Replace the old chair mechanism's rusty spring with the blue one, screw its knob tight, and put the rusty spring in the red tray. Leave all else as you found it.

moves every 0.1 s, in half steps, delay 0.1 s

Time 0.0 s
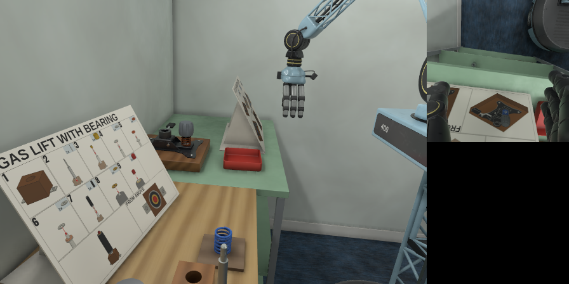C520 R586572563500600500495500400153t500408676i530590678m500590678r470590678e648427503

hold
R500488500500498500500t500503500i500497500m500497500r500497500
R500472500500496500500t500507500i500493500m500493500r500493500
R500444500500494500500t500510500i500490500m500490500r500490500
R497422497500492500500t500510499i500490499m500490499r500490499
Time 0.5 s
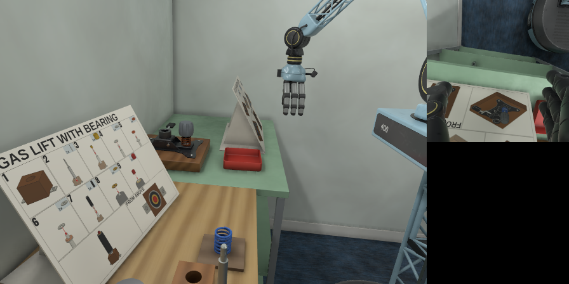C520 R586567564500600500497500400145t500414677i530583679m500583679r470583679e649425500

R489404494500488500500t500509499i500490499m500490499r500490499
R479394491500484500500t500508500i500490500m500490500r500490500
R467394488500484500500t500507500i500489500m500489500r500489500
R456398483500484500500t500507500i500489500m500489500r500489500
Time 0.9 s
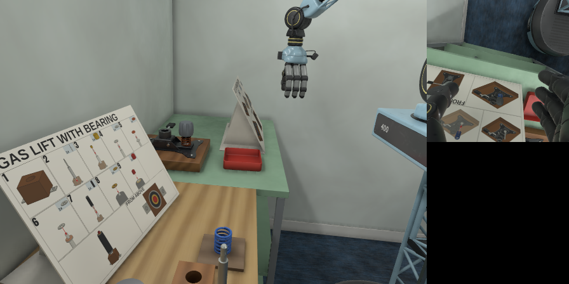C520 R583546562500600501507501400123t500424676i530570678m500570678r470570678e650417491

R443408476497482499500t500507500i500488500m500488500r500488500
R430416472497482499500t500507499i500489500m500489500r500489500
R419430466498480501500t500508499i500489500m500489500r500489500
R410440461500480500500t500509499i500489500m500489500r500489500
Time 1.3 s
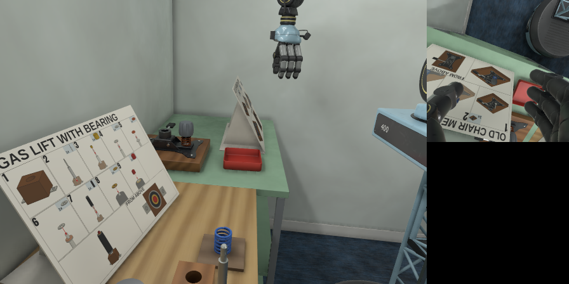C520 R569529557500600500519500402101t500432676i530556678m500556678r470556678e646413485

R404454457500480500500t500510500i500495500m500495500r500495500
R399466459500480500500t500510500i500495500m500495500r500495500
R396476458498480501500t500511500
R396482456500480500500t500499500i500499500m500499500r500499500e455518523
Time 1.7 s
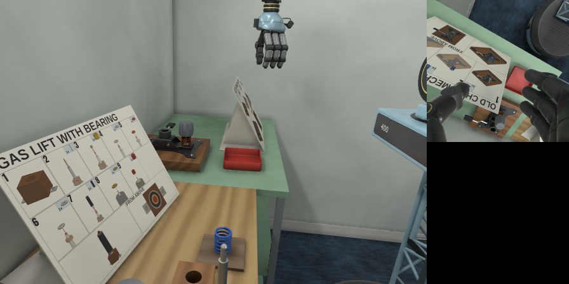C520 R550521549500600500533500406083t500443676i530549678m500549678r470549678e638413486

R395490455500480500500t500508500i500494500m500494500r500494500e452520524
R396496452500478500500t500502500i500499500m500499500r500499500
R395500455500478500500t500505500
R395506455501480502500t500505500i500499500m500499500r500499500
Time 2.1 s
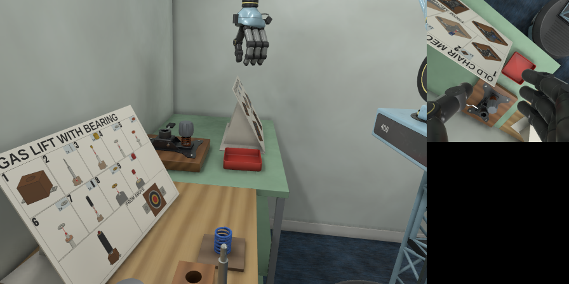C520 R529520540501600500547500412077t500447676i530547678m500547678r470547678e627417490

R395512455501480502500t500503500i500501500m500501500r500501500
R397516454501480502500
R397522456500480500500
R400530457500482500500
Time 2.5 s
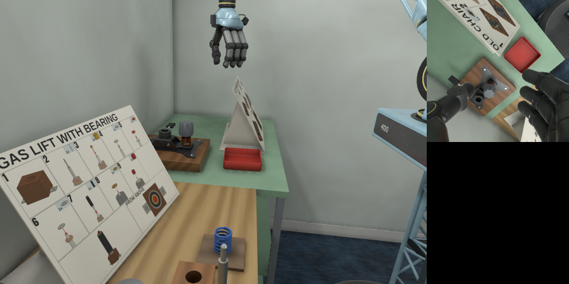C520 R508523531501600500558500419075t500450676i530548678m500548678r470548678e612424495

R403542458501482502500
R407552458501482502500
R418566464501482502500
R430582471501484502500
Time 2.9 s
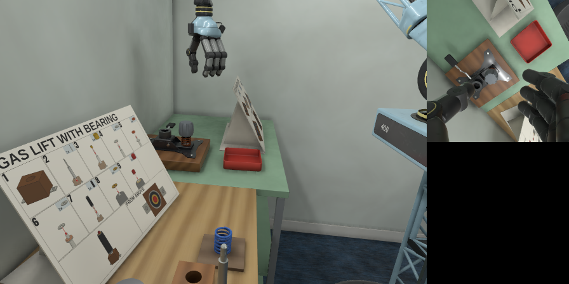C520 R489533523501600500568499427075t500450676i530548678m500548678r470548678e597434499

R450592477501484502500
R465592482501486502500
R481578491501490502500
R493558499501494502500
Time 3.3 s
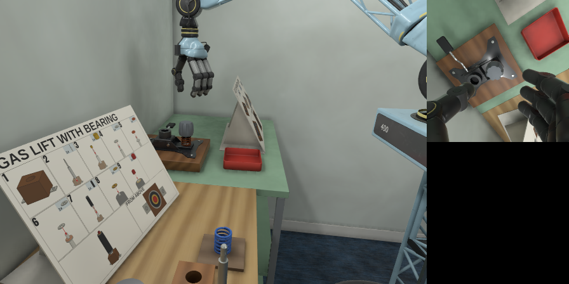C520 R481551520501600500575499433075t500450676i530548678m500548678r470548678e587444502

R500532500501496502500
R502514499
hold
hold
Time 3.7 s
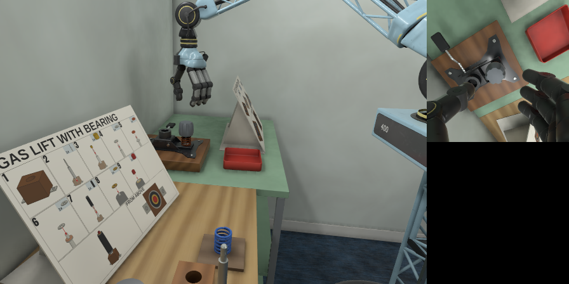C520 R481555520500600500576500435075t500450676i530548678m500548678r470548678e587445503

R500502500
R496518500t500504500i500497500m500497500r500497500
R493536499t500507500
R487560499t500501500i500499500m500499500r500499500
R486576497t500503500i500498500m500498500r500498500
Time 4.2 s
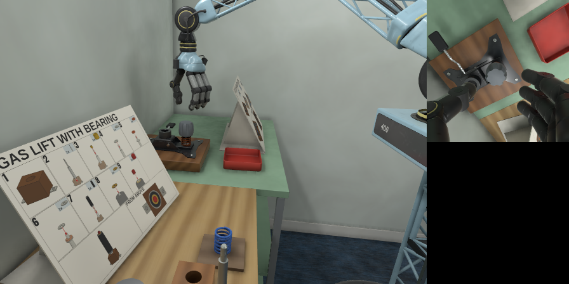C520 R479561520500600500576500435069t500454676i530546678m500546678r470546678e584449504

R488588498t500499500i500499500m500499500r500499500
R491586499499500503500
R496568500
R500550500
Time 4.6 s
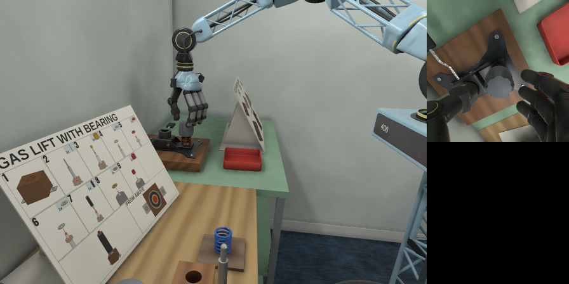C520 R477578520500600499576500435069t500453676i530545678m500545678r470545678e579458507

R500524500
hold
hold
hold
hold
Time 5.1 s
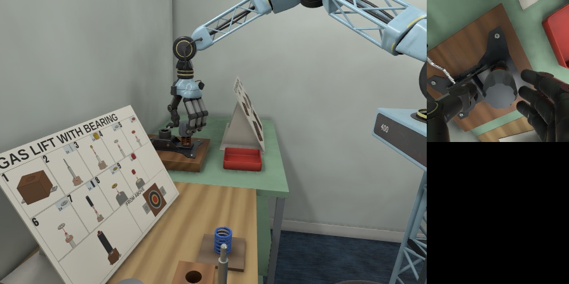C520 R477581520499600500576500435069t500453676i530545678m500545678r470545678e579459508

Rt500502500i500498500m500498500r500498500
Rt500505500i500495500m500495500r500495500
Rt500509500i500492500m500492500r500492500
Rt500511500i500489500m500489500r500489500
Rt500503500i500499500m500499500r500499500
Rt500510498i500497499m500495499r500497499
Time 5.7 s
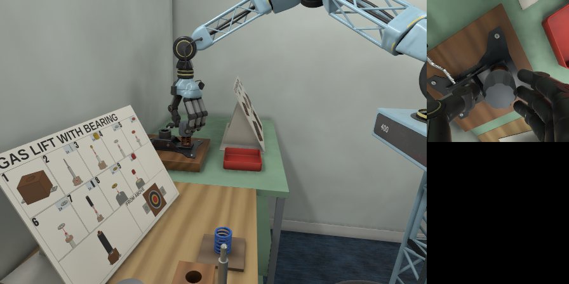C520 R477581520499600500576500435055t500461676i530536678m500539678r470536678e579459508

Rt500519494i500493498m500489497r500493498
Rt500528490i500486496m500483496r500486496
R499500498500498500500t500525491
R501500497502492499500t500528490i500488497m500476495r500488497
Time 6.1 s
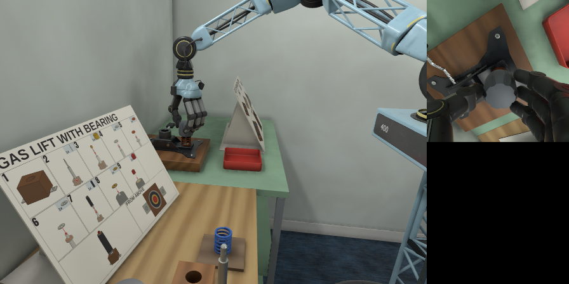C520 R477581520499600500576500435050t500467674i530529676m500540678r470528675e579459508

R501500497502484499500t500527491i500490499m500475495r500493500
R499500498502474499500t500526492
R500500500500462500500t500524493i500492499r500499501
R499500498500440500500t500522493i500493498m500477495r500501500
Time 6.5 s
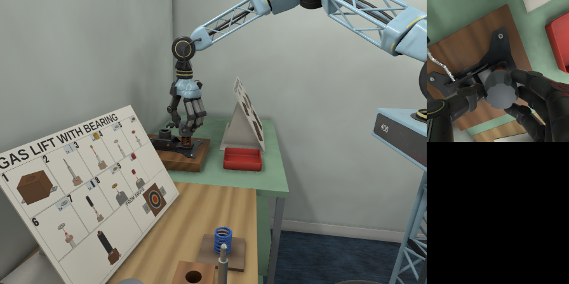C520 R477581520501600500584500445050t500467675i530528677m500540678r470522675e579461509

R499502498500420500500t500518495i500494499m500481497
R499502498501410502500t500516495i500495499m500483497r500502500e520536533
R499502498501406502500t500514496i500496499m500481497r500502501
R500502500500406500500t500512497r500502501
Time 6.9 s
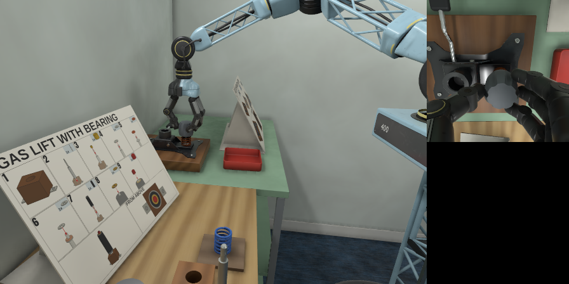C520 R477581519501600500600499496050t500468675i530529677m500541678r470523675e582467514

R498502501500404500500i500496499
R498502501498404501500t500511497
R499502503499404503500m500481497
R497502503499404503500t500510497i500496499r500502500
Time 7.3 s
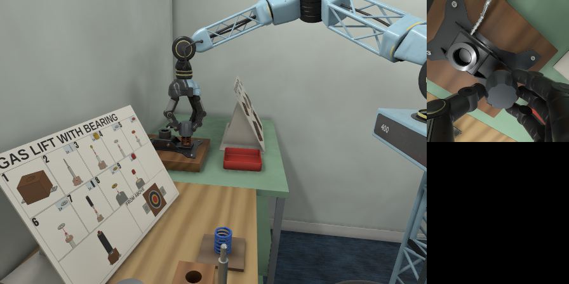C520 R477581519501600500581499559051t500468675i530529677m500542679r470524676e584472518

R497502503501406502500
R495502504500408500500t500510498
R493502505498408501500
R493502505498408501500t500511497
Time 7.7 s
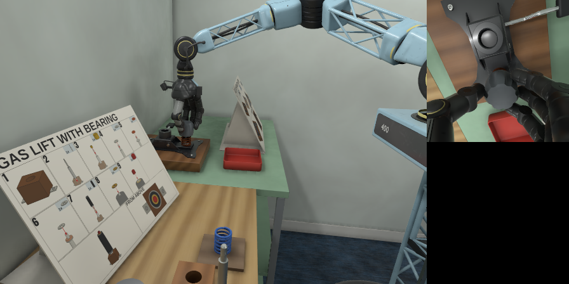C520 R478581519501600501529499596051t500467675i530529677m500541679r470524675e587477522

R493502503499408503500t500513497i500498500m500485498r500502501
R492504501501408502500
R492504501500408500500
R491504499500408500500
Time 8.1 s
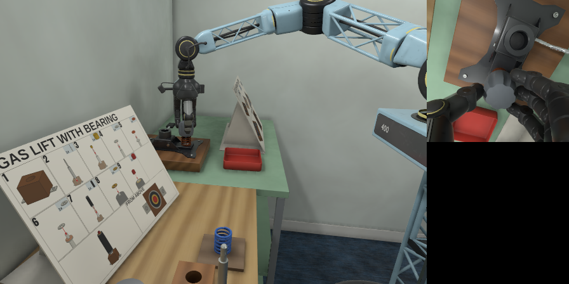C520 R479581519501600501467499594051t500465676i530527677m500540679r470526676e589482524

R489504500498408501500
R491504499498410501500
R490504498498436501500t500513496m500487498r500501500
R490504496501470502500
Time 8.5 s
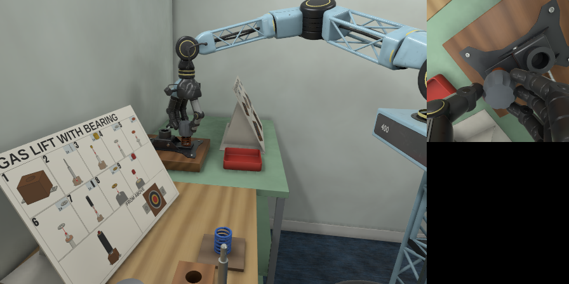C520 R479581520501600500418500558051t500465676i530527677m500539679r470526676e590486526

hold
Rt500516496r500499500
Rt500519495i500498499m500487497
R498500501500500500500r500498499
hold
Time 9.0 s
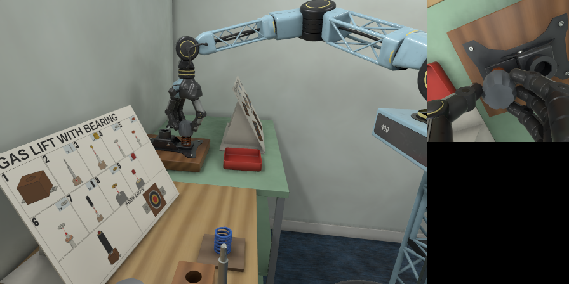C520 R479581520500600501415500552051t500464675i530526676m500538679r470526676e590486526

R497502499i500499500r500499500
hold
R500500500500500500500m500486497
hold
hold
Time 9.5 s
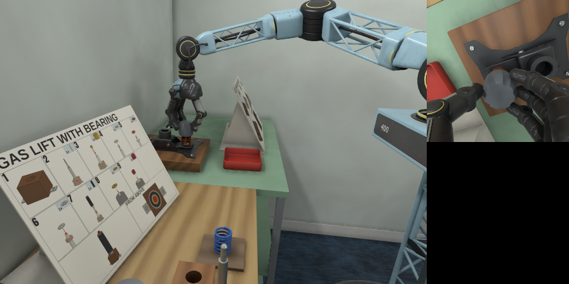C520 R479581520501600501414500552051t500465675i530527677m500539679r470525676e590486526

hold
R500500500
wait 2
Rt500516496i500496499m500484497
Rt500514496i500497499m500485497
R496502500500502500500t500506499i500498500m500493499
R490502497498506501500t500499500i500501500m500500501
R490504497498510501500m500501500r500501500
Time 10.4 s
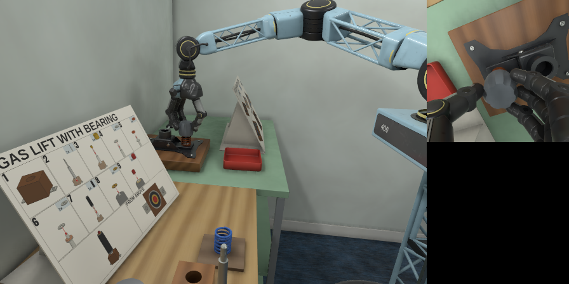C520 R479581520500600501415500553052t500464676i530527677m500540679r470525676e590486526

R493504499500516500500i500502500
R495504498500534500500t500501500i500502500m500502500r500502500
R497500499500554500500t500500499i500503500m500503500r500503500
R498500501501574502500t500496500i500507501m500506500r500508501
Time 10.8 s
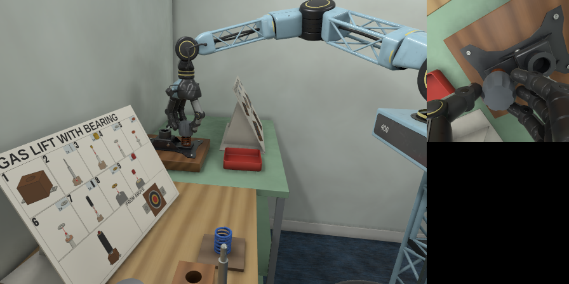C520 R479581520500600500424500566056t500462676i530529677m500541679r470526676e590485526

R498500501501586502500t500492500i500512501m500508499r500515501
R500500500501590502500t500491500i500511501m500505499
R503500503500592500500t500495500m500502499r500510501
R503498501500592500500i500504500m500499500
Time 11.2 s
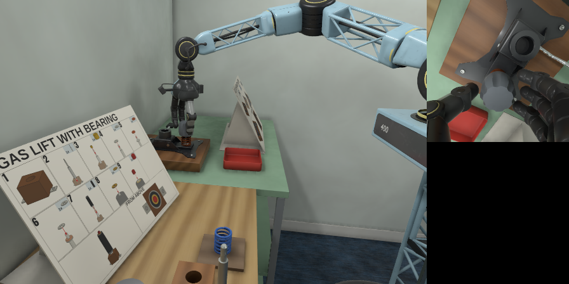C520 R478581520500600500481500598070t500454676i530541678m500548678r470541677e588480524

R503500501500590500500m500498500
R500498500500590500500t500501500m500497500
R500500500500590500500m500497500
R500498500501590502500m500497500
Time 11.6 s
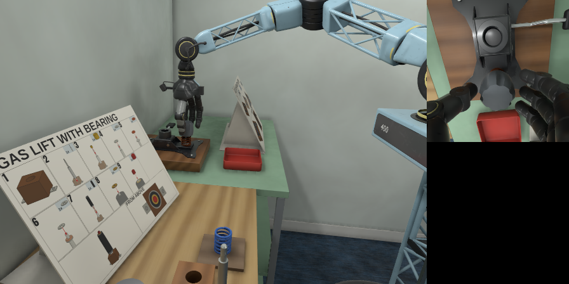C520 R479581520501600500543500590068t500455676i530543678m500545678r470542678e587475521

R500500500501590502500
R503500501500592500500
R500498500500592500500e485464474
R499498498500594500500
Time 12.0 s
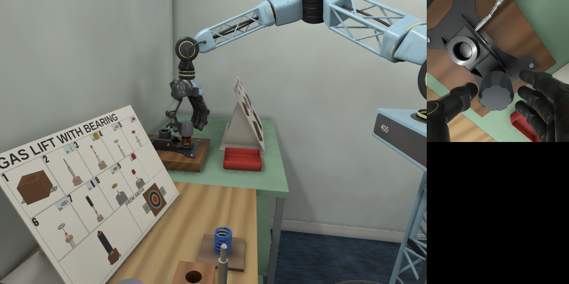C520 R479582520500600500588500547066t500455676i530543678m500544678r470543678e585469517

R499498498500594500500
R500500500500594500500
R501500502500594500500
R502498499500594500500
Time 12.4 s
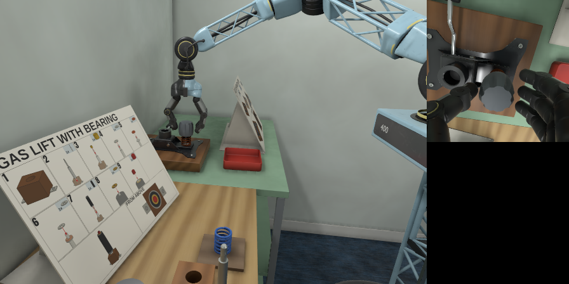C520 R479582520500600500599500483066t500455676i530543678m500544678r470543678e582463512

R500498500500594500500
R499500498502594499500
R500500500502596499500
R500498500500598500500
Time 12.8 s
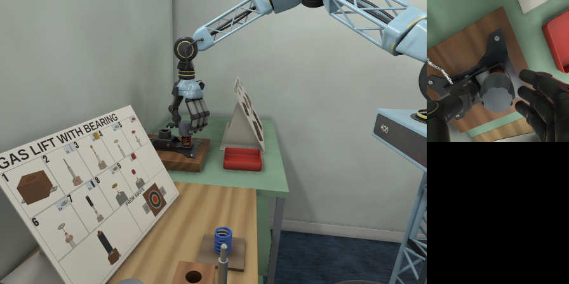C520 R479582520501600500567500426066t500455676i530543678m500544678r470543678e579458507

R501498502501598502500
R500498500501598502500
R499500498500598500500
R500498500500598500500
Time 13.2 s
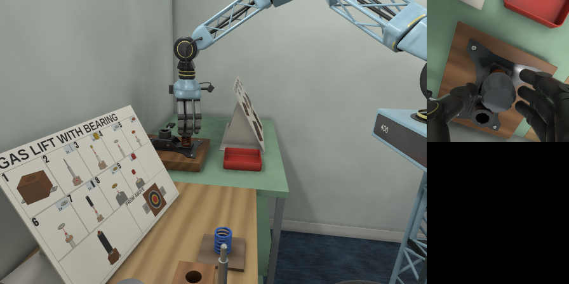C520 R479581520500600500505500400066t500455676i530543678m500544678r470543678e575453500

R500500500500598500500
R500498500500600500500
R500498500500602500500
R501500502500602500500
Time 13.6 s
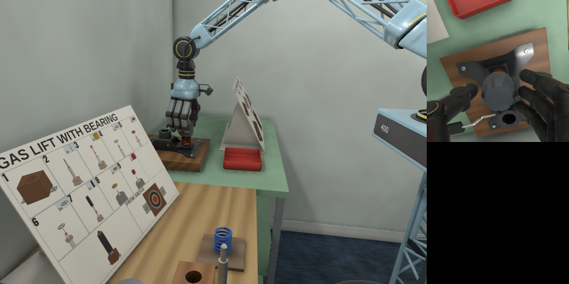C520 R479582520500600500439500421066t500455676i530543678m500544678r470543678e571449493

R500498500500596500500
R499498498500562500500
R500500500500526500500
hold
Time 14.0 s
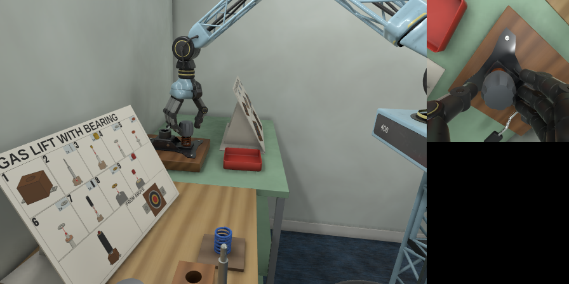C520 R478581520500600500410500456066t500455676i530543678m500544678r470543678e568447489

hold
hold
hold
R500500500502494499500t500502500i500499500m500498500r500498500
R500502500502486499500t500505500i500495500m500495500r500495500e506504510
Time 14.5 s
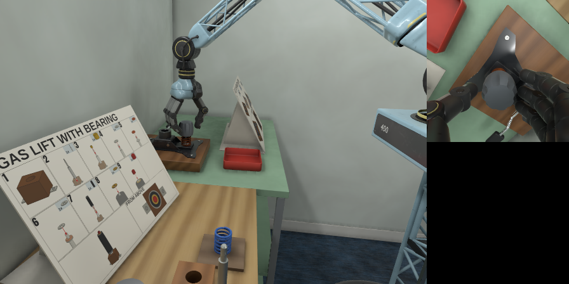C520 R479581520500600500411500455065t500455676i530543678m500543678r470542678e568447489

R500502500500474500500t500508500i500492500m500492500r500491500e515512526
R501502502498464501500t500510500i500490500m500489500r500495500e526520543
R499502503500442500500t500505500i500495500m500499500r500495500e529526551
R501500502500422500500t500505500i500496500m500501500r500496500
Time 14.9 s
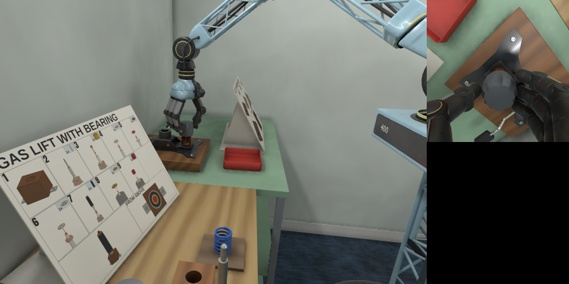C520 R478582520500600500425500434052t500463676i530534678m500538679r470536678e572450496

R501500502500408500500t500505499m500496499
R500500500500404500500t500516496i500493498m500488498r500492498
R497500499500402500500t500525491i500488496m500482496r500488496
R497500499499402498500t500524492i500489497
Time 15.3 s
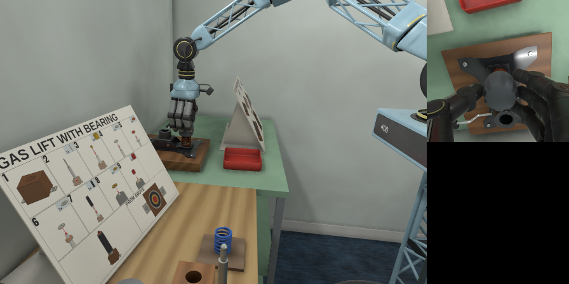C520 R478582521500600500481500402050t500467675i530527676m500540678r470527676e576455503

R498500496499402498500t500521493m500481496r500493499
R498500496500402500500t500518495i500496500m500482497r500497500
R500500496500402500500t500515496i500498500m500484497r500499501
R500500496502404499500t500513497m500485498r500500501
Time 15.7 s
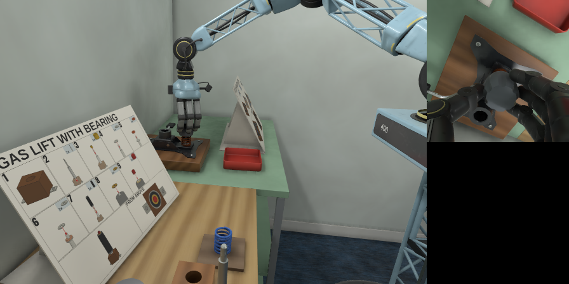C520 R478582521500600500547500412050t500467675i530526676m500540678r470525676e580461509

R500500496502404499500t500511497i500500501m500487498r500501500
R503500497500408500500t500510498i500501501r500502501e511516517
R503500497500416500500t500509498m500489498
R503500497500420500500t500508498i500501500r500503501
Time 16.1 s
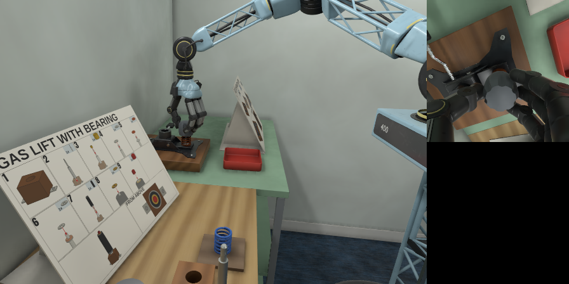C520 R477581520500600500590500457051t500466675i530527677m500540679r470526677e582464513

R504500498500418500500t500507498i500501500
R504500498500412500500t500507499i500502500m500490499
R504500498502408499500t500507499
R504502498502406499500t500508498i500501500m500490499
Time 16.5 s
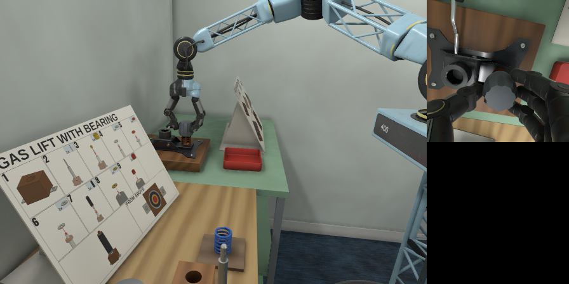C520 R478581520500600501599500516051t500465676i530528677m500539679r470528677e584469517

R502502499499406498500t500509498i500499500m500490498
R502502499499406498500
R502502499499408498500
R504500498500408500500
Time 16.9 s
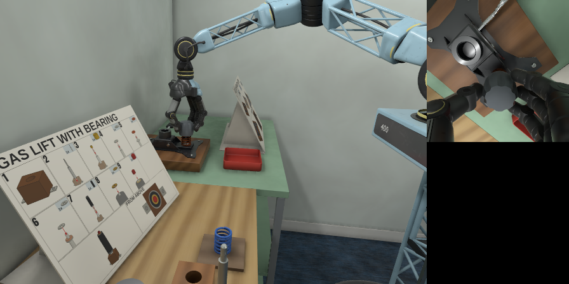C520 R478581519500600500569500573051t500465676i530528677m500539679r470528677e586474520

R504502500500406500500
R503502501500406500500
R503502501502408499500
R503502501502410499500t500507498i500501500
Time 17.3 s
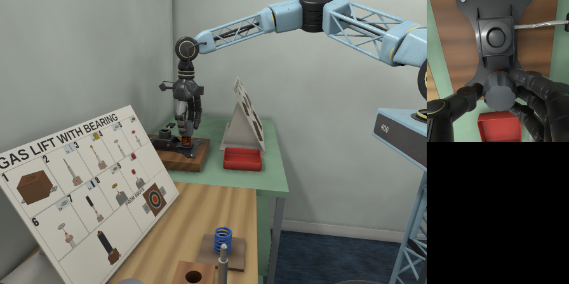C520 R478581519500600500511500599051t500465676i530527677m500539679r470528677e588479523

R503500501500410500500
R503502501499410498500
R503502501500410500500t500509498
R503500501502410499500t500510498i500499500m500489498r500499500
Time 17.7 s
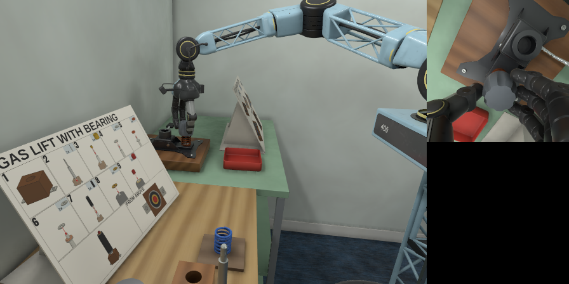C520 R479581519500600500451500587051t500465675i530528677m500539679r470528677e590484526

R503500501500414500500
R500502500500440500500t500510498i500498500
R500500500500472500500t500509498i500499500
Rm500489498
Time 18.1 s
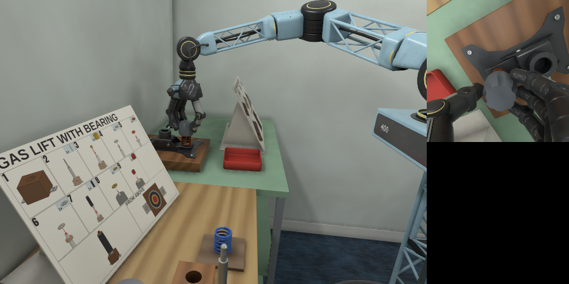C520 R479581520500600500419500559051t500466675i530527677m500540679r470527677e591487527

Rt500508499
Rt500507499i500501500m500490499r500501500
R499500498t500504499m500494499
R497502499500502500500t500501500i500499500m500499500r500500499
R498502501500506500500t500499500i500500499m500500499r500501500
R498502501500512500500i500501500m500501500
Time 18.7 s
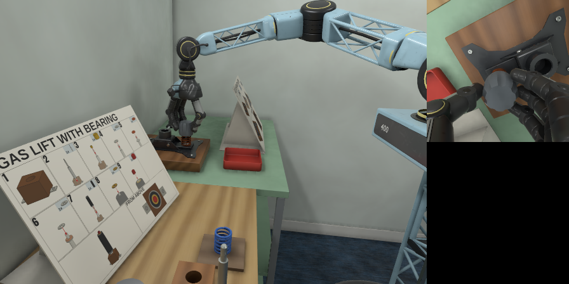C520 R479581520500600500420500560053t500465676i530527677m500541679r470528677e591486527

R496500502500526500500t500499500i500502500m500501500
R496500502500546500500m500502500r500502500
R498500501500564500500t500496499i500505500m500504500r500505500
R498500501501578502500t500492500i500512501m500507500r500512501
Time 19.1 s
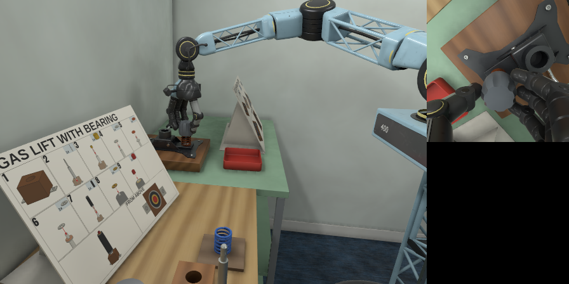C520 R479582520500600500440500580057t500462676i530530677m500543679r470530677e590485526

R498500501501586502500t500490500i500513501r500513501
R500500500500590500500t500491500
R500500500500590500500t500497500m500500499
R500498500500590500500i500502500m500498499
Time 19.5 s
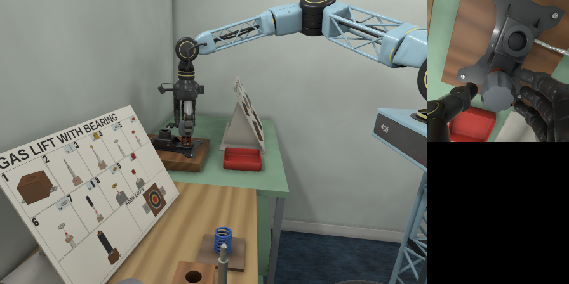C520 R478582520500600500497500600072t500453676i530542678m500548678r470542678e588480524

R501498502500590500500t500502500m500497500
R500498500501592502500
R500500500501592502500m500497500e495480489
R499500498500592500500
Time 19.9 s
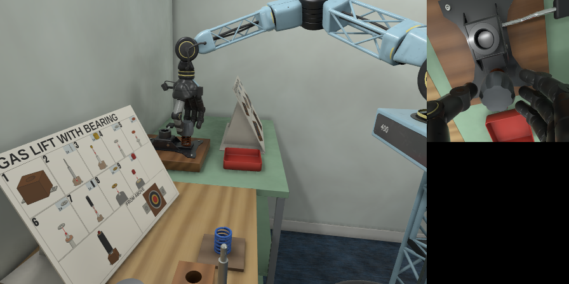C520 R479582520500600501557500582067t500454676i530542678m500545678r470543678e587475521

R500500500500592500500
R500500500500594500500
R502498499501594502500
R500498500500592500500e484460472
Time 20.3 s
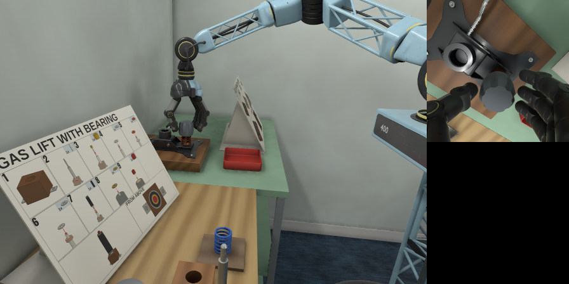C520 R479582520500600501595500531066t500455676i530542678m500543678r470543678e585470518

R500500500500592500500
R500498500500592500500
R502500499500594500500
R500498500500596500500
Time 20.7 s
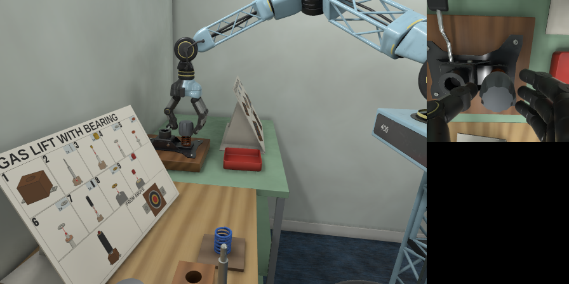C520 R479582520500600500594500467066t500455676i530542678m500543678r470543678e582463512

R497500499501596502500
R499500498501596502500
R501500502500596500500
R500498500500596500500
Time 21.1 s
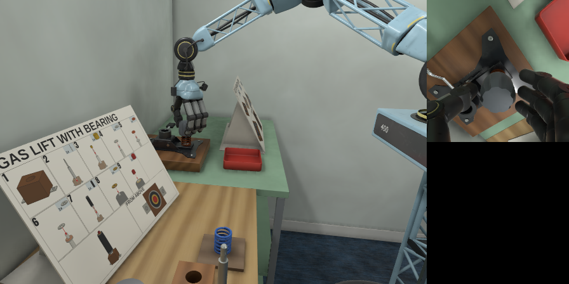C520 R478582520500600500553500415066t500455676i530542678m500543678r470543678e579458507

R500500500500596500500
R499498498500598500500
R498498501500600500500
R498498501500600500500
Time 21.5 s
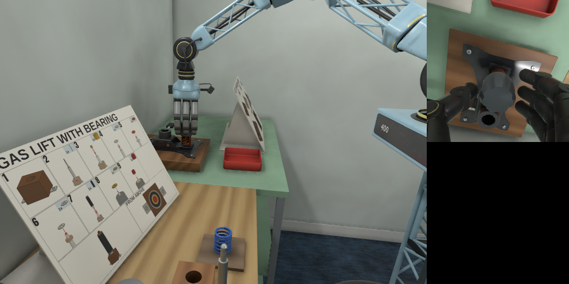C520 R478582520500600500487500401066t500455676i530542678m500543678r470543678e575453500

R500498500501600502500
R500500500500600500500
R500500500500600500500
R500500500500594500500
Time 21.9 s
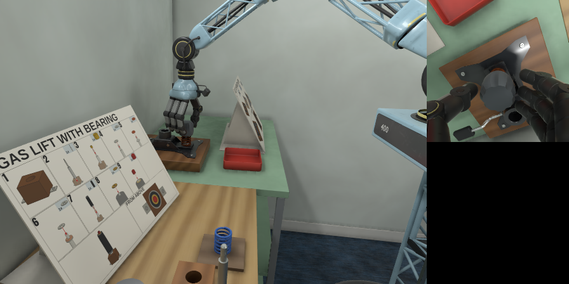C520 R478582520500600500426500432066t500455676i530542678m500543678r470543678e570449494

R500498500500562500500
R500498500500526500500
hold
hold
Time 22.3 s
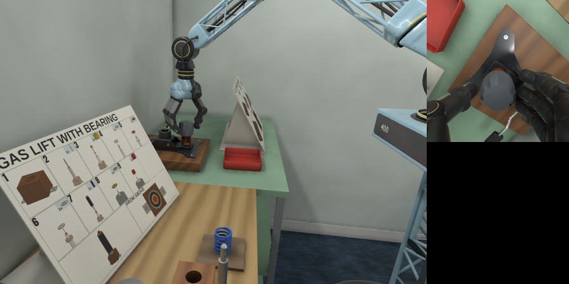C520 R478582520500600500410500456066t500455676i530542678m500543678r470543678e569448491

hold
hold
hold
R499500498
hold
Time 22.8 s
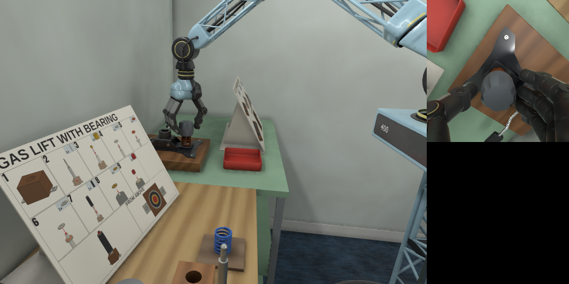C520 R478582520500600500411500455066t500455676i530542678m500543678r470543678e569448491

hold
hold
R500498500500494500500t500504500i500497500m500497500r500496500
R503498501500486500500t500507500i500493500m500493500r500493500e511504515
R503498501500476500500t500510500i500490500m500490500r500490500e520510528
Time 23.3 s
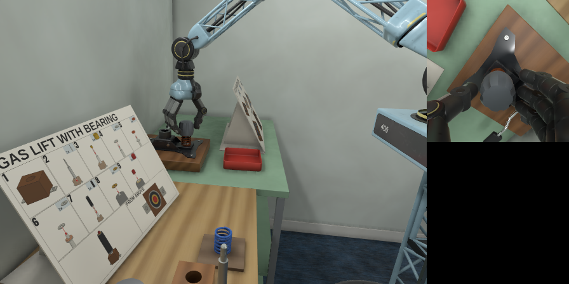C520 R478582520500600500413500451061t500457676i530540678m500541678r470540678e569448492

R505500502500464500500t500505500i500495500m500495500r500495500e529520544
R503500503500442500500t500505500i500495500m500501500r500495500e531526550
R502500504500422500500t500506498i500498499m500496499r500498499
R501500502500408500500t500517495i500492498m500488498r500492498
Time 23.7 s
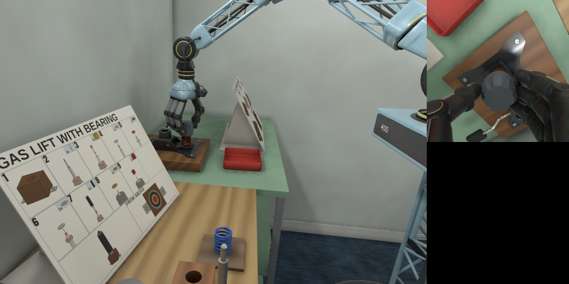C520 R479582520500600500437500423054t500463676i530533678m500540678r470533678e575452500

R498500501500404500500t500527491i500487497m500480496r500487496
R500500500500404500500t500526491i500488497m500479495r500488497
R499498498500404500500t500526492i500490498m500476495r500490498
R498498496500402500500t500521494i500493499m500480497r500496500
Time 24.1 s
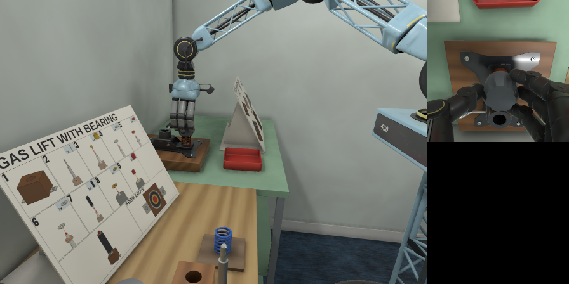C520 R478582521499600500498500400051t500467675i530526676m500540678r470524676e579457507

R498500496501402497500t500518495i500495499m500482497r500498500
R501500497502404499500t500516496i500497499m500484497r500499500
R501500497502412499500t500513497i500498500m500485498r500501500
R501500497500418500500t500511498i500499500m500486498e510514513
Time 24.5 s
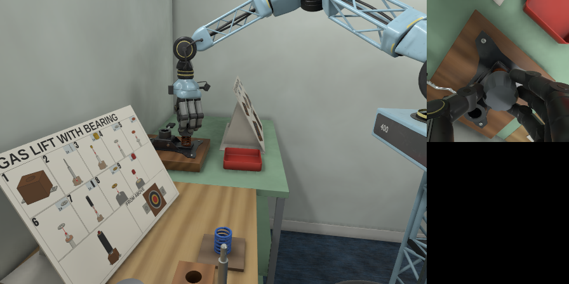C520 R478581520500600500560500420051t500466675i530526677m500540679r470524676e581463512

R501500497500420500500t500510498i500501500m500487498r500502501
R501500497500416500500t500509498m500488498r500502501
R501500497502410499500t500508498
R503500497502408499500m500487498
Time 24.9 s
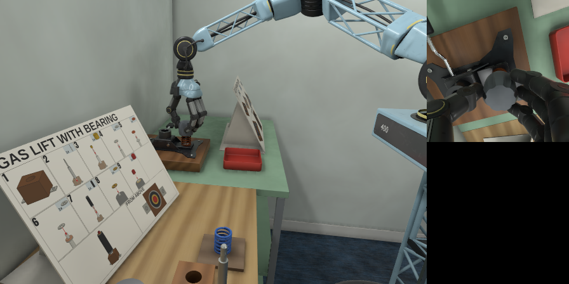C520 R477581520500600500594500466052t500465676i530527677m500540679r470526677e583467515

R503500497500406500500m500486497
R502502499500406500500t500508498
R502500499500408500500m500487498
R502500499500408500500t500509498
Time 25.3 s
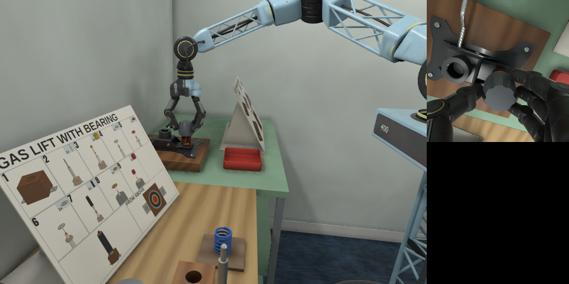C520 R478581519500600500595500530052t500465676i530527677m500540679r470527677e585472519

R502502499500406500500
R502500499500406500500
R502500499502408499500
R502502499500408500500
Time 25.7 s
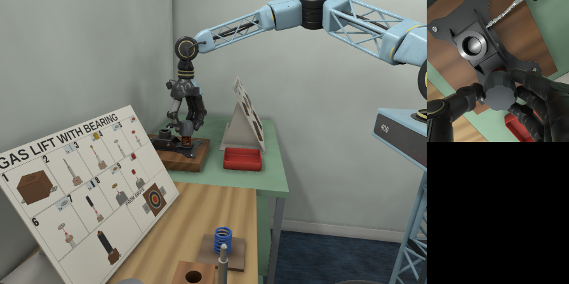C520 R478581519500600500558500582052t500465676i530527677m500540679r470527677e587477522

R502500499500406500500
R502502499500408500500
R502500499502410499500
R502500499500410500500
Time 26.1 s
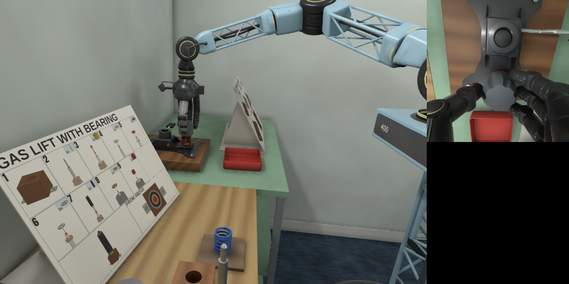C520 R479581519500600501498499600052t500465676i530527677m500540679r470527677e589481524

R499502498499410498500
R500500500500410500500
R499500498500410500500
R502500499500412500500
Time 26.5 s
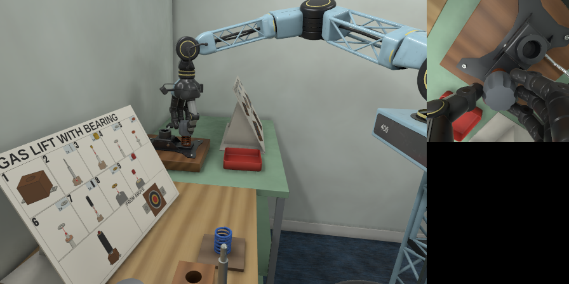C520 R479581520500600500439500579052t500465676i530527677m500540679r470527677e591486527

R499502498500436500500
R499502498500468500500
hold
hold
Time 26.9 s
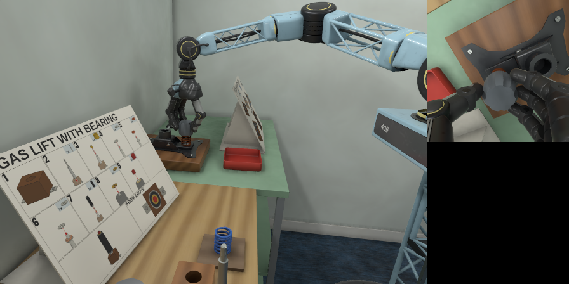C520 R479581520500600500419500558052t500465676i530527677m500540679r470527677e591488527

R500500500500500500500
hold
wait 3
R498500496500502500500t500504499m500493499
R497502497500506500500t500500501m500499500
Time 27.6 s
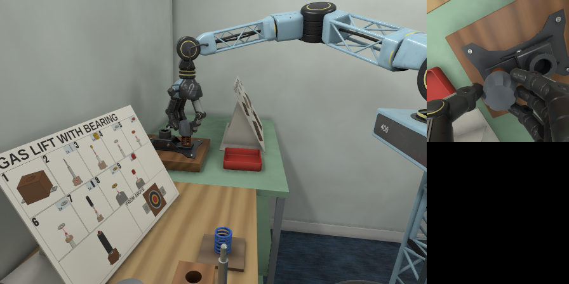C520 R479581520500600500419500558052t500465676i530527677m500540679r470527677e591488527

R497502497500512500500t500499500i500501500m500501500
R497502499500520500500r500501500
R497502499500540500500t500499499i500502500m500501500r500502500
R498500501500560500500i500502500m500501500r500503500
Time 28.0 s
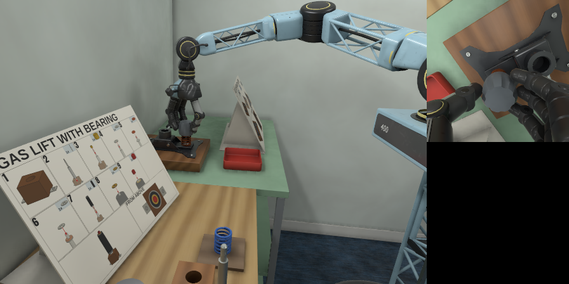C520 R479581520500600500429500570055t500463676i530528677m500541679r470527677e590487527

R498500501500576500500t500495500i500506500m500505500r500506500
R498498501500586500500t500492500i500512501m500507500r500513501
R498500501500592500500i500512501m500506499r500513501
R500498500500592500500i500509501m500502499
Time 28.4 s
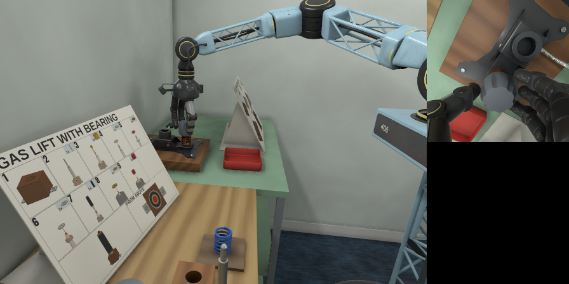C520 R478581520500600500478500598067t500457676i530538678m500547679r470538678e589483525

R501500502500592500500t500498500m500499499
R500498500501592502500m500497500
R500500500501592502500i500501500m500497500r500501500
R500498500501592502500m500497500
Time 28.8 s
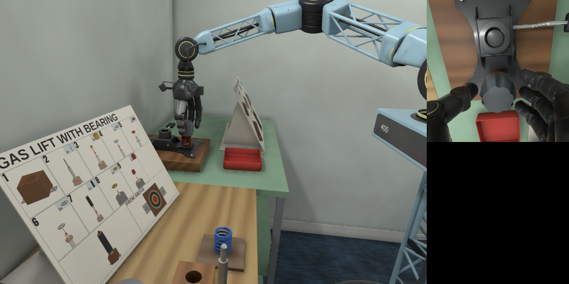C520 R478581520500600500541500591067t500455676i530542678m500545678r470542678e588477522

R502500499500592500500
R500500500500592500500
R500498500500592500500
R500498500500592500500e495480487
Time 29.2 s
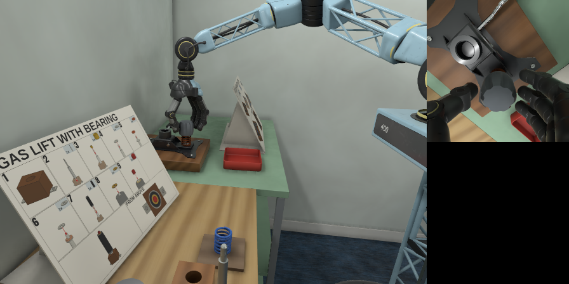C520 R478582520500600501588500548065t500455676i530543678m500544678r470543678e586472519

R500498500500592500500
R499500498500590500500e486470477
R500500500500592500500
R500498500501592502500e483460470
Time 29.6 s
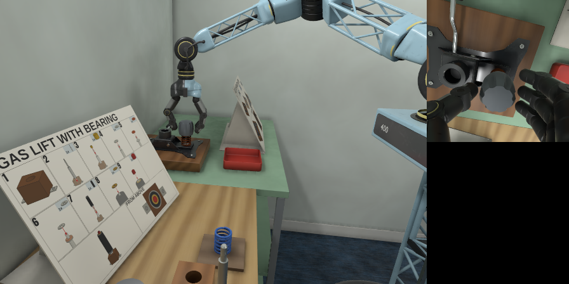C520 R478581520500600500599500486065t500455676i530543678m500544678r470543678e583467515

R500500500501594502500
R500498500500596500500
R499498498500596500500
R500498500500596500500
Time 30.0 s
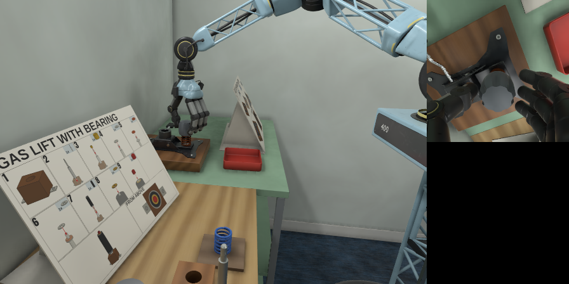C520 R478582520500600500569500428065t500455676i530543678m500544678r470543678e580460509

R500498500500594500500
R500500500500594500500
R498500501500596500500
R500498500500598500500
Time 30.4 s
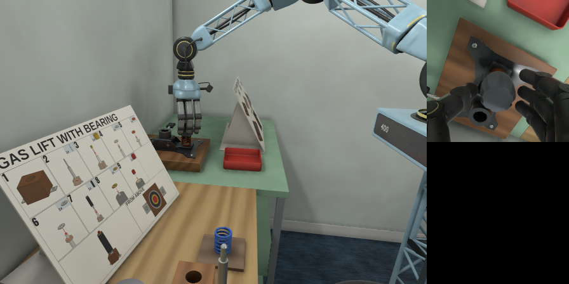C520 R478582520500600500510500401065t500455676i530543678m500544678r470543678e576455504

R500498500501600502500
R500498500500600500500
R499500498500600500500
R500500500500600500500
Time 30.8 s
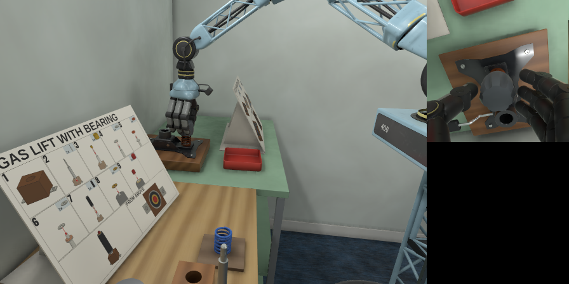C520 R478582520500600500444500417065t500455676i530543678m500544678r470543678e572451497

R500498500500596500500
R500498500500564500500
R500500500500528500500
hold
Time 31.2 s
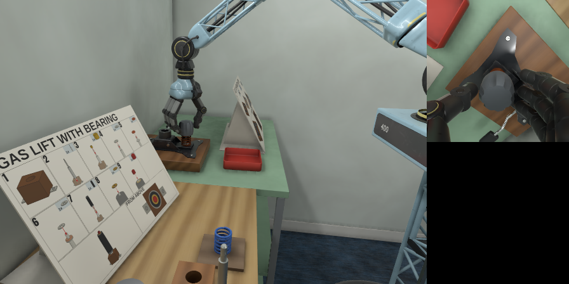C520 R478582519500600500412500452065t500455676i530543678m500544678r470543678e569448492

hold
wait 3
R501498502
hold
hold
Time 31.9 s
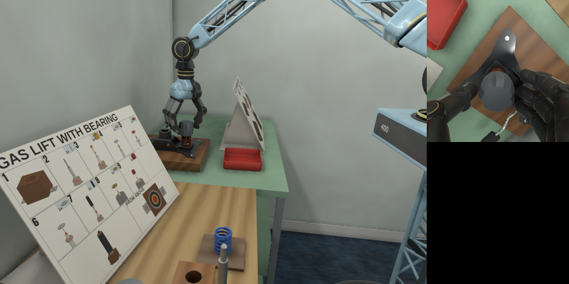C520 R478581520500600500413500451065t500455676i530543678m500544678r470543678e570448492

hold
R503502501500494500500t500501500i500499500m500499500r500498500
R503502501500486500500t500505500i500495500m500495500r500495500e511508517
R503502503500474500500t500508500i500492500m500492500r500492500e518514529
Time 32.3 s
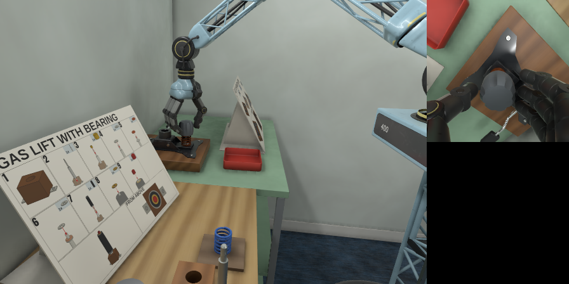C520 R478582520500600500415500448064t500456676i530542678m500542678r470541678e570449493

R503500503500464500500t500510500i500490500m500489500r500495500
R502500504500442500500t500505500i500495500m500495500r500495500
R500500500500422500500t500505500i500496500m500500499r500495500
R501502502500408500500t500505499m500496499r500497499
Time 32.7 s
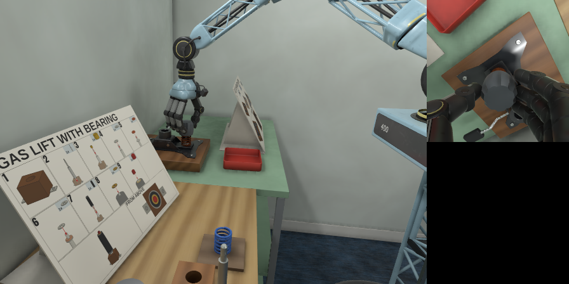C520 R478581520500600500440500420053t500463676i530533678m500539679r470534678e574452499

R501502502500402500500t500516496i500493498m500489498r500493498
R500502500500400500500t500524492i500488497m500482497r500488497
R500500500500400500500i500490497r500490497
R499500498502402499500t500521493i500492498m500479496r500492498
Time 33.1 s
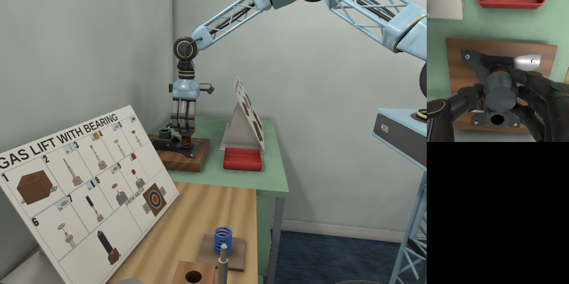C520 R478582521499600500504500400049t500467675i530526676m500540678r470525676e578457506

R498500496502404499500t500517495i500496499m500483497r500498500
R500500496502406499500t500513497i500498500m500486498r500501501
R501500497500412500500t500511497i500500501m500487498r500502501
R501500497500418500500t500509498m500488499r500502501
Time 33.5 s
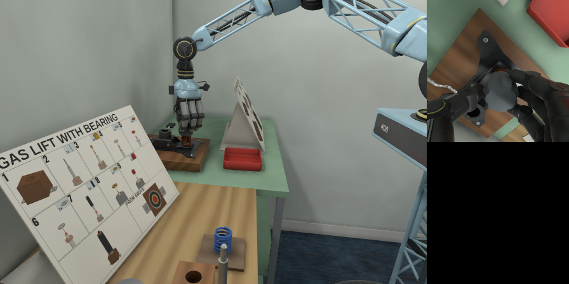C520 R478581521500600500564500423050t500467675i530526677m500540678r470525676e581462511

R503500497500418500500t500508498i500501500m500489498r500503500
R503500497502412499500t500507499m500490499r500503501e508516514
R503502497502408499500t500506499i500502501
R503502497500406500500i500502501m500489499
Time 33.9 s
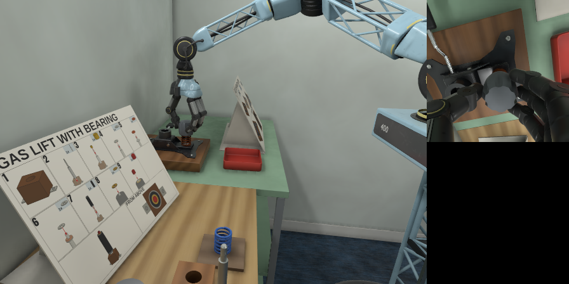C520 R477581520500600500594500465051t500466676i530526677m500539679r470528677e582465514

R502502499500404500500m500489498
R502502499500404500500t500506499m500491499
R504502498500404500500m500492499
R504502498500406500500t500505499i500501500
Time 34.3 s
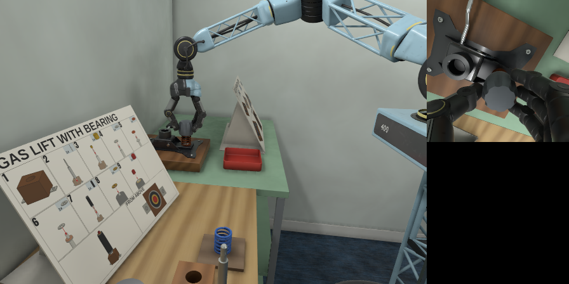C520 R478581520500600500592500538051t500465676i530528678m500539679r470529677e585471519

R502502499500408500500r500501500
R502502499500408500500
R502502499500408500500
R502502499502408499500t500507498m500491498
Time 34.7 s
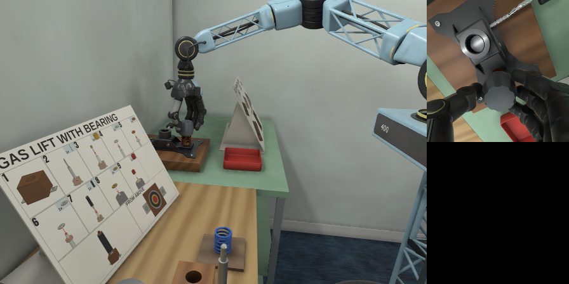C520 R478581519500600500551500586051t500464676i530529678m500538679r470529678e588477522

R502502499502408499500i500499500r500499500
R502502499500408500500t500508498
R502502499500410500500
R503502501500410500500t500508498m500490498
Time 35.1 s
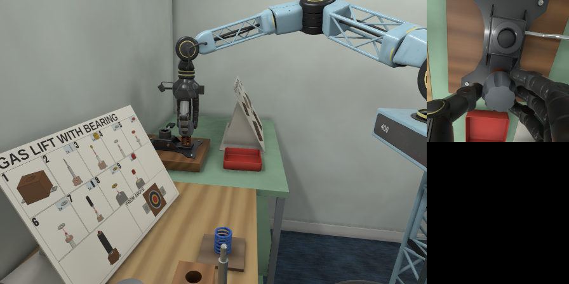C520 R479581519499600500490500599050t500465676i530528678m500539679r470529677e589481524

R502502499499408498500
R503502501499408498500
R502502499500408500500
R502502499500430500500
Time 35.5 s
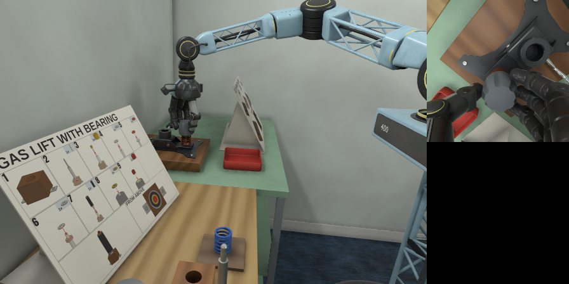C520 R479581520500600500433500574050t500465676i530528678m500539679r470529677e591486526

R500500500500464500500
hold
hold
Rt500507499
R500502500500502500500t500503500m500495500
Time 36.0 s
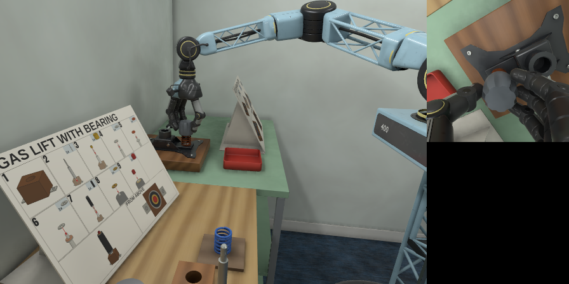C520 R479581520500600500422500562050t500466675i530528678m500539679r470529677e591487527

R500502500500506500500t500499500m500500501
R498502501500512500500i500501500m500501500r500501500
R498502501500520500500
R498502501500538500500t500499500i500502500m500501499r500502500
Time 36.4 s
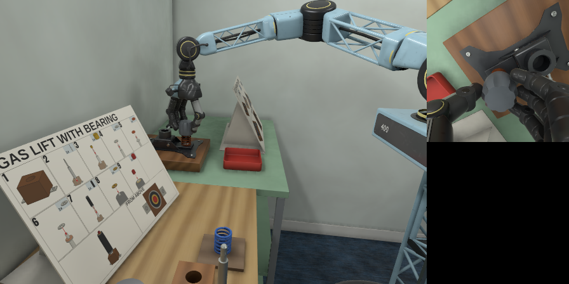C520 R479581520500600500427500568054t500464676i530528678m500540679r470529677e591486527

R498500501500558500500t500499500i500503500m500502500r500503500
R496498502500576500500t500495500i500507500m500505500r500507500
R496498502500586500500t500490499i500513500m500508499r500512500
R497500499500590500500t500490499m500506499e494484492
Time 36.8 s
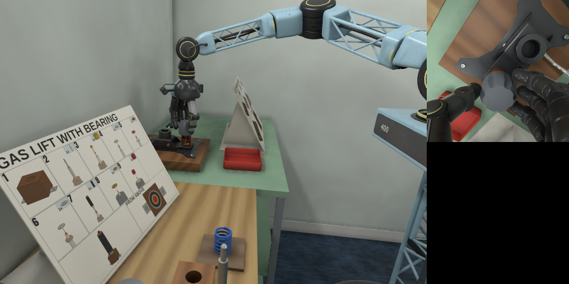C520 R479581520500600500467500594063t500459676i530535678m500545679r470536678e589483525

R500500500500590500500t500493500m500502500
R500500500500590500500t500499500m500499500
R500498500501590502500m500497500
R502500499500590500500m500497500r500501501
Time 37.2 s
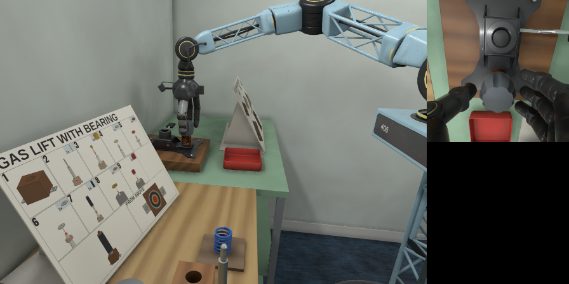C520 R478582520500600500528500596070t500453675i530542678m500546678r470542677e588479523

R502498499500590500500m500497500
R500500500500592500500
R500500500500592500500
R500498500500594500500m500499500
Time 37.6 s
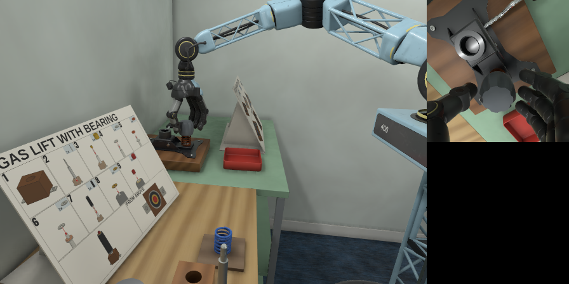C520 R478582520500600500580500560067t500454675i530542678m500544678r470543678e586473520

R501498502500594500500
R499498498501594502500
R501500497500592500500
R500500500500592500500
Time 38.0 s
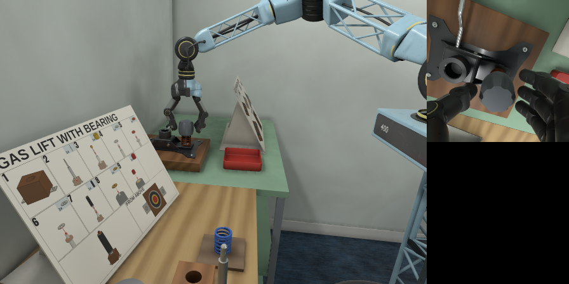C520 R479581520500600500600500499067t500454675i530542678m500544678r470543678e584468516

R500500500500594500500e481464469
R500498500500594500500
R500496500500594500500
R501498502500596500500
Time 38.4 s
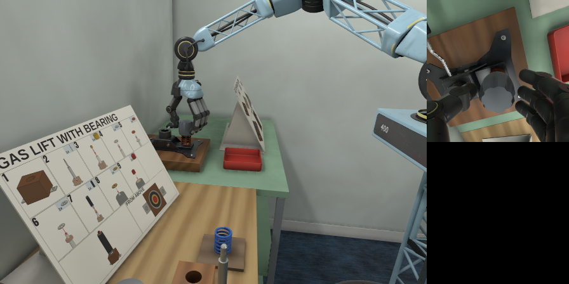C520 R479581520500600500579500438067t500454675i530542678m500544678r470543678e581461510

R498500501500598500500
R499498498500598500500
R499500498500598500500
R501500502500598500500
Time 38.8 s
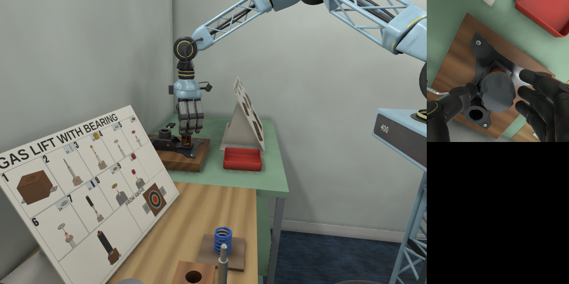C520 R478581520500600500522500402067t500454675i530542678m500544678r470543678e577456505

R500500500500598500500
R500498500500598500500
R500498500500600500500
R500498500500602500500
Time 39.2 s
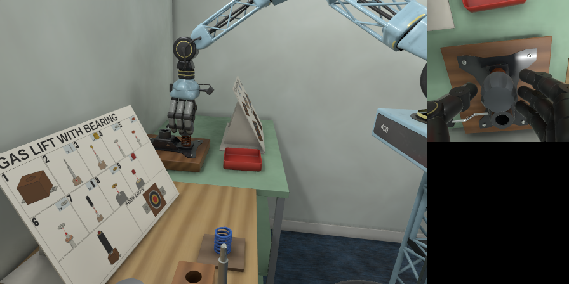C520 R478582520500600500454500411067t500454675i530542678m500544678r470543678e573451498

R500500500500602500500
R500498500500576500500
R500500500500538500500
hold
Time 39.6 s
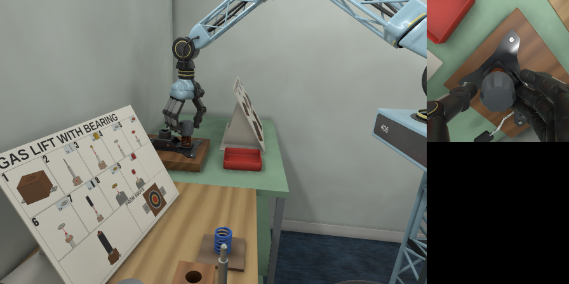C520 R478581520500600500416500446067t500454675i530542678m500544678r470543678e570448493

R500500500
hold
Rt500502501i500498501m500498500r500497500
R500500500500494500500t500505501i500495501m500494500r500494500
R502500499500486500500t500508500i500491500m500491500r500491500e509508518
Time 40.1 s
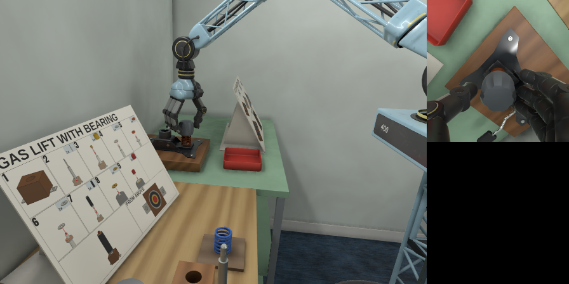C520 R478581520500600500416500445063t500455676i530541678m500542678r470541678e570449493

R503500501500474500500t500511500i500495500m500494500r500494500e518514529
R503500503500460500500t500505500i500494500m500495500r500494500
R501500502500438500500t500505500i500496500m500499500
R500500500500420500500t500506499i500496499m500495499r500496499
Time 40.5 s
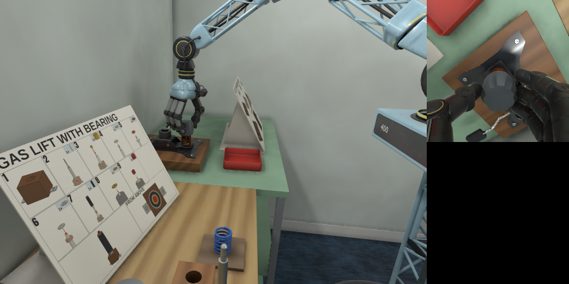C520 R478581520500600500434500425053t500462676i530533678m500538679r470533678e573451498

R501502502500408500500t500517495i500492498m500489498r500492498
R499502503500406500500t500525491i500489496m500484496r500488496
R498500501500404500500t500521493i500492498r500491497
R499500498502402499500t500519495i500494499m500483497r500494499
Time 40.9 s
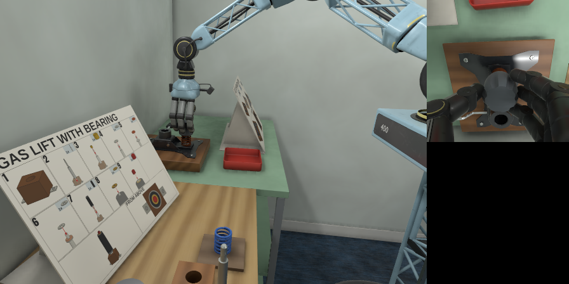C520 R478582521500600500493500400049t500467675i530526676m500539678r470524676e577456505

R498500496502404499500t500514497i500497500m500485498r500499501
R498500496502412499500t500512497i500498500m500486498r500500501
R499500498500420500500t500510497i500500501m500488498r500502500
R501500497500420500500t500508498i500501500m500489498r500503500e509516516
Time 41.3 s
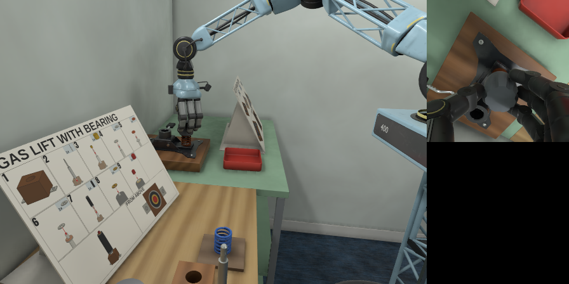C520 R478581521500600500553500415050t500466675i530526677m500539679r470524676e580461510

R501500497500414500500t500506499i500502501m500490499r500503501
R501500497502406499500t500505499r500503501
R501500497500404500500i500502501
R501502497500406500500t500505499m500491499
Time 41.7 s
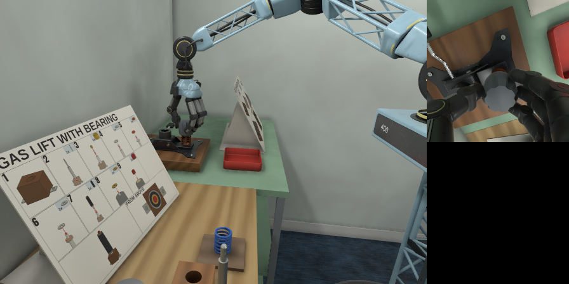C520 R477581520500600500593500463051t500465676i530528678m500539679r470527677e582465513

R501502497500406500500i500501500
R501500497500406500500m500490498
R501502497500406500500
R501502497500408500500t500506499
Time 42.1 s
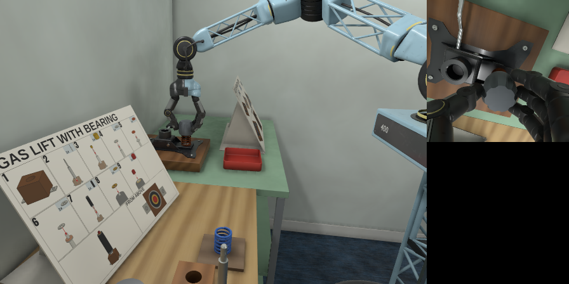C520 R478581520500600500596500527051t500465676i530528678m500539679r470528677e584471518

R501502497500408500500
R501502497500406500500
R502500499500406500500
R502502499500406500500
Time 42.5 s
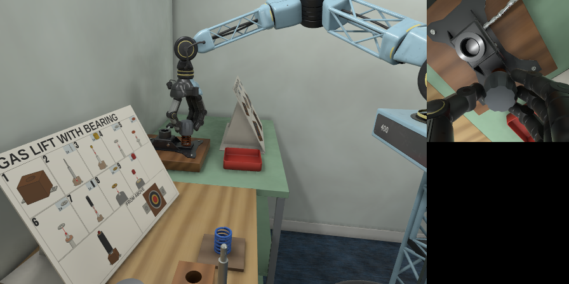C520 R478581519500600500561500580051t500465676i530529678m500539679r470528677e587476521

R502502499500408500500
R502500499500408500500
R502502499500408500500
R502500499500408500500
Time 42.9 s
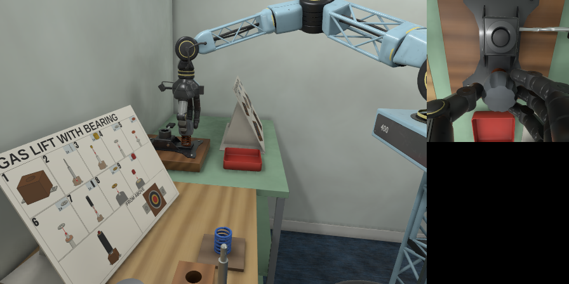C520 R479581519500600500501500600051t500465676i530529678m500539679r470528677e589480524

R502502499500410500500
R502502499500410500500
R502500499499410498500
R501500497499420498500
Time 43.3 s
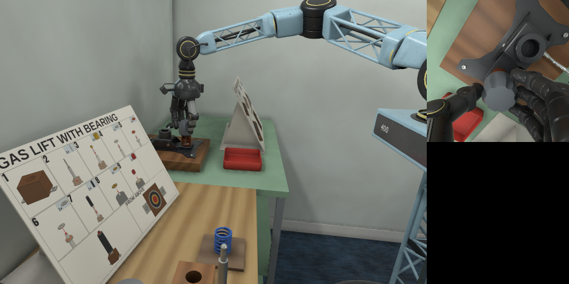C520 R479581520500600500442500581051t500465676i530529678m500539679r470528677e590485526

R499502498500452500500
hold
R499500498500498500500
hold
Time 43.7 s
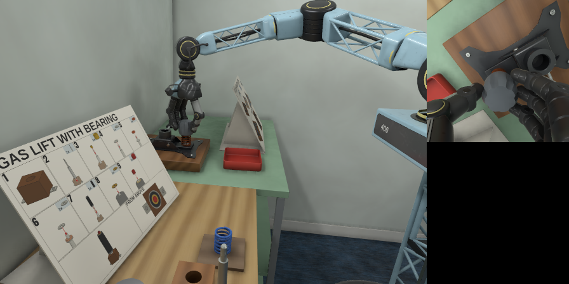C520 R479581520500600500426500567051t500465676i530529678m500539679r470528677e591486527

hold
R499502498500502500500t500505499m500491499
R499502498500506500500t500502500m500496500
R497502499500512500500t500499500m500501500
R496502500500520500500i500501500r500501500
R496502502500540500500t500499500m500501500
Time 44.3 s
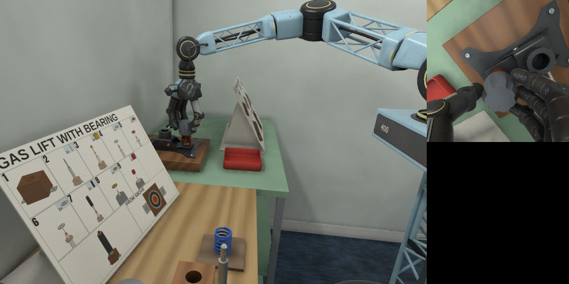C520 R479581520500600500429500570053t500464676i530529678m500540679r470528677e590486526

R498500501500560500500t500499500i500502500m500501500r500502500
R499498503500578500500t500498500i500503500m500502500r500503500
R498500501500586500500t500495500i500507500m500505500r500507500
R498500501500592500500t500491499i500512500m500508499r500513500
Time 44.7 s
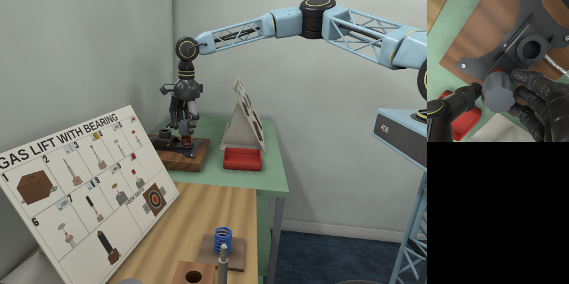C520 R479581520500600500465500594057t500461676i530531678m500541679r470530677e589482525

R500500500500592500500i500511500m500506499
R500498500501592502500t500496500m500502500r500508501
R500500500501592502500m500499500e497482493
R500498500500592500500m500498500
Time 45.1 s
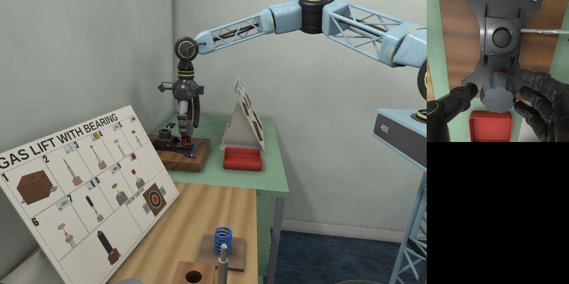C520 R478581520500600500528500596070t500454676i530542678m500547678r470542678e588478522

R502500499500592500500m500497500
R500498500500592500500m500497500
R502498499500590500500e489464479
R500500500500592500500
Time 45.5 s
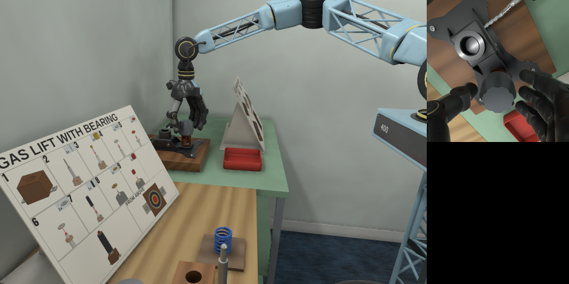C520 R478581520500600500580500560067t500454676i530543678m500544678r470543678e586473519

R500500500500594500500e484460472
R499498498500596500500
R501498502501596502500
R500500500500594500500
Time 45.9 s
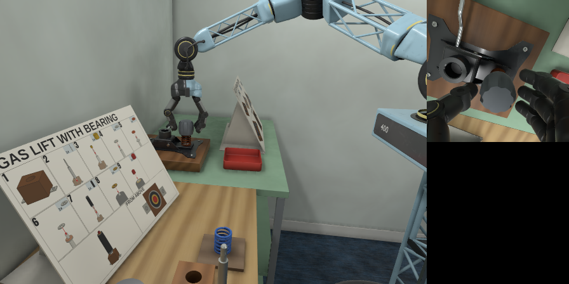C520 R478581520500600500600500498066t500454676i530543678m500544678r470543678e583465514

R500500500500594500500
R497498499500594500500
R500498500500596500500
R500498500500596500500
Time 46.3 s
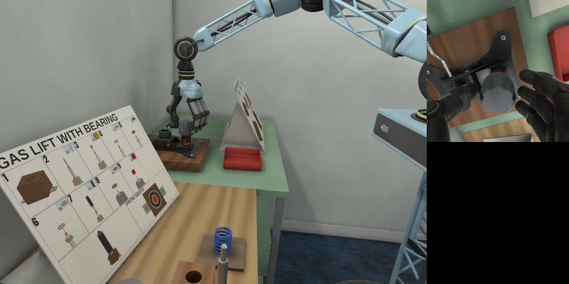C520 R478581520500600500578500437066t500454676i530543678m500544678r470543678e580460509

R500500500500596500500
R499498498500596500500
R500498500500596500500
R500498500500598500500
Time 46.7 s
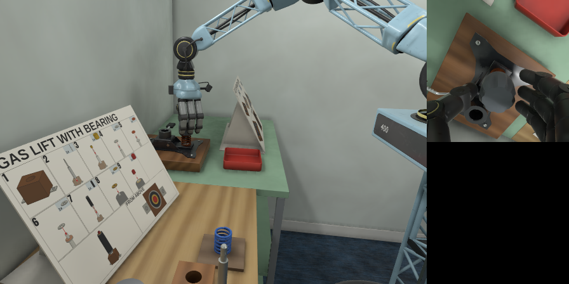C520 R478581520500600500521500402066t500454676i530543678m500544678r470543678e576455503

R500500500500600500500
R500500500500600500500
R500500500500598500500
R501498502500598500500
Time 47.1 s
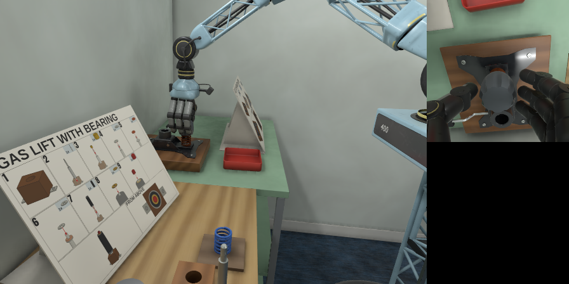C520 R478582520500600500462500408066t500454676i530543678m500544678r470543678e573451498

R498498501500582500500
R500498500500546500500
R500500500
hold
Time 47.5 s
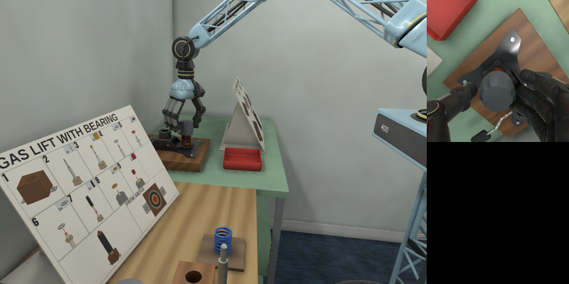C520 R478581520500600500419500441066t500454676i530543678m500544678r470543678e570448492

hold
R500500500500494500500t500502500i500499501m500498500r500498500e504504509
R503500501500486500500t500505500i500495501m500495500r500495500e509510518
R503500503500474500500t500508500i500492500m500492500r500492500e516516528
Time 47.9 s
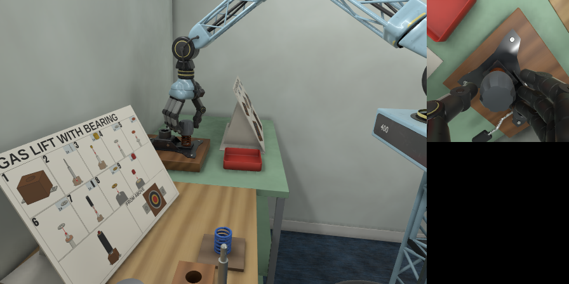C520 R478581520500600500420500440066t500455676i530543678m500543678r470543678e570449493

R503502503499462498500t500510500i500495500m500490500r500495500
R501500502500442500500t500505500i500494500m500495500r500494500
R501502502500422500500t500505500i500495500m500500499r500495500
R501500502500408500500t500511497i500494498m500493498r500494498
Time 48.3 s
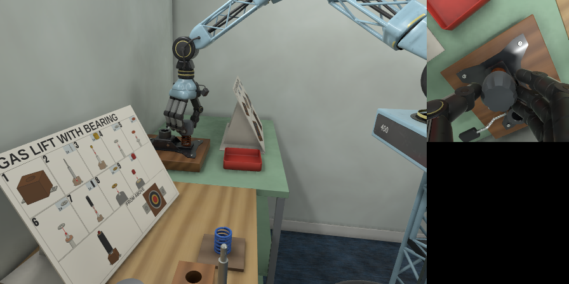C520 R478581520500600500438500421052t500462676i530536678m500538679r470536678e573451498

R501502502500404500500t500522493i500490497m500486497r500490497
R499500498500402500500t500526491i500488497m500481496r500488497
R499500498500402500500t500522493i500493498m500482496r500492498
R498500496500402500500t500520494i500495499m500479496r500495499
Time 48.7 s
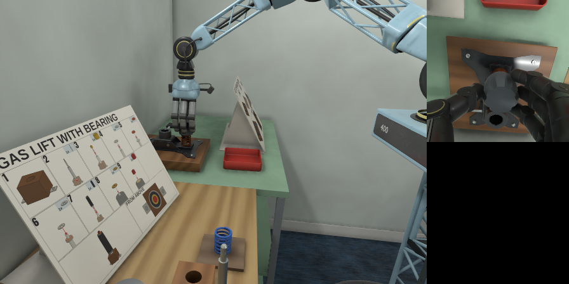C520 R478582521500600500507500400050t500467675i530526676m500540678r470525676e578457506

R498500496502402499500t500517496i500497500m500484498r500499501
R500500496502402499500t500514496i500499500m500486498r500501500
R500500496500410500500t500512497m500487498r500502500
R501500497500418500500t500510497i500501500m500488498r500502500
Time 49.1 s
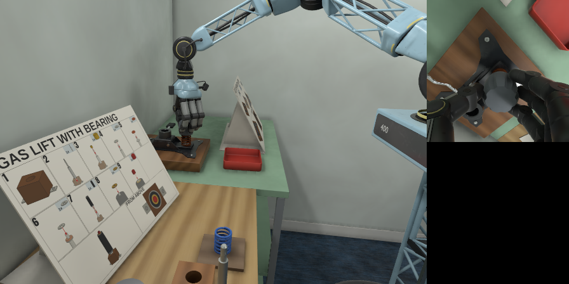C520 R477581520500600500568500427050t500466675i530526676m500540678r470525676e581463511

R501500497500420500500t500508498m500489498r500503501e508514514
R503500497500414500500i500501500m500488498
R503500497500408500500m500486498r500501501
R503500497500406500500
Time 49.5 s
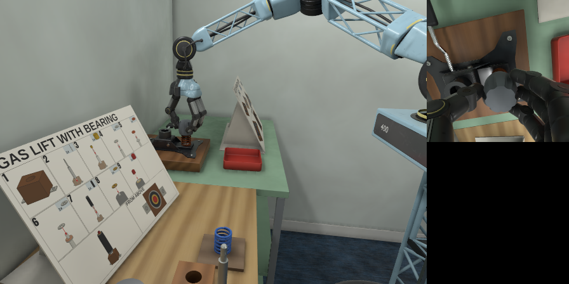C520 R477581520500600500597500477051t500466676i530527676m500539678r470528677e582467515

R501500497500406500500
R501500497500406500500
R502500499500406500500
R504502498500406500500
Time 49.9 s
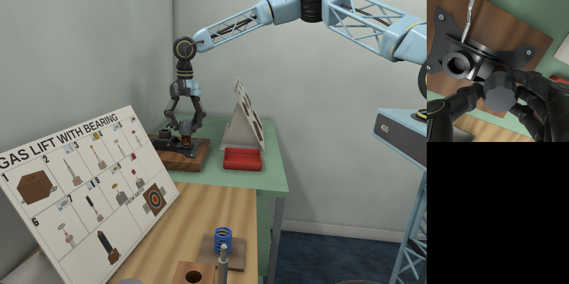C520 R478581519501600500591499541051t500465676i530527676m500539679r470528677e585472518

R502502499500406500500
R502500499498408501500
R502500499498410501500
R502500499500410500500
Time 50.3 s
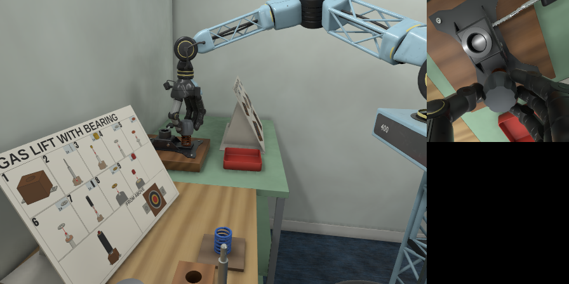C520 R478581519500600500548500588051t500465676i530527676m500539679r470527677e587477522

R502500499500410500500i500501501m500488498
R502502499500410500500
R502500499498410501500
R502500499500408500500
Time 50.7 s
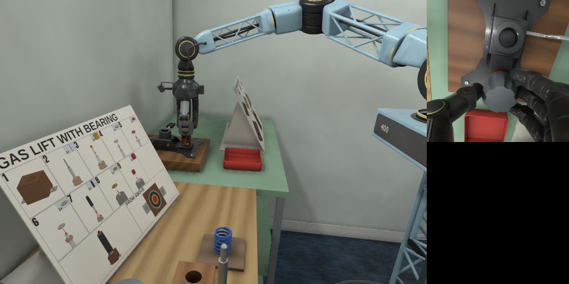C520 R479581519500600501487500599051t500465676i530528677m500539679r470527677e589481524

R502500499500408500500
R502500499500414500500t500508498m500489498
R500502500499444498500
hold
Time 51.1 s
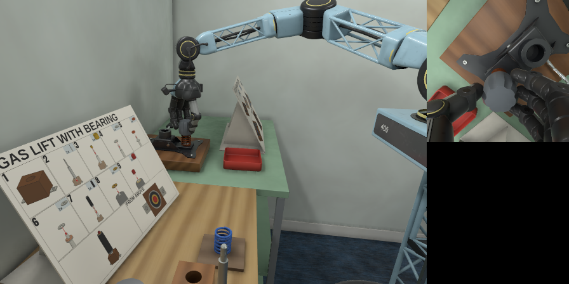C520 R479581520500600500433500574051t500465676i530528677m500539679r470527677e590485526

R499500498m500488498r500501500
hold
hold
R499500498500502500500t500504499m500494499
R497500499500504500500t500499500m500499500r500499500
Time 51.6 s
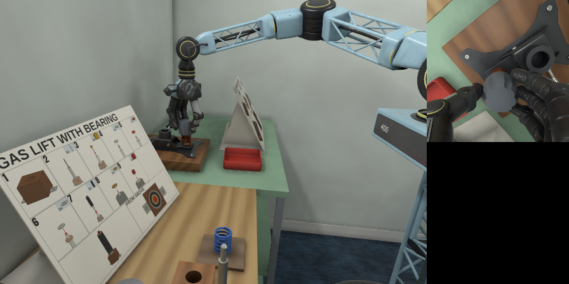C520 R479581520500600501430500572051t500465676i530528677m500539679r470528677e590485526

R497500499500512500500i500501500m500501500r500499500
R498502501498520501500r500501500
R498500501500540500500t500499500i500502500m500501500r500502500
R499500503500560500500i500502500m500501500
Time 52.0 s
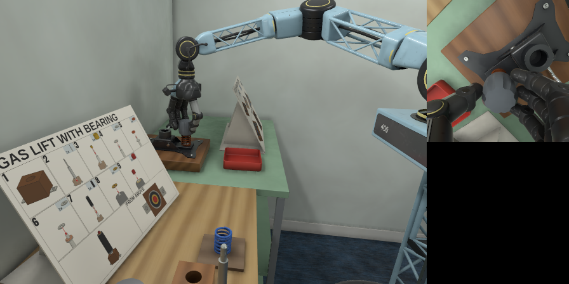C520 R479581519500600500437500578054t500464676i530529677m500541679r470528677e590484526

R498500501500576500500t500495500i500506500m500505500r500506500
R499500503500586500500t500491500i500512501m500508500r500512501
R499498503500590500500t500489500r500512501
R498498501500590500500t500494500i500508500m500503499
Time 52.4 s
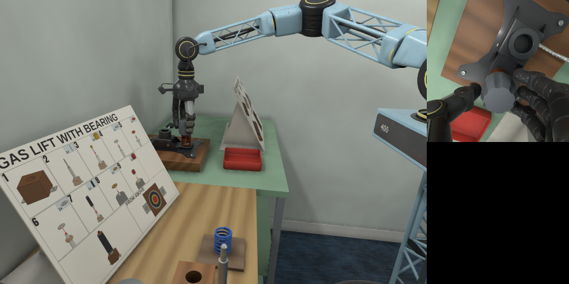C520 R479581520501600500487500599065t500458676i530537678m500546679r470536678e588480524

R502500499500590500500t500498500m500499500r500504500
R500500500501592502500t500501500i500502500m500498500r500502500
R499500498501592502500m500497500e495478489
R500498500500590500500m500497500
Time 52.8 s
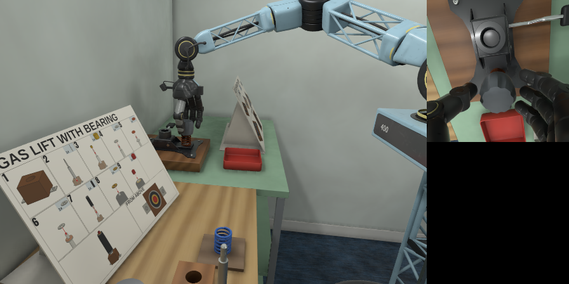C520 R478581520500600500548500588069t500454676i530542678m500546678r470542678e587475521

R500498500500590500500m500497500
R500498500500590500500
R502500499500592500500
R500500500500594500500
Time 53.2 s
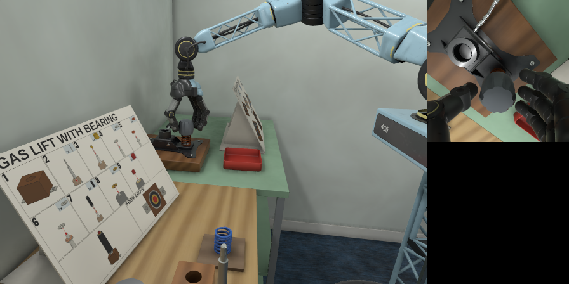C520 R478581520500600500591500542066t500454676i530543678m500544678r470543678e585470518

R500500500500594500500e484462472
R500498500502594499500
R500498500502594499500
R499498498500596500500
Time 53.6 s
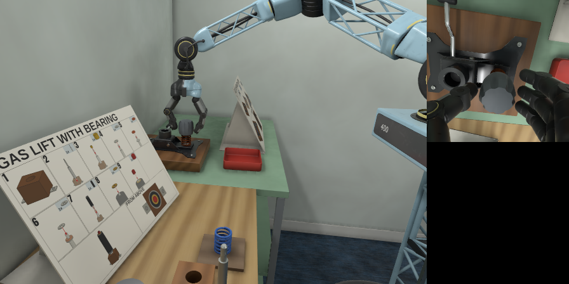C520 R478581520500600500598500478066t500454676i530543678m500543678r470543678e582463512

R500498500500596500500
R500498500500596500500
R500500500500596500500
R500500500500598500500
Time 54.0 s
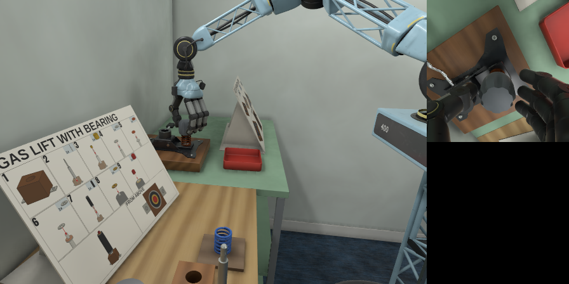C520 R478581520500600500563500422066t500454676i530543678m500543678r470543678e579458507

R500500500500598500500
R500498500502598499500
R500498500502598499500
R498498501500598500500
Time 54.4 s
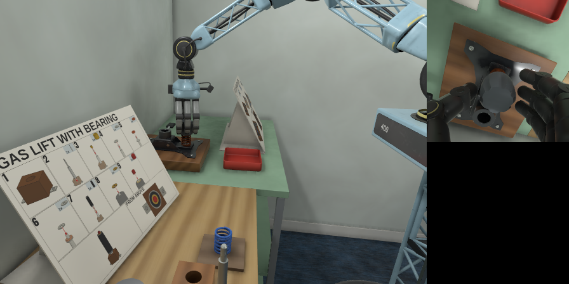C520 R478581520500600500499500400066t500454676i530543678m500543678r470543678e575453501

R498498501500600500500
R499500503500600500500
R499500498500574500500
R502500499500536500500
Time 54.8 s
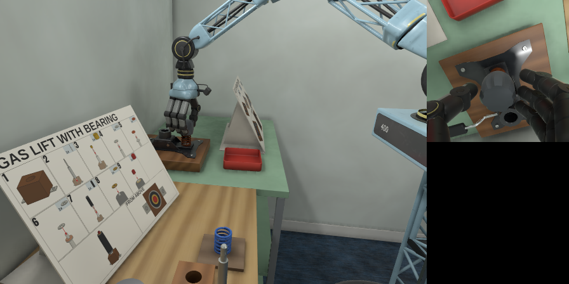C520 R478581520500600500435500424066t500454676i530543678m500543678r470543678e571450495

hold
hold
hold
R501500502502494499500t500502500i500497500m500497500r500497500
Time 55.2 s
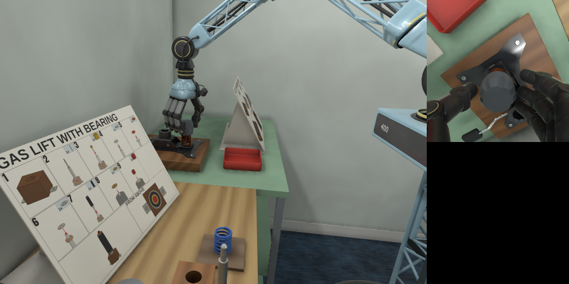C520 R478581520500600500430500429066t500454676i530543678m500543678r470543678e571449494

R501500502503486501500t500506500i500494500m500494500r500494500e510506513
R501500502501474502500t500509500i500491500m500491500r500491500e518514527
R504500505500462500500t500511500i500489500m500489500r500489500
R502500504500442500500t500506500i500495500m500499500r500495500
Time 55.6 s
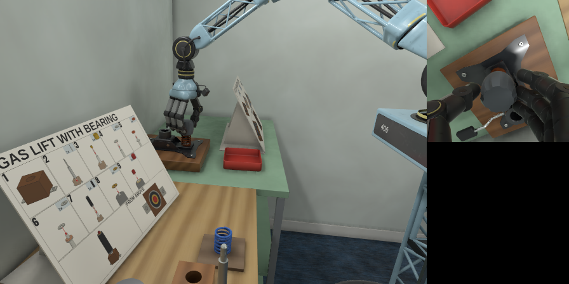C520 R478581520500600500442500419054t500461676i530535678m500539679r470534678e573451498

R501502502500422500500t500501500i500495500m500499499r500495500
R501502502500410500500t500511498i500496499m500491498r500496499
R498502501499404498500t500522493i500490497m500484496r500490497
R498500501501402497500t500531489i500486496m500478495r500486496
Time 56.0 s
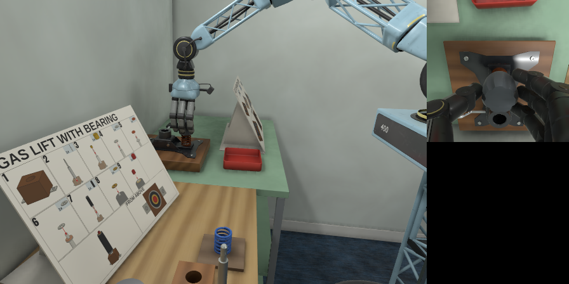C520 R478581521500600500497500400052t500465676i530528677m500540678r470528677e577455504

R499500498500402500500t500527490i500489497r500489497
R501500497500404500500t500527491i500489497m500475495r500492498
R501500497500404500500t500525492r500494499
R501500497502402499500t500524492i500491498m500477495r500495499
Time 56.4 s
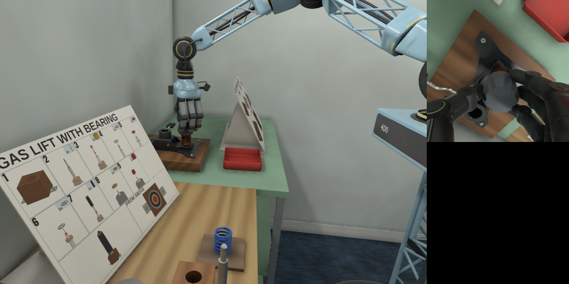C520 R477581520500600500560500420050t500467675i530526677m500540678r470523676e580461510

R502500499502402499500t500522493i500492498r500496499
R504500498500402500500t500521494i500493499m500478496
R502500499500404500500t500520494i500493498m500479496r500497499
R504500498500406500500
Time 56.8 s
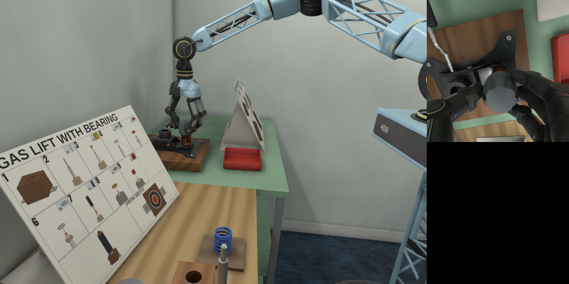C520 R477581520500600500597500476051t500466675i530526677m500540679r470523676e582466514

R502500499500408500500t500519494i500494498m500480496
R503500501500406500500r500498499
R503500501500406500500i500495498
R503500501500406500500m500481496
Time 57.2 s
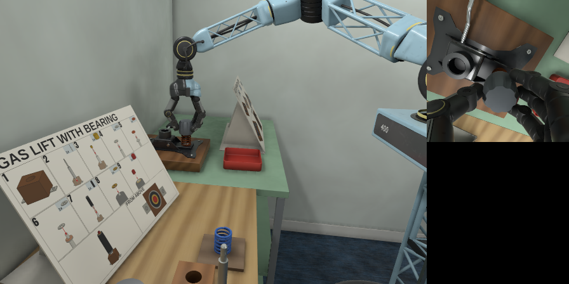C520 R478581519500600500592500540051t500466675i530526677m500540679r470524676e585472518

R503500501500408500500
R503500501500408500500
R503500501500406500500
R503498501500406500500
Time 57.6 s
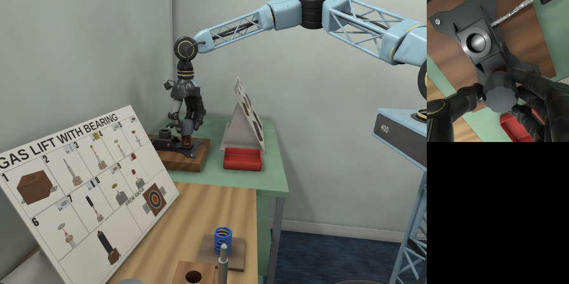C520 R478581519500600500549500587051t500466675i530526677m500540679r470524676e587477522

R501498502500408500500
R501498502500410500500
R501498502500412500500
R501498502500410500500
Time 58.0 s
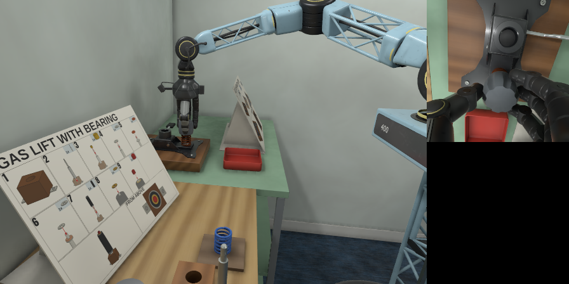C520 R479581519500600500488500599051t500466675i530526677m500540679r470524676e589481524

R501496502500410500500
R501496502500410500500
R500496500500412500500
R500498500500410500500t500520494i500494499m500480496r500497499
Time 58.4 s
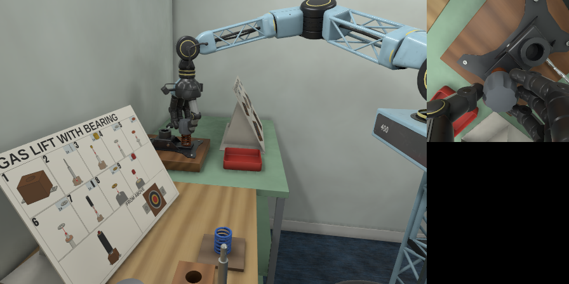C520 R479581520500600500433500574051t500466675i530526677m500540679r470524676e591485526

R500500500500410500500
R500498500500420500500
R499500498500452500500
hold
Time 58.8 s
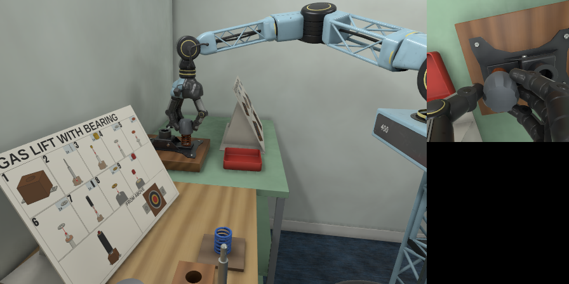C520 R479581520500600501405500530051t500466675i530526677m500540679r470524676e592488528

hold
R499484498e503498501
R500468500
R499450498t500519495
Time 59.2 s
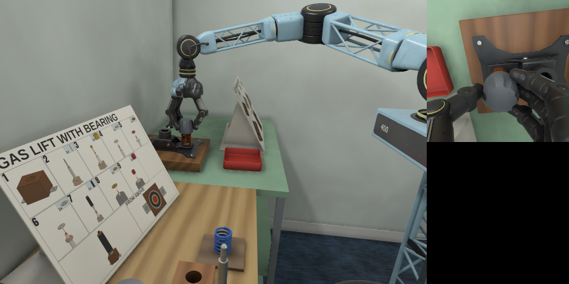C520 R479578520500600500404500529051t500466675i530527677m500540679r470524676e592488528

R495444493
R471444471
R446454447
R423478423
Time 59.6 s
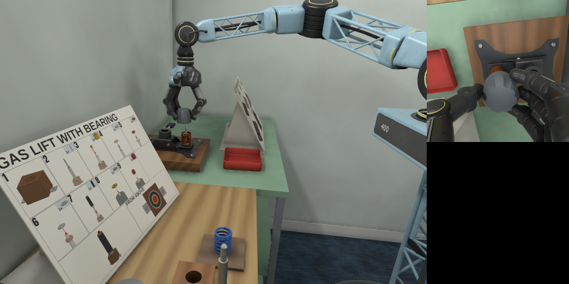C520 R474567515500600500405499530051t500466676i530527677m500540679r470524676e588483524

R422504420
R433542432t500517495
R451576449
R473600472
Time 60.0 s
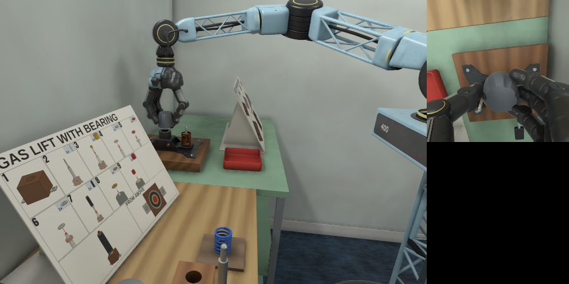C520 R461574502500600500405500530051t500466676i530527677m500540679r470524676e573488517

R492606490
R501594502
R503574501
R500550500
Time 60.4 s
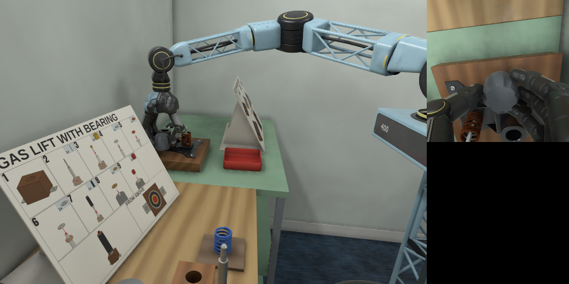C520 R459593501500600500405500530051t500466676i530527677m500540679r470524676e569498517

R502530499
R502516499
hold
R500502500
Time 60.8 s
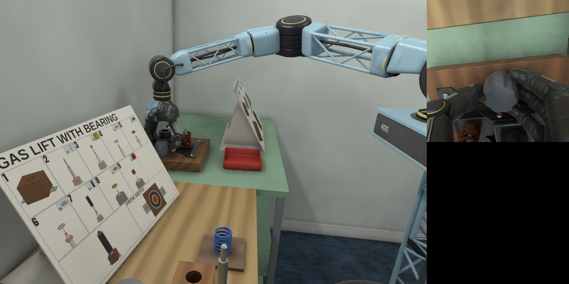C520 R459597500500600500405500530051t500466676i530526677m500540679r470524676e569500517

hold
hold
R500500500
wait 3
Rt500511497i500496499m500488498r500498500
R500502500t500502500i500499500m500498500r500499500
Rt500499500i500501500m500501500r500501500
hold
Rt500499500i500501500m500501500r500502500
Ri500502500
Rt500496500i500505500m500504500r500505500
Rt500491500i500514501m500508500r500512501
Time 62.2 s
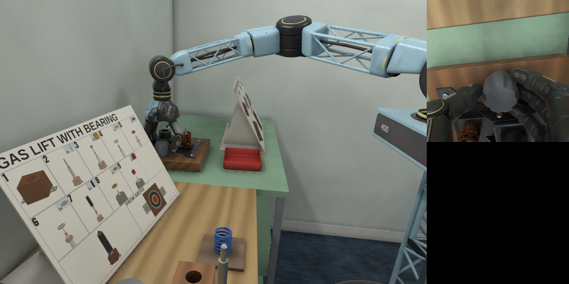C520 R459597500500600500405500530056t500463676i530529677m500543679r470526677e569500517

Rt500490500i500514500m500508499r500515501
Rt500494500i500510500m500504499r500512501
Ri500504500m500499499
Rm500497500r500503500
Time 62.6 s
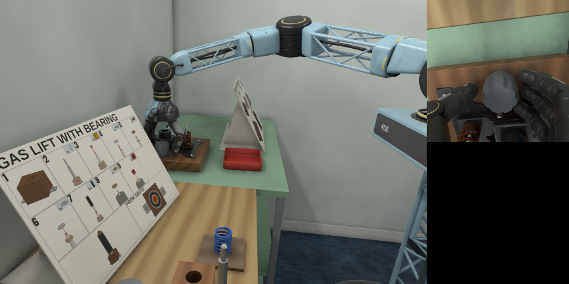C520 R459597501500600500405500530071t500456676i530542678m500549678r470540678e569500517

Rm500497500r500502500
Rm500497500
Rm500497500
Rm500497500
R500494500m500497500
R500478500
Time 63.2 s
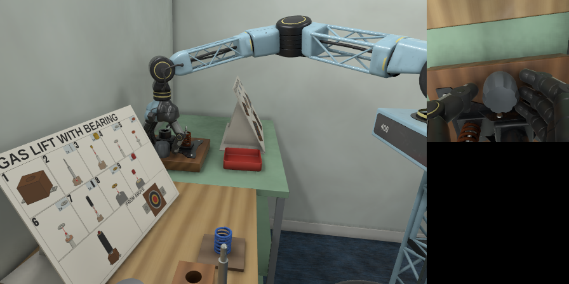C520 R459597501500600500405500530066t500456676i530543678m500544678r470542678e569500517

R500456500500504500500
R502432499500516500500
R503418501500536500500
R508414508500562500500
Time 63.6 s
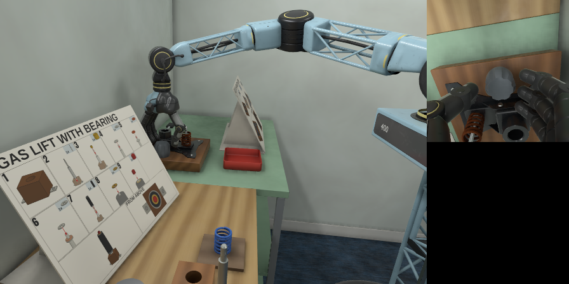C520 R460585500500600501409499541065t500456676i530543678m500543678r470542678e571492517

R517424519500582500500
R531444533500592500500
R541464542498592501500
R545482546498592501500
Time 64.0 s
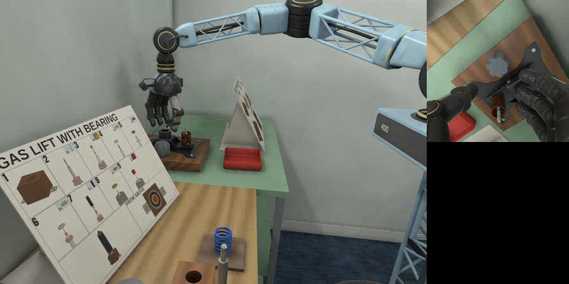C520 R465573506499600501448499585065t500456676i530543678m500543678r470542678e577481518

R547494552500592500500
R550506553499594498500
R548520549498590501500
R542546543498584501500
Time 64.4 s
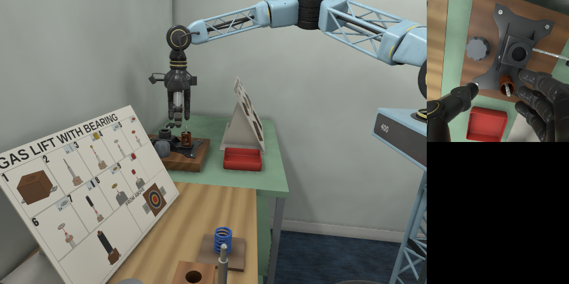C520 R475574516500600501509499600065t500456676i530543678m500543678r470542678e586475520

R530566531500566500500
R515574515500538500500
R504568505
R500552500500500500500
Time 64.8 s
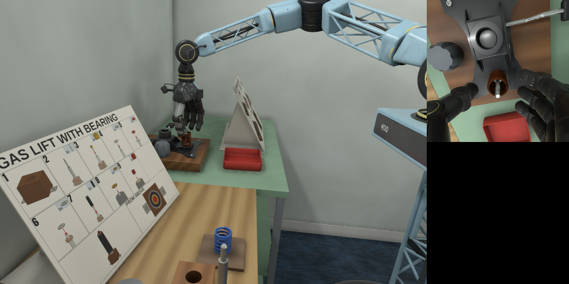C520 R479587520500600500540500592065t500456676i530543678m500543678r470542678e587479523

R499534498
hold
R502504499
hold
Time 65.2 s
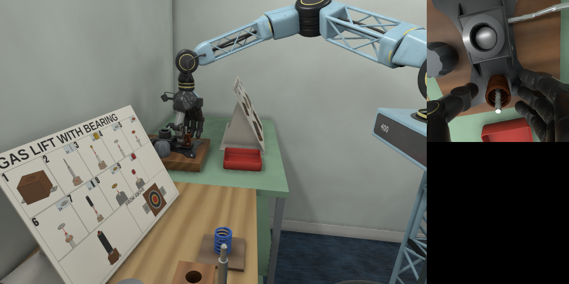C520 R479592520500600500539500592065t500456676i530543678m500543678r470542678e586482523

hold
R500500500t500501500i500499500m500499500r500499500
Rt500504500i500496500m500496500r500496500
Rt500508500i500492500m500492500r500492500
Rt500511500i500490500m500489500r500490500
Rt500512500i500488500m500488500r500489500
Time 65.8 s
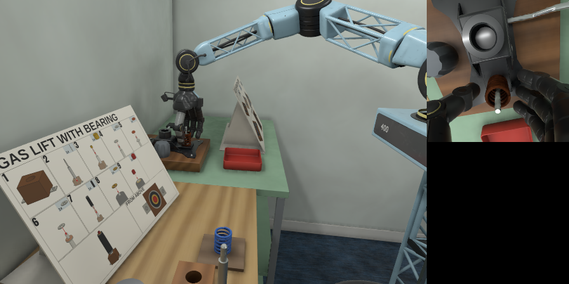C520 R479592520500600500539500592052t500462676i530536678m500537678r470536678e586482523

Rt500512500i500488500m500488500r500489500
Rt500505499i500498500m500497500r500498500
Rt500501500i500499500m500499500r500501500
Ri500498500r500499500
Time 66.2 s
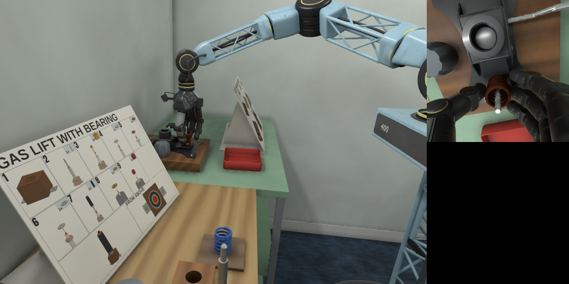C520 R479592520500600500539500592037t500469676i530528678m500529678r470529678e586482523

Rt500503499i500498500m500497499r500499500
Rt500515495i500492498m500491498r500492498
Rt500526490i500488496m500486496r500487496
R500498500t500529488i500486495m500483495r500485496
R500486500t500523491i500492497m500481494r500491498
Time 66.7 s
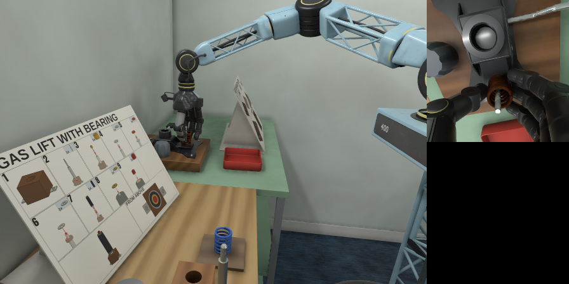C520 R478592520500600500539500592032t500476674i530519675m500531679r470520675e586482523

R501468502t500518494i500495499m500476493
R501438502t500512497i500500501m500478495r500500501
R501412502t500508498i500503502m500481495r500503501
R500394500500494500500t500504499i500505502m500483496r500505502
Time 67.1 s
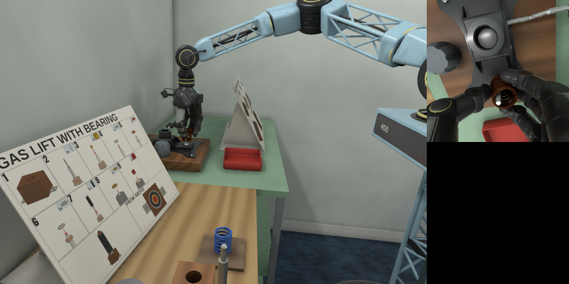C520 R479584520500600500539500592032t500479674i530513674m500534679r470514675e588476522

R504388498500486500500t500501500i500506502m500485497r500506502
R517388495500472500500t500499500i500506502m500487497r500506502
R538392493499462498500t500499500i500506501m500489497r500505501e548454502
R563408489499454498500i500504501r500504501
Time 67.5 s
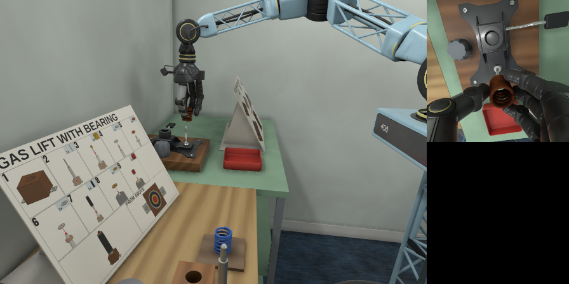C520 R481562519499600501527500596033t500474675i530520676m500531679r470520677e595465520

R581428486499450498500m500490498
R599452483499446498500t500507498i500499500m500489497r500499500
R609472481499444498500t500511497i500497499m500487497r500497499
R615488479499442498500t500512496i500496499
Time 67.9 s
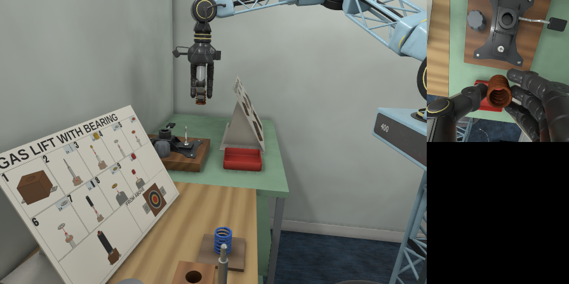C520 R498549516499600501492499600033t500473676i530522677m500529679r470522677e613458523

R615498479497440499500
R613512480497440497500t500509497i500499500m500488497
R607530482498440496500t500507498m500488497
R588560483498442496500t500506499i500501501m500489497r500500501
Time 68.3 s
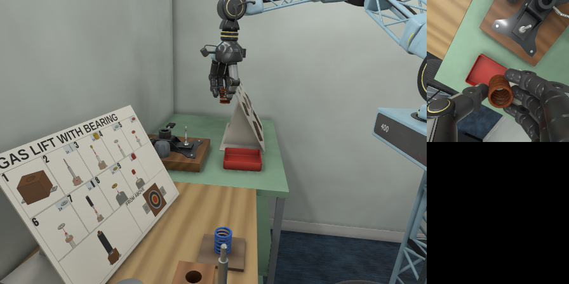C520 R520549512499600501453499588033t500474675i530519676m500530679r470520676e634457526

R564586487499444498500r500501501
R534606494497446499500t500505499i500501501
R514612498497448499500t500504499i500501500m500490497r500501500e497582536
R503608497499454498500t500503499i500502500m500491497r500502500e482580531
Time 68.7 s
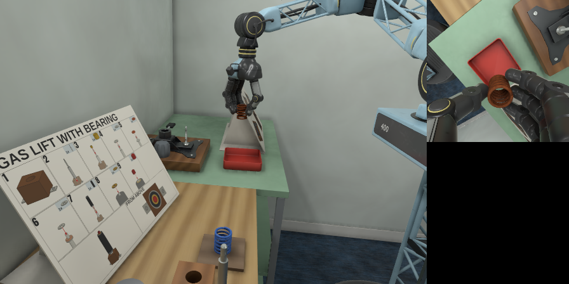C520 R531567510500600500423500563033t500473676i530520677m500530679r470521677e640470533

R499600498500460500500t500502499m500492498
R499578498500470500500i500502500r500502500
R502554499500480500500t500505499i500501500m500491498r500501500
R499528498503490501500t500508498i500499500m500490498r500499500
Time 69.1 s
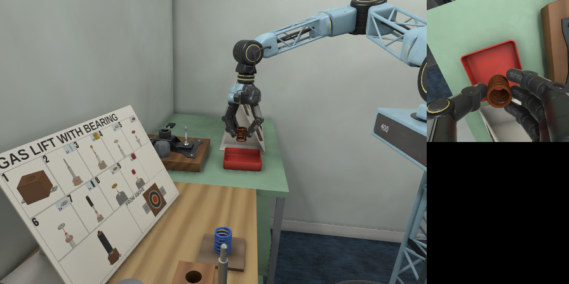C520 R531585510500600499409501542034t500472676i530522677m500529679r470523677e636481537

R500510500t500511497i500497499m500489497r500497499
hold
Rt500509498m500490497
Rt500506498i500500501r500500501
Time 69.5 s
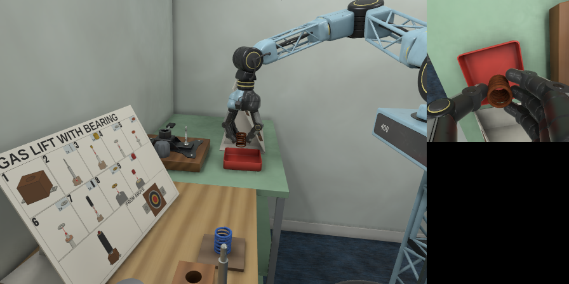C520 R531588510500600501408500539033t500474676i530520676m500530679r470521676e636482537

R502504499t500504499i500502501m500490498r500501501
R506516500t500503499m500491498r500502501
R511534500498500501500t500503499i500502500r500502500
R511552500t500502499m500492498
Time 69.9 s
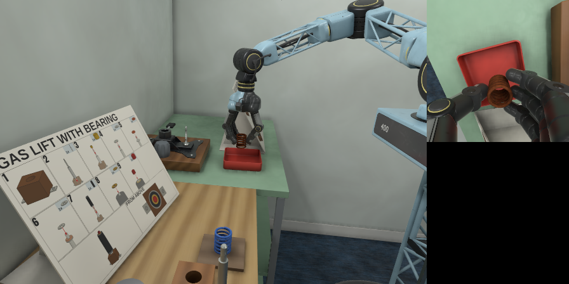C520 R532591510500600500408500539034t500473676i530521677m500529679r470522677e637483537

R510562498e500542511
R504556498t500504499m500491498
R502544499t500508498i500499500m500490497r500499500
R500528500500500500500t500510497i500498499m500490497r500498499
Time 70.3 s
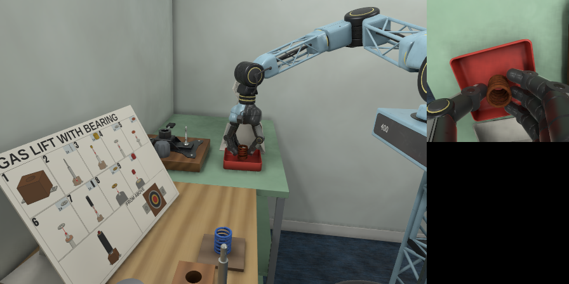C520 R533602510500600500408500539033t500472676i530522677m500529679r470523677e636490539

R502518499
R500508500t500508498i500499500r500499500
R500502500t500507498
hold
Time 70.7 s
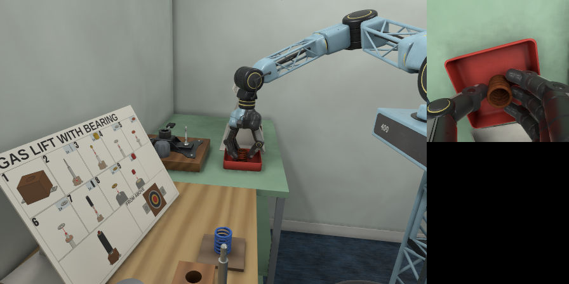C520 R533604510500600500408500539033t500473676i530521677m500529679r470521677e635492539

Rm500490497
Rt500505499m500492498
Rt500502499m500497499
Rt500499500m500500501
Ri500501500m500501500r500501500
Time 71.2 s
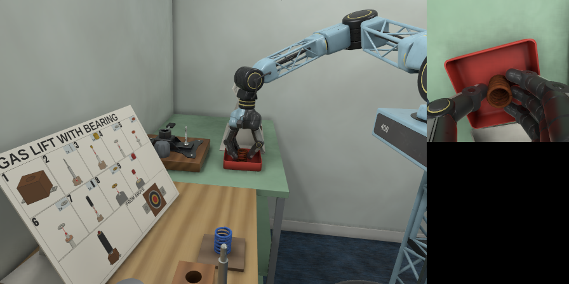C520 R533604510500600500408500539034t500472676i530521677m500530679r470521677e635492539

Ri500502500r500502500
Rt500499500m500501500
Rt500498500i500503500m500502500r500503500
Rt500493499i500508500m500506499r500507500
Rt500490500i500512501m500508500r500511501
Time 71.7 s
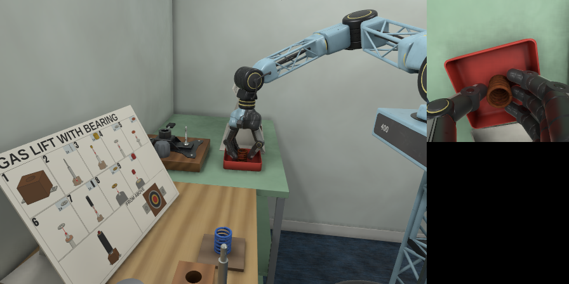C520 R533605510500600500408500539037t500471676i530523677m500531679r470523677e635492539

Rt500489500i500514501m500510499r500514501
Rt500491500i500512501r500512501
Rm500504499
Rm500501500
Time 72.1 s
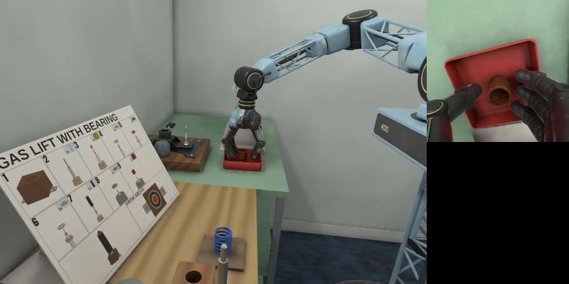C520 R533605510500600500408500539059t500460676i530538678m500542678r470538678e635492539

Rm500499500
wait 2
R500498500m500499500
R500486500
R500468500
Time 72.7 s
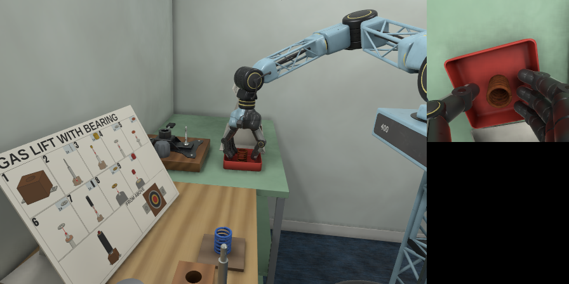C520 R533604510500600500408500539060t500458676i530540678m500541678r470540678e635491539

R499440498
R500420494500504500500e515456489
R493412473500512500500e503448486
R488420444499522498500e485450485
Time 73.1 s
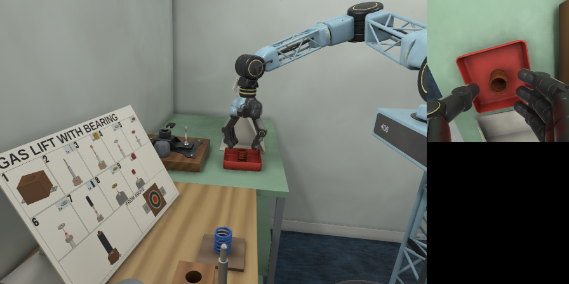C520 R533590508499600500409499542060t500457676i530540678m500541678r470540678e638483537

R482444414499530498500
R480470398499534498500
R479490392499538498500
R478496390497538499500e429480484
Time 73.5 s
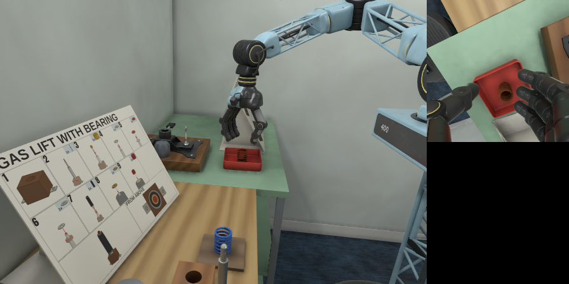C520 R529582490500600500421500562060t500457676i530540678m500541678r470540678e627474533

R479498392498538501500e428484482
R479498396498538501500e426484478
R480500398500538500500e425484475
R480500400497538499500
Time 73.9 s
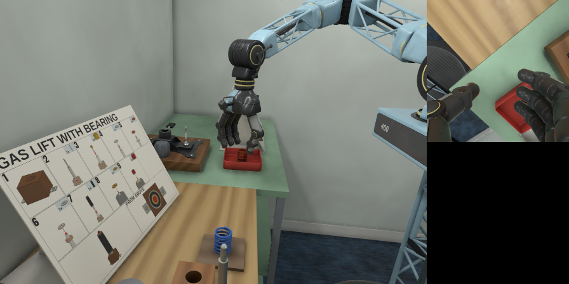C520 R524582469500600500441500581060t500457676i530540678m500541678r470540678e612470529

R481498402498538501500
R480498404498538501500
R480500404500538500500
R480500404499538498500e419490460
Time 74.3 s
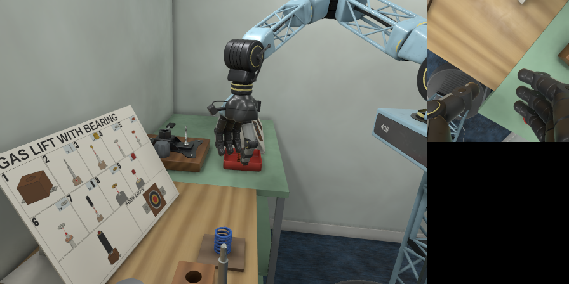C520 R520582449500600500464500593060t500457676i530540678m500541678r470540678e596466521

R482498404500538500500
R481498402498538501500
R480498400498538501500
R480500398498538501500
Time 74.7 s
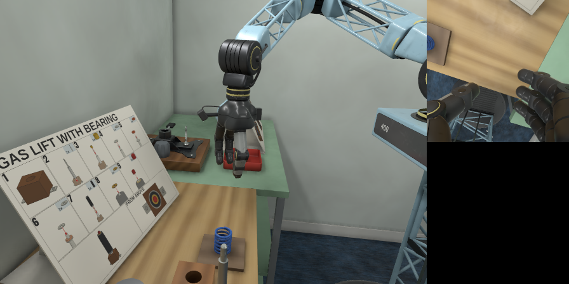C520 R516581430500600500490500600060t500457676i530540678m500541678r470540678e580463511

R479500396500538500500e420494438
R478498394500538500500
R479500392500538500500
R478500390498536501500
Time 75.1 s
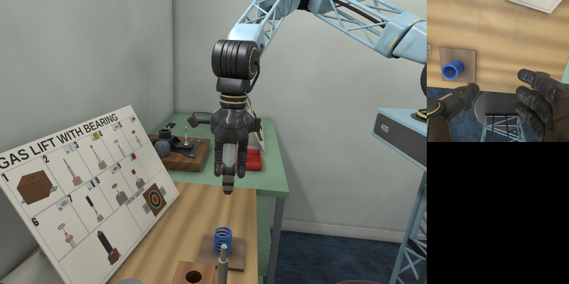C520 R511581409500600500517500599060t500457676i530540678m500541678r470540678e564462497

R480504394498532501500
R481508406498528501500e437510431
R486514428500522500500
R491518452500514500500
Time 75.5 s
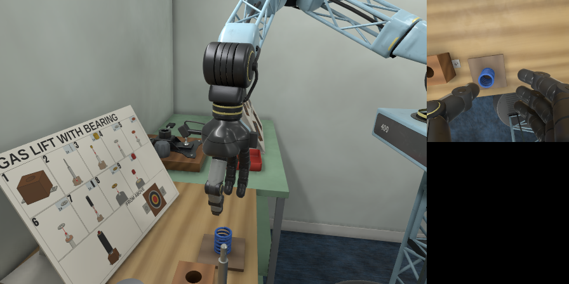C520 R507583390500600500537500593060t500457676i530540678m500541678r470540678e550463483

R495514476498508501500
R499506492498502501500
hold
hold
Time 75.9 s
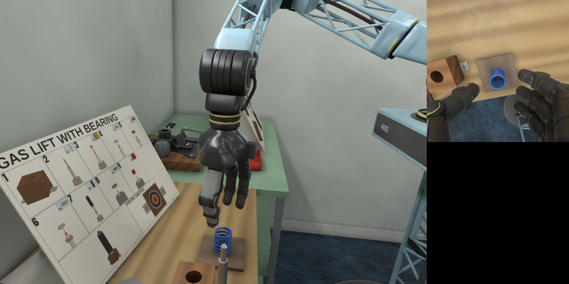C520 R507585386500600500540500592060t500457676i530540678m500541678r470540678e548464480

R500500500
R502508499t500503500i500497500m500497500r500497500
R505524496t500502500i500499500m500499500r500499500
R510546492t500510498i500495499m500495499r500494499
R510568492t500502500i500498500m500498500r500498500
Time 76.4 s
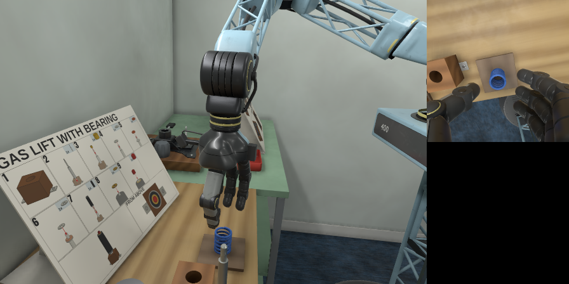C520 R507588386500600499540501592057t500459676i530539678m500539678r470539678e546466479

R508576494t500505500i500497500m500497500r500497500
R506566498t500498501i500500501m500499501r500500501
R503544497
R502522499e491520499
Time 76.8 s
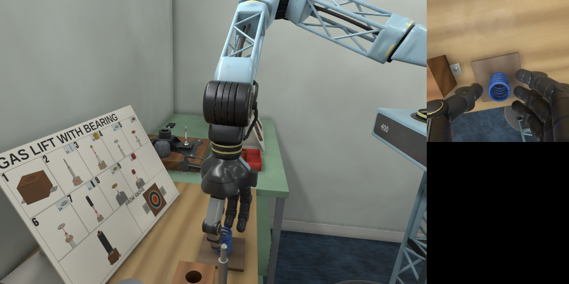C520 R508602385500600499539500592051t500463676i530536678m500537678r470536678e541473477

hold
R501500502
hold
Rt500501500i500498500m500498500r500498500
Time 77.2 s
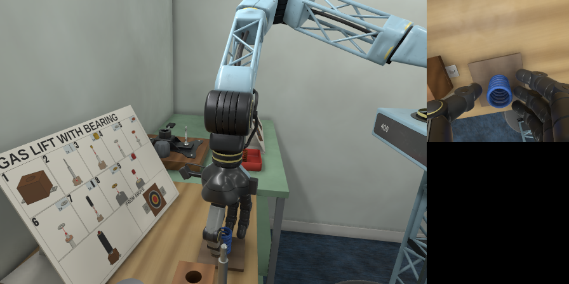C520 R508603385500600499539501592052t500462676i530537679m500536678r470536679e541474478

Rt500505500i500494500m500495500r500494500
Rt500508500i500491500m500492500r500491500
Rt500511500i500494500m500494500r500494500
Rt500505500i500494500m500494500r500493500
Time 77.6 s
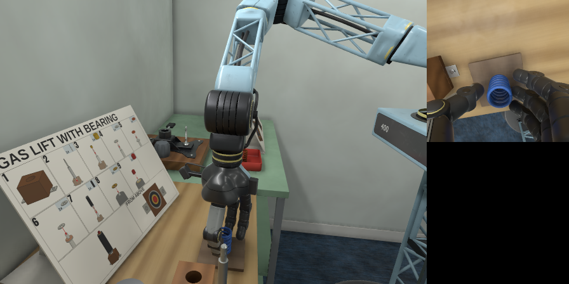C520 R508603385500600499539501592039t500468676i530530679m500530679r470529679e541474478

Rt500505500i500495500m500500499
Rt500504499i500496499m500496499r500496499
Rt500514495i500493497m500492497r500493497
R500498500t500521492i500490496m500486496r500490496
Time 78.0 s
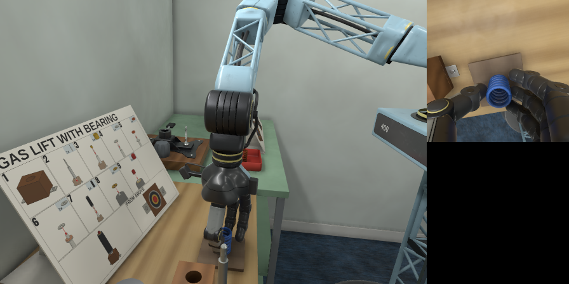C520 R508603385500600499539501592034t500472675i530524678m500530678r470524678e541474478

R500484500t500518493i500492497m500487496r500492497
R500466500t500515495i500494499m500483496r500494499
R498440501t500511497i500498500r500498500
R499416503t500508498i500500501m500484497r500500501
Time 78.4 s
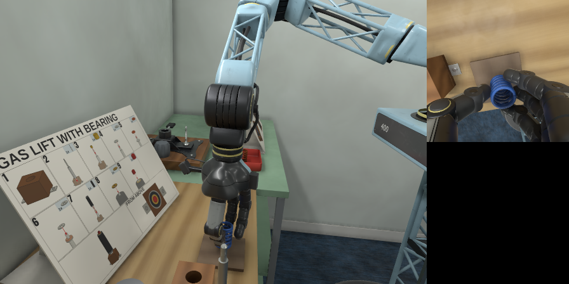C520 R508597385500600499539501592032t500478674i530516675m500533679r470515675e543470478

R496400512t500506499i500502501m500484497r500502501e542442517
R494394526t500504499i500503501m500486497r500503501e552442526
R487400547t500502499i500504501m500488497r500504501e559452538
R484410565t500501500i500504502m500490498r500504502e563462548
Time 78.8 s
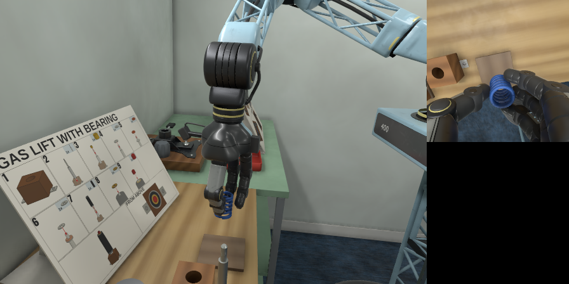C520 R507577390499600499539501592033t500476675i530518676m500532679r470518676e553458483

R480430584t500500501i500504501r500504501e564474556
R476452599502500499500t500501500e563486558
R473472608m500492498
R472486611t500502499i500502500m500494498r500501500
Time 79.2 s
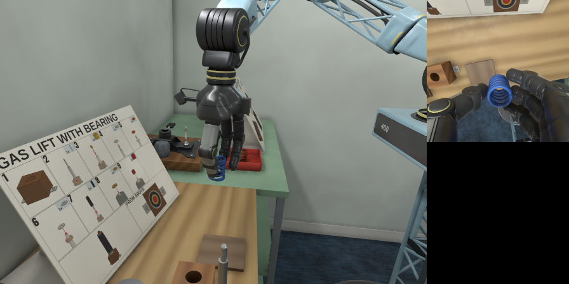C520 R503566408500600500539500592034t500472676i530522677m500530679r470521677e566455495

R474494610m500493498
R475500612t500504498i500500501m500493498
R472500611t500507498i500498500m500492498r500499500
R473500613t500509497i500497499m500491497r500498499e545518546
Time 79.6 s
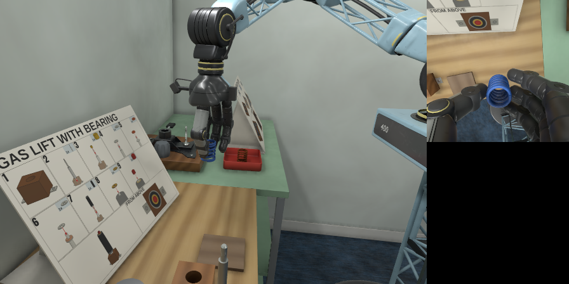C520 R498565431500600500539500592034t500472676i530523678m500529679r470522677e577457505

R474498610i500497499e542520543
R475498612
R475498612m500490497r500499500
R473500613
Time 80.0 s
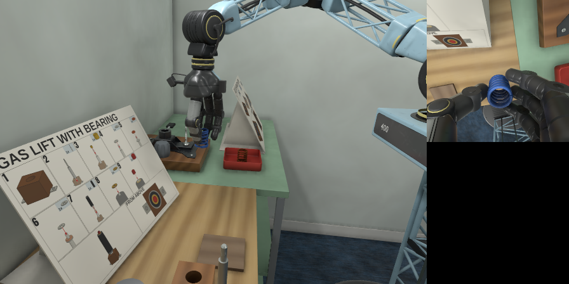C520 R493565453500600500539500592033t500474675i530520677m500530679r470520676e585461513

R474500610
R474500610
R475498612e523524525
R475500612e518526523
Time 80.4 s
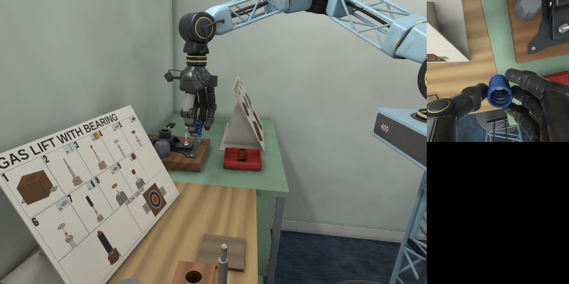C520 R488565476500600500539500592033t500474675i530520677m500530679r470520677e590465518

R473500613e515526520
R472498611e511522515
R474498610e506526515
R474500610
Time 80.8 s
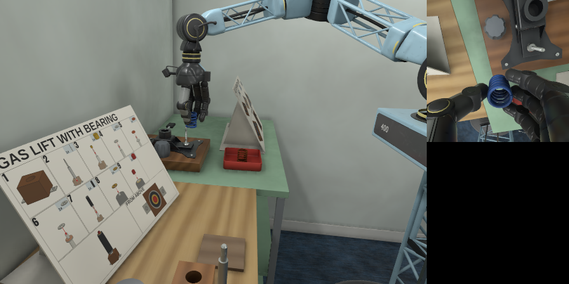C520 R483565498500600499539501592033t500474675i530520677m500530679r470520677e593471522

R476504605t500506498i500501500
R477508596503500501500
R482514572
R489520546
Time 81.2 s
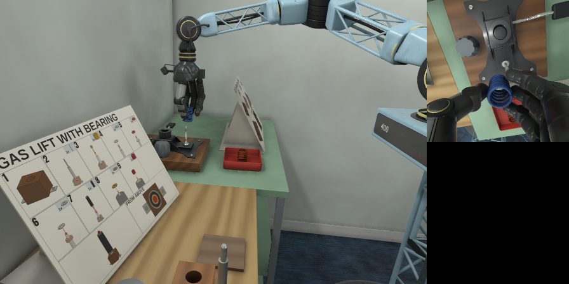C520 R479566517500600499539500592033t500473675i530521677m500530679r470520677e592476524

R495516519
hold
hold
hold
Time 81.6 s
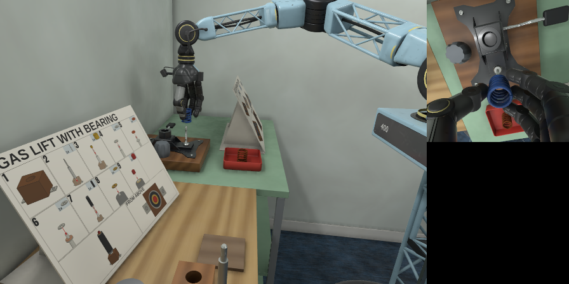C520 R479569520500600500539500592033t500473675i530521677m500530679r470520677e591478524

hold
R501516497
R500534496
R500558496
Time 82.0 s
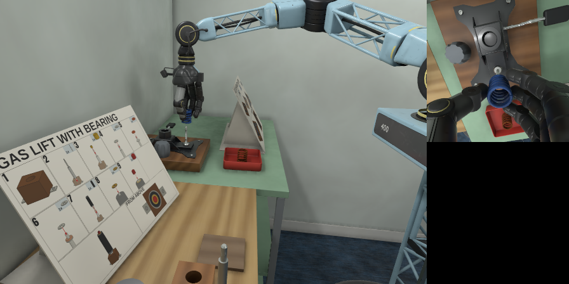C520 R479572520500600500539500592033t500473675i530521677m500530679r470520677e591479525

R500568496
R501574497
R500568500
R499552498
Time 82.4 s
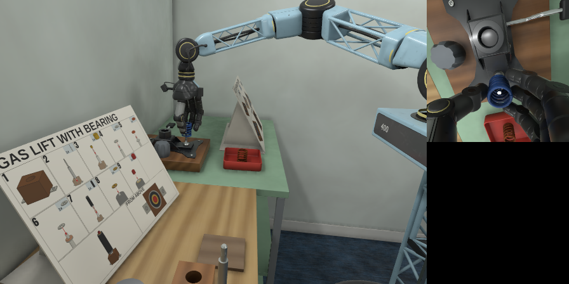C520 R479586519500600500539500592033t500473675i530521677m500530679r470520677e589486526

R502534499
R502522499
R502518499
R500512500
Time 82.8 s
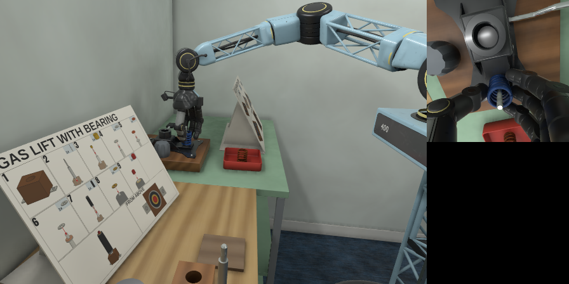C520 R479592519500600500539500592033t500473675i530521677m500530678r470520677e588489526

hold
Rt500508498i500499500m500489498r500499500
Rt500509498i500498500m500488498
hold
R500500500m500488497
hold
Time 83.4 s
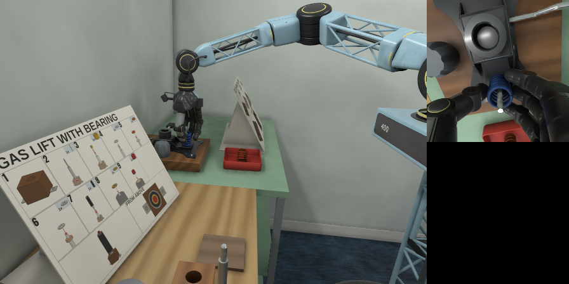C520 R478592519500600500539500592033t500474676i530519677m500530679r470519677e588489526

hold
hold
R500500500
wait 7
Rt500507498m500490498
R500502500t500503499m500496499
R502504499t500499500m500501500
Ri500501500r500501500
Rt500499500i500502500r500502500
Rt500499500m500501500
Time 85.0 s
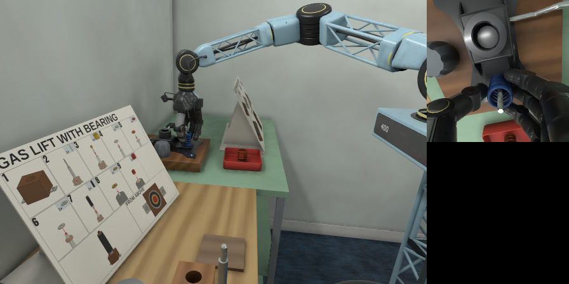C520 R479592519500600500539500592036t500472676i530520677m500531679r470520677e588489526

Rt500497500i500504500m500503500r500504500
Rt500493500i500509501m500506500r500509501
R500500500t500489500i500513501m500508499r500513501
Rt500488500i500515501m500509499r500515501
Rt500488500i500515501m500510500r500515501
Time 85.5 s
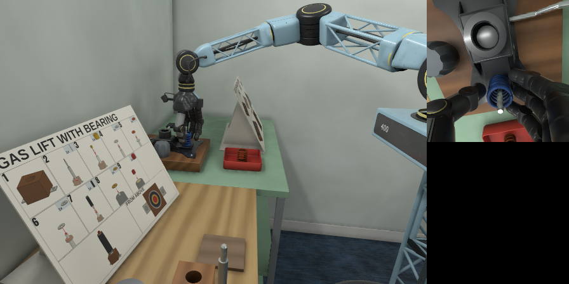C520 R479592519500600500539500592050t500465676i530530677m500538678r470530677e588489526

Rt500489500i500514501m500511500r500514501
Rt500491500i500510500r500510500
Rm500504500
Rt500497500m500500499
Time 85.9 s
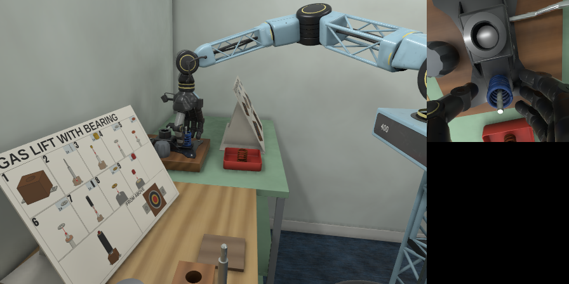C520 R479592519500600500539500592073t500453676i530545678m500549678r470545678e588489526

Rm500498500
R500498500
R500486500m500498500
R500468500m500499500
R500444500
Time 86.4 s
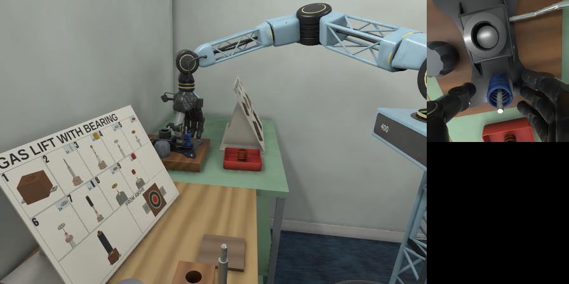C520 R479591519500600500539500592072t500452676i530546678m500547678r470546678e588488526

R497428499500496500500
R487424490500468500500
R477434477500436500500
R467456466499416498500
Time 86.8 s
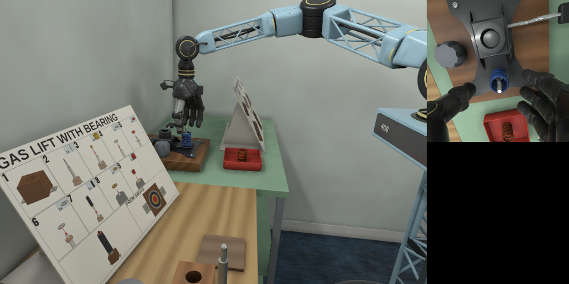C520 R477577518499600500526500596072t500452676i530546678m500547678r470546678e589482525

R461476462501412497500
R457490459502412499500
R456496457500412500500
R460502460500412500500
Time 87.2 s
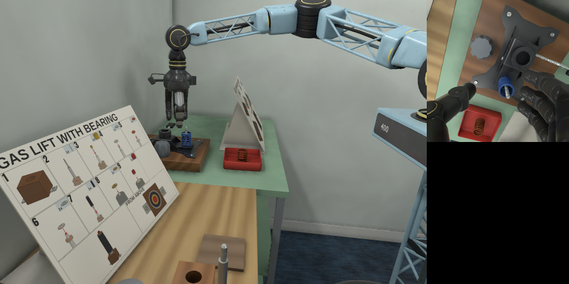C520 R469572511500600501466499594072t500452676i530546678m500547678r470546678e581485521

R458508461500412500500
R460520460500414500500
R463530463500416500500
R474536474500430500500e470542491
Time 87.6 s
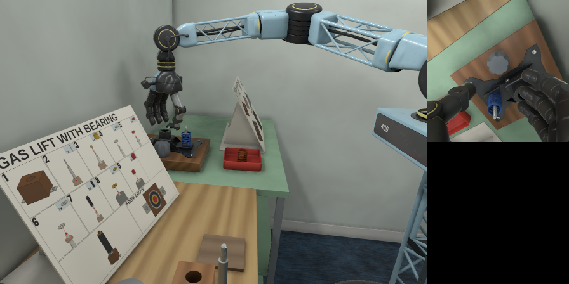C520 R461575503500600500419500558072t500452676i530546678m500547678r470546678e573492518

R486536486500450500500
R496522495501474502500
hold
hold
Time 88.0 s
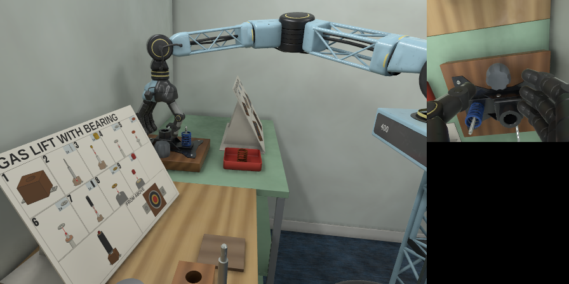C520 R458581500500600500405500530072t500452676i530546678m500547678r470546678e571496518

hold
hold
R502516499t500502500i500498500m500497500r500498500
R502536499t500505500m500498500
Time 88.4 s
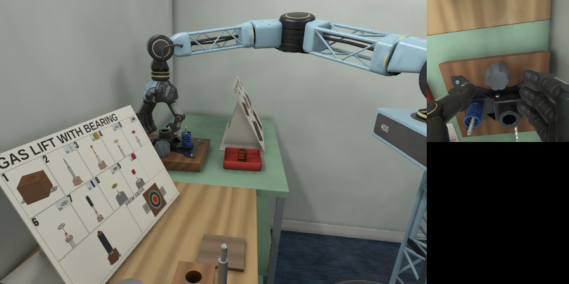C520 R458581500499600500405499531072t500452676i530546678m500547678r470546678e571497518

R502560499499500498500t500501500i500499500m500499500r500499500
R502568499t500503500i500498500m500498500r500498500
R502562499t500499500i500499500m500499500r500499500
R503544501
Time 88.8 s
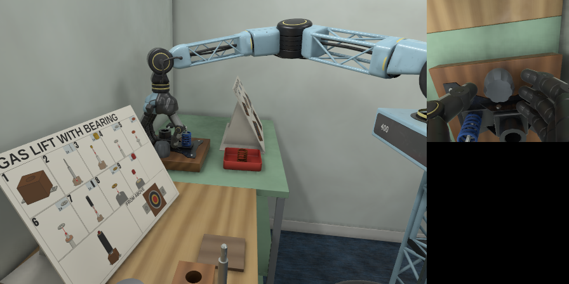C520 R459593500501600500405501531067t500454676i530544678m500545678r470544678e570503518

R503524501t500499500
hold
hold
hold
hold
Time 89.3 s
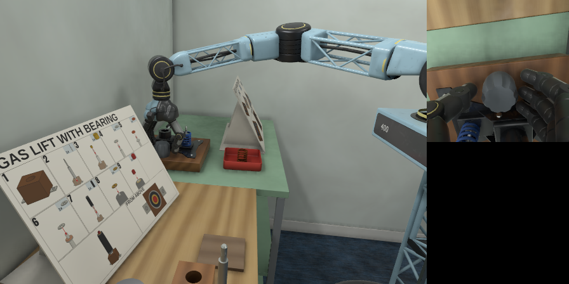C520 R459597501500600500405500531068t500454676i530544678m500544678r470544678e570504518

Rt500502500i500498500m500498500r500498500
Rt500505500i500495500m500495500r500495500
Rt500509500i500492500m500491500r500492500
Rt500511500i500489500m500489500r500489500
Rt500503500i500499500m500499500r500499500
Rt500513497i500494499m500494499r500494499
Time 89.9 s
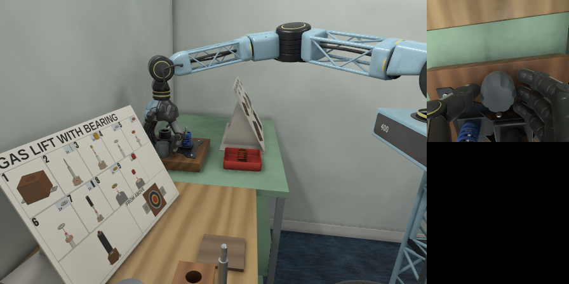C520 R459596501500600500405500531054t500461676i530536678m500537678r470536678e570504518

Rt500524492i500490497m500487497r500490497
Rt500531489i500485496m500482495r500485496
R499496498t500526491m500479495
R499480498t500524493i500489498m500471494r500491499
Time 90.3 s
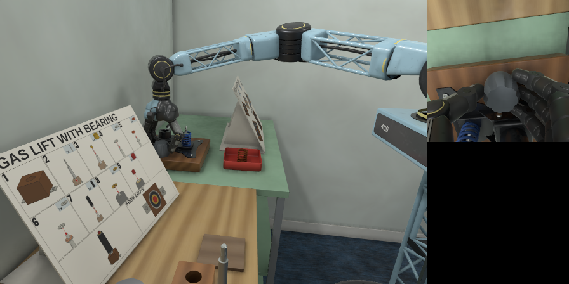C520 R459596501500600500405500531050t500469674i530529676m500542678r470526675e570504518

R500460500t500520494m500471494r500495500
R500430500t500518495i500491498m500473494r500497500
R501410502t500516496i500494499m500481497r500499500
R508394510500496500500t500514496i500496499m500483497r500501500
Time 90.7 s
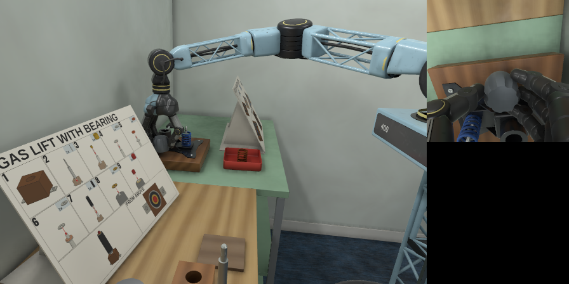C520 R459587500500600500405500531050t500467675i530528676m500541679r470524676e571498518

R524396521500494500500t500512497i500498499m500484497r500502500e531454511
R547422546499492498500t500510498i500498500m500485498r500502501e551464524
R568456565499492498500t500509498i500498500m500484497r500502501
R577486576499492498500i500498500m500481496
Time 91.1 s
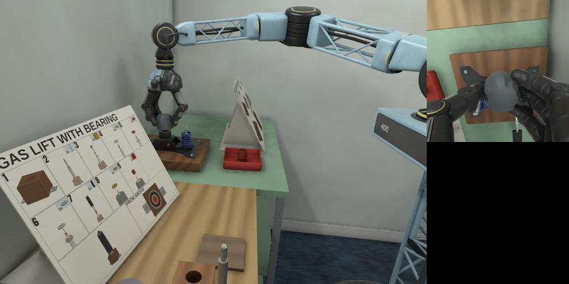C520 R465569506500600500404500527051t500467675i530529677m500541679r470526677e581489522

R572500570500492500500t500508498i500499500
R552512552m500484497
R533518532m500486498r500501500
R516516513499498498500t500508498m500484497
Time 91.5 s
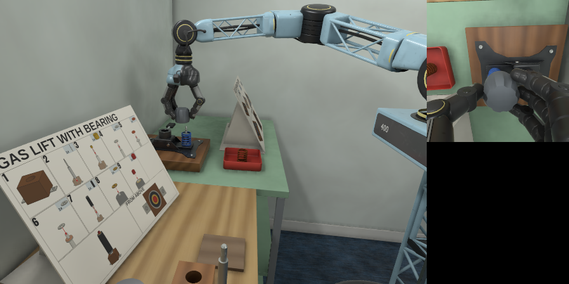C520 R478569519499600500403499522051t500466675i530528677m500541679r470527677e592489528

R506506504m500483497
hold
hold
hold
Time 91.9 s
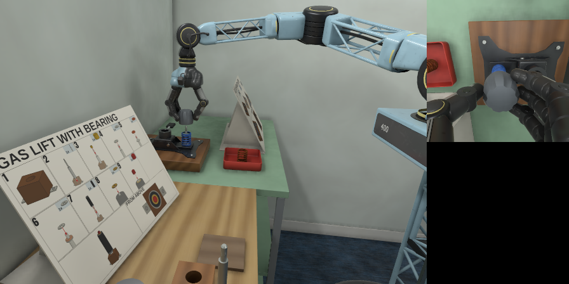C520 R479571520500600500402500522051t500466675i530528677m500540679r470528677e593490529

R502518504
R504534505t500510498r500499500
R504546505
R503542501
R502534499m500485497
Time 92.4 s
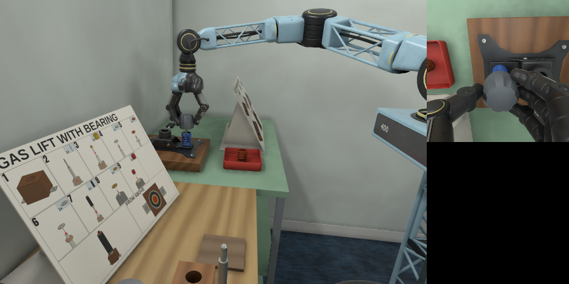C520 R480577521500600500402500522051t500466675i530528677m500540679r470527677e593493529

R503526501t500509499m500487498r500501500
Rt500508499
Rm500487498
Rt500506498m500487498r500501500
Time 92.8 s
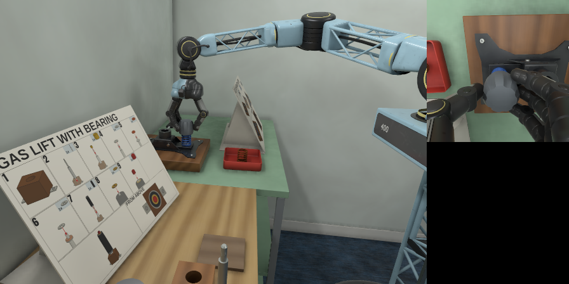C520 R480581520500600500402500521052t500466676i530528677m500541679r470528677e593495530

Rt500505499i500501500m500488498r500501500
hold
R502506499501504497500t500505499m500487498r500501500
R500506500501512497500i500499500m500484498
R500504500499522498500t500506498m500484497
R500504500500532500500t500507498m500484497r500499500
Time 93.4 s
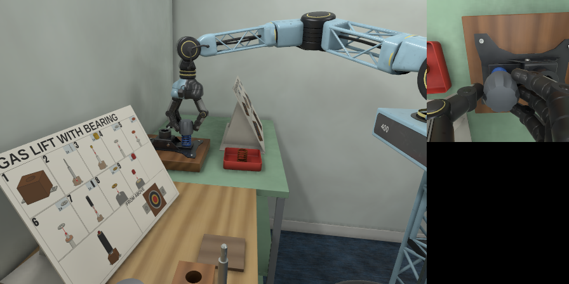C520 R480581520500600501404500526052t500466676i530529677m500540678r470529677e592494529

R502506499500550500500t500508498e496502500
R501504497500570500500t500510498i500498500r500498500
R499506498499584498500t500511497i500498499m500484497
R499504498500590500500i500498499m500483497r500498499
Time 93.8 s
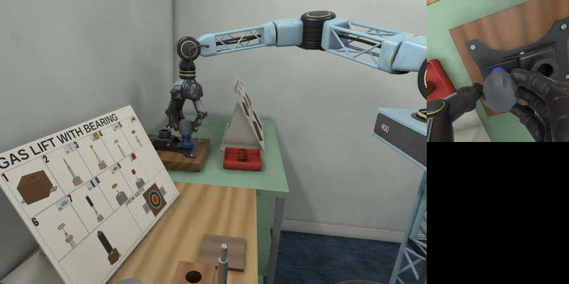C520 R479581520500600500420500560051t500465676i530528677m500539678r470528677e592493529

R499504498500592500500
R497504499500592500500
R497504499500590500500
R497504499500590500500t500513497
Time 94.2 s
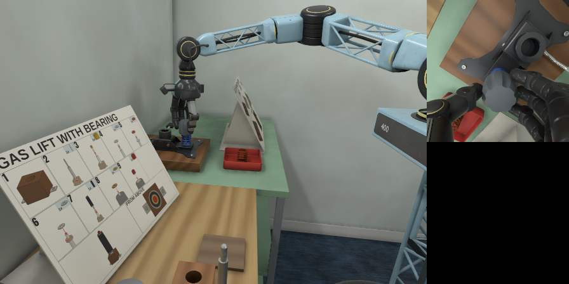C520 R479581520500600500471500596051t500465676i530527677m500539678r470526676e591488527

R496504500500590500500t500514497i500498500r500499500
R496504500500590500500m500483497e491490493
R496504502500592500500
R494504502500594500500
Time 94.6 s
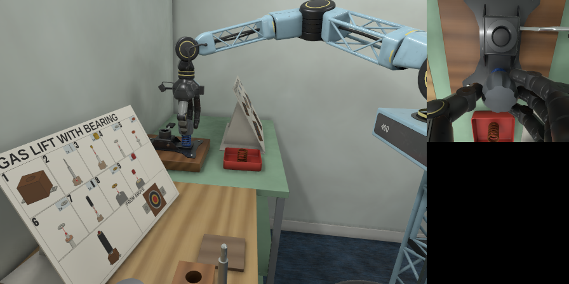C520 R479581519500600500531499595051t500465676i530527677m500539678r470526676e589485526

R495504504500594500500
R495504504500594500500t500512498i500499500m500485498r500501501
R496504506501594502500t500510498m500487498
R496504506501594502500i500500499
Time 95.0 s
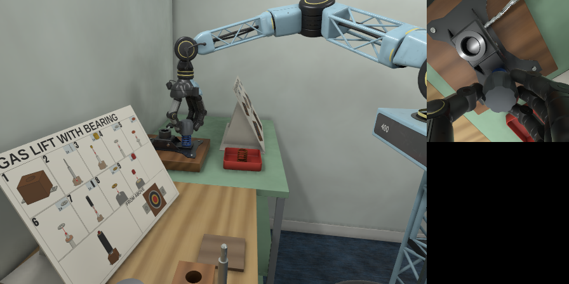C520 R478581519501600500582499557051t500465676i530527677m500539678r470526677e587480523

R496504506500594500500t500509498m500487498r500501500
R497504508500594500500
R497504508500594500500t500508498r500501500
R499504507501594502500t500508498i500499500m500485498
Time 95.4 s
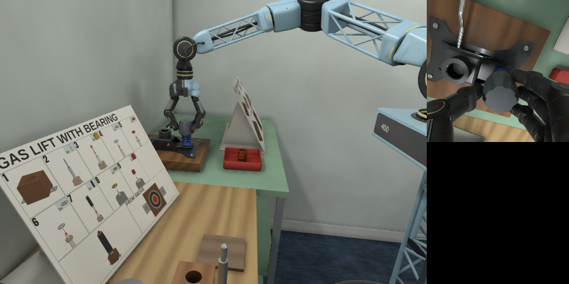C520 R477581520501600500600499496052t500466676i530528676m500540678r470527677e585476520

R499504507503594501500t500509498i500498500m500483497
R501504508502594499500e492480486
R501504508500594500500t500510498r500499500
R501504508501594502500t500509498m500485498
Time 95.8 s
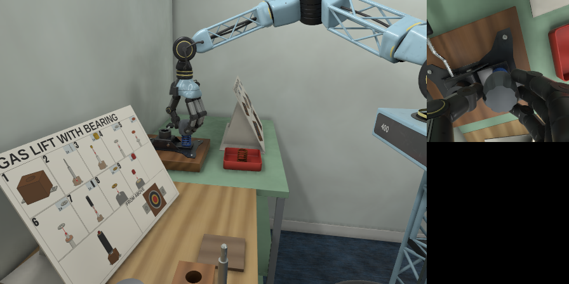C520 R477581520501600500578499437051t500466676i530528677m500540678r470527677e584471518

R501504508503596501500m500486498
R502504506502598499500
R502504506500598500500
R502504506501598502500t500507499i500499500r500501500
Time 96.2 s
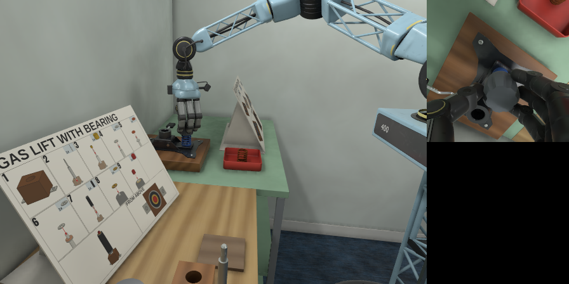C520 R478582521501600500523500403051t500466676i530528677m500541678r470526677e581465513

R502504506503598501500m500486498
R502504504503598501500
R502504504502598499500t500506499r500501500
R502504504502598499500e486478476
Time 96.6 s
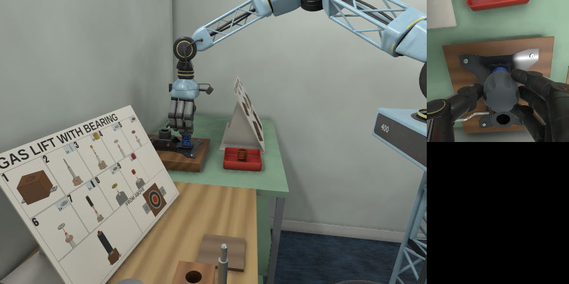C520 R478582521500600500457500410051t500466676i530528677m500541678r470527677e579459508

R501504502502598499500m500485498
R501504502501598502500m500484498
R501504502501598502500m500486498r500501500
R501504502502590499500
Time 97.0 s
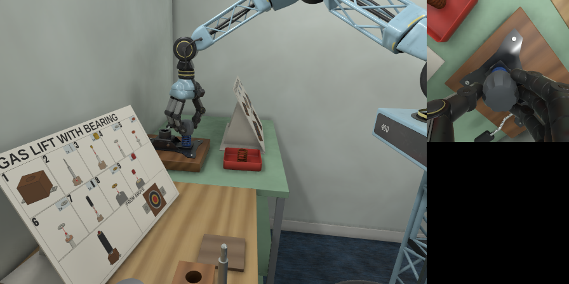C520 R479582521500600500410500456051t500465676i530528677m500539678r470528677e576454503

R499504503502558499500
Rt500509498m500486498
hold
R500504504500502500500t500511498r500499500
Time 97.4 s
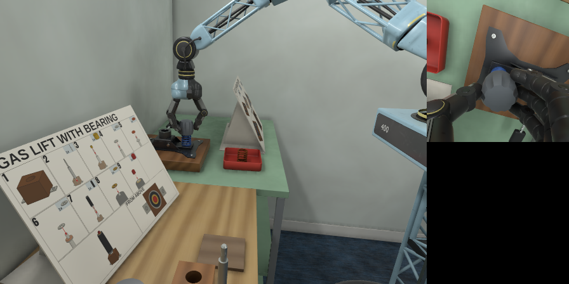C520 R479582521500600500401500488051t500464676i530528677m500538678r470529677e574453500

Rm500486498
Rt500510498m500487498
R499504503500498500500t500505499m500494499
R499504503500496500500t500499500m500499500r500501500
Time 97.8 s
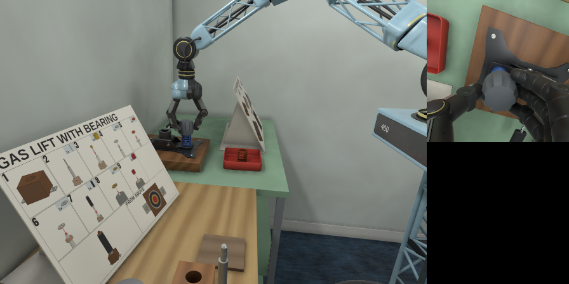C520 R479582521501600500401501489051t500464676i530528677m500538678r470528677e574453500

R498502501500492500500i500501500m500501500
R497500499500486500500t500499500r500502500
R498500496500470500500t500499500i500502500m500501500r500502500
R498498496500450500500t500498500i500502500m500502500r500503500
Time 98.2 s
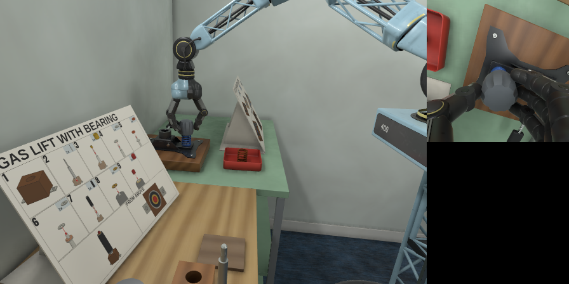C520 R478582521501600500402501481054t500462676i530529677m500540678r470529677e575453501

R498498496500428500500t500495500i500507500m500506500r500507500
R499498498500412500500t500492500i500512501m500508500r500512501
R501500497500402500500i500511501m500506500
R501500497500402500500i500508501m500502500r500507501
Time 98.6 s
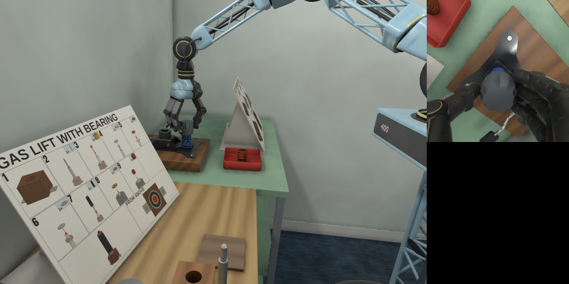C520 R478581520500600500419500442063t500459676i530535677m500544678r470535677e577456504

R500500500500404500500t500498499m500499499
R500500500500404500500m500497500r500502500e518532534
R500502500500404500500i500501500m500497500e523542540
R500500500500404500500
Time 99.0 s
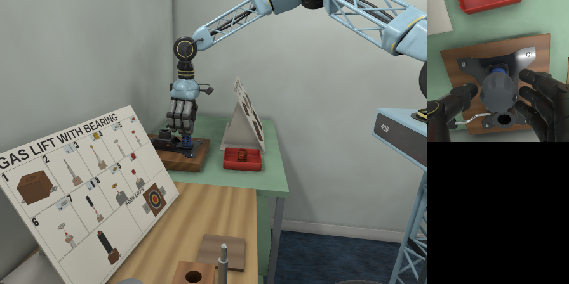C520 R478581520500600500482500402068t500454676i530542678m500545678r470542678e582463512

R500500500500406500500
R500500500500406500500m500499500
R500500500500406500500t500501500
R500500500499406498500
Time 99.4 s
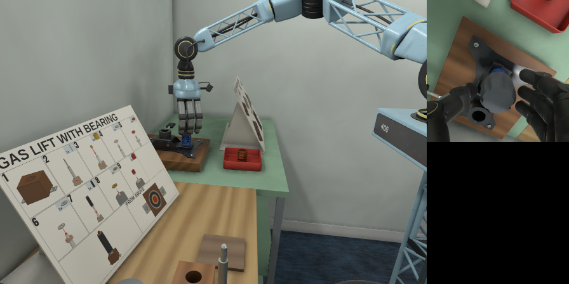C520 R478581520500600500546500411066t500454675i530543678m500544678r470543678e585469517

R500500500499408498500e511534521
R502500499500408500500
R502502499500408500500
R500500500500408500500
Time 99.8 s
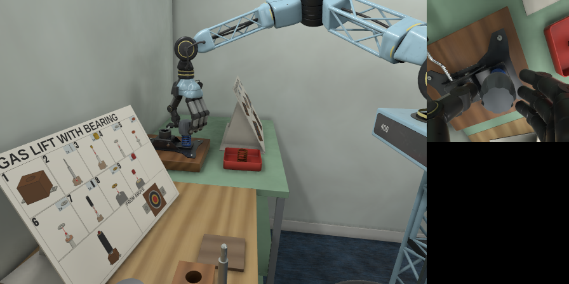C520 R479581520500600500591500458066t500455675i530543678m500543678r470543678e587475521

R497500499500410500500
R501500502500410500500
R502500499500408500500
R500502500500408500500
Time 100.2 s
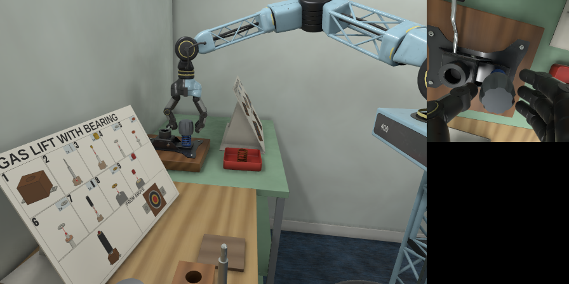C520 R479581520500600500598500520065t500455675i530543678m500543678r470543678e588480524

R500500500500408500500
R500500500500408500500e505530513
R500500500500410500500
R500500500499412498500
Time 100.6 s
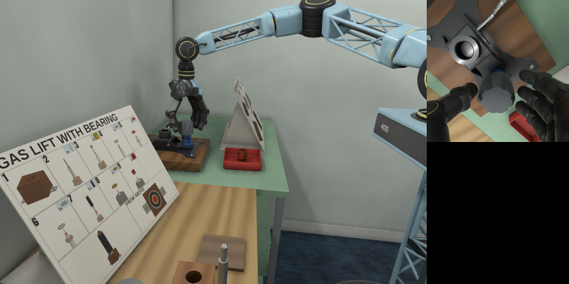C520 R479581520500600501567499575065t500455675i530543678m500543678r470543678e590485526

R499500498499412498500
R499500498500412500500
R500500500500412500500
R501500502500412500500
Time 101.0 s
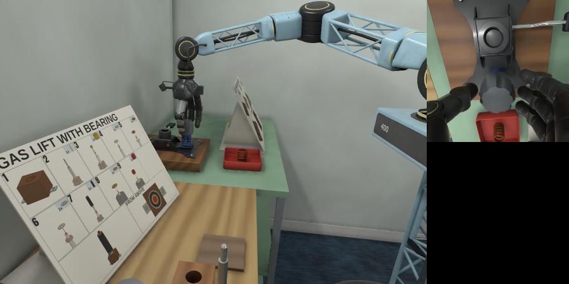C520 R479581520500600500511500599065t500455675i530543678m500543678r470543678e590489527

R500500500500412500500
R500500500500412500500e503524507
R500500500500412500500
R500502500499412498500
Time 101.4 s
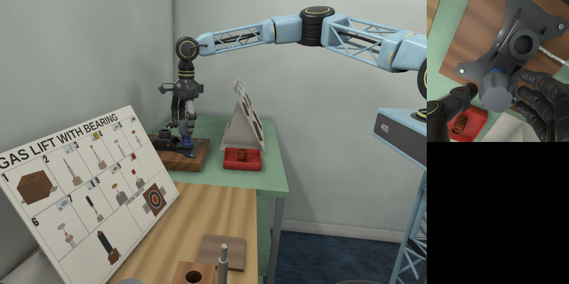C520 R479581521500600501452499588065t500455675i530543678m500543678r470543678e591493529

R500500500499412498500
R499500498500410500500
R499500498500412500500e505524507
R501498497500434500500e503532507
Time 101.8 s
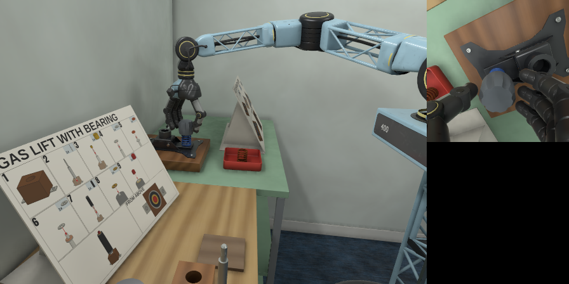C520 R478582521500600500410500543065t500455675i530543678m500543678r470543678e592496529

R500500500500466500500
hold
hold
hold
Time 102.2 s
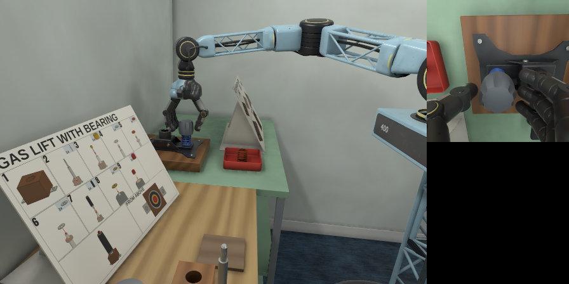C520 R478581520500600500402500521065t500455675i530543678m500543678r470543678e592499530

R502498499499506498500t500504500i500496500m500496500r500496500
R504498498499514498500t500507500i500493500m500493500r500493500
R503498497500526500500t500510500i500490500m500490500r500490500
R503500497500538500500t500503500i500498500m500498500r500498500
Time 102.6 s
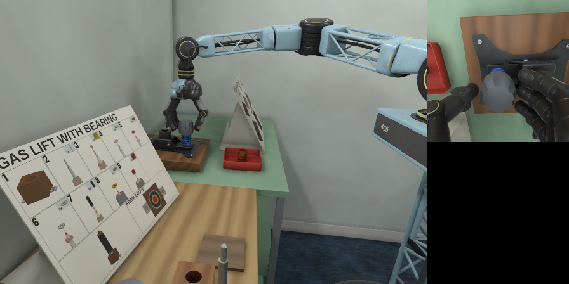C520 R479581520501600500403501526060t500457675i530540678m500540678r470540678e592499530

R503498497500558500500t500511498i500495499m500494499r500495499
R501500497500578500500t500521494i500491498m500487497r500491498
R501500497502588499500t500529490i500486496m500482495r500486496e501488497
R499498498502590499500t500525491
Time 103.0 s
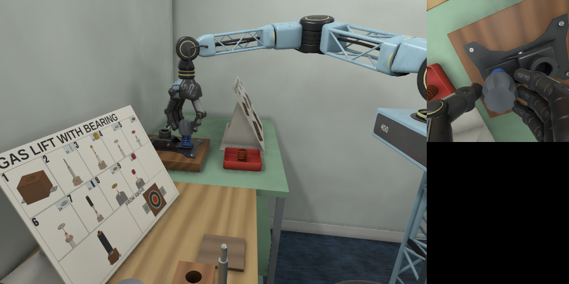C520 R479581520500600500425500566051t500466675i530530677m500540678r470531677e592496529

R498498501500590500500t500526491i500490498m500475495r500490498
R496498502500590500500t500523493i500492499m500476495r500494499
R499498503500592500500t500520494i500494499m500477496r500496500
R499498503500592500500t500518495i500496499m500480496r500498500e498486496
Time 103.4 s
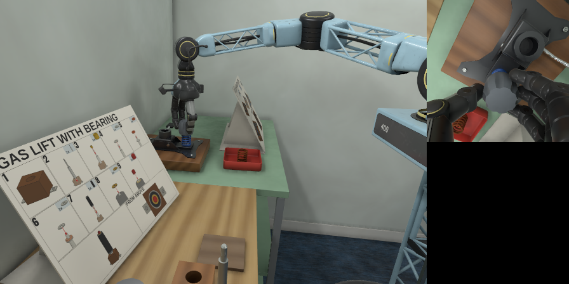C520 R479581519501600500477500597050t500467675i530526676m500540678r470525676e591493528

R499498503500590500500t500516495i500497499m500483497r500499500
R499498503500590500500t500515496i500498500m500484497r500501500
R499498503500590500500t500513497i500499500m500482497
R502498504501592502500t500512497
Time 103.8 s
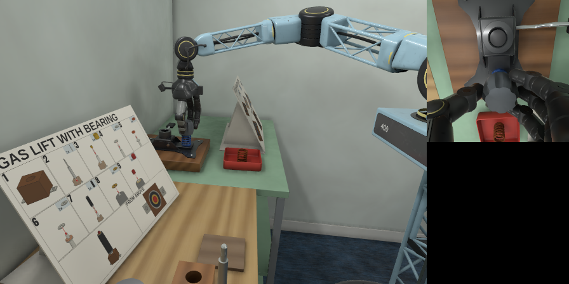C520 R478581519501600500539500592051t500466675i530526676m500540678r470526676e590489527

R502498504500592500500i500499500m500483497e498484494
R501498502502590499500t500512497m500484497r500501500
R501500502502590499500i500501500m500485497
R501500502500590500500t500512497
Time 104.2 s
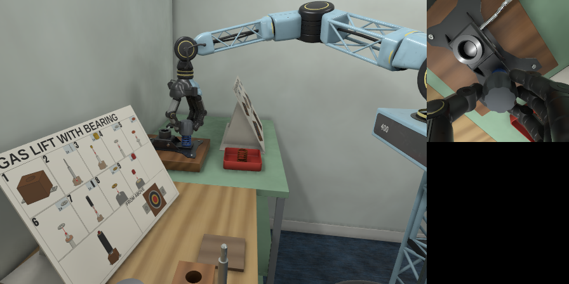C520 R478581520501600500582499557051t500465675i530526677m500539679r470526676e589487526

R503500503500590500500m500485497
R503500503500590500500
R503500503502590499500e497482493
R503500503502592499500i500499500
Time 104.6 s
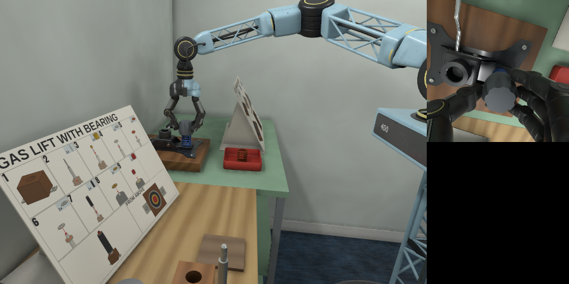C520 R478581520500600500600500491051t500465675i530527677m500539679r470527676e588481524

R503500501500590500500
R504500500500590500500
R504500500500590500500
R504500500500590500500
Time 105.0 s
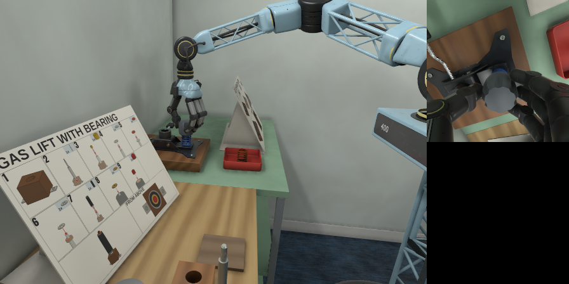C520 R478581521500600500575500434051t500465675i530527677m500539679r470527676e587476521

R504500500500592500500
R504498500500592500500
R504500498500594500500e491474484
R504500498500594500500
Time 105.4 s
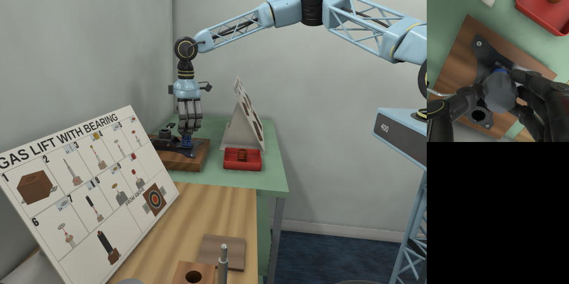C520 R478581521500600500521500402051t500465675i530527677m500539679r470527676e585471518

R504500498500594500500
R504500498502594499500e478454463
R504498498502594499500
R503498497500594500500e478456462
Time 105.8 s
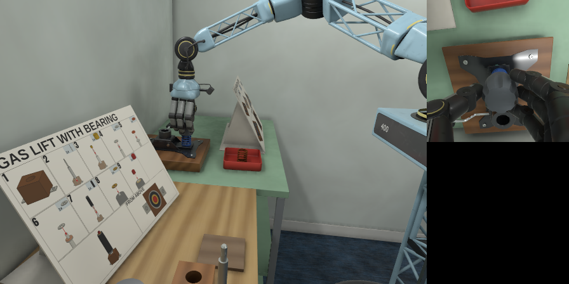C520 R479581521500600500456501410051t500465675i530527677m500540679r470527676e582463512

R503498497500596500500
R501498497500598500500
R501498497502598499500
R501498497500598500500
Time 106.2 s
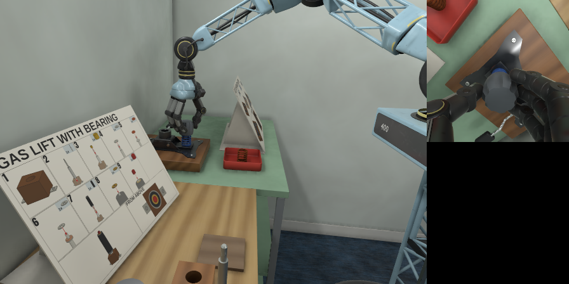C520 R479582520501600500410500457051t500466675i530527677m500540679r470527676e578456506

R499498498500570500500
R500498500500534500500
Rt500511498
hold
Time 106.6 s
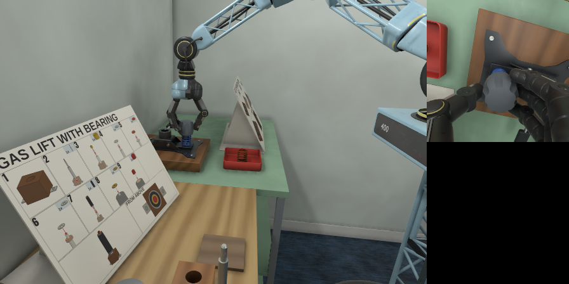C520 R479582520501600500400501496051t500466675i530527677m500540679r470527676e576454503

hold
Rt500510498m500486498
Rt500509498m500487498
Rt500504499m500494499
R498500501500496500500t500500499i500501500m500500499
R498500501500490500500t500499500m500501500r500501500
R498498501500484500500
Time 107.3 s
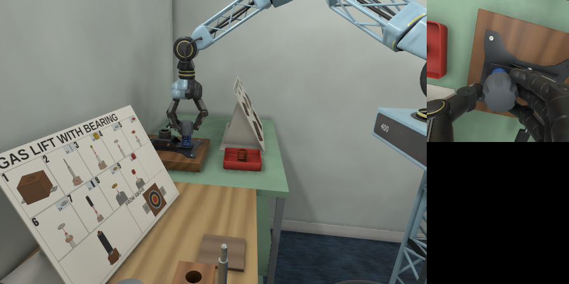C520 R479581520501600500400501495053t500465676i530527677m500540679r470527676e576454503

R497498499500468500500t500499500i500502500m500501500r500502500
R497500499500448500500t500499500i500503500m500502500r500503500e510518520
R497502499500426500500t500495500i500507501m500505500r500508501
R500502500500412500500t500491500i500513501m500507500r500513501
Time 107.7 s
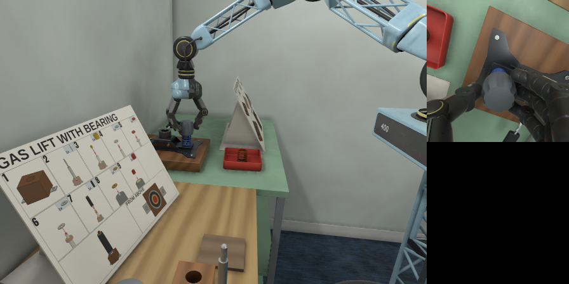C520 R479581520501600500405501468057t500462676i530530677m500542679r470529676e578457506

R499500498500406500500t500490500m500505500
R499500498500404500500t500494500i500508500m500502499r500508501
R500500500499404498500t500498500i500504500m500499499e522542538
R500500500499404498500t500501500m500498499
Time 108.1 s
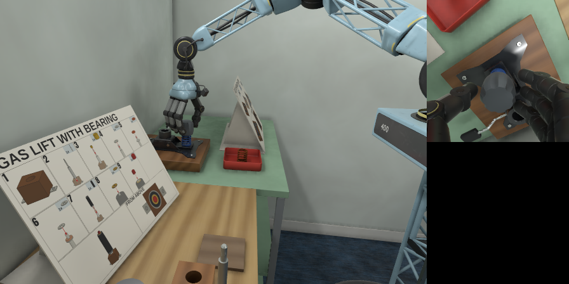C520 R478581520500600501445501417070t500454676i530541678m500547678r470541678e581463512

R503502501500406500500m500497500r500501500
R500500500498406501500m500497500r500501500
R501500497498406501500
R500500500499408498500
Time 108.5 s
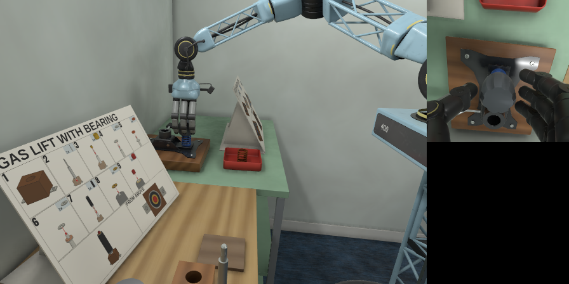C520 R479581520500600500508500400067t500454676i530542678m500544678r470542678e585469517

R500500500500408500500
R499498498500408500500
R500502500500408500500e512530519
R500500500500408500500
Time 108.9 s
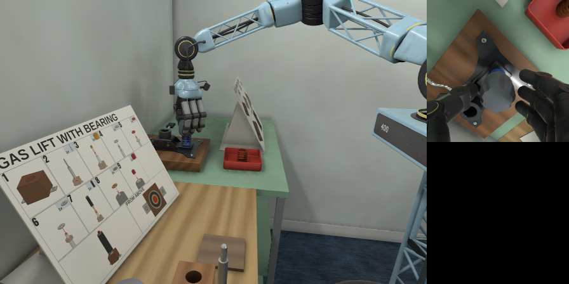C520 R479581520501600500566500425066t500455676i530542678m500544678r470543678e587474521

R502500499500408500500
R502498499500408500500
R499500498500408500500
R500502500500410500500
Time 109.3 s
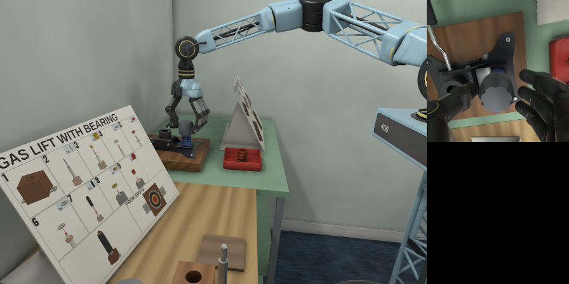C520 R479581520500600500598500480066t500455676i530542678m500544678r470543678e588479523

R501500502500410500500e505528513
R501500502499412498500
R498500501499412498500
R499500498500412500500
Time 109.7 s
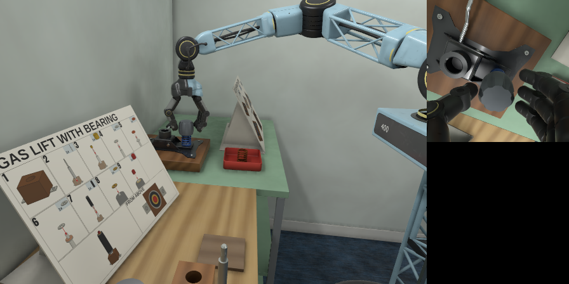C520 R479581520501600500591499541066t500455676i530542678m500544678r470543678e589484526

R501500497498410501500
R502500499498412501500
R498500501500412500500e504526509
R500500500500412500500
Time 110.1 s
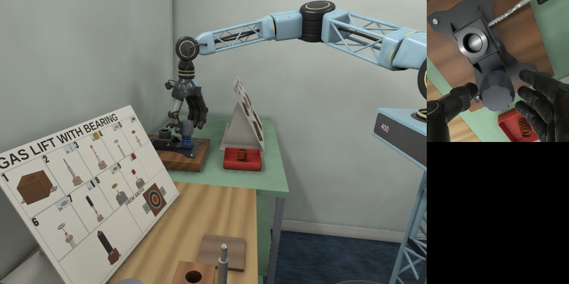C520 R479581520500600500550500586066t500455676i530542678m500544678r470543678e590489527

R500500500500412500500
R500500500500412500500
R500500500500412500500
R500498500499412498500
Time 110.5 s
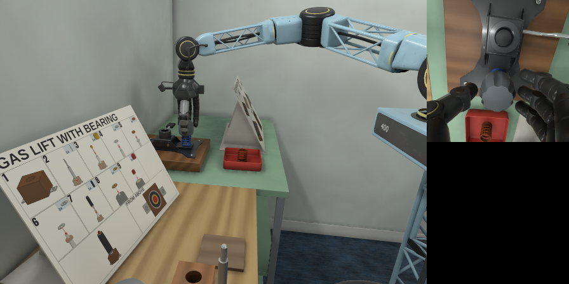C520 R479581520500600500491500600066t500455676i530542678m500544678r470543678e591492529

R500498500499412498500
R499500498500410500500e502522506
R500500500500410500500
R502500499500412500500
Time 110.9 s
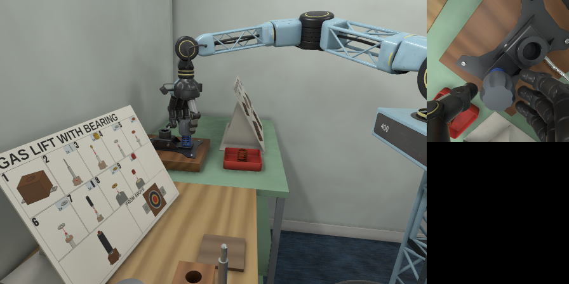C520 R479581520500600500435500576066t500455676i530542678m500544678r470543678e591496529

R499500498500412500500
R499500498500424500500e502528506
R500500500500456500500
hold
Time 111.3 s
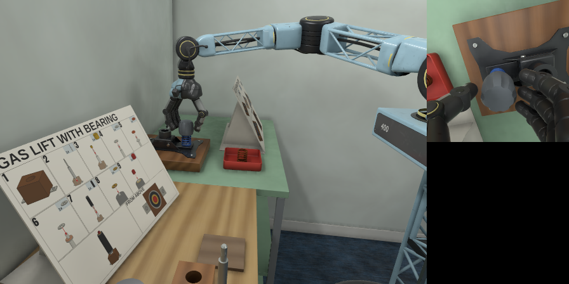C520 R479581520500600500406500534066t500455676i530542678m500544678r470543678e592498530

hold
hold
R500500500500506500500t500501500i500499500m500499500r500499500
R502498499498514501500t500504500i500496500m500496500r500496500
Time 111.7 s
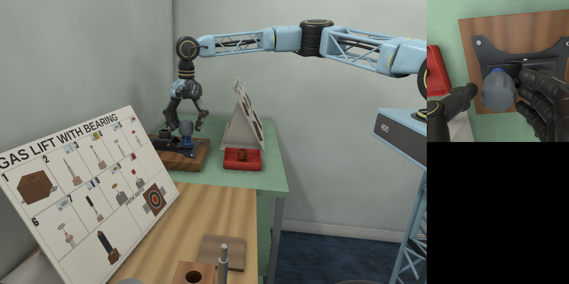C520 R479581520500600500404500528066t500455676i530542678m500544678r470543678e592500530

R501498497498524501500t500508500i500492500m500492500r500492500
R502500499500536500500t500511500i500490500m500490500r500490500
R501500497500558500500t500504500i500499500m500498500r500498500e500498500
R501500497500578500500t500511497i500496499m500495499r500496499
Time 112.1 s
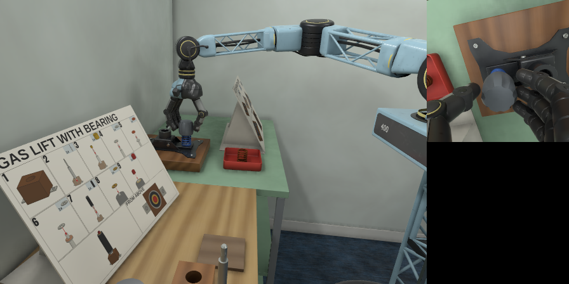C520 R479581520500600500411500546053t500462676i530535678m500538678r470535678e592499530

R502500499500588500500t500521494i500492498m500488498r500492498
R499500498499588498500t500527490i500486496m500483496r500487496
R500500500499588498500t500525491i500489497m500483496r500490497
R498500501500588500500t500526491i500490498m500477495r500490498e497490497
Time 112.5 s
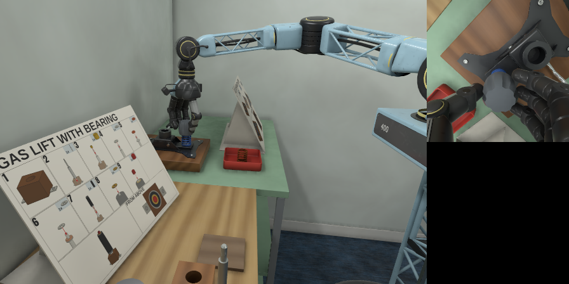C520 R479581519500600500453500588050t500467675i530526675m500540678r470526675e592496530

R497498503500590500500t500522494i500494500r500494500
R499498503500590500500t500520494i500496500m500478496r500496500
R499500503500588500500t500518495i500498500m500481497r500498500
R499500503500588500500t500514496i500501500m500486498r500501500
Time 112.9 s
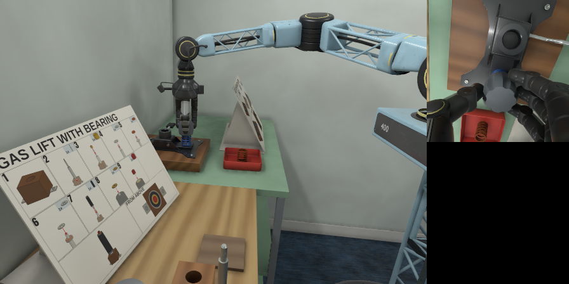C520 R478581519500600500513500599050t500467675i530524676m500539678r470525676e591493529

R499500503498590501500t500512497i500502500m500487498
R502500504498592501500t500510498i500502501r500502501e497490497
R502500504500592500500t500509498m500484498
R502500504500592500500m500485498
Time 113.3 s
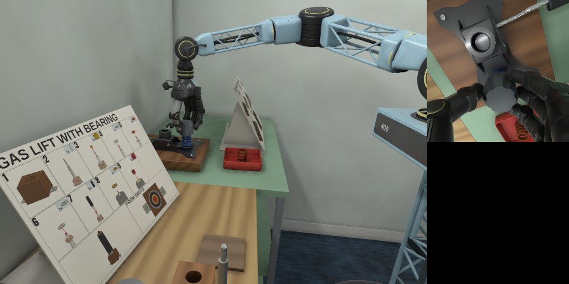C520 R478581520500600500568500573051t500466675i530526676m500540678r470527677e590490528

R501500502500590500500t500509498i500501500m500487498
R501500502500590500500t500508498m500488498
R501502502500592500500
R501502502500592500500e498486494
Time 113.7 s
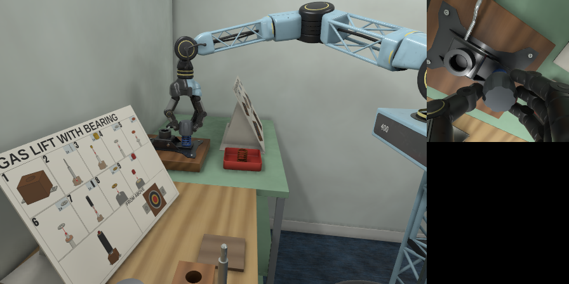C520 R478581520500600500598500519051t500465676i530527677m500539679r470527677e589486526

R501500502500592500500
R503502501500592500500t500509498
R503500501500592500500
R503500501500592500500
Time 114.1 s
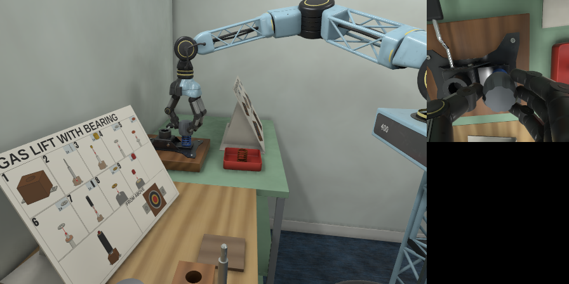C520 R478581520500600500590500456051t500465676i530527677m500539678r470527677e588482524

R503502501500592500500
R503500501500590500500
R502500499500590500500e496480491
R502500499500592500500
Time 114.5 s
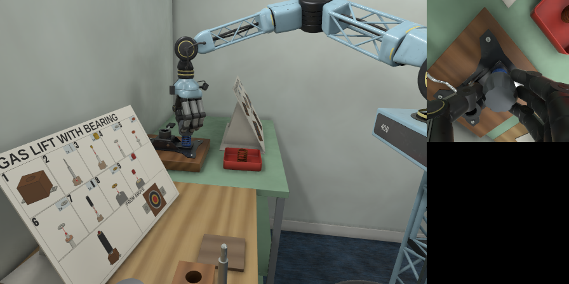C520 R478581521500600500546500411051t500465676i530527677m500539679r470527677e587477522

R502502499500592500500t500510498i500499500m500487498r500499500
R502500499500592500500
R502500499500590500500e488464477
R502502499500590500500e475438456
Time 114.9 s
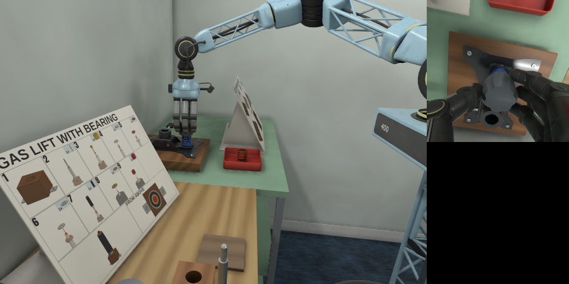C520 R479581521500600500484500401051t500465676i530527677m500539679r470527677e586471519

R502500499500592500500t500509498m500488498e463422437
R502500499500594500500t500508498i500501500m500489498r500501500
R500500500500594500500e471450449
R500500500500596500500t500507499m500488498
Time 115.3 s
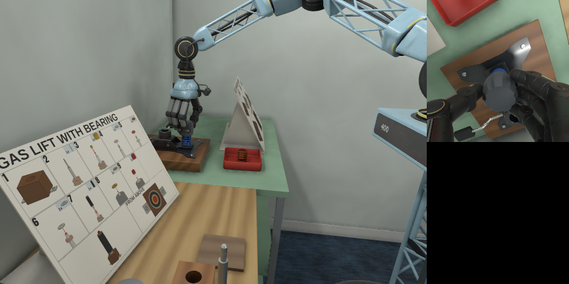C520 R479581520500600499428499431051t500465676i530527677m500539679r470527677e580458508

R499500498502598499500m500487498
R500500500502588499500t500509498i500499500m500487498
R500500500500554500500r500499500
hold
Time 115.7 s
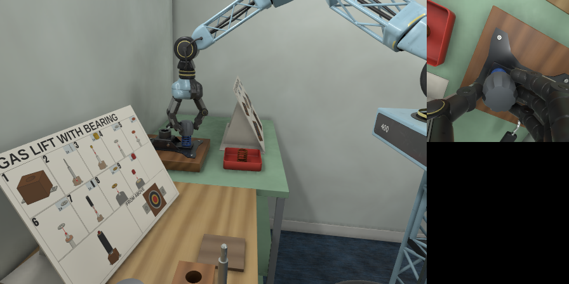C520 R479581520500600500401500486051t500465676i530527677m500539679r470528677e575453501

hold
hold
R499500503500496500500t500505499m500492499
R499500503500494500500t500501500m500498500
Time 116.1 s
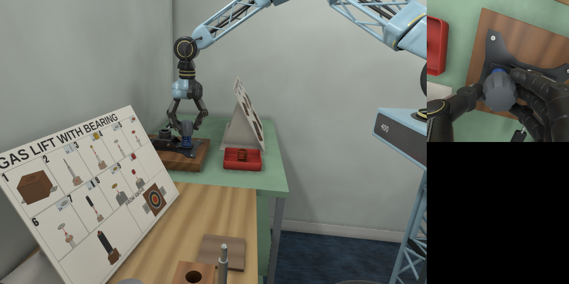C520 R479581520500600499401500489051t500465676i530527677m500539679r470527677e576453501

R496500502500488500500t500499500i500501500m500501500r500501500
R496500502502480499500
R496500502500460500500t500499500i500502500m500501500r500502500
R497500499500440500500i500502500m500502500r500502500
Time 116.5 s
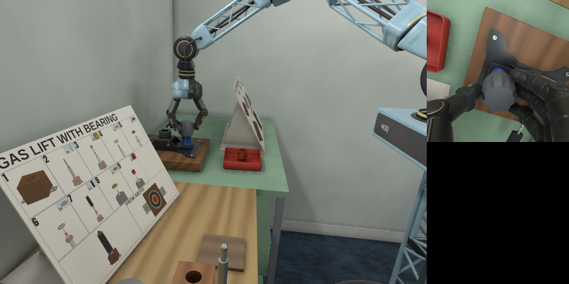C520 R479581520500600500402500480054t500463676i530528677m500540679r470527677e576454502

R500500500500420500500t500497500i500504500m500504500r500505500
R499500498500408500500t500493500i500511501m500507500r500511501
R497500499500402500500t500491500i500513501m500507500r500513501
R500500500500402500500m500504500
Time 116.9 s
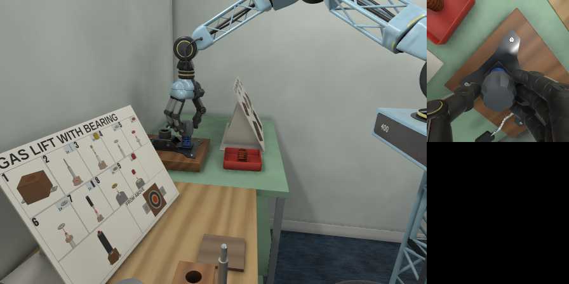C520 R478581520500600500428500430063t500459676i530535677m500545679r470535678e579458508

R500500500500404500500t500497499m500500499r500506500
R502500499500404500500m500498499e519532531
R499500498500406500500t500501500m500497500e522542537
R502500499500406500500i500501500
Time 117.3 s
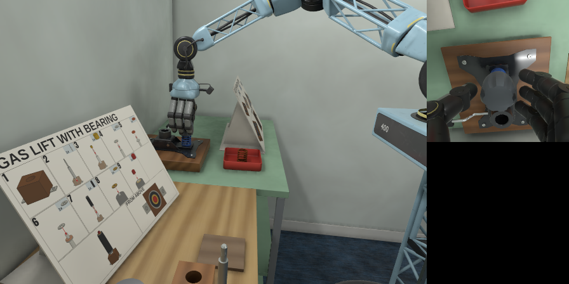C520 R478581520500600500488500401068t500454675i530542678m500545678r470542678e583465514

R500500500500406500500m500498500
R500500500500406500500
R500502500500408500500
R500500500498408501500
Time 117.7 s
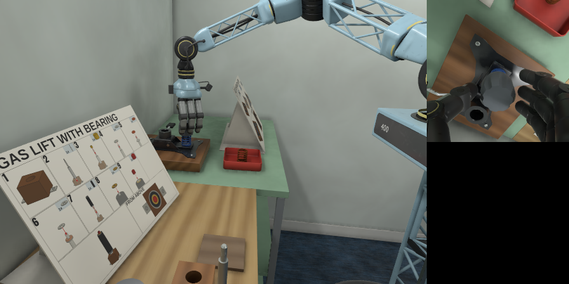C520 R478581520500600500551500414066t500455676i530543678m500543678r470543678e585471518

R501500497498406501500e513532521
R500500500500406500500
R500500500500408500500
R500498500500410500500
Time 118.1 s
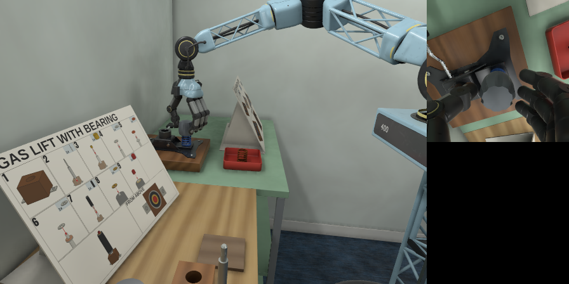C520 R479581520500600500593499462066t500455676i530543678m500543678r470543678e587477522

R500500500500410500500
R500500500500410500500
R500502500500410500500e511530515
R500500500501410502500
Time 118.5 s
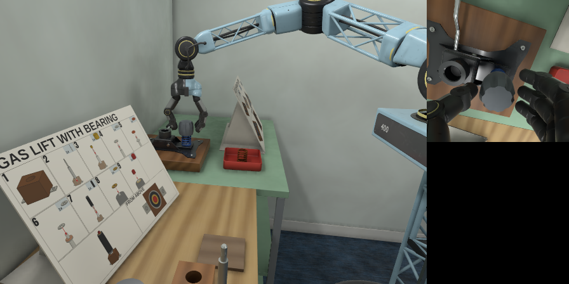C520 R479581520501600500597499524066t500455676i530543678m500543678r470543678e589481524

R500500500498410501500
R500498500500410500500
R499500498500410500500
R500500500500410500500
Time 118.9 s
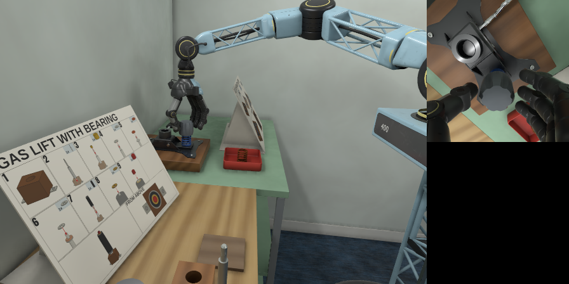C520 R479581520500600500564500577066t500455676i530543678m500543678r470543678e590486526

R500500500500412500500
R499500498500412500500
R502500499500410500500
R500498500500410500500e506526508
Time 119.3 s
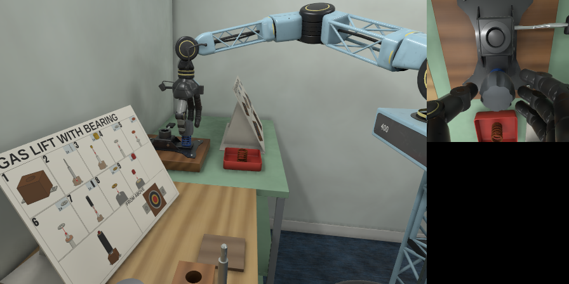C520 R479581520500600500507500600066t500455676i530543678m500543678r470543678e590490528

R500500500498410501500
R500502500498410501500
R500500500500410500500
R499498498500410500500
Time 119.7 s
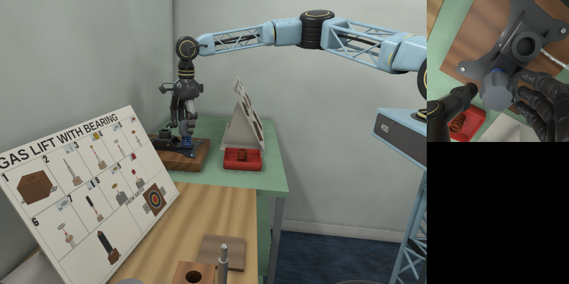C520 R479581520500600499447501585066t500455676i530543678m500543678r470543678e591494529

R499500498500410500500
R500500500500412500500
R502500499500438500500
R499500498500472500500
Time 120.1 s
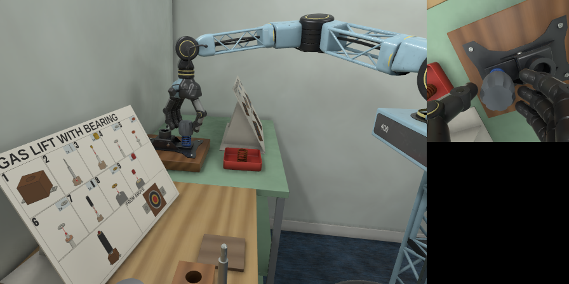C520 R479581520500600499408500539066t500455676i530543678m500543678r470543678e592497530

hold
hold
R500498500
hold
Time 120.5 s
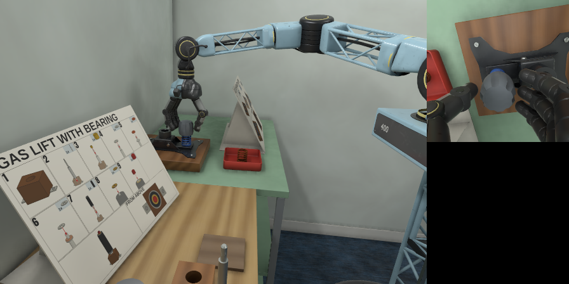C520 R478581520500600499406501533066t500455676i530543678m500543678r470543678e591497530

hold
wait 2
R502498499500506500500t500503500i500497500m500497500r500497500
R502500499501514502500t500506500i500494500m500494500r500494500
R504500498503524501500t500509500i500491500m500491500r500491500
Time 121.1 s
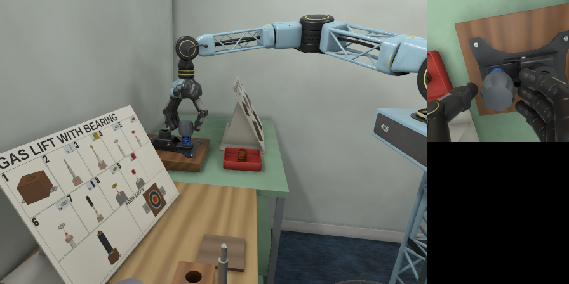C520 R479581520500600500407500538062t500457676i530541678m500541678r470541678e592496530

R504500498502536499500t500501500i500500501m500499500r500499500e504496500
R501500497500558500500t500508498i500497499m500496499r500497499
R501502497500578500500t500517495i500493498m500490498r500493498
R501500497500588500500t500529491i500485497m500483497r500486497
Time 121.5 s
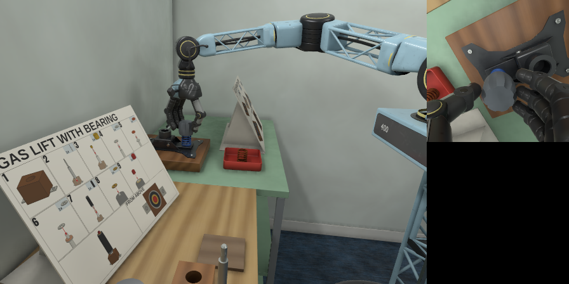C520 R479581520500600500428500569052t500464675i530535677m500539678r470535677e592494529

R498498496500590500500t500527491i500487497m500483496r500487497
R497498499498590501500t500528491i500488498m500478496r500487498
R496498502498590501500t500525492m500475495r500492499e497492497
R497498503500588500500t500521493i500495499m500480496r500497500
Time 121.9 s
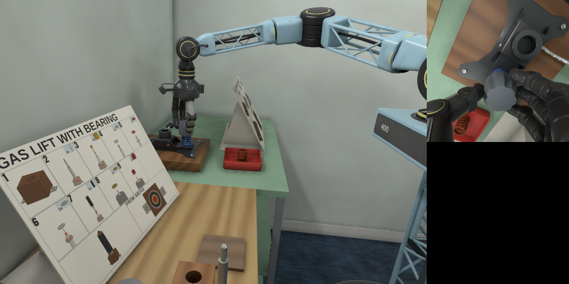C520 R479581519500600500481500598049t500468675i530525676m500540678r470524676e591491528

R497500503500588500500t500516496i500498500m500483498r500500501
R497500503500590500500t500513497i500500501m500485498r500502501
R498500505498590501500t500510498i500501501m500487498r500503501
R500500504498590501500t500509498i500502500m500488498r500504501
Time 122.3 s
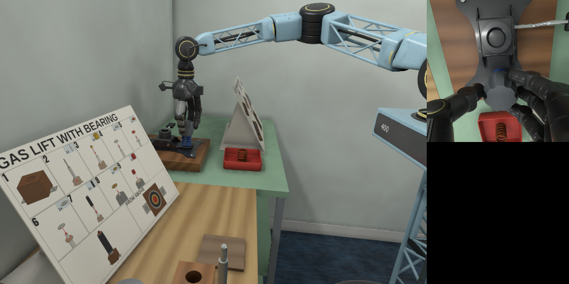C520 R478581519500600500542500591050t500466675i530526677m500540679r470525676e590487527

R500500504500590500500t500507498m500489498r500504501
R500500504500590500500t500506499i500503501
R500500504500592500500t500506499m500489498e497482493
R502500504501592502500t500508498i500501500m500488498r500499500
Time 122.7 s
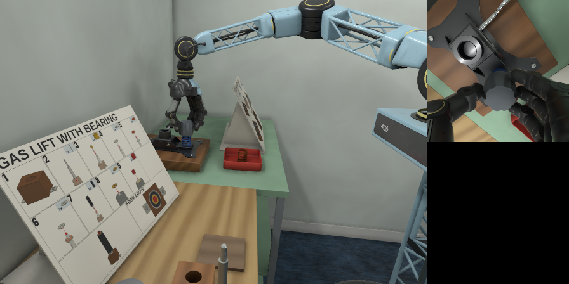C520 R478581520500600500587500549051t500465676i530529677m500539678r470529677e589483525

R502502504500592500500t500509498i500499500m500488498
R502502504500592500500
R502502504500594500500t500510498i500499500
R502500504500594500500
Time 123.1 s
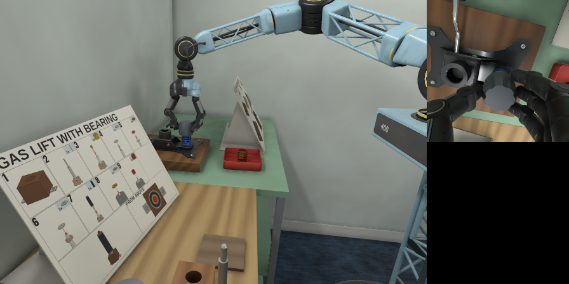C520 R478581520500600500599500486050t500465676i530528677m500538678r470527677e587478523

R502502504500594500500e495480489
R503502503500592500500
R503502503500592500500t500508498i500501500m500489498r500501500
R503502503500592500500
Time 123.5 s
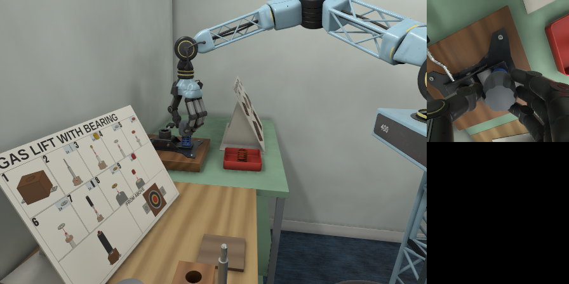C520 R478581520500600500571500429050t500465676i530528677m500539678r470527677e586474520

R503502503500594500500t500507498
R504502500500592500500
R504502500500592500500t500508498e487462475
R504502500500592500500t500509498i500499500m500488498
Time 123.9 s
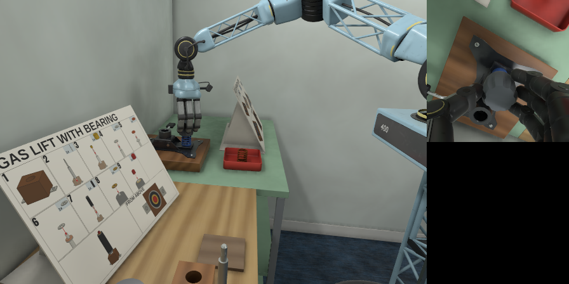C520 R478581521500600500514500401051t500465675i530529677m500539678r470528677e584467516

R504502500500594500500t500511497i500498499r500499499
R504500500500596500500m500487498
R504502500500596500500r500498500
R504502498500596500500t500511498i500499500m500486498
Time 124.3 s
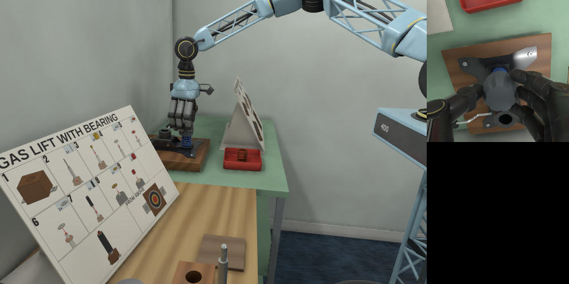C520 R479581521500600500450500413050t500466675i530527677m500539678r470527677e581461511

R504502498500596500500r500499500
R502500499500598500500e477466460
R501502497500598500500t500509498m500487498
R499502498500580500500t500508498i500501500m500488498r500501500
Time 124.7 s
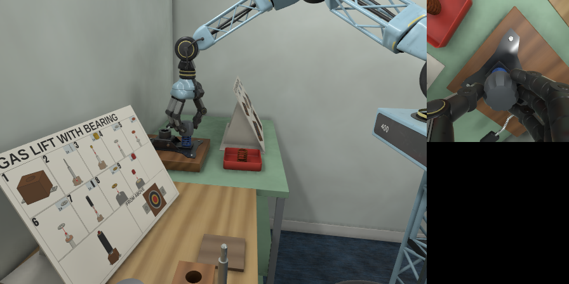C520 R479581520500600500410500456050t500466675i530527677m500540679r470527677e579456506

R500500500500544500500t500507498
Rm500489498r500502500
Rt500506499m500487498
Rt500507498
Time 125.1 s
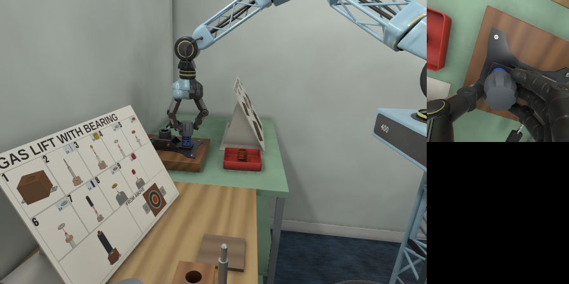C520 R479581520500600500402500482051t500466676i530528677m500540679r470528677e576453501

Rt500506499m500489498r500499500
R498502501500498500500t500503499m500496499r500499500
R498502501500496500500t500500499m500501500r500499500
R497500499500490500500t500499500i500501500r500501500
R496500500500480500500i500502500m500501500r500502500
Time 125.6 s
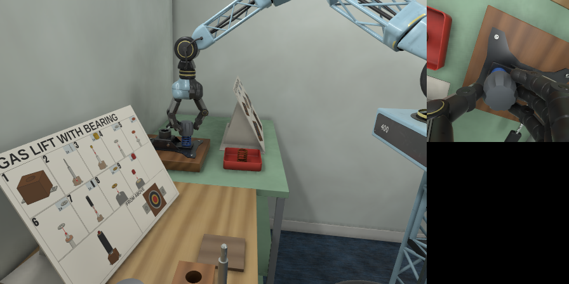C520 R479581520500600500402500479053t500464675i530528677m500541679r470528677e576453502

R496500500500462500500t500499500m500501500r500503500
R497500499500442500500t500498500i500503500m500503500r500504500
R497500499500422500500t500494500i500509501m500506500r500509501
R497500499500408500500t500491500i500512501m500507500r500512501
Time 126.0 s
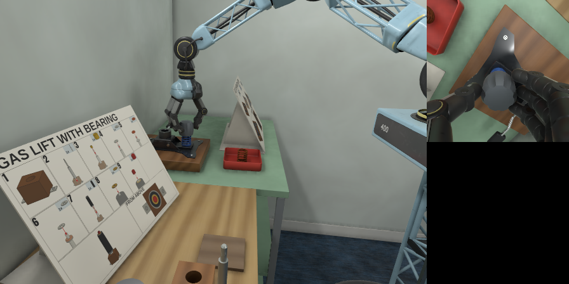C520 R479581520500600500416500446059t500461676i530532677m500543679r470532677e578456505

R498500501500404500500t500491500m500504500
R499500498502404499500t500495500i500506500e520538539
R502500499502404499500t500499500i500503500m500499499r500503500
R502502499500404500500m500498499
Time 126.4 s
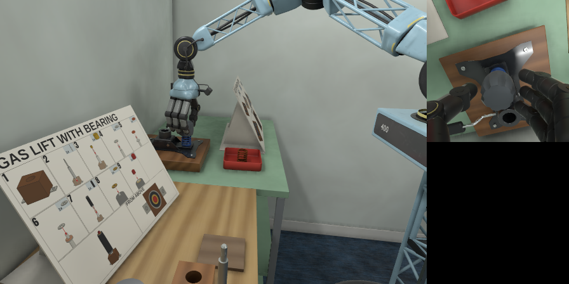C520 R478581520500600500468500405070t500454676i530542678m500547678r470542678e582463512

R500500500500406500500m500497499
R499498498500406500500m500497500
R500500500500406500500
R500500500500406500500
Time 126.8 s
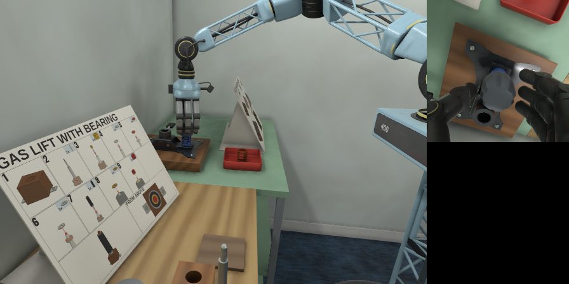C520 R478581520500600500533500406066t500454676i530542678m500543678r470543678e585468517

R502502499500408500500
R502500499500408500500
R500500500500408500500e510532520
R500500500502410499500
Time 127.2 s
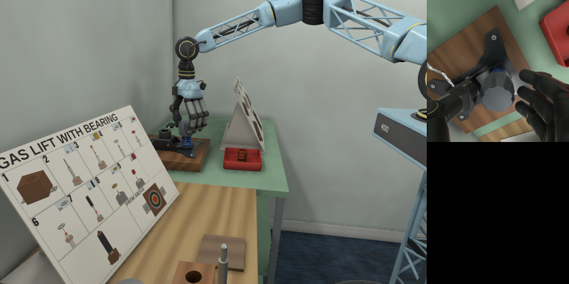C520 R479581520500600500583500445065t500454676i530542678m500543678r470543678e587473520

R500500500500410500500
R499500498500410500500
R500500500500408500500
R500500500500408500500
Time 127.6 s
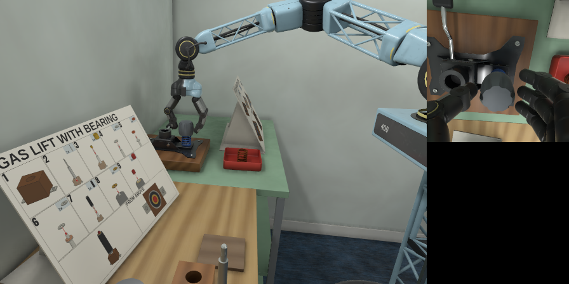C520 R479581520500600500600500505065t500454676i530542678m500543678r470543678e588479523

R500500500500410500500
R500500500500410500500
R500500500500410500500e507528512
R500500500500408500500
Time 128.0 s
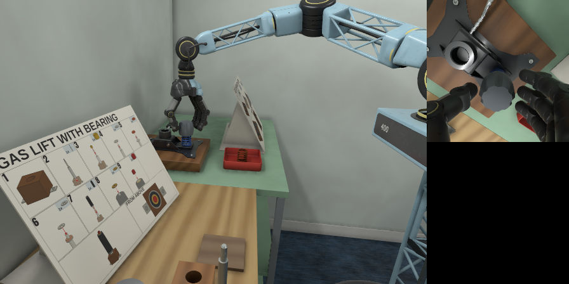C520 R479581520500600500577500563065t500454676i530542678m500543678r470543678e590484525

R500500500500410500500
R499500498500410500500
R500500500500410500500
R502500499500408500500
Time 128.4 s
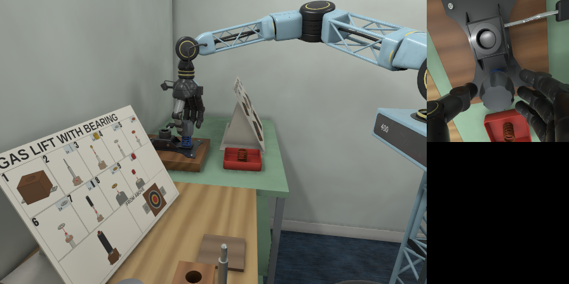C520 R479581520500600500525500597065t500454676i530542678m500543678r470543678e590488527

R500500500500410500500
R500498500500412500500e503522507
R500498500500414500500
R500502500500412500500
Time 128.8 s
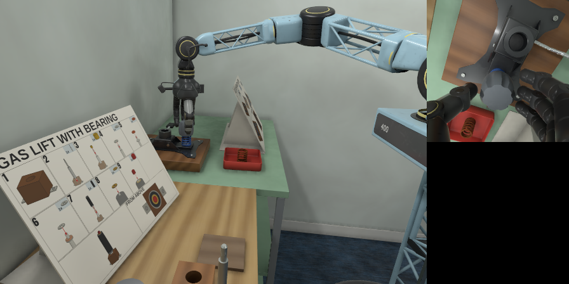C520 R479581520500600500464500593065t500454676i530542678m500543678r470543678e591492528

R499500498500412500500
R499500498500412500500
R500500500500414500500
R500500500500426500500
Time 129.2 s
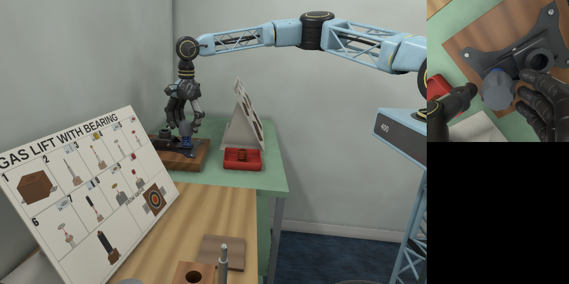C520 R479581520500600500417500556065t500454676i530542678m500543678r470543678e592495529

R499500498500456500500
hold
R500500500
hold
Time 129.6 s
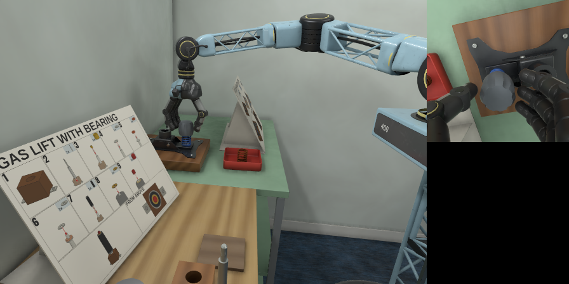C520 R478581520500600500408500538065t500454676i530542678m500543678r470543678e592496529

Rt500501500i500499500m500499500r500499500
R502498499502506499500t500504500i500496500m500496500r500496500
R503498497502512499500t500508500i500492500m500492500r500492500e503502501
R503498497501522502500t500511500i500490500m500490500r500490500
R504500498501532502500t500506499i500498500m500497500r500498500
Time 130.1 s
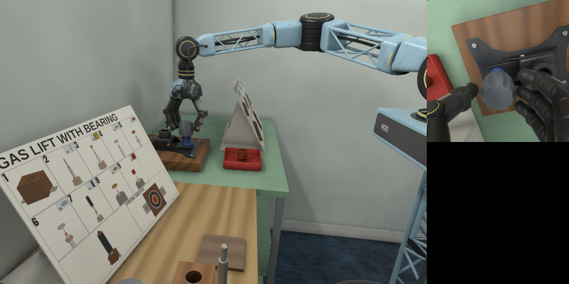C520 R479581520500600500410500543057t500459676i530538678m500539678r470538678e592496530

R504500498500554500500t500513497i500495499m500493499r500495499
R502500499500574500500t500523493i500491498m500486497r500491498
R500500500500586500500t500527491i500487497m500481496r500488497
R500500500500590500500t500524492i500491498
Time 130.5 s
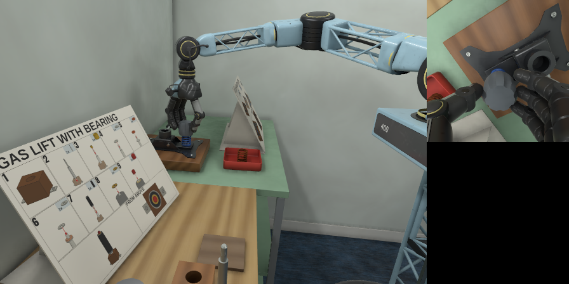C520 R479581519500600501434499575051t500465675i530529677m500540678r470530677e592493529

R498500501500590500500t500525492i500491498m500476495r500491498
R499500503498590501500t500523493i500493499r500494499e496488495
R499500503498592501500t500520494i500495499m500477495r500496500
R499500503498592501500t500518495i500497499m500481497r500498500
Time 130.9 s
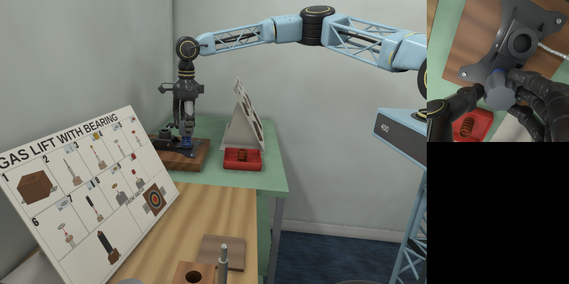C520 R479581519500600501490499599051t500466675i530525676m500540678r470525676e591490528

R501500502500592500500t500516496i500498500m500483498r500499501
R502500504500592500500t500515496i500499500m500484497r500500501
R502500504500592500500t500513497i500499500m500482497e498484494
R502500504498592501500t500512497i500501500m500484497r500501500
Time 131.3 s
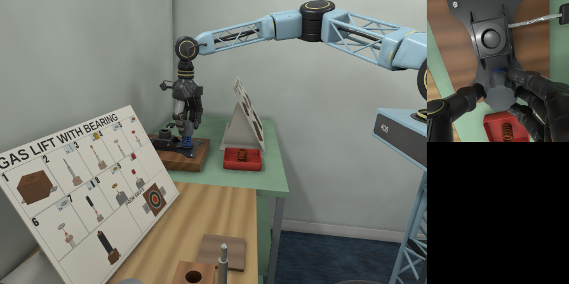C520 R478581519500600501551499586051t500465675i530525676m500540679r470525677e589485526

R502500504498592501500t500511498m500486498
R502500504500592500500t500511498r500502500
R502500504500592500500t500510498i500501500
R503502503501592502500
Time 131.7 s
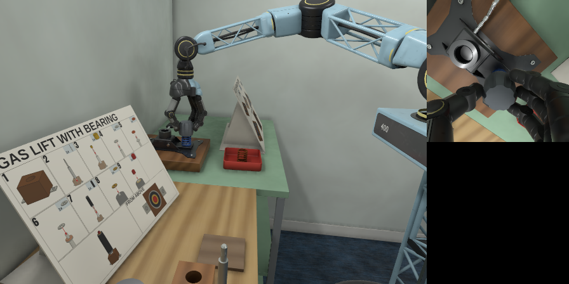C520 R478581520500600501592499539052t500464676i530526677m500539679r470527677e588481524

R503502503501594502500
R503500503500592500500
R502502504498592501500t500512497r500499500e496482491
R502502504500592500500
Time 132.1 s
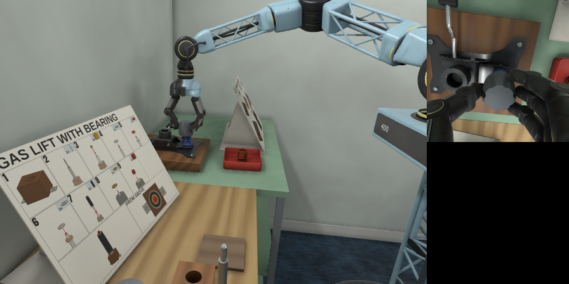C520 R478581520500600501597500477052t500464676i530527677m500539679r470527677e587476522

R503500503500592500500
R503500501501592502500
R503502503501592502500
R503500501500594500500
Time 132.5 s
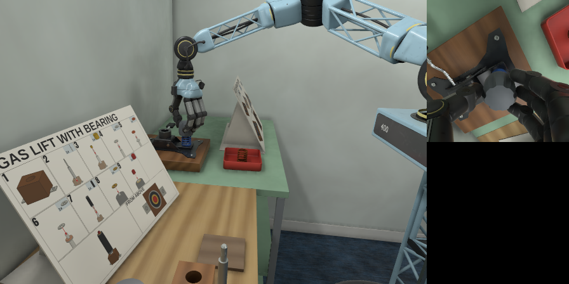C520 R478581521500600501564501423052t500464676i530527677m500539679r470526677e585471518

R503500501500594500500e491476484
R504502500501596502500e486460471
R504500500501594502500e480450461
R503500501500594500500
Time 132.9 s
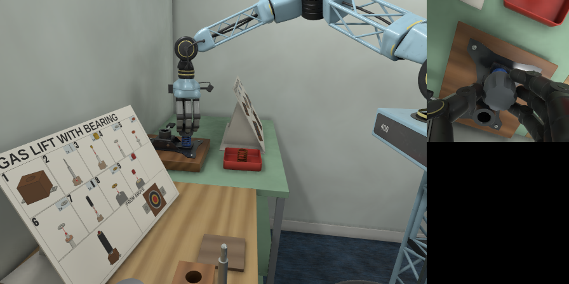C520 R478581521500600500504500400052t500465676i530527677m500539679r470527677e583464513

R503500501500594500500
R503500501500596500500
R502500499502598499500
R502500499502598499500t500509498
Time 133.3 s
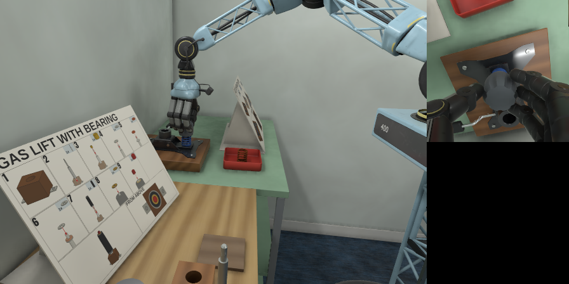C520 R479581521500600500441500419052t500465675i530527677m500540679r470527677e579457507

R502500499502598499500
R502500499501594502500
R500500500500566500500t500508498m500485497r500501500
hold
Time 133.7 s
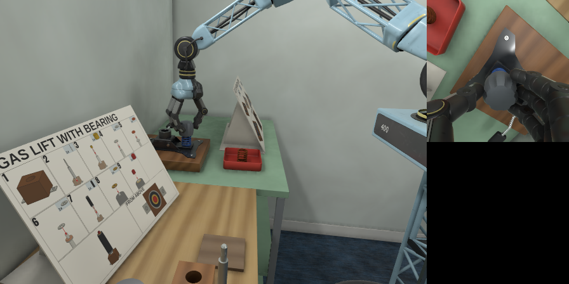C520 R479581520499600500404499472052t500465675i530527677m500540679r470527677e576452501

hold
hold
R500500500500500500500t500510498m500485497
hold
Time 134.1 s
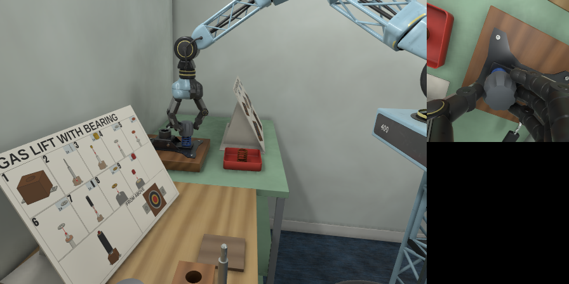C520 R479581520500600500402500478052t500465675i530527677m500540679r470528677e576452501

hold
hold
R500500500500500500500
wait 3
R501500502502498499500t500507499m500489498
R499500503502494499500t500502500m500496500
R499500503502488499500t500499500m500501500
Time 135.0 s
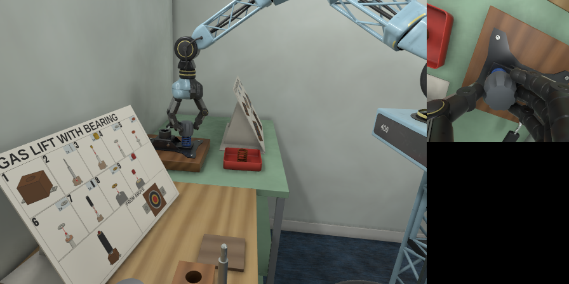C520 R479581520500600500403500477052t500465676i530527677m500540679r470528677e575452500

R496500502500480500500i500501500r500501500
R498500501500460500500t500499500i500502500m500501500r500502500
R497500499500440500500i500502500m500501500
R499500498500420500500t500497500i500504500m500503500r500504500
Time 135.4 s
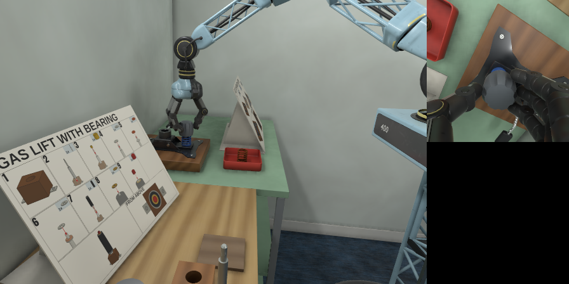C520 R479581520500600501407500463055t500463676i530528677m500541679r470528677e576453502

R497500499500408500500t500493500i500509501m500506500r500509501
R499500498502404499500t500491500i500512501m500506500r500512501
R499500498501404497500i500511501m500504499r500510501
R499500498499404498500t500496500m500500499r500507500
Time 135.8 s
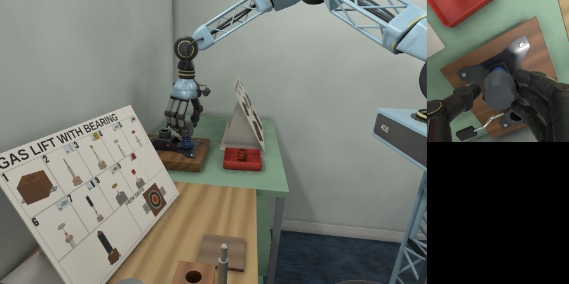C520 R479581520500600501451501413067t500457676i530538678m500546679r470538678e580458508

R500502500499404498500t500499500e522538537
R503502501500406500500m500497500
R502500499500406500500m500497500e521540535
R500498500500406500500
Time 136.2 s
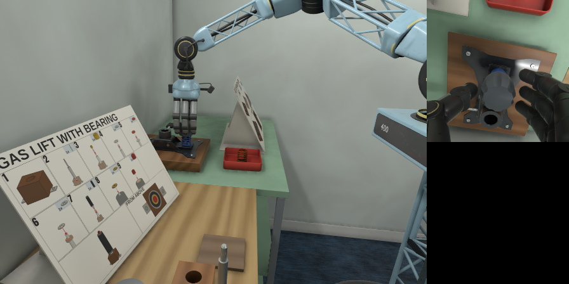C520 R479581520500600501515501401068t500454676i530542678m500545678r470543678e584466515

R500500500500406500500
R500500500500408500500
R499500498500408500500
R500500500500410500500
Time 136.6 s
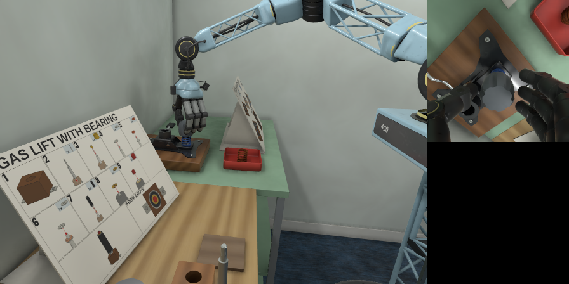C520 R479581520500600500572500431066t500454676i530542678m500544678r470543678e586472519

R500500500502410499500
R500500500502410499500
R502500499500408500500
R500500500500408500500
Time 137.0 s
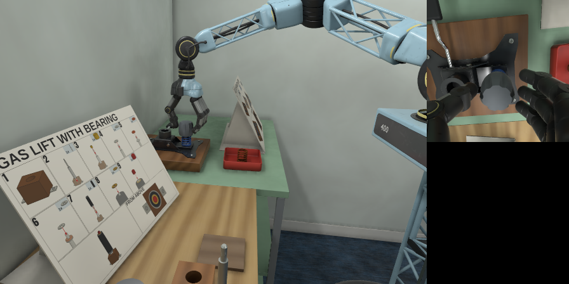C520 R479581520500600501599500487066t500454676i530542678m500544678r470543678e588476522

R500500500500410500500
R499500498499410498500
R500500500499410498500e505530513
R501498502500408500500
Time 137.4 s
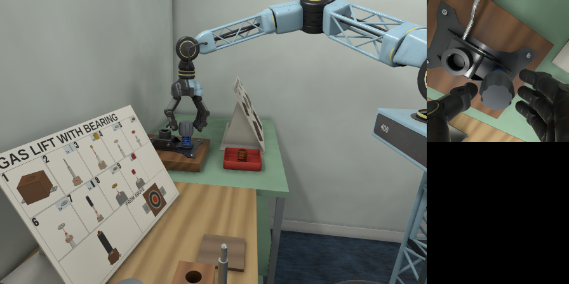C520 R479581520500600500587500549066t500454676i530542678m500544678r470543678e589481524

R500502500500408500500
R500500500502408499500
R499500498500410500500
R499500498500410500500
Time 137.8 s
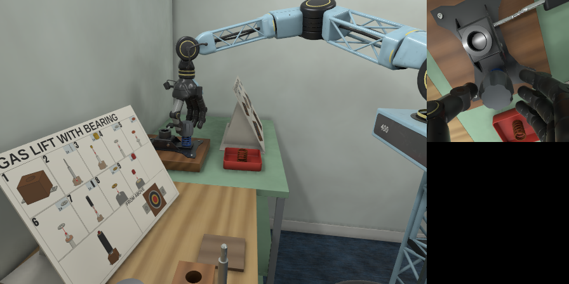C520 R479581520500600501541499591066t500454676i530542678m500544678r470543678e590486526

R500500500500410500500
R500500500500410500500e504526509
R500500500500410500500
R500500500500412500500
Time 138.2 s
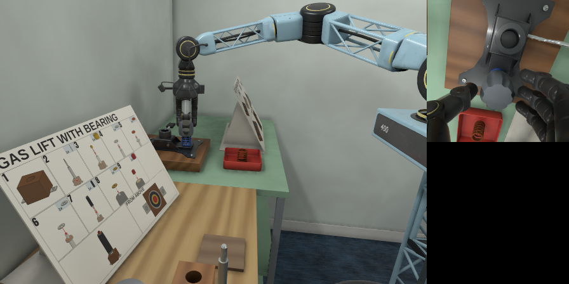C520 R479581520500600500479500598066t500454676i530542678m500544678r470543678e591491528

R500500500502412499500
R499500498502412499500
R499500498499414498500
R500500500499440498500
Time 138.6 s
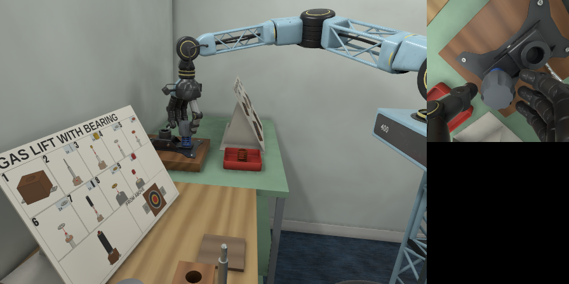C520 R479581520499600501427499568066t500454676i530542678m500544678r470543678e592493529

R500500500
hold
R501498497500500500500
hold
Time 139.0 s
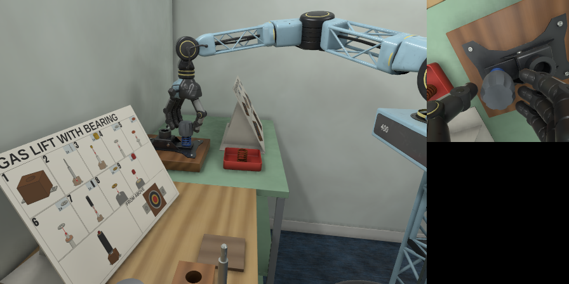C520 R479581520500600500415500553066t500454676i530542678m500544678r470543678e591494529

hold
R500500500500506500500t500503500i500497500m500497500r500497500
R502502499500514500500t500506500i500494500m500494500r500494500
R501502497501526502500t500510500i500491500m500491500r500491500
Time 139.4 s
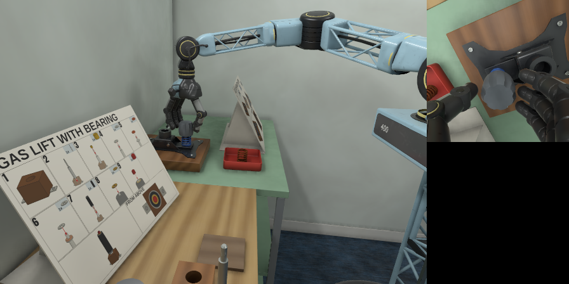C520 R479581520500600500417500556062t500456676i530540678m500541678r470541678e592494529

R501500497501538502500t500512500i500489500m500489500r500489500e503500501
R501500497500558500500t500512500i500488500m500500499r500488500
R501500497498576501500t500504499i500499500m500497499r500499500
R499500498500586500500t500514495i500496498m500489497r500496498
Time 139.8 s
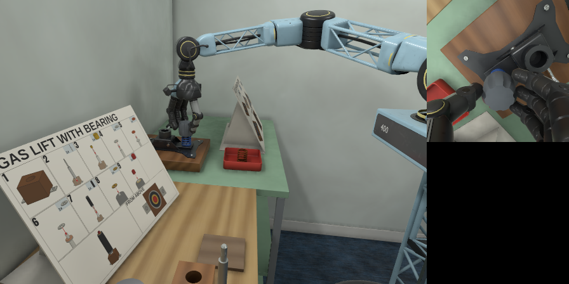C520 R479581519500600500443499582052t500465677i530529678m500540678r470530678e592492529

R500500500500590500500t500525490i500492496m500481496r500492496
R500500500500590500500t500528489i500489496m500479495r500489496
R499498503498590501500t500530489i500488497m500475495r500488497
R499498503498588501500i500490498m500474494r500492498
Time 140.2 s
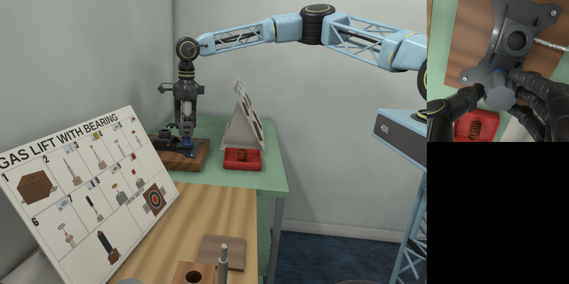C520 R479582519500600501494499600049t500467675i530525676m500540678r470525675e591489527

R499498503498590501500r500493499e496486495
R499498503500590500500i500492498
R502498504498592501500
R502498504498592501500
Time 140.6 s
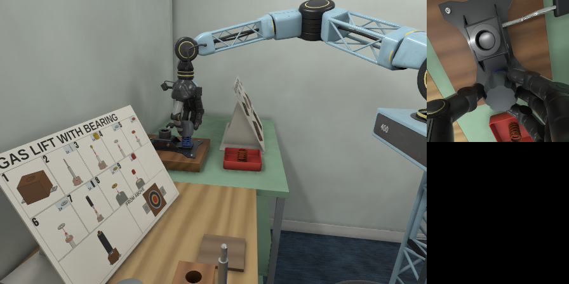C520 R478582519500600501560499580049t500467675i530524676m500539678r470524676e589484525

R502498504498592501500
R502498504498592501500
R502498504499594503500
R503498503499594503500e499478492
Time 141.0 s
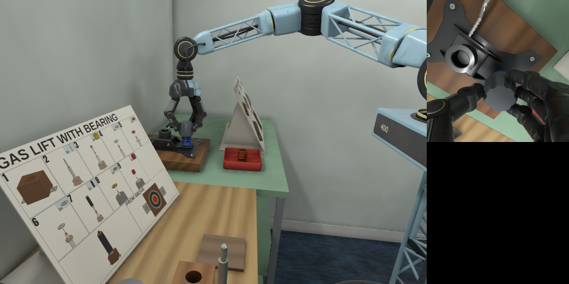C520 R477582520500600500596500528049t500467675i530524676m500539678r470524676e588480523

R503498503500592500500
R503498503500592500500
R503498503501592502500
R505498502499592503500
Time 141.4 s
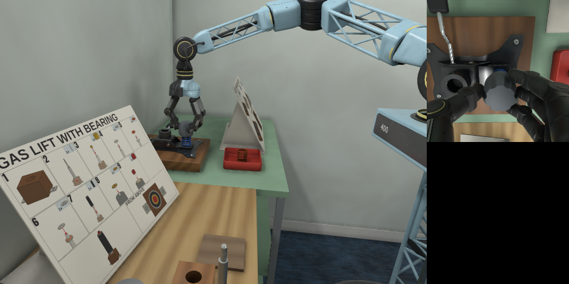C520 R478582520500600500593500464049t500467675i530524676m500539678r470523676e586475520

R505498502499592503500e500474489
R505498502501586502500
R504498500501580502500
R504498500500568500500
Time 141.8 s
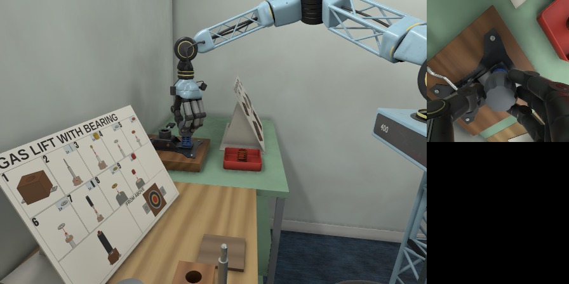C520 R478582521500600500557500418049t500467675i530523676m500539678r470524676e585470518

R503498501500558500500
R502498499502546499500
R502498499503540501500
R502498499503534501500
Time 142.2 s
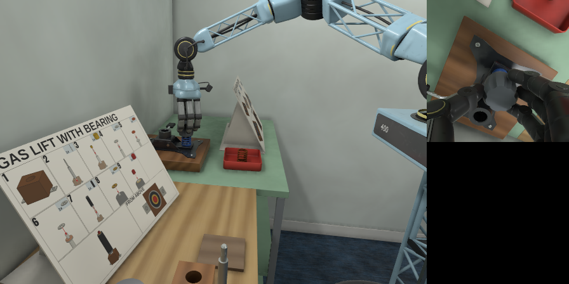C520 R478582521500600500525500403049t500467675i530523676m500539678r470524676e584467516

R502498499501530502500
R502498499500528500500e498494496
R502498499502528499500
R502498499502528499500
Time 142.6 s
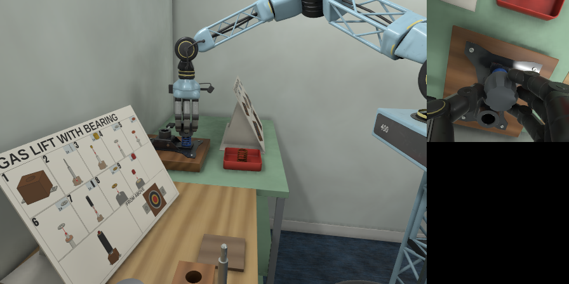C520 R478582521500600499506499400049t500467675i530523676m500539678r470524676e583466515

R502498499503528501500i500493498m500474494r500492497
R502498499503524501500
R500498500502518499500
R500498500502514499500
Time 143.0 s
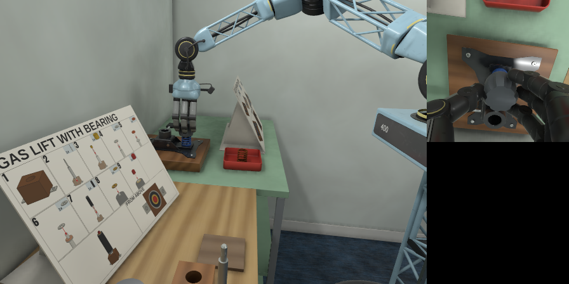C520 R478582521500600500491500400049t500467675i530523676m500539678r470524676e583464514

R500498500500512500500
R500498500503512501500
R500498500502512499500
R499498498502512499500
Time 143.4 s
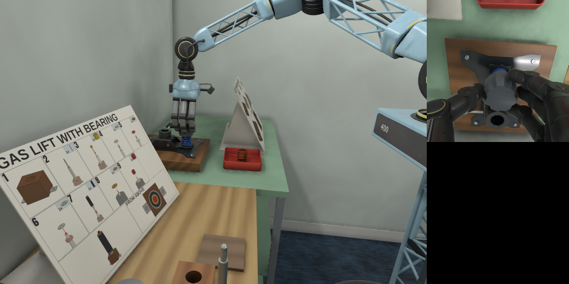C520 R479582521500600500486500401049t500467675i530523676m500539678r470524676e582464513

R500500500500500500500
hold
hold
hold
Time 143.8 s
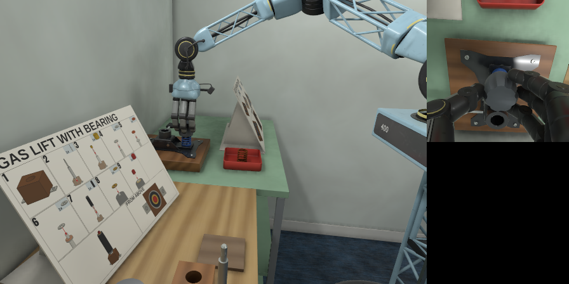C520 R479582521500600499486499401049t500467675i530524676m500539678r470524676e583464513

hold
Rt500523492i500494498m500478495r500494498
Rt500509498i500498500m500492499r500498500
Rt500499500i500501500m500500501r500501500
Rm500501500
Ri500501500r500501500
Rt500500499i500501500m500501500r500501500
Rt500498500i500503500m500502500r500503500
Rt500493500i500511501m500506500r500510501
Rt500488500i500521501m500510499r500519501
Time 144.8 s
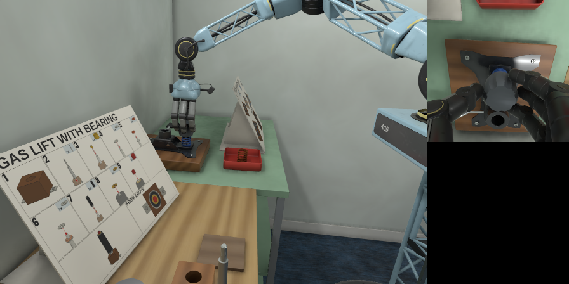C520 R479582521500600500486500401057t500463675i530527676m500544678r470528676e583464513

Rt500487500i500526501m500511499r500522501
Rt500487501i500518501m500511500r500517501
Rt500488501i500512501m500510500r500512501
Rt500488501i500508501m500511501r500510501
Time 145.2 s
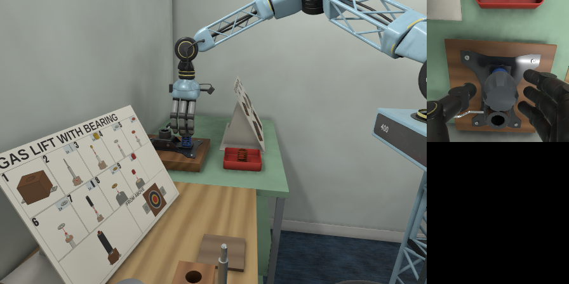C520 R478582521500600500486500401085t500449676i530552678m500557678r470550678e582464513

Rt500488500i500509500m500511500r500510500
Rm500507500
Rm500502500
Rm500499500r500502500
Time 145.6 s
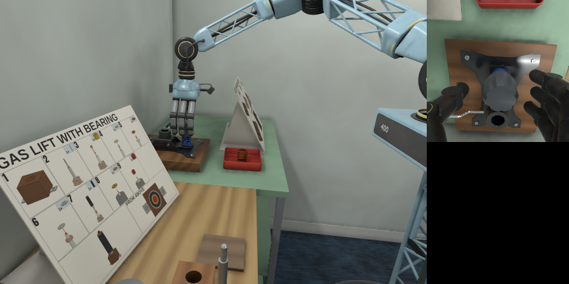C520 R478582521500600500486500401105t500438676i530560678m500566678r470560678e582464513

Rm500498500
Rm500497500
R500498500m500497500
R500496500m500497500
R500486500m500497500
R499472498
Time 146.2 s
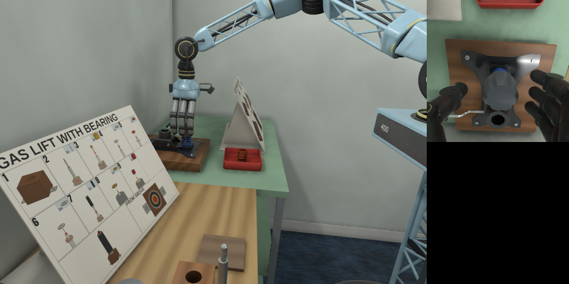C520 R478581521500600500486500401101t500437676i530560678m500562678r470560678e583463513

R499450498
R501430497
R502414499502500499500
R500406500
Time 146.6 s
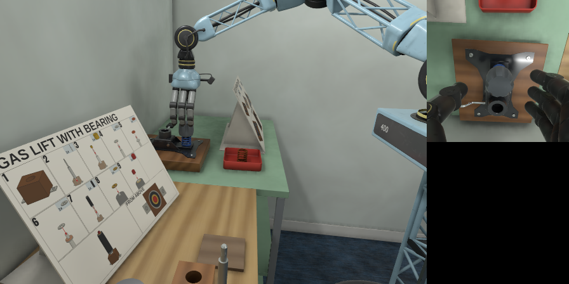C520 R479568521499600500485500401100t500437676i530560678m500561678r470560678e585457511

R499410498
R500420500
R500440500
R500456500
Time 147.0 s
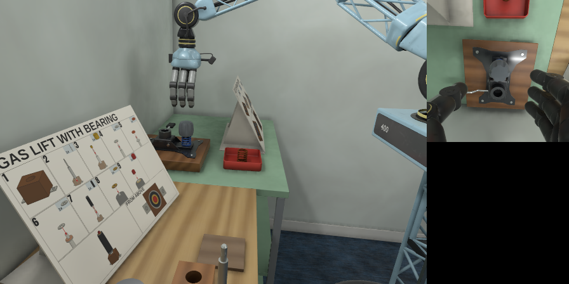C520 R479552521500600501486501401100t500437676i530560678m500561678r470560678e588449507

R499478498
hold
R500500500
hold
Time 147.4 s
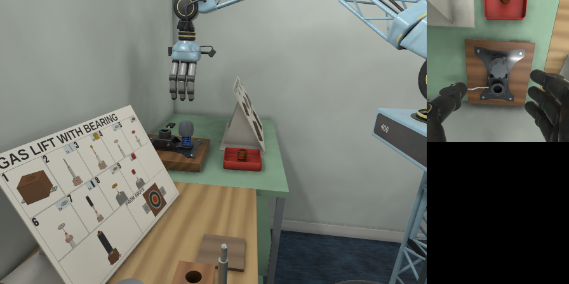C520 R479549520500600500486500401100t500437676i530560678m500561678r470560678e588448506

hold
hold
hold
hold
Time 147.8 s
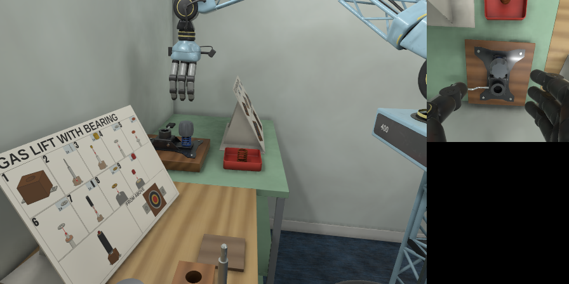C520 R479549521500600500486500401100t500437676i530560678m500561678r470560678e588448506

hold
hold
hold
hold
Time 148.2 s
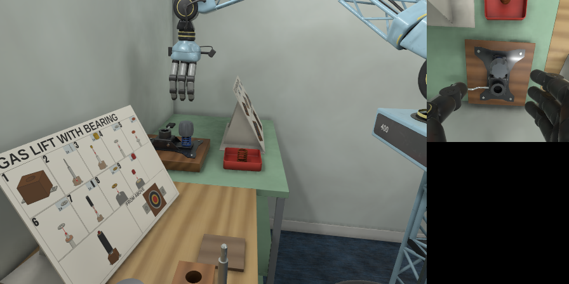C520 R479549521500600500486500401100t500437676i530560678m500561678r470560678e588448506

done
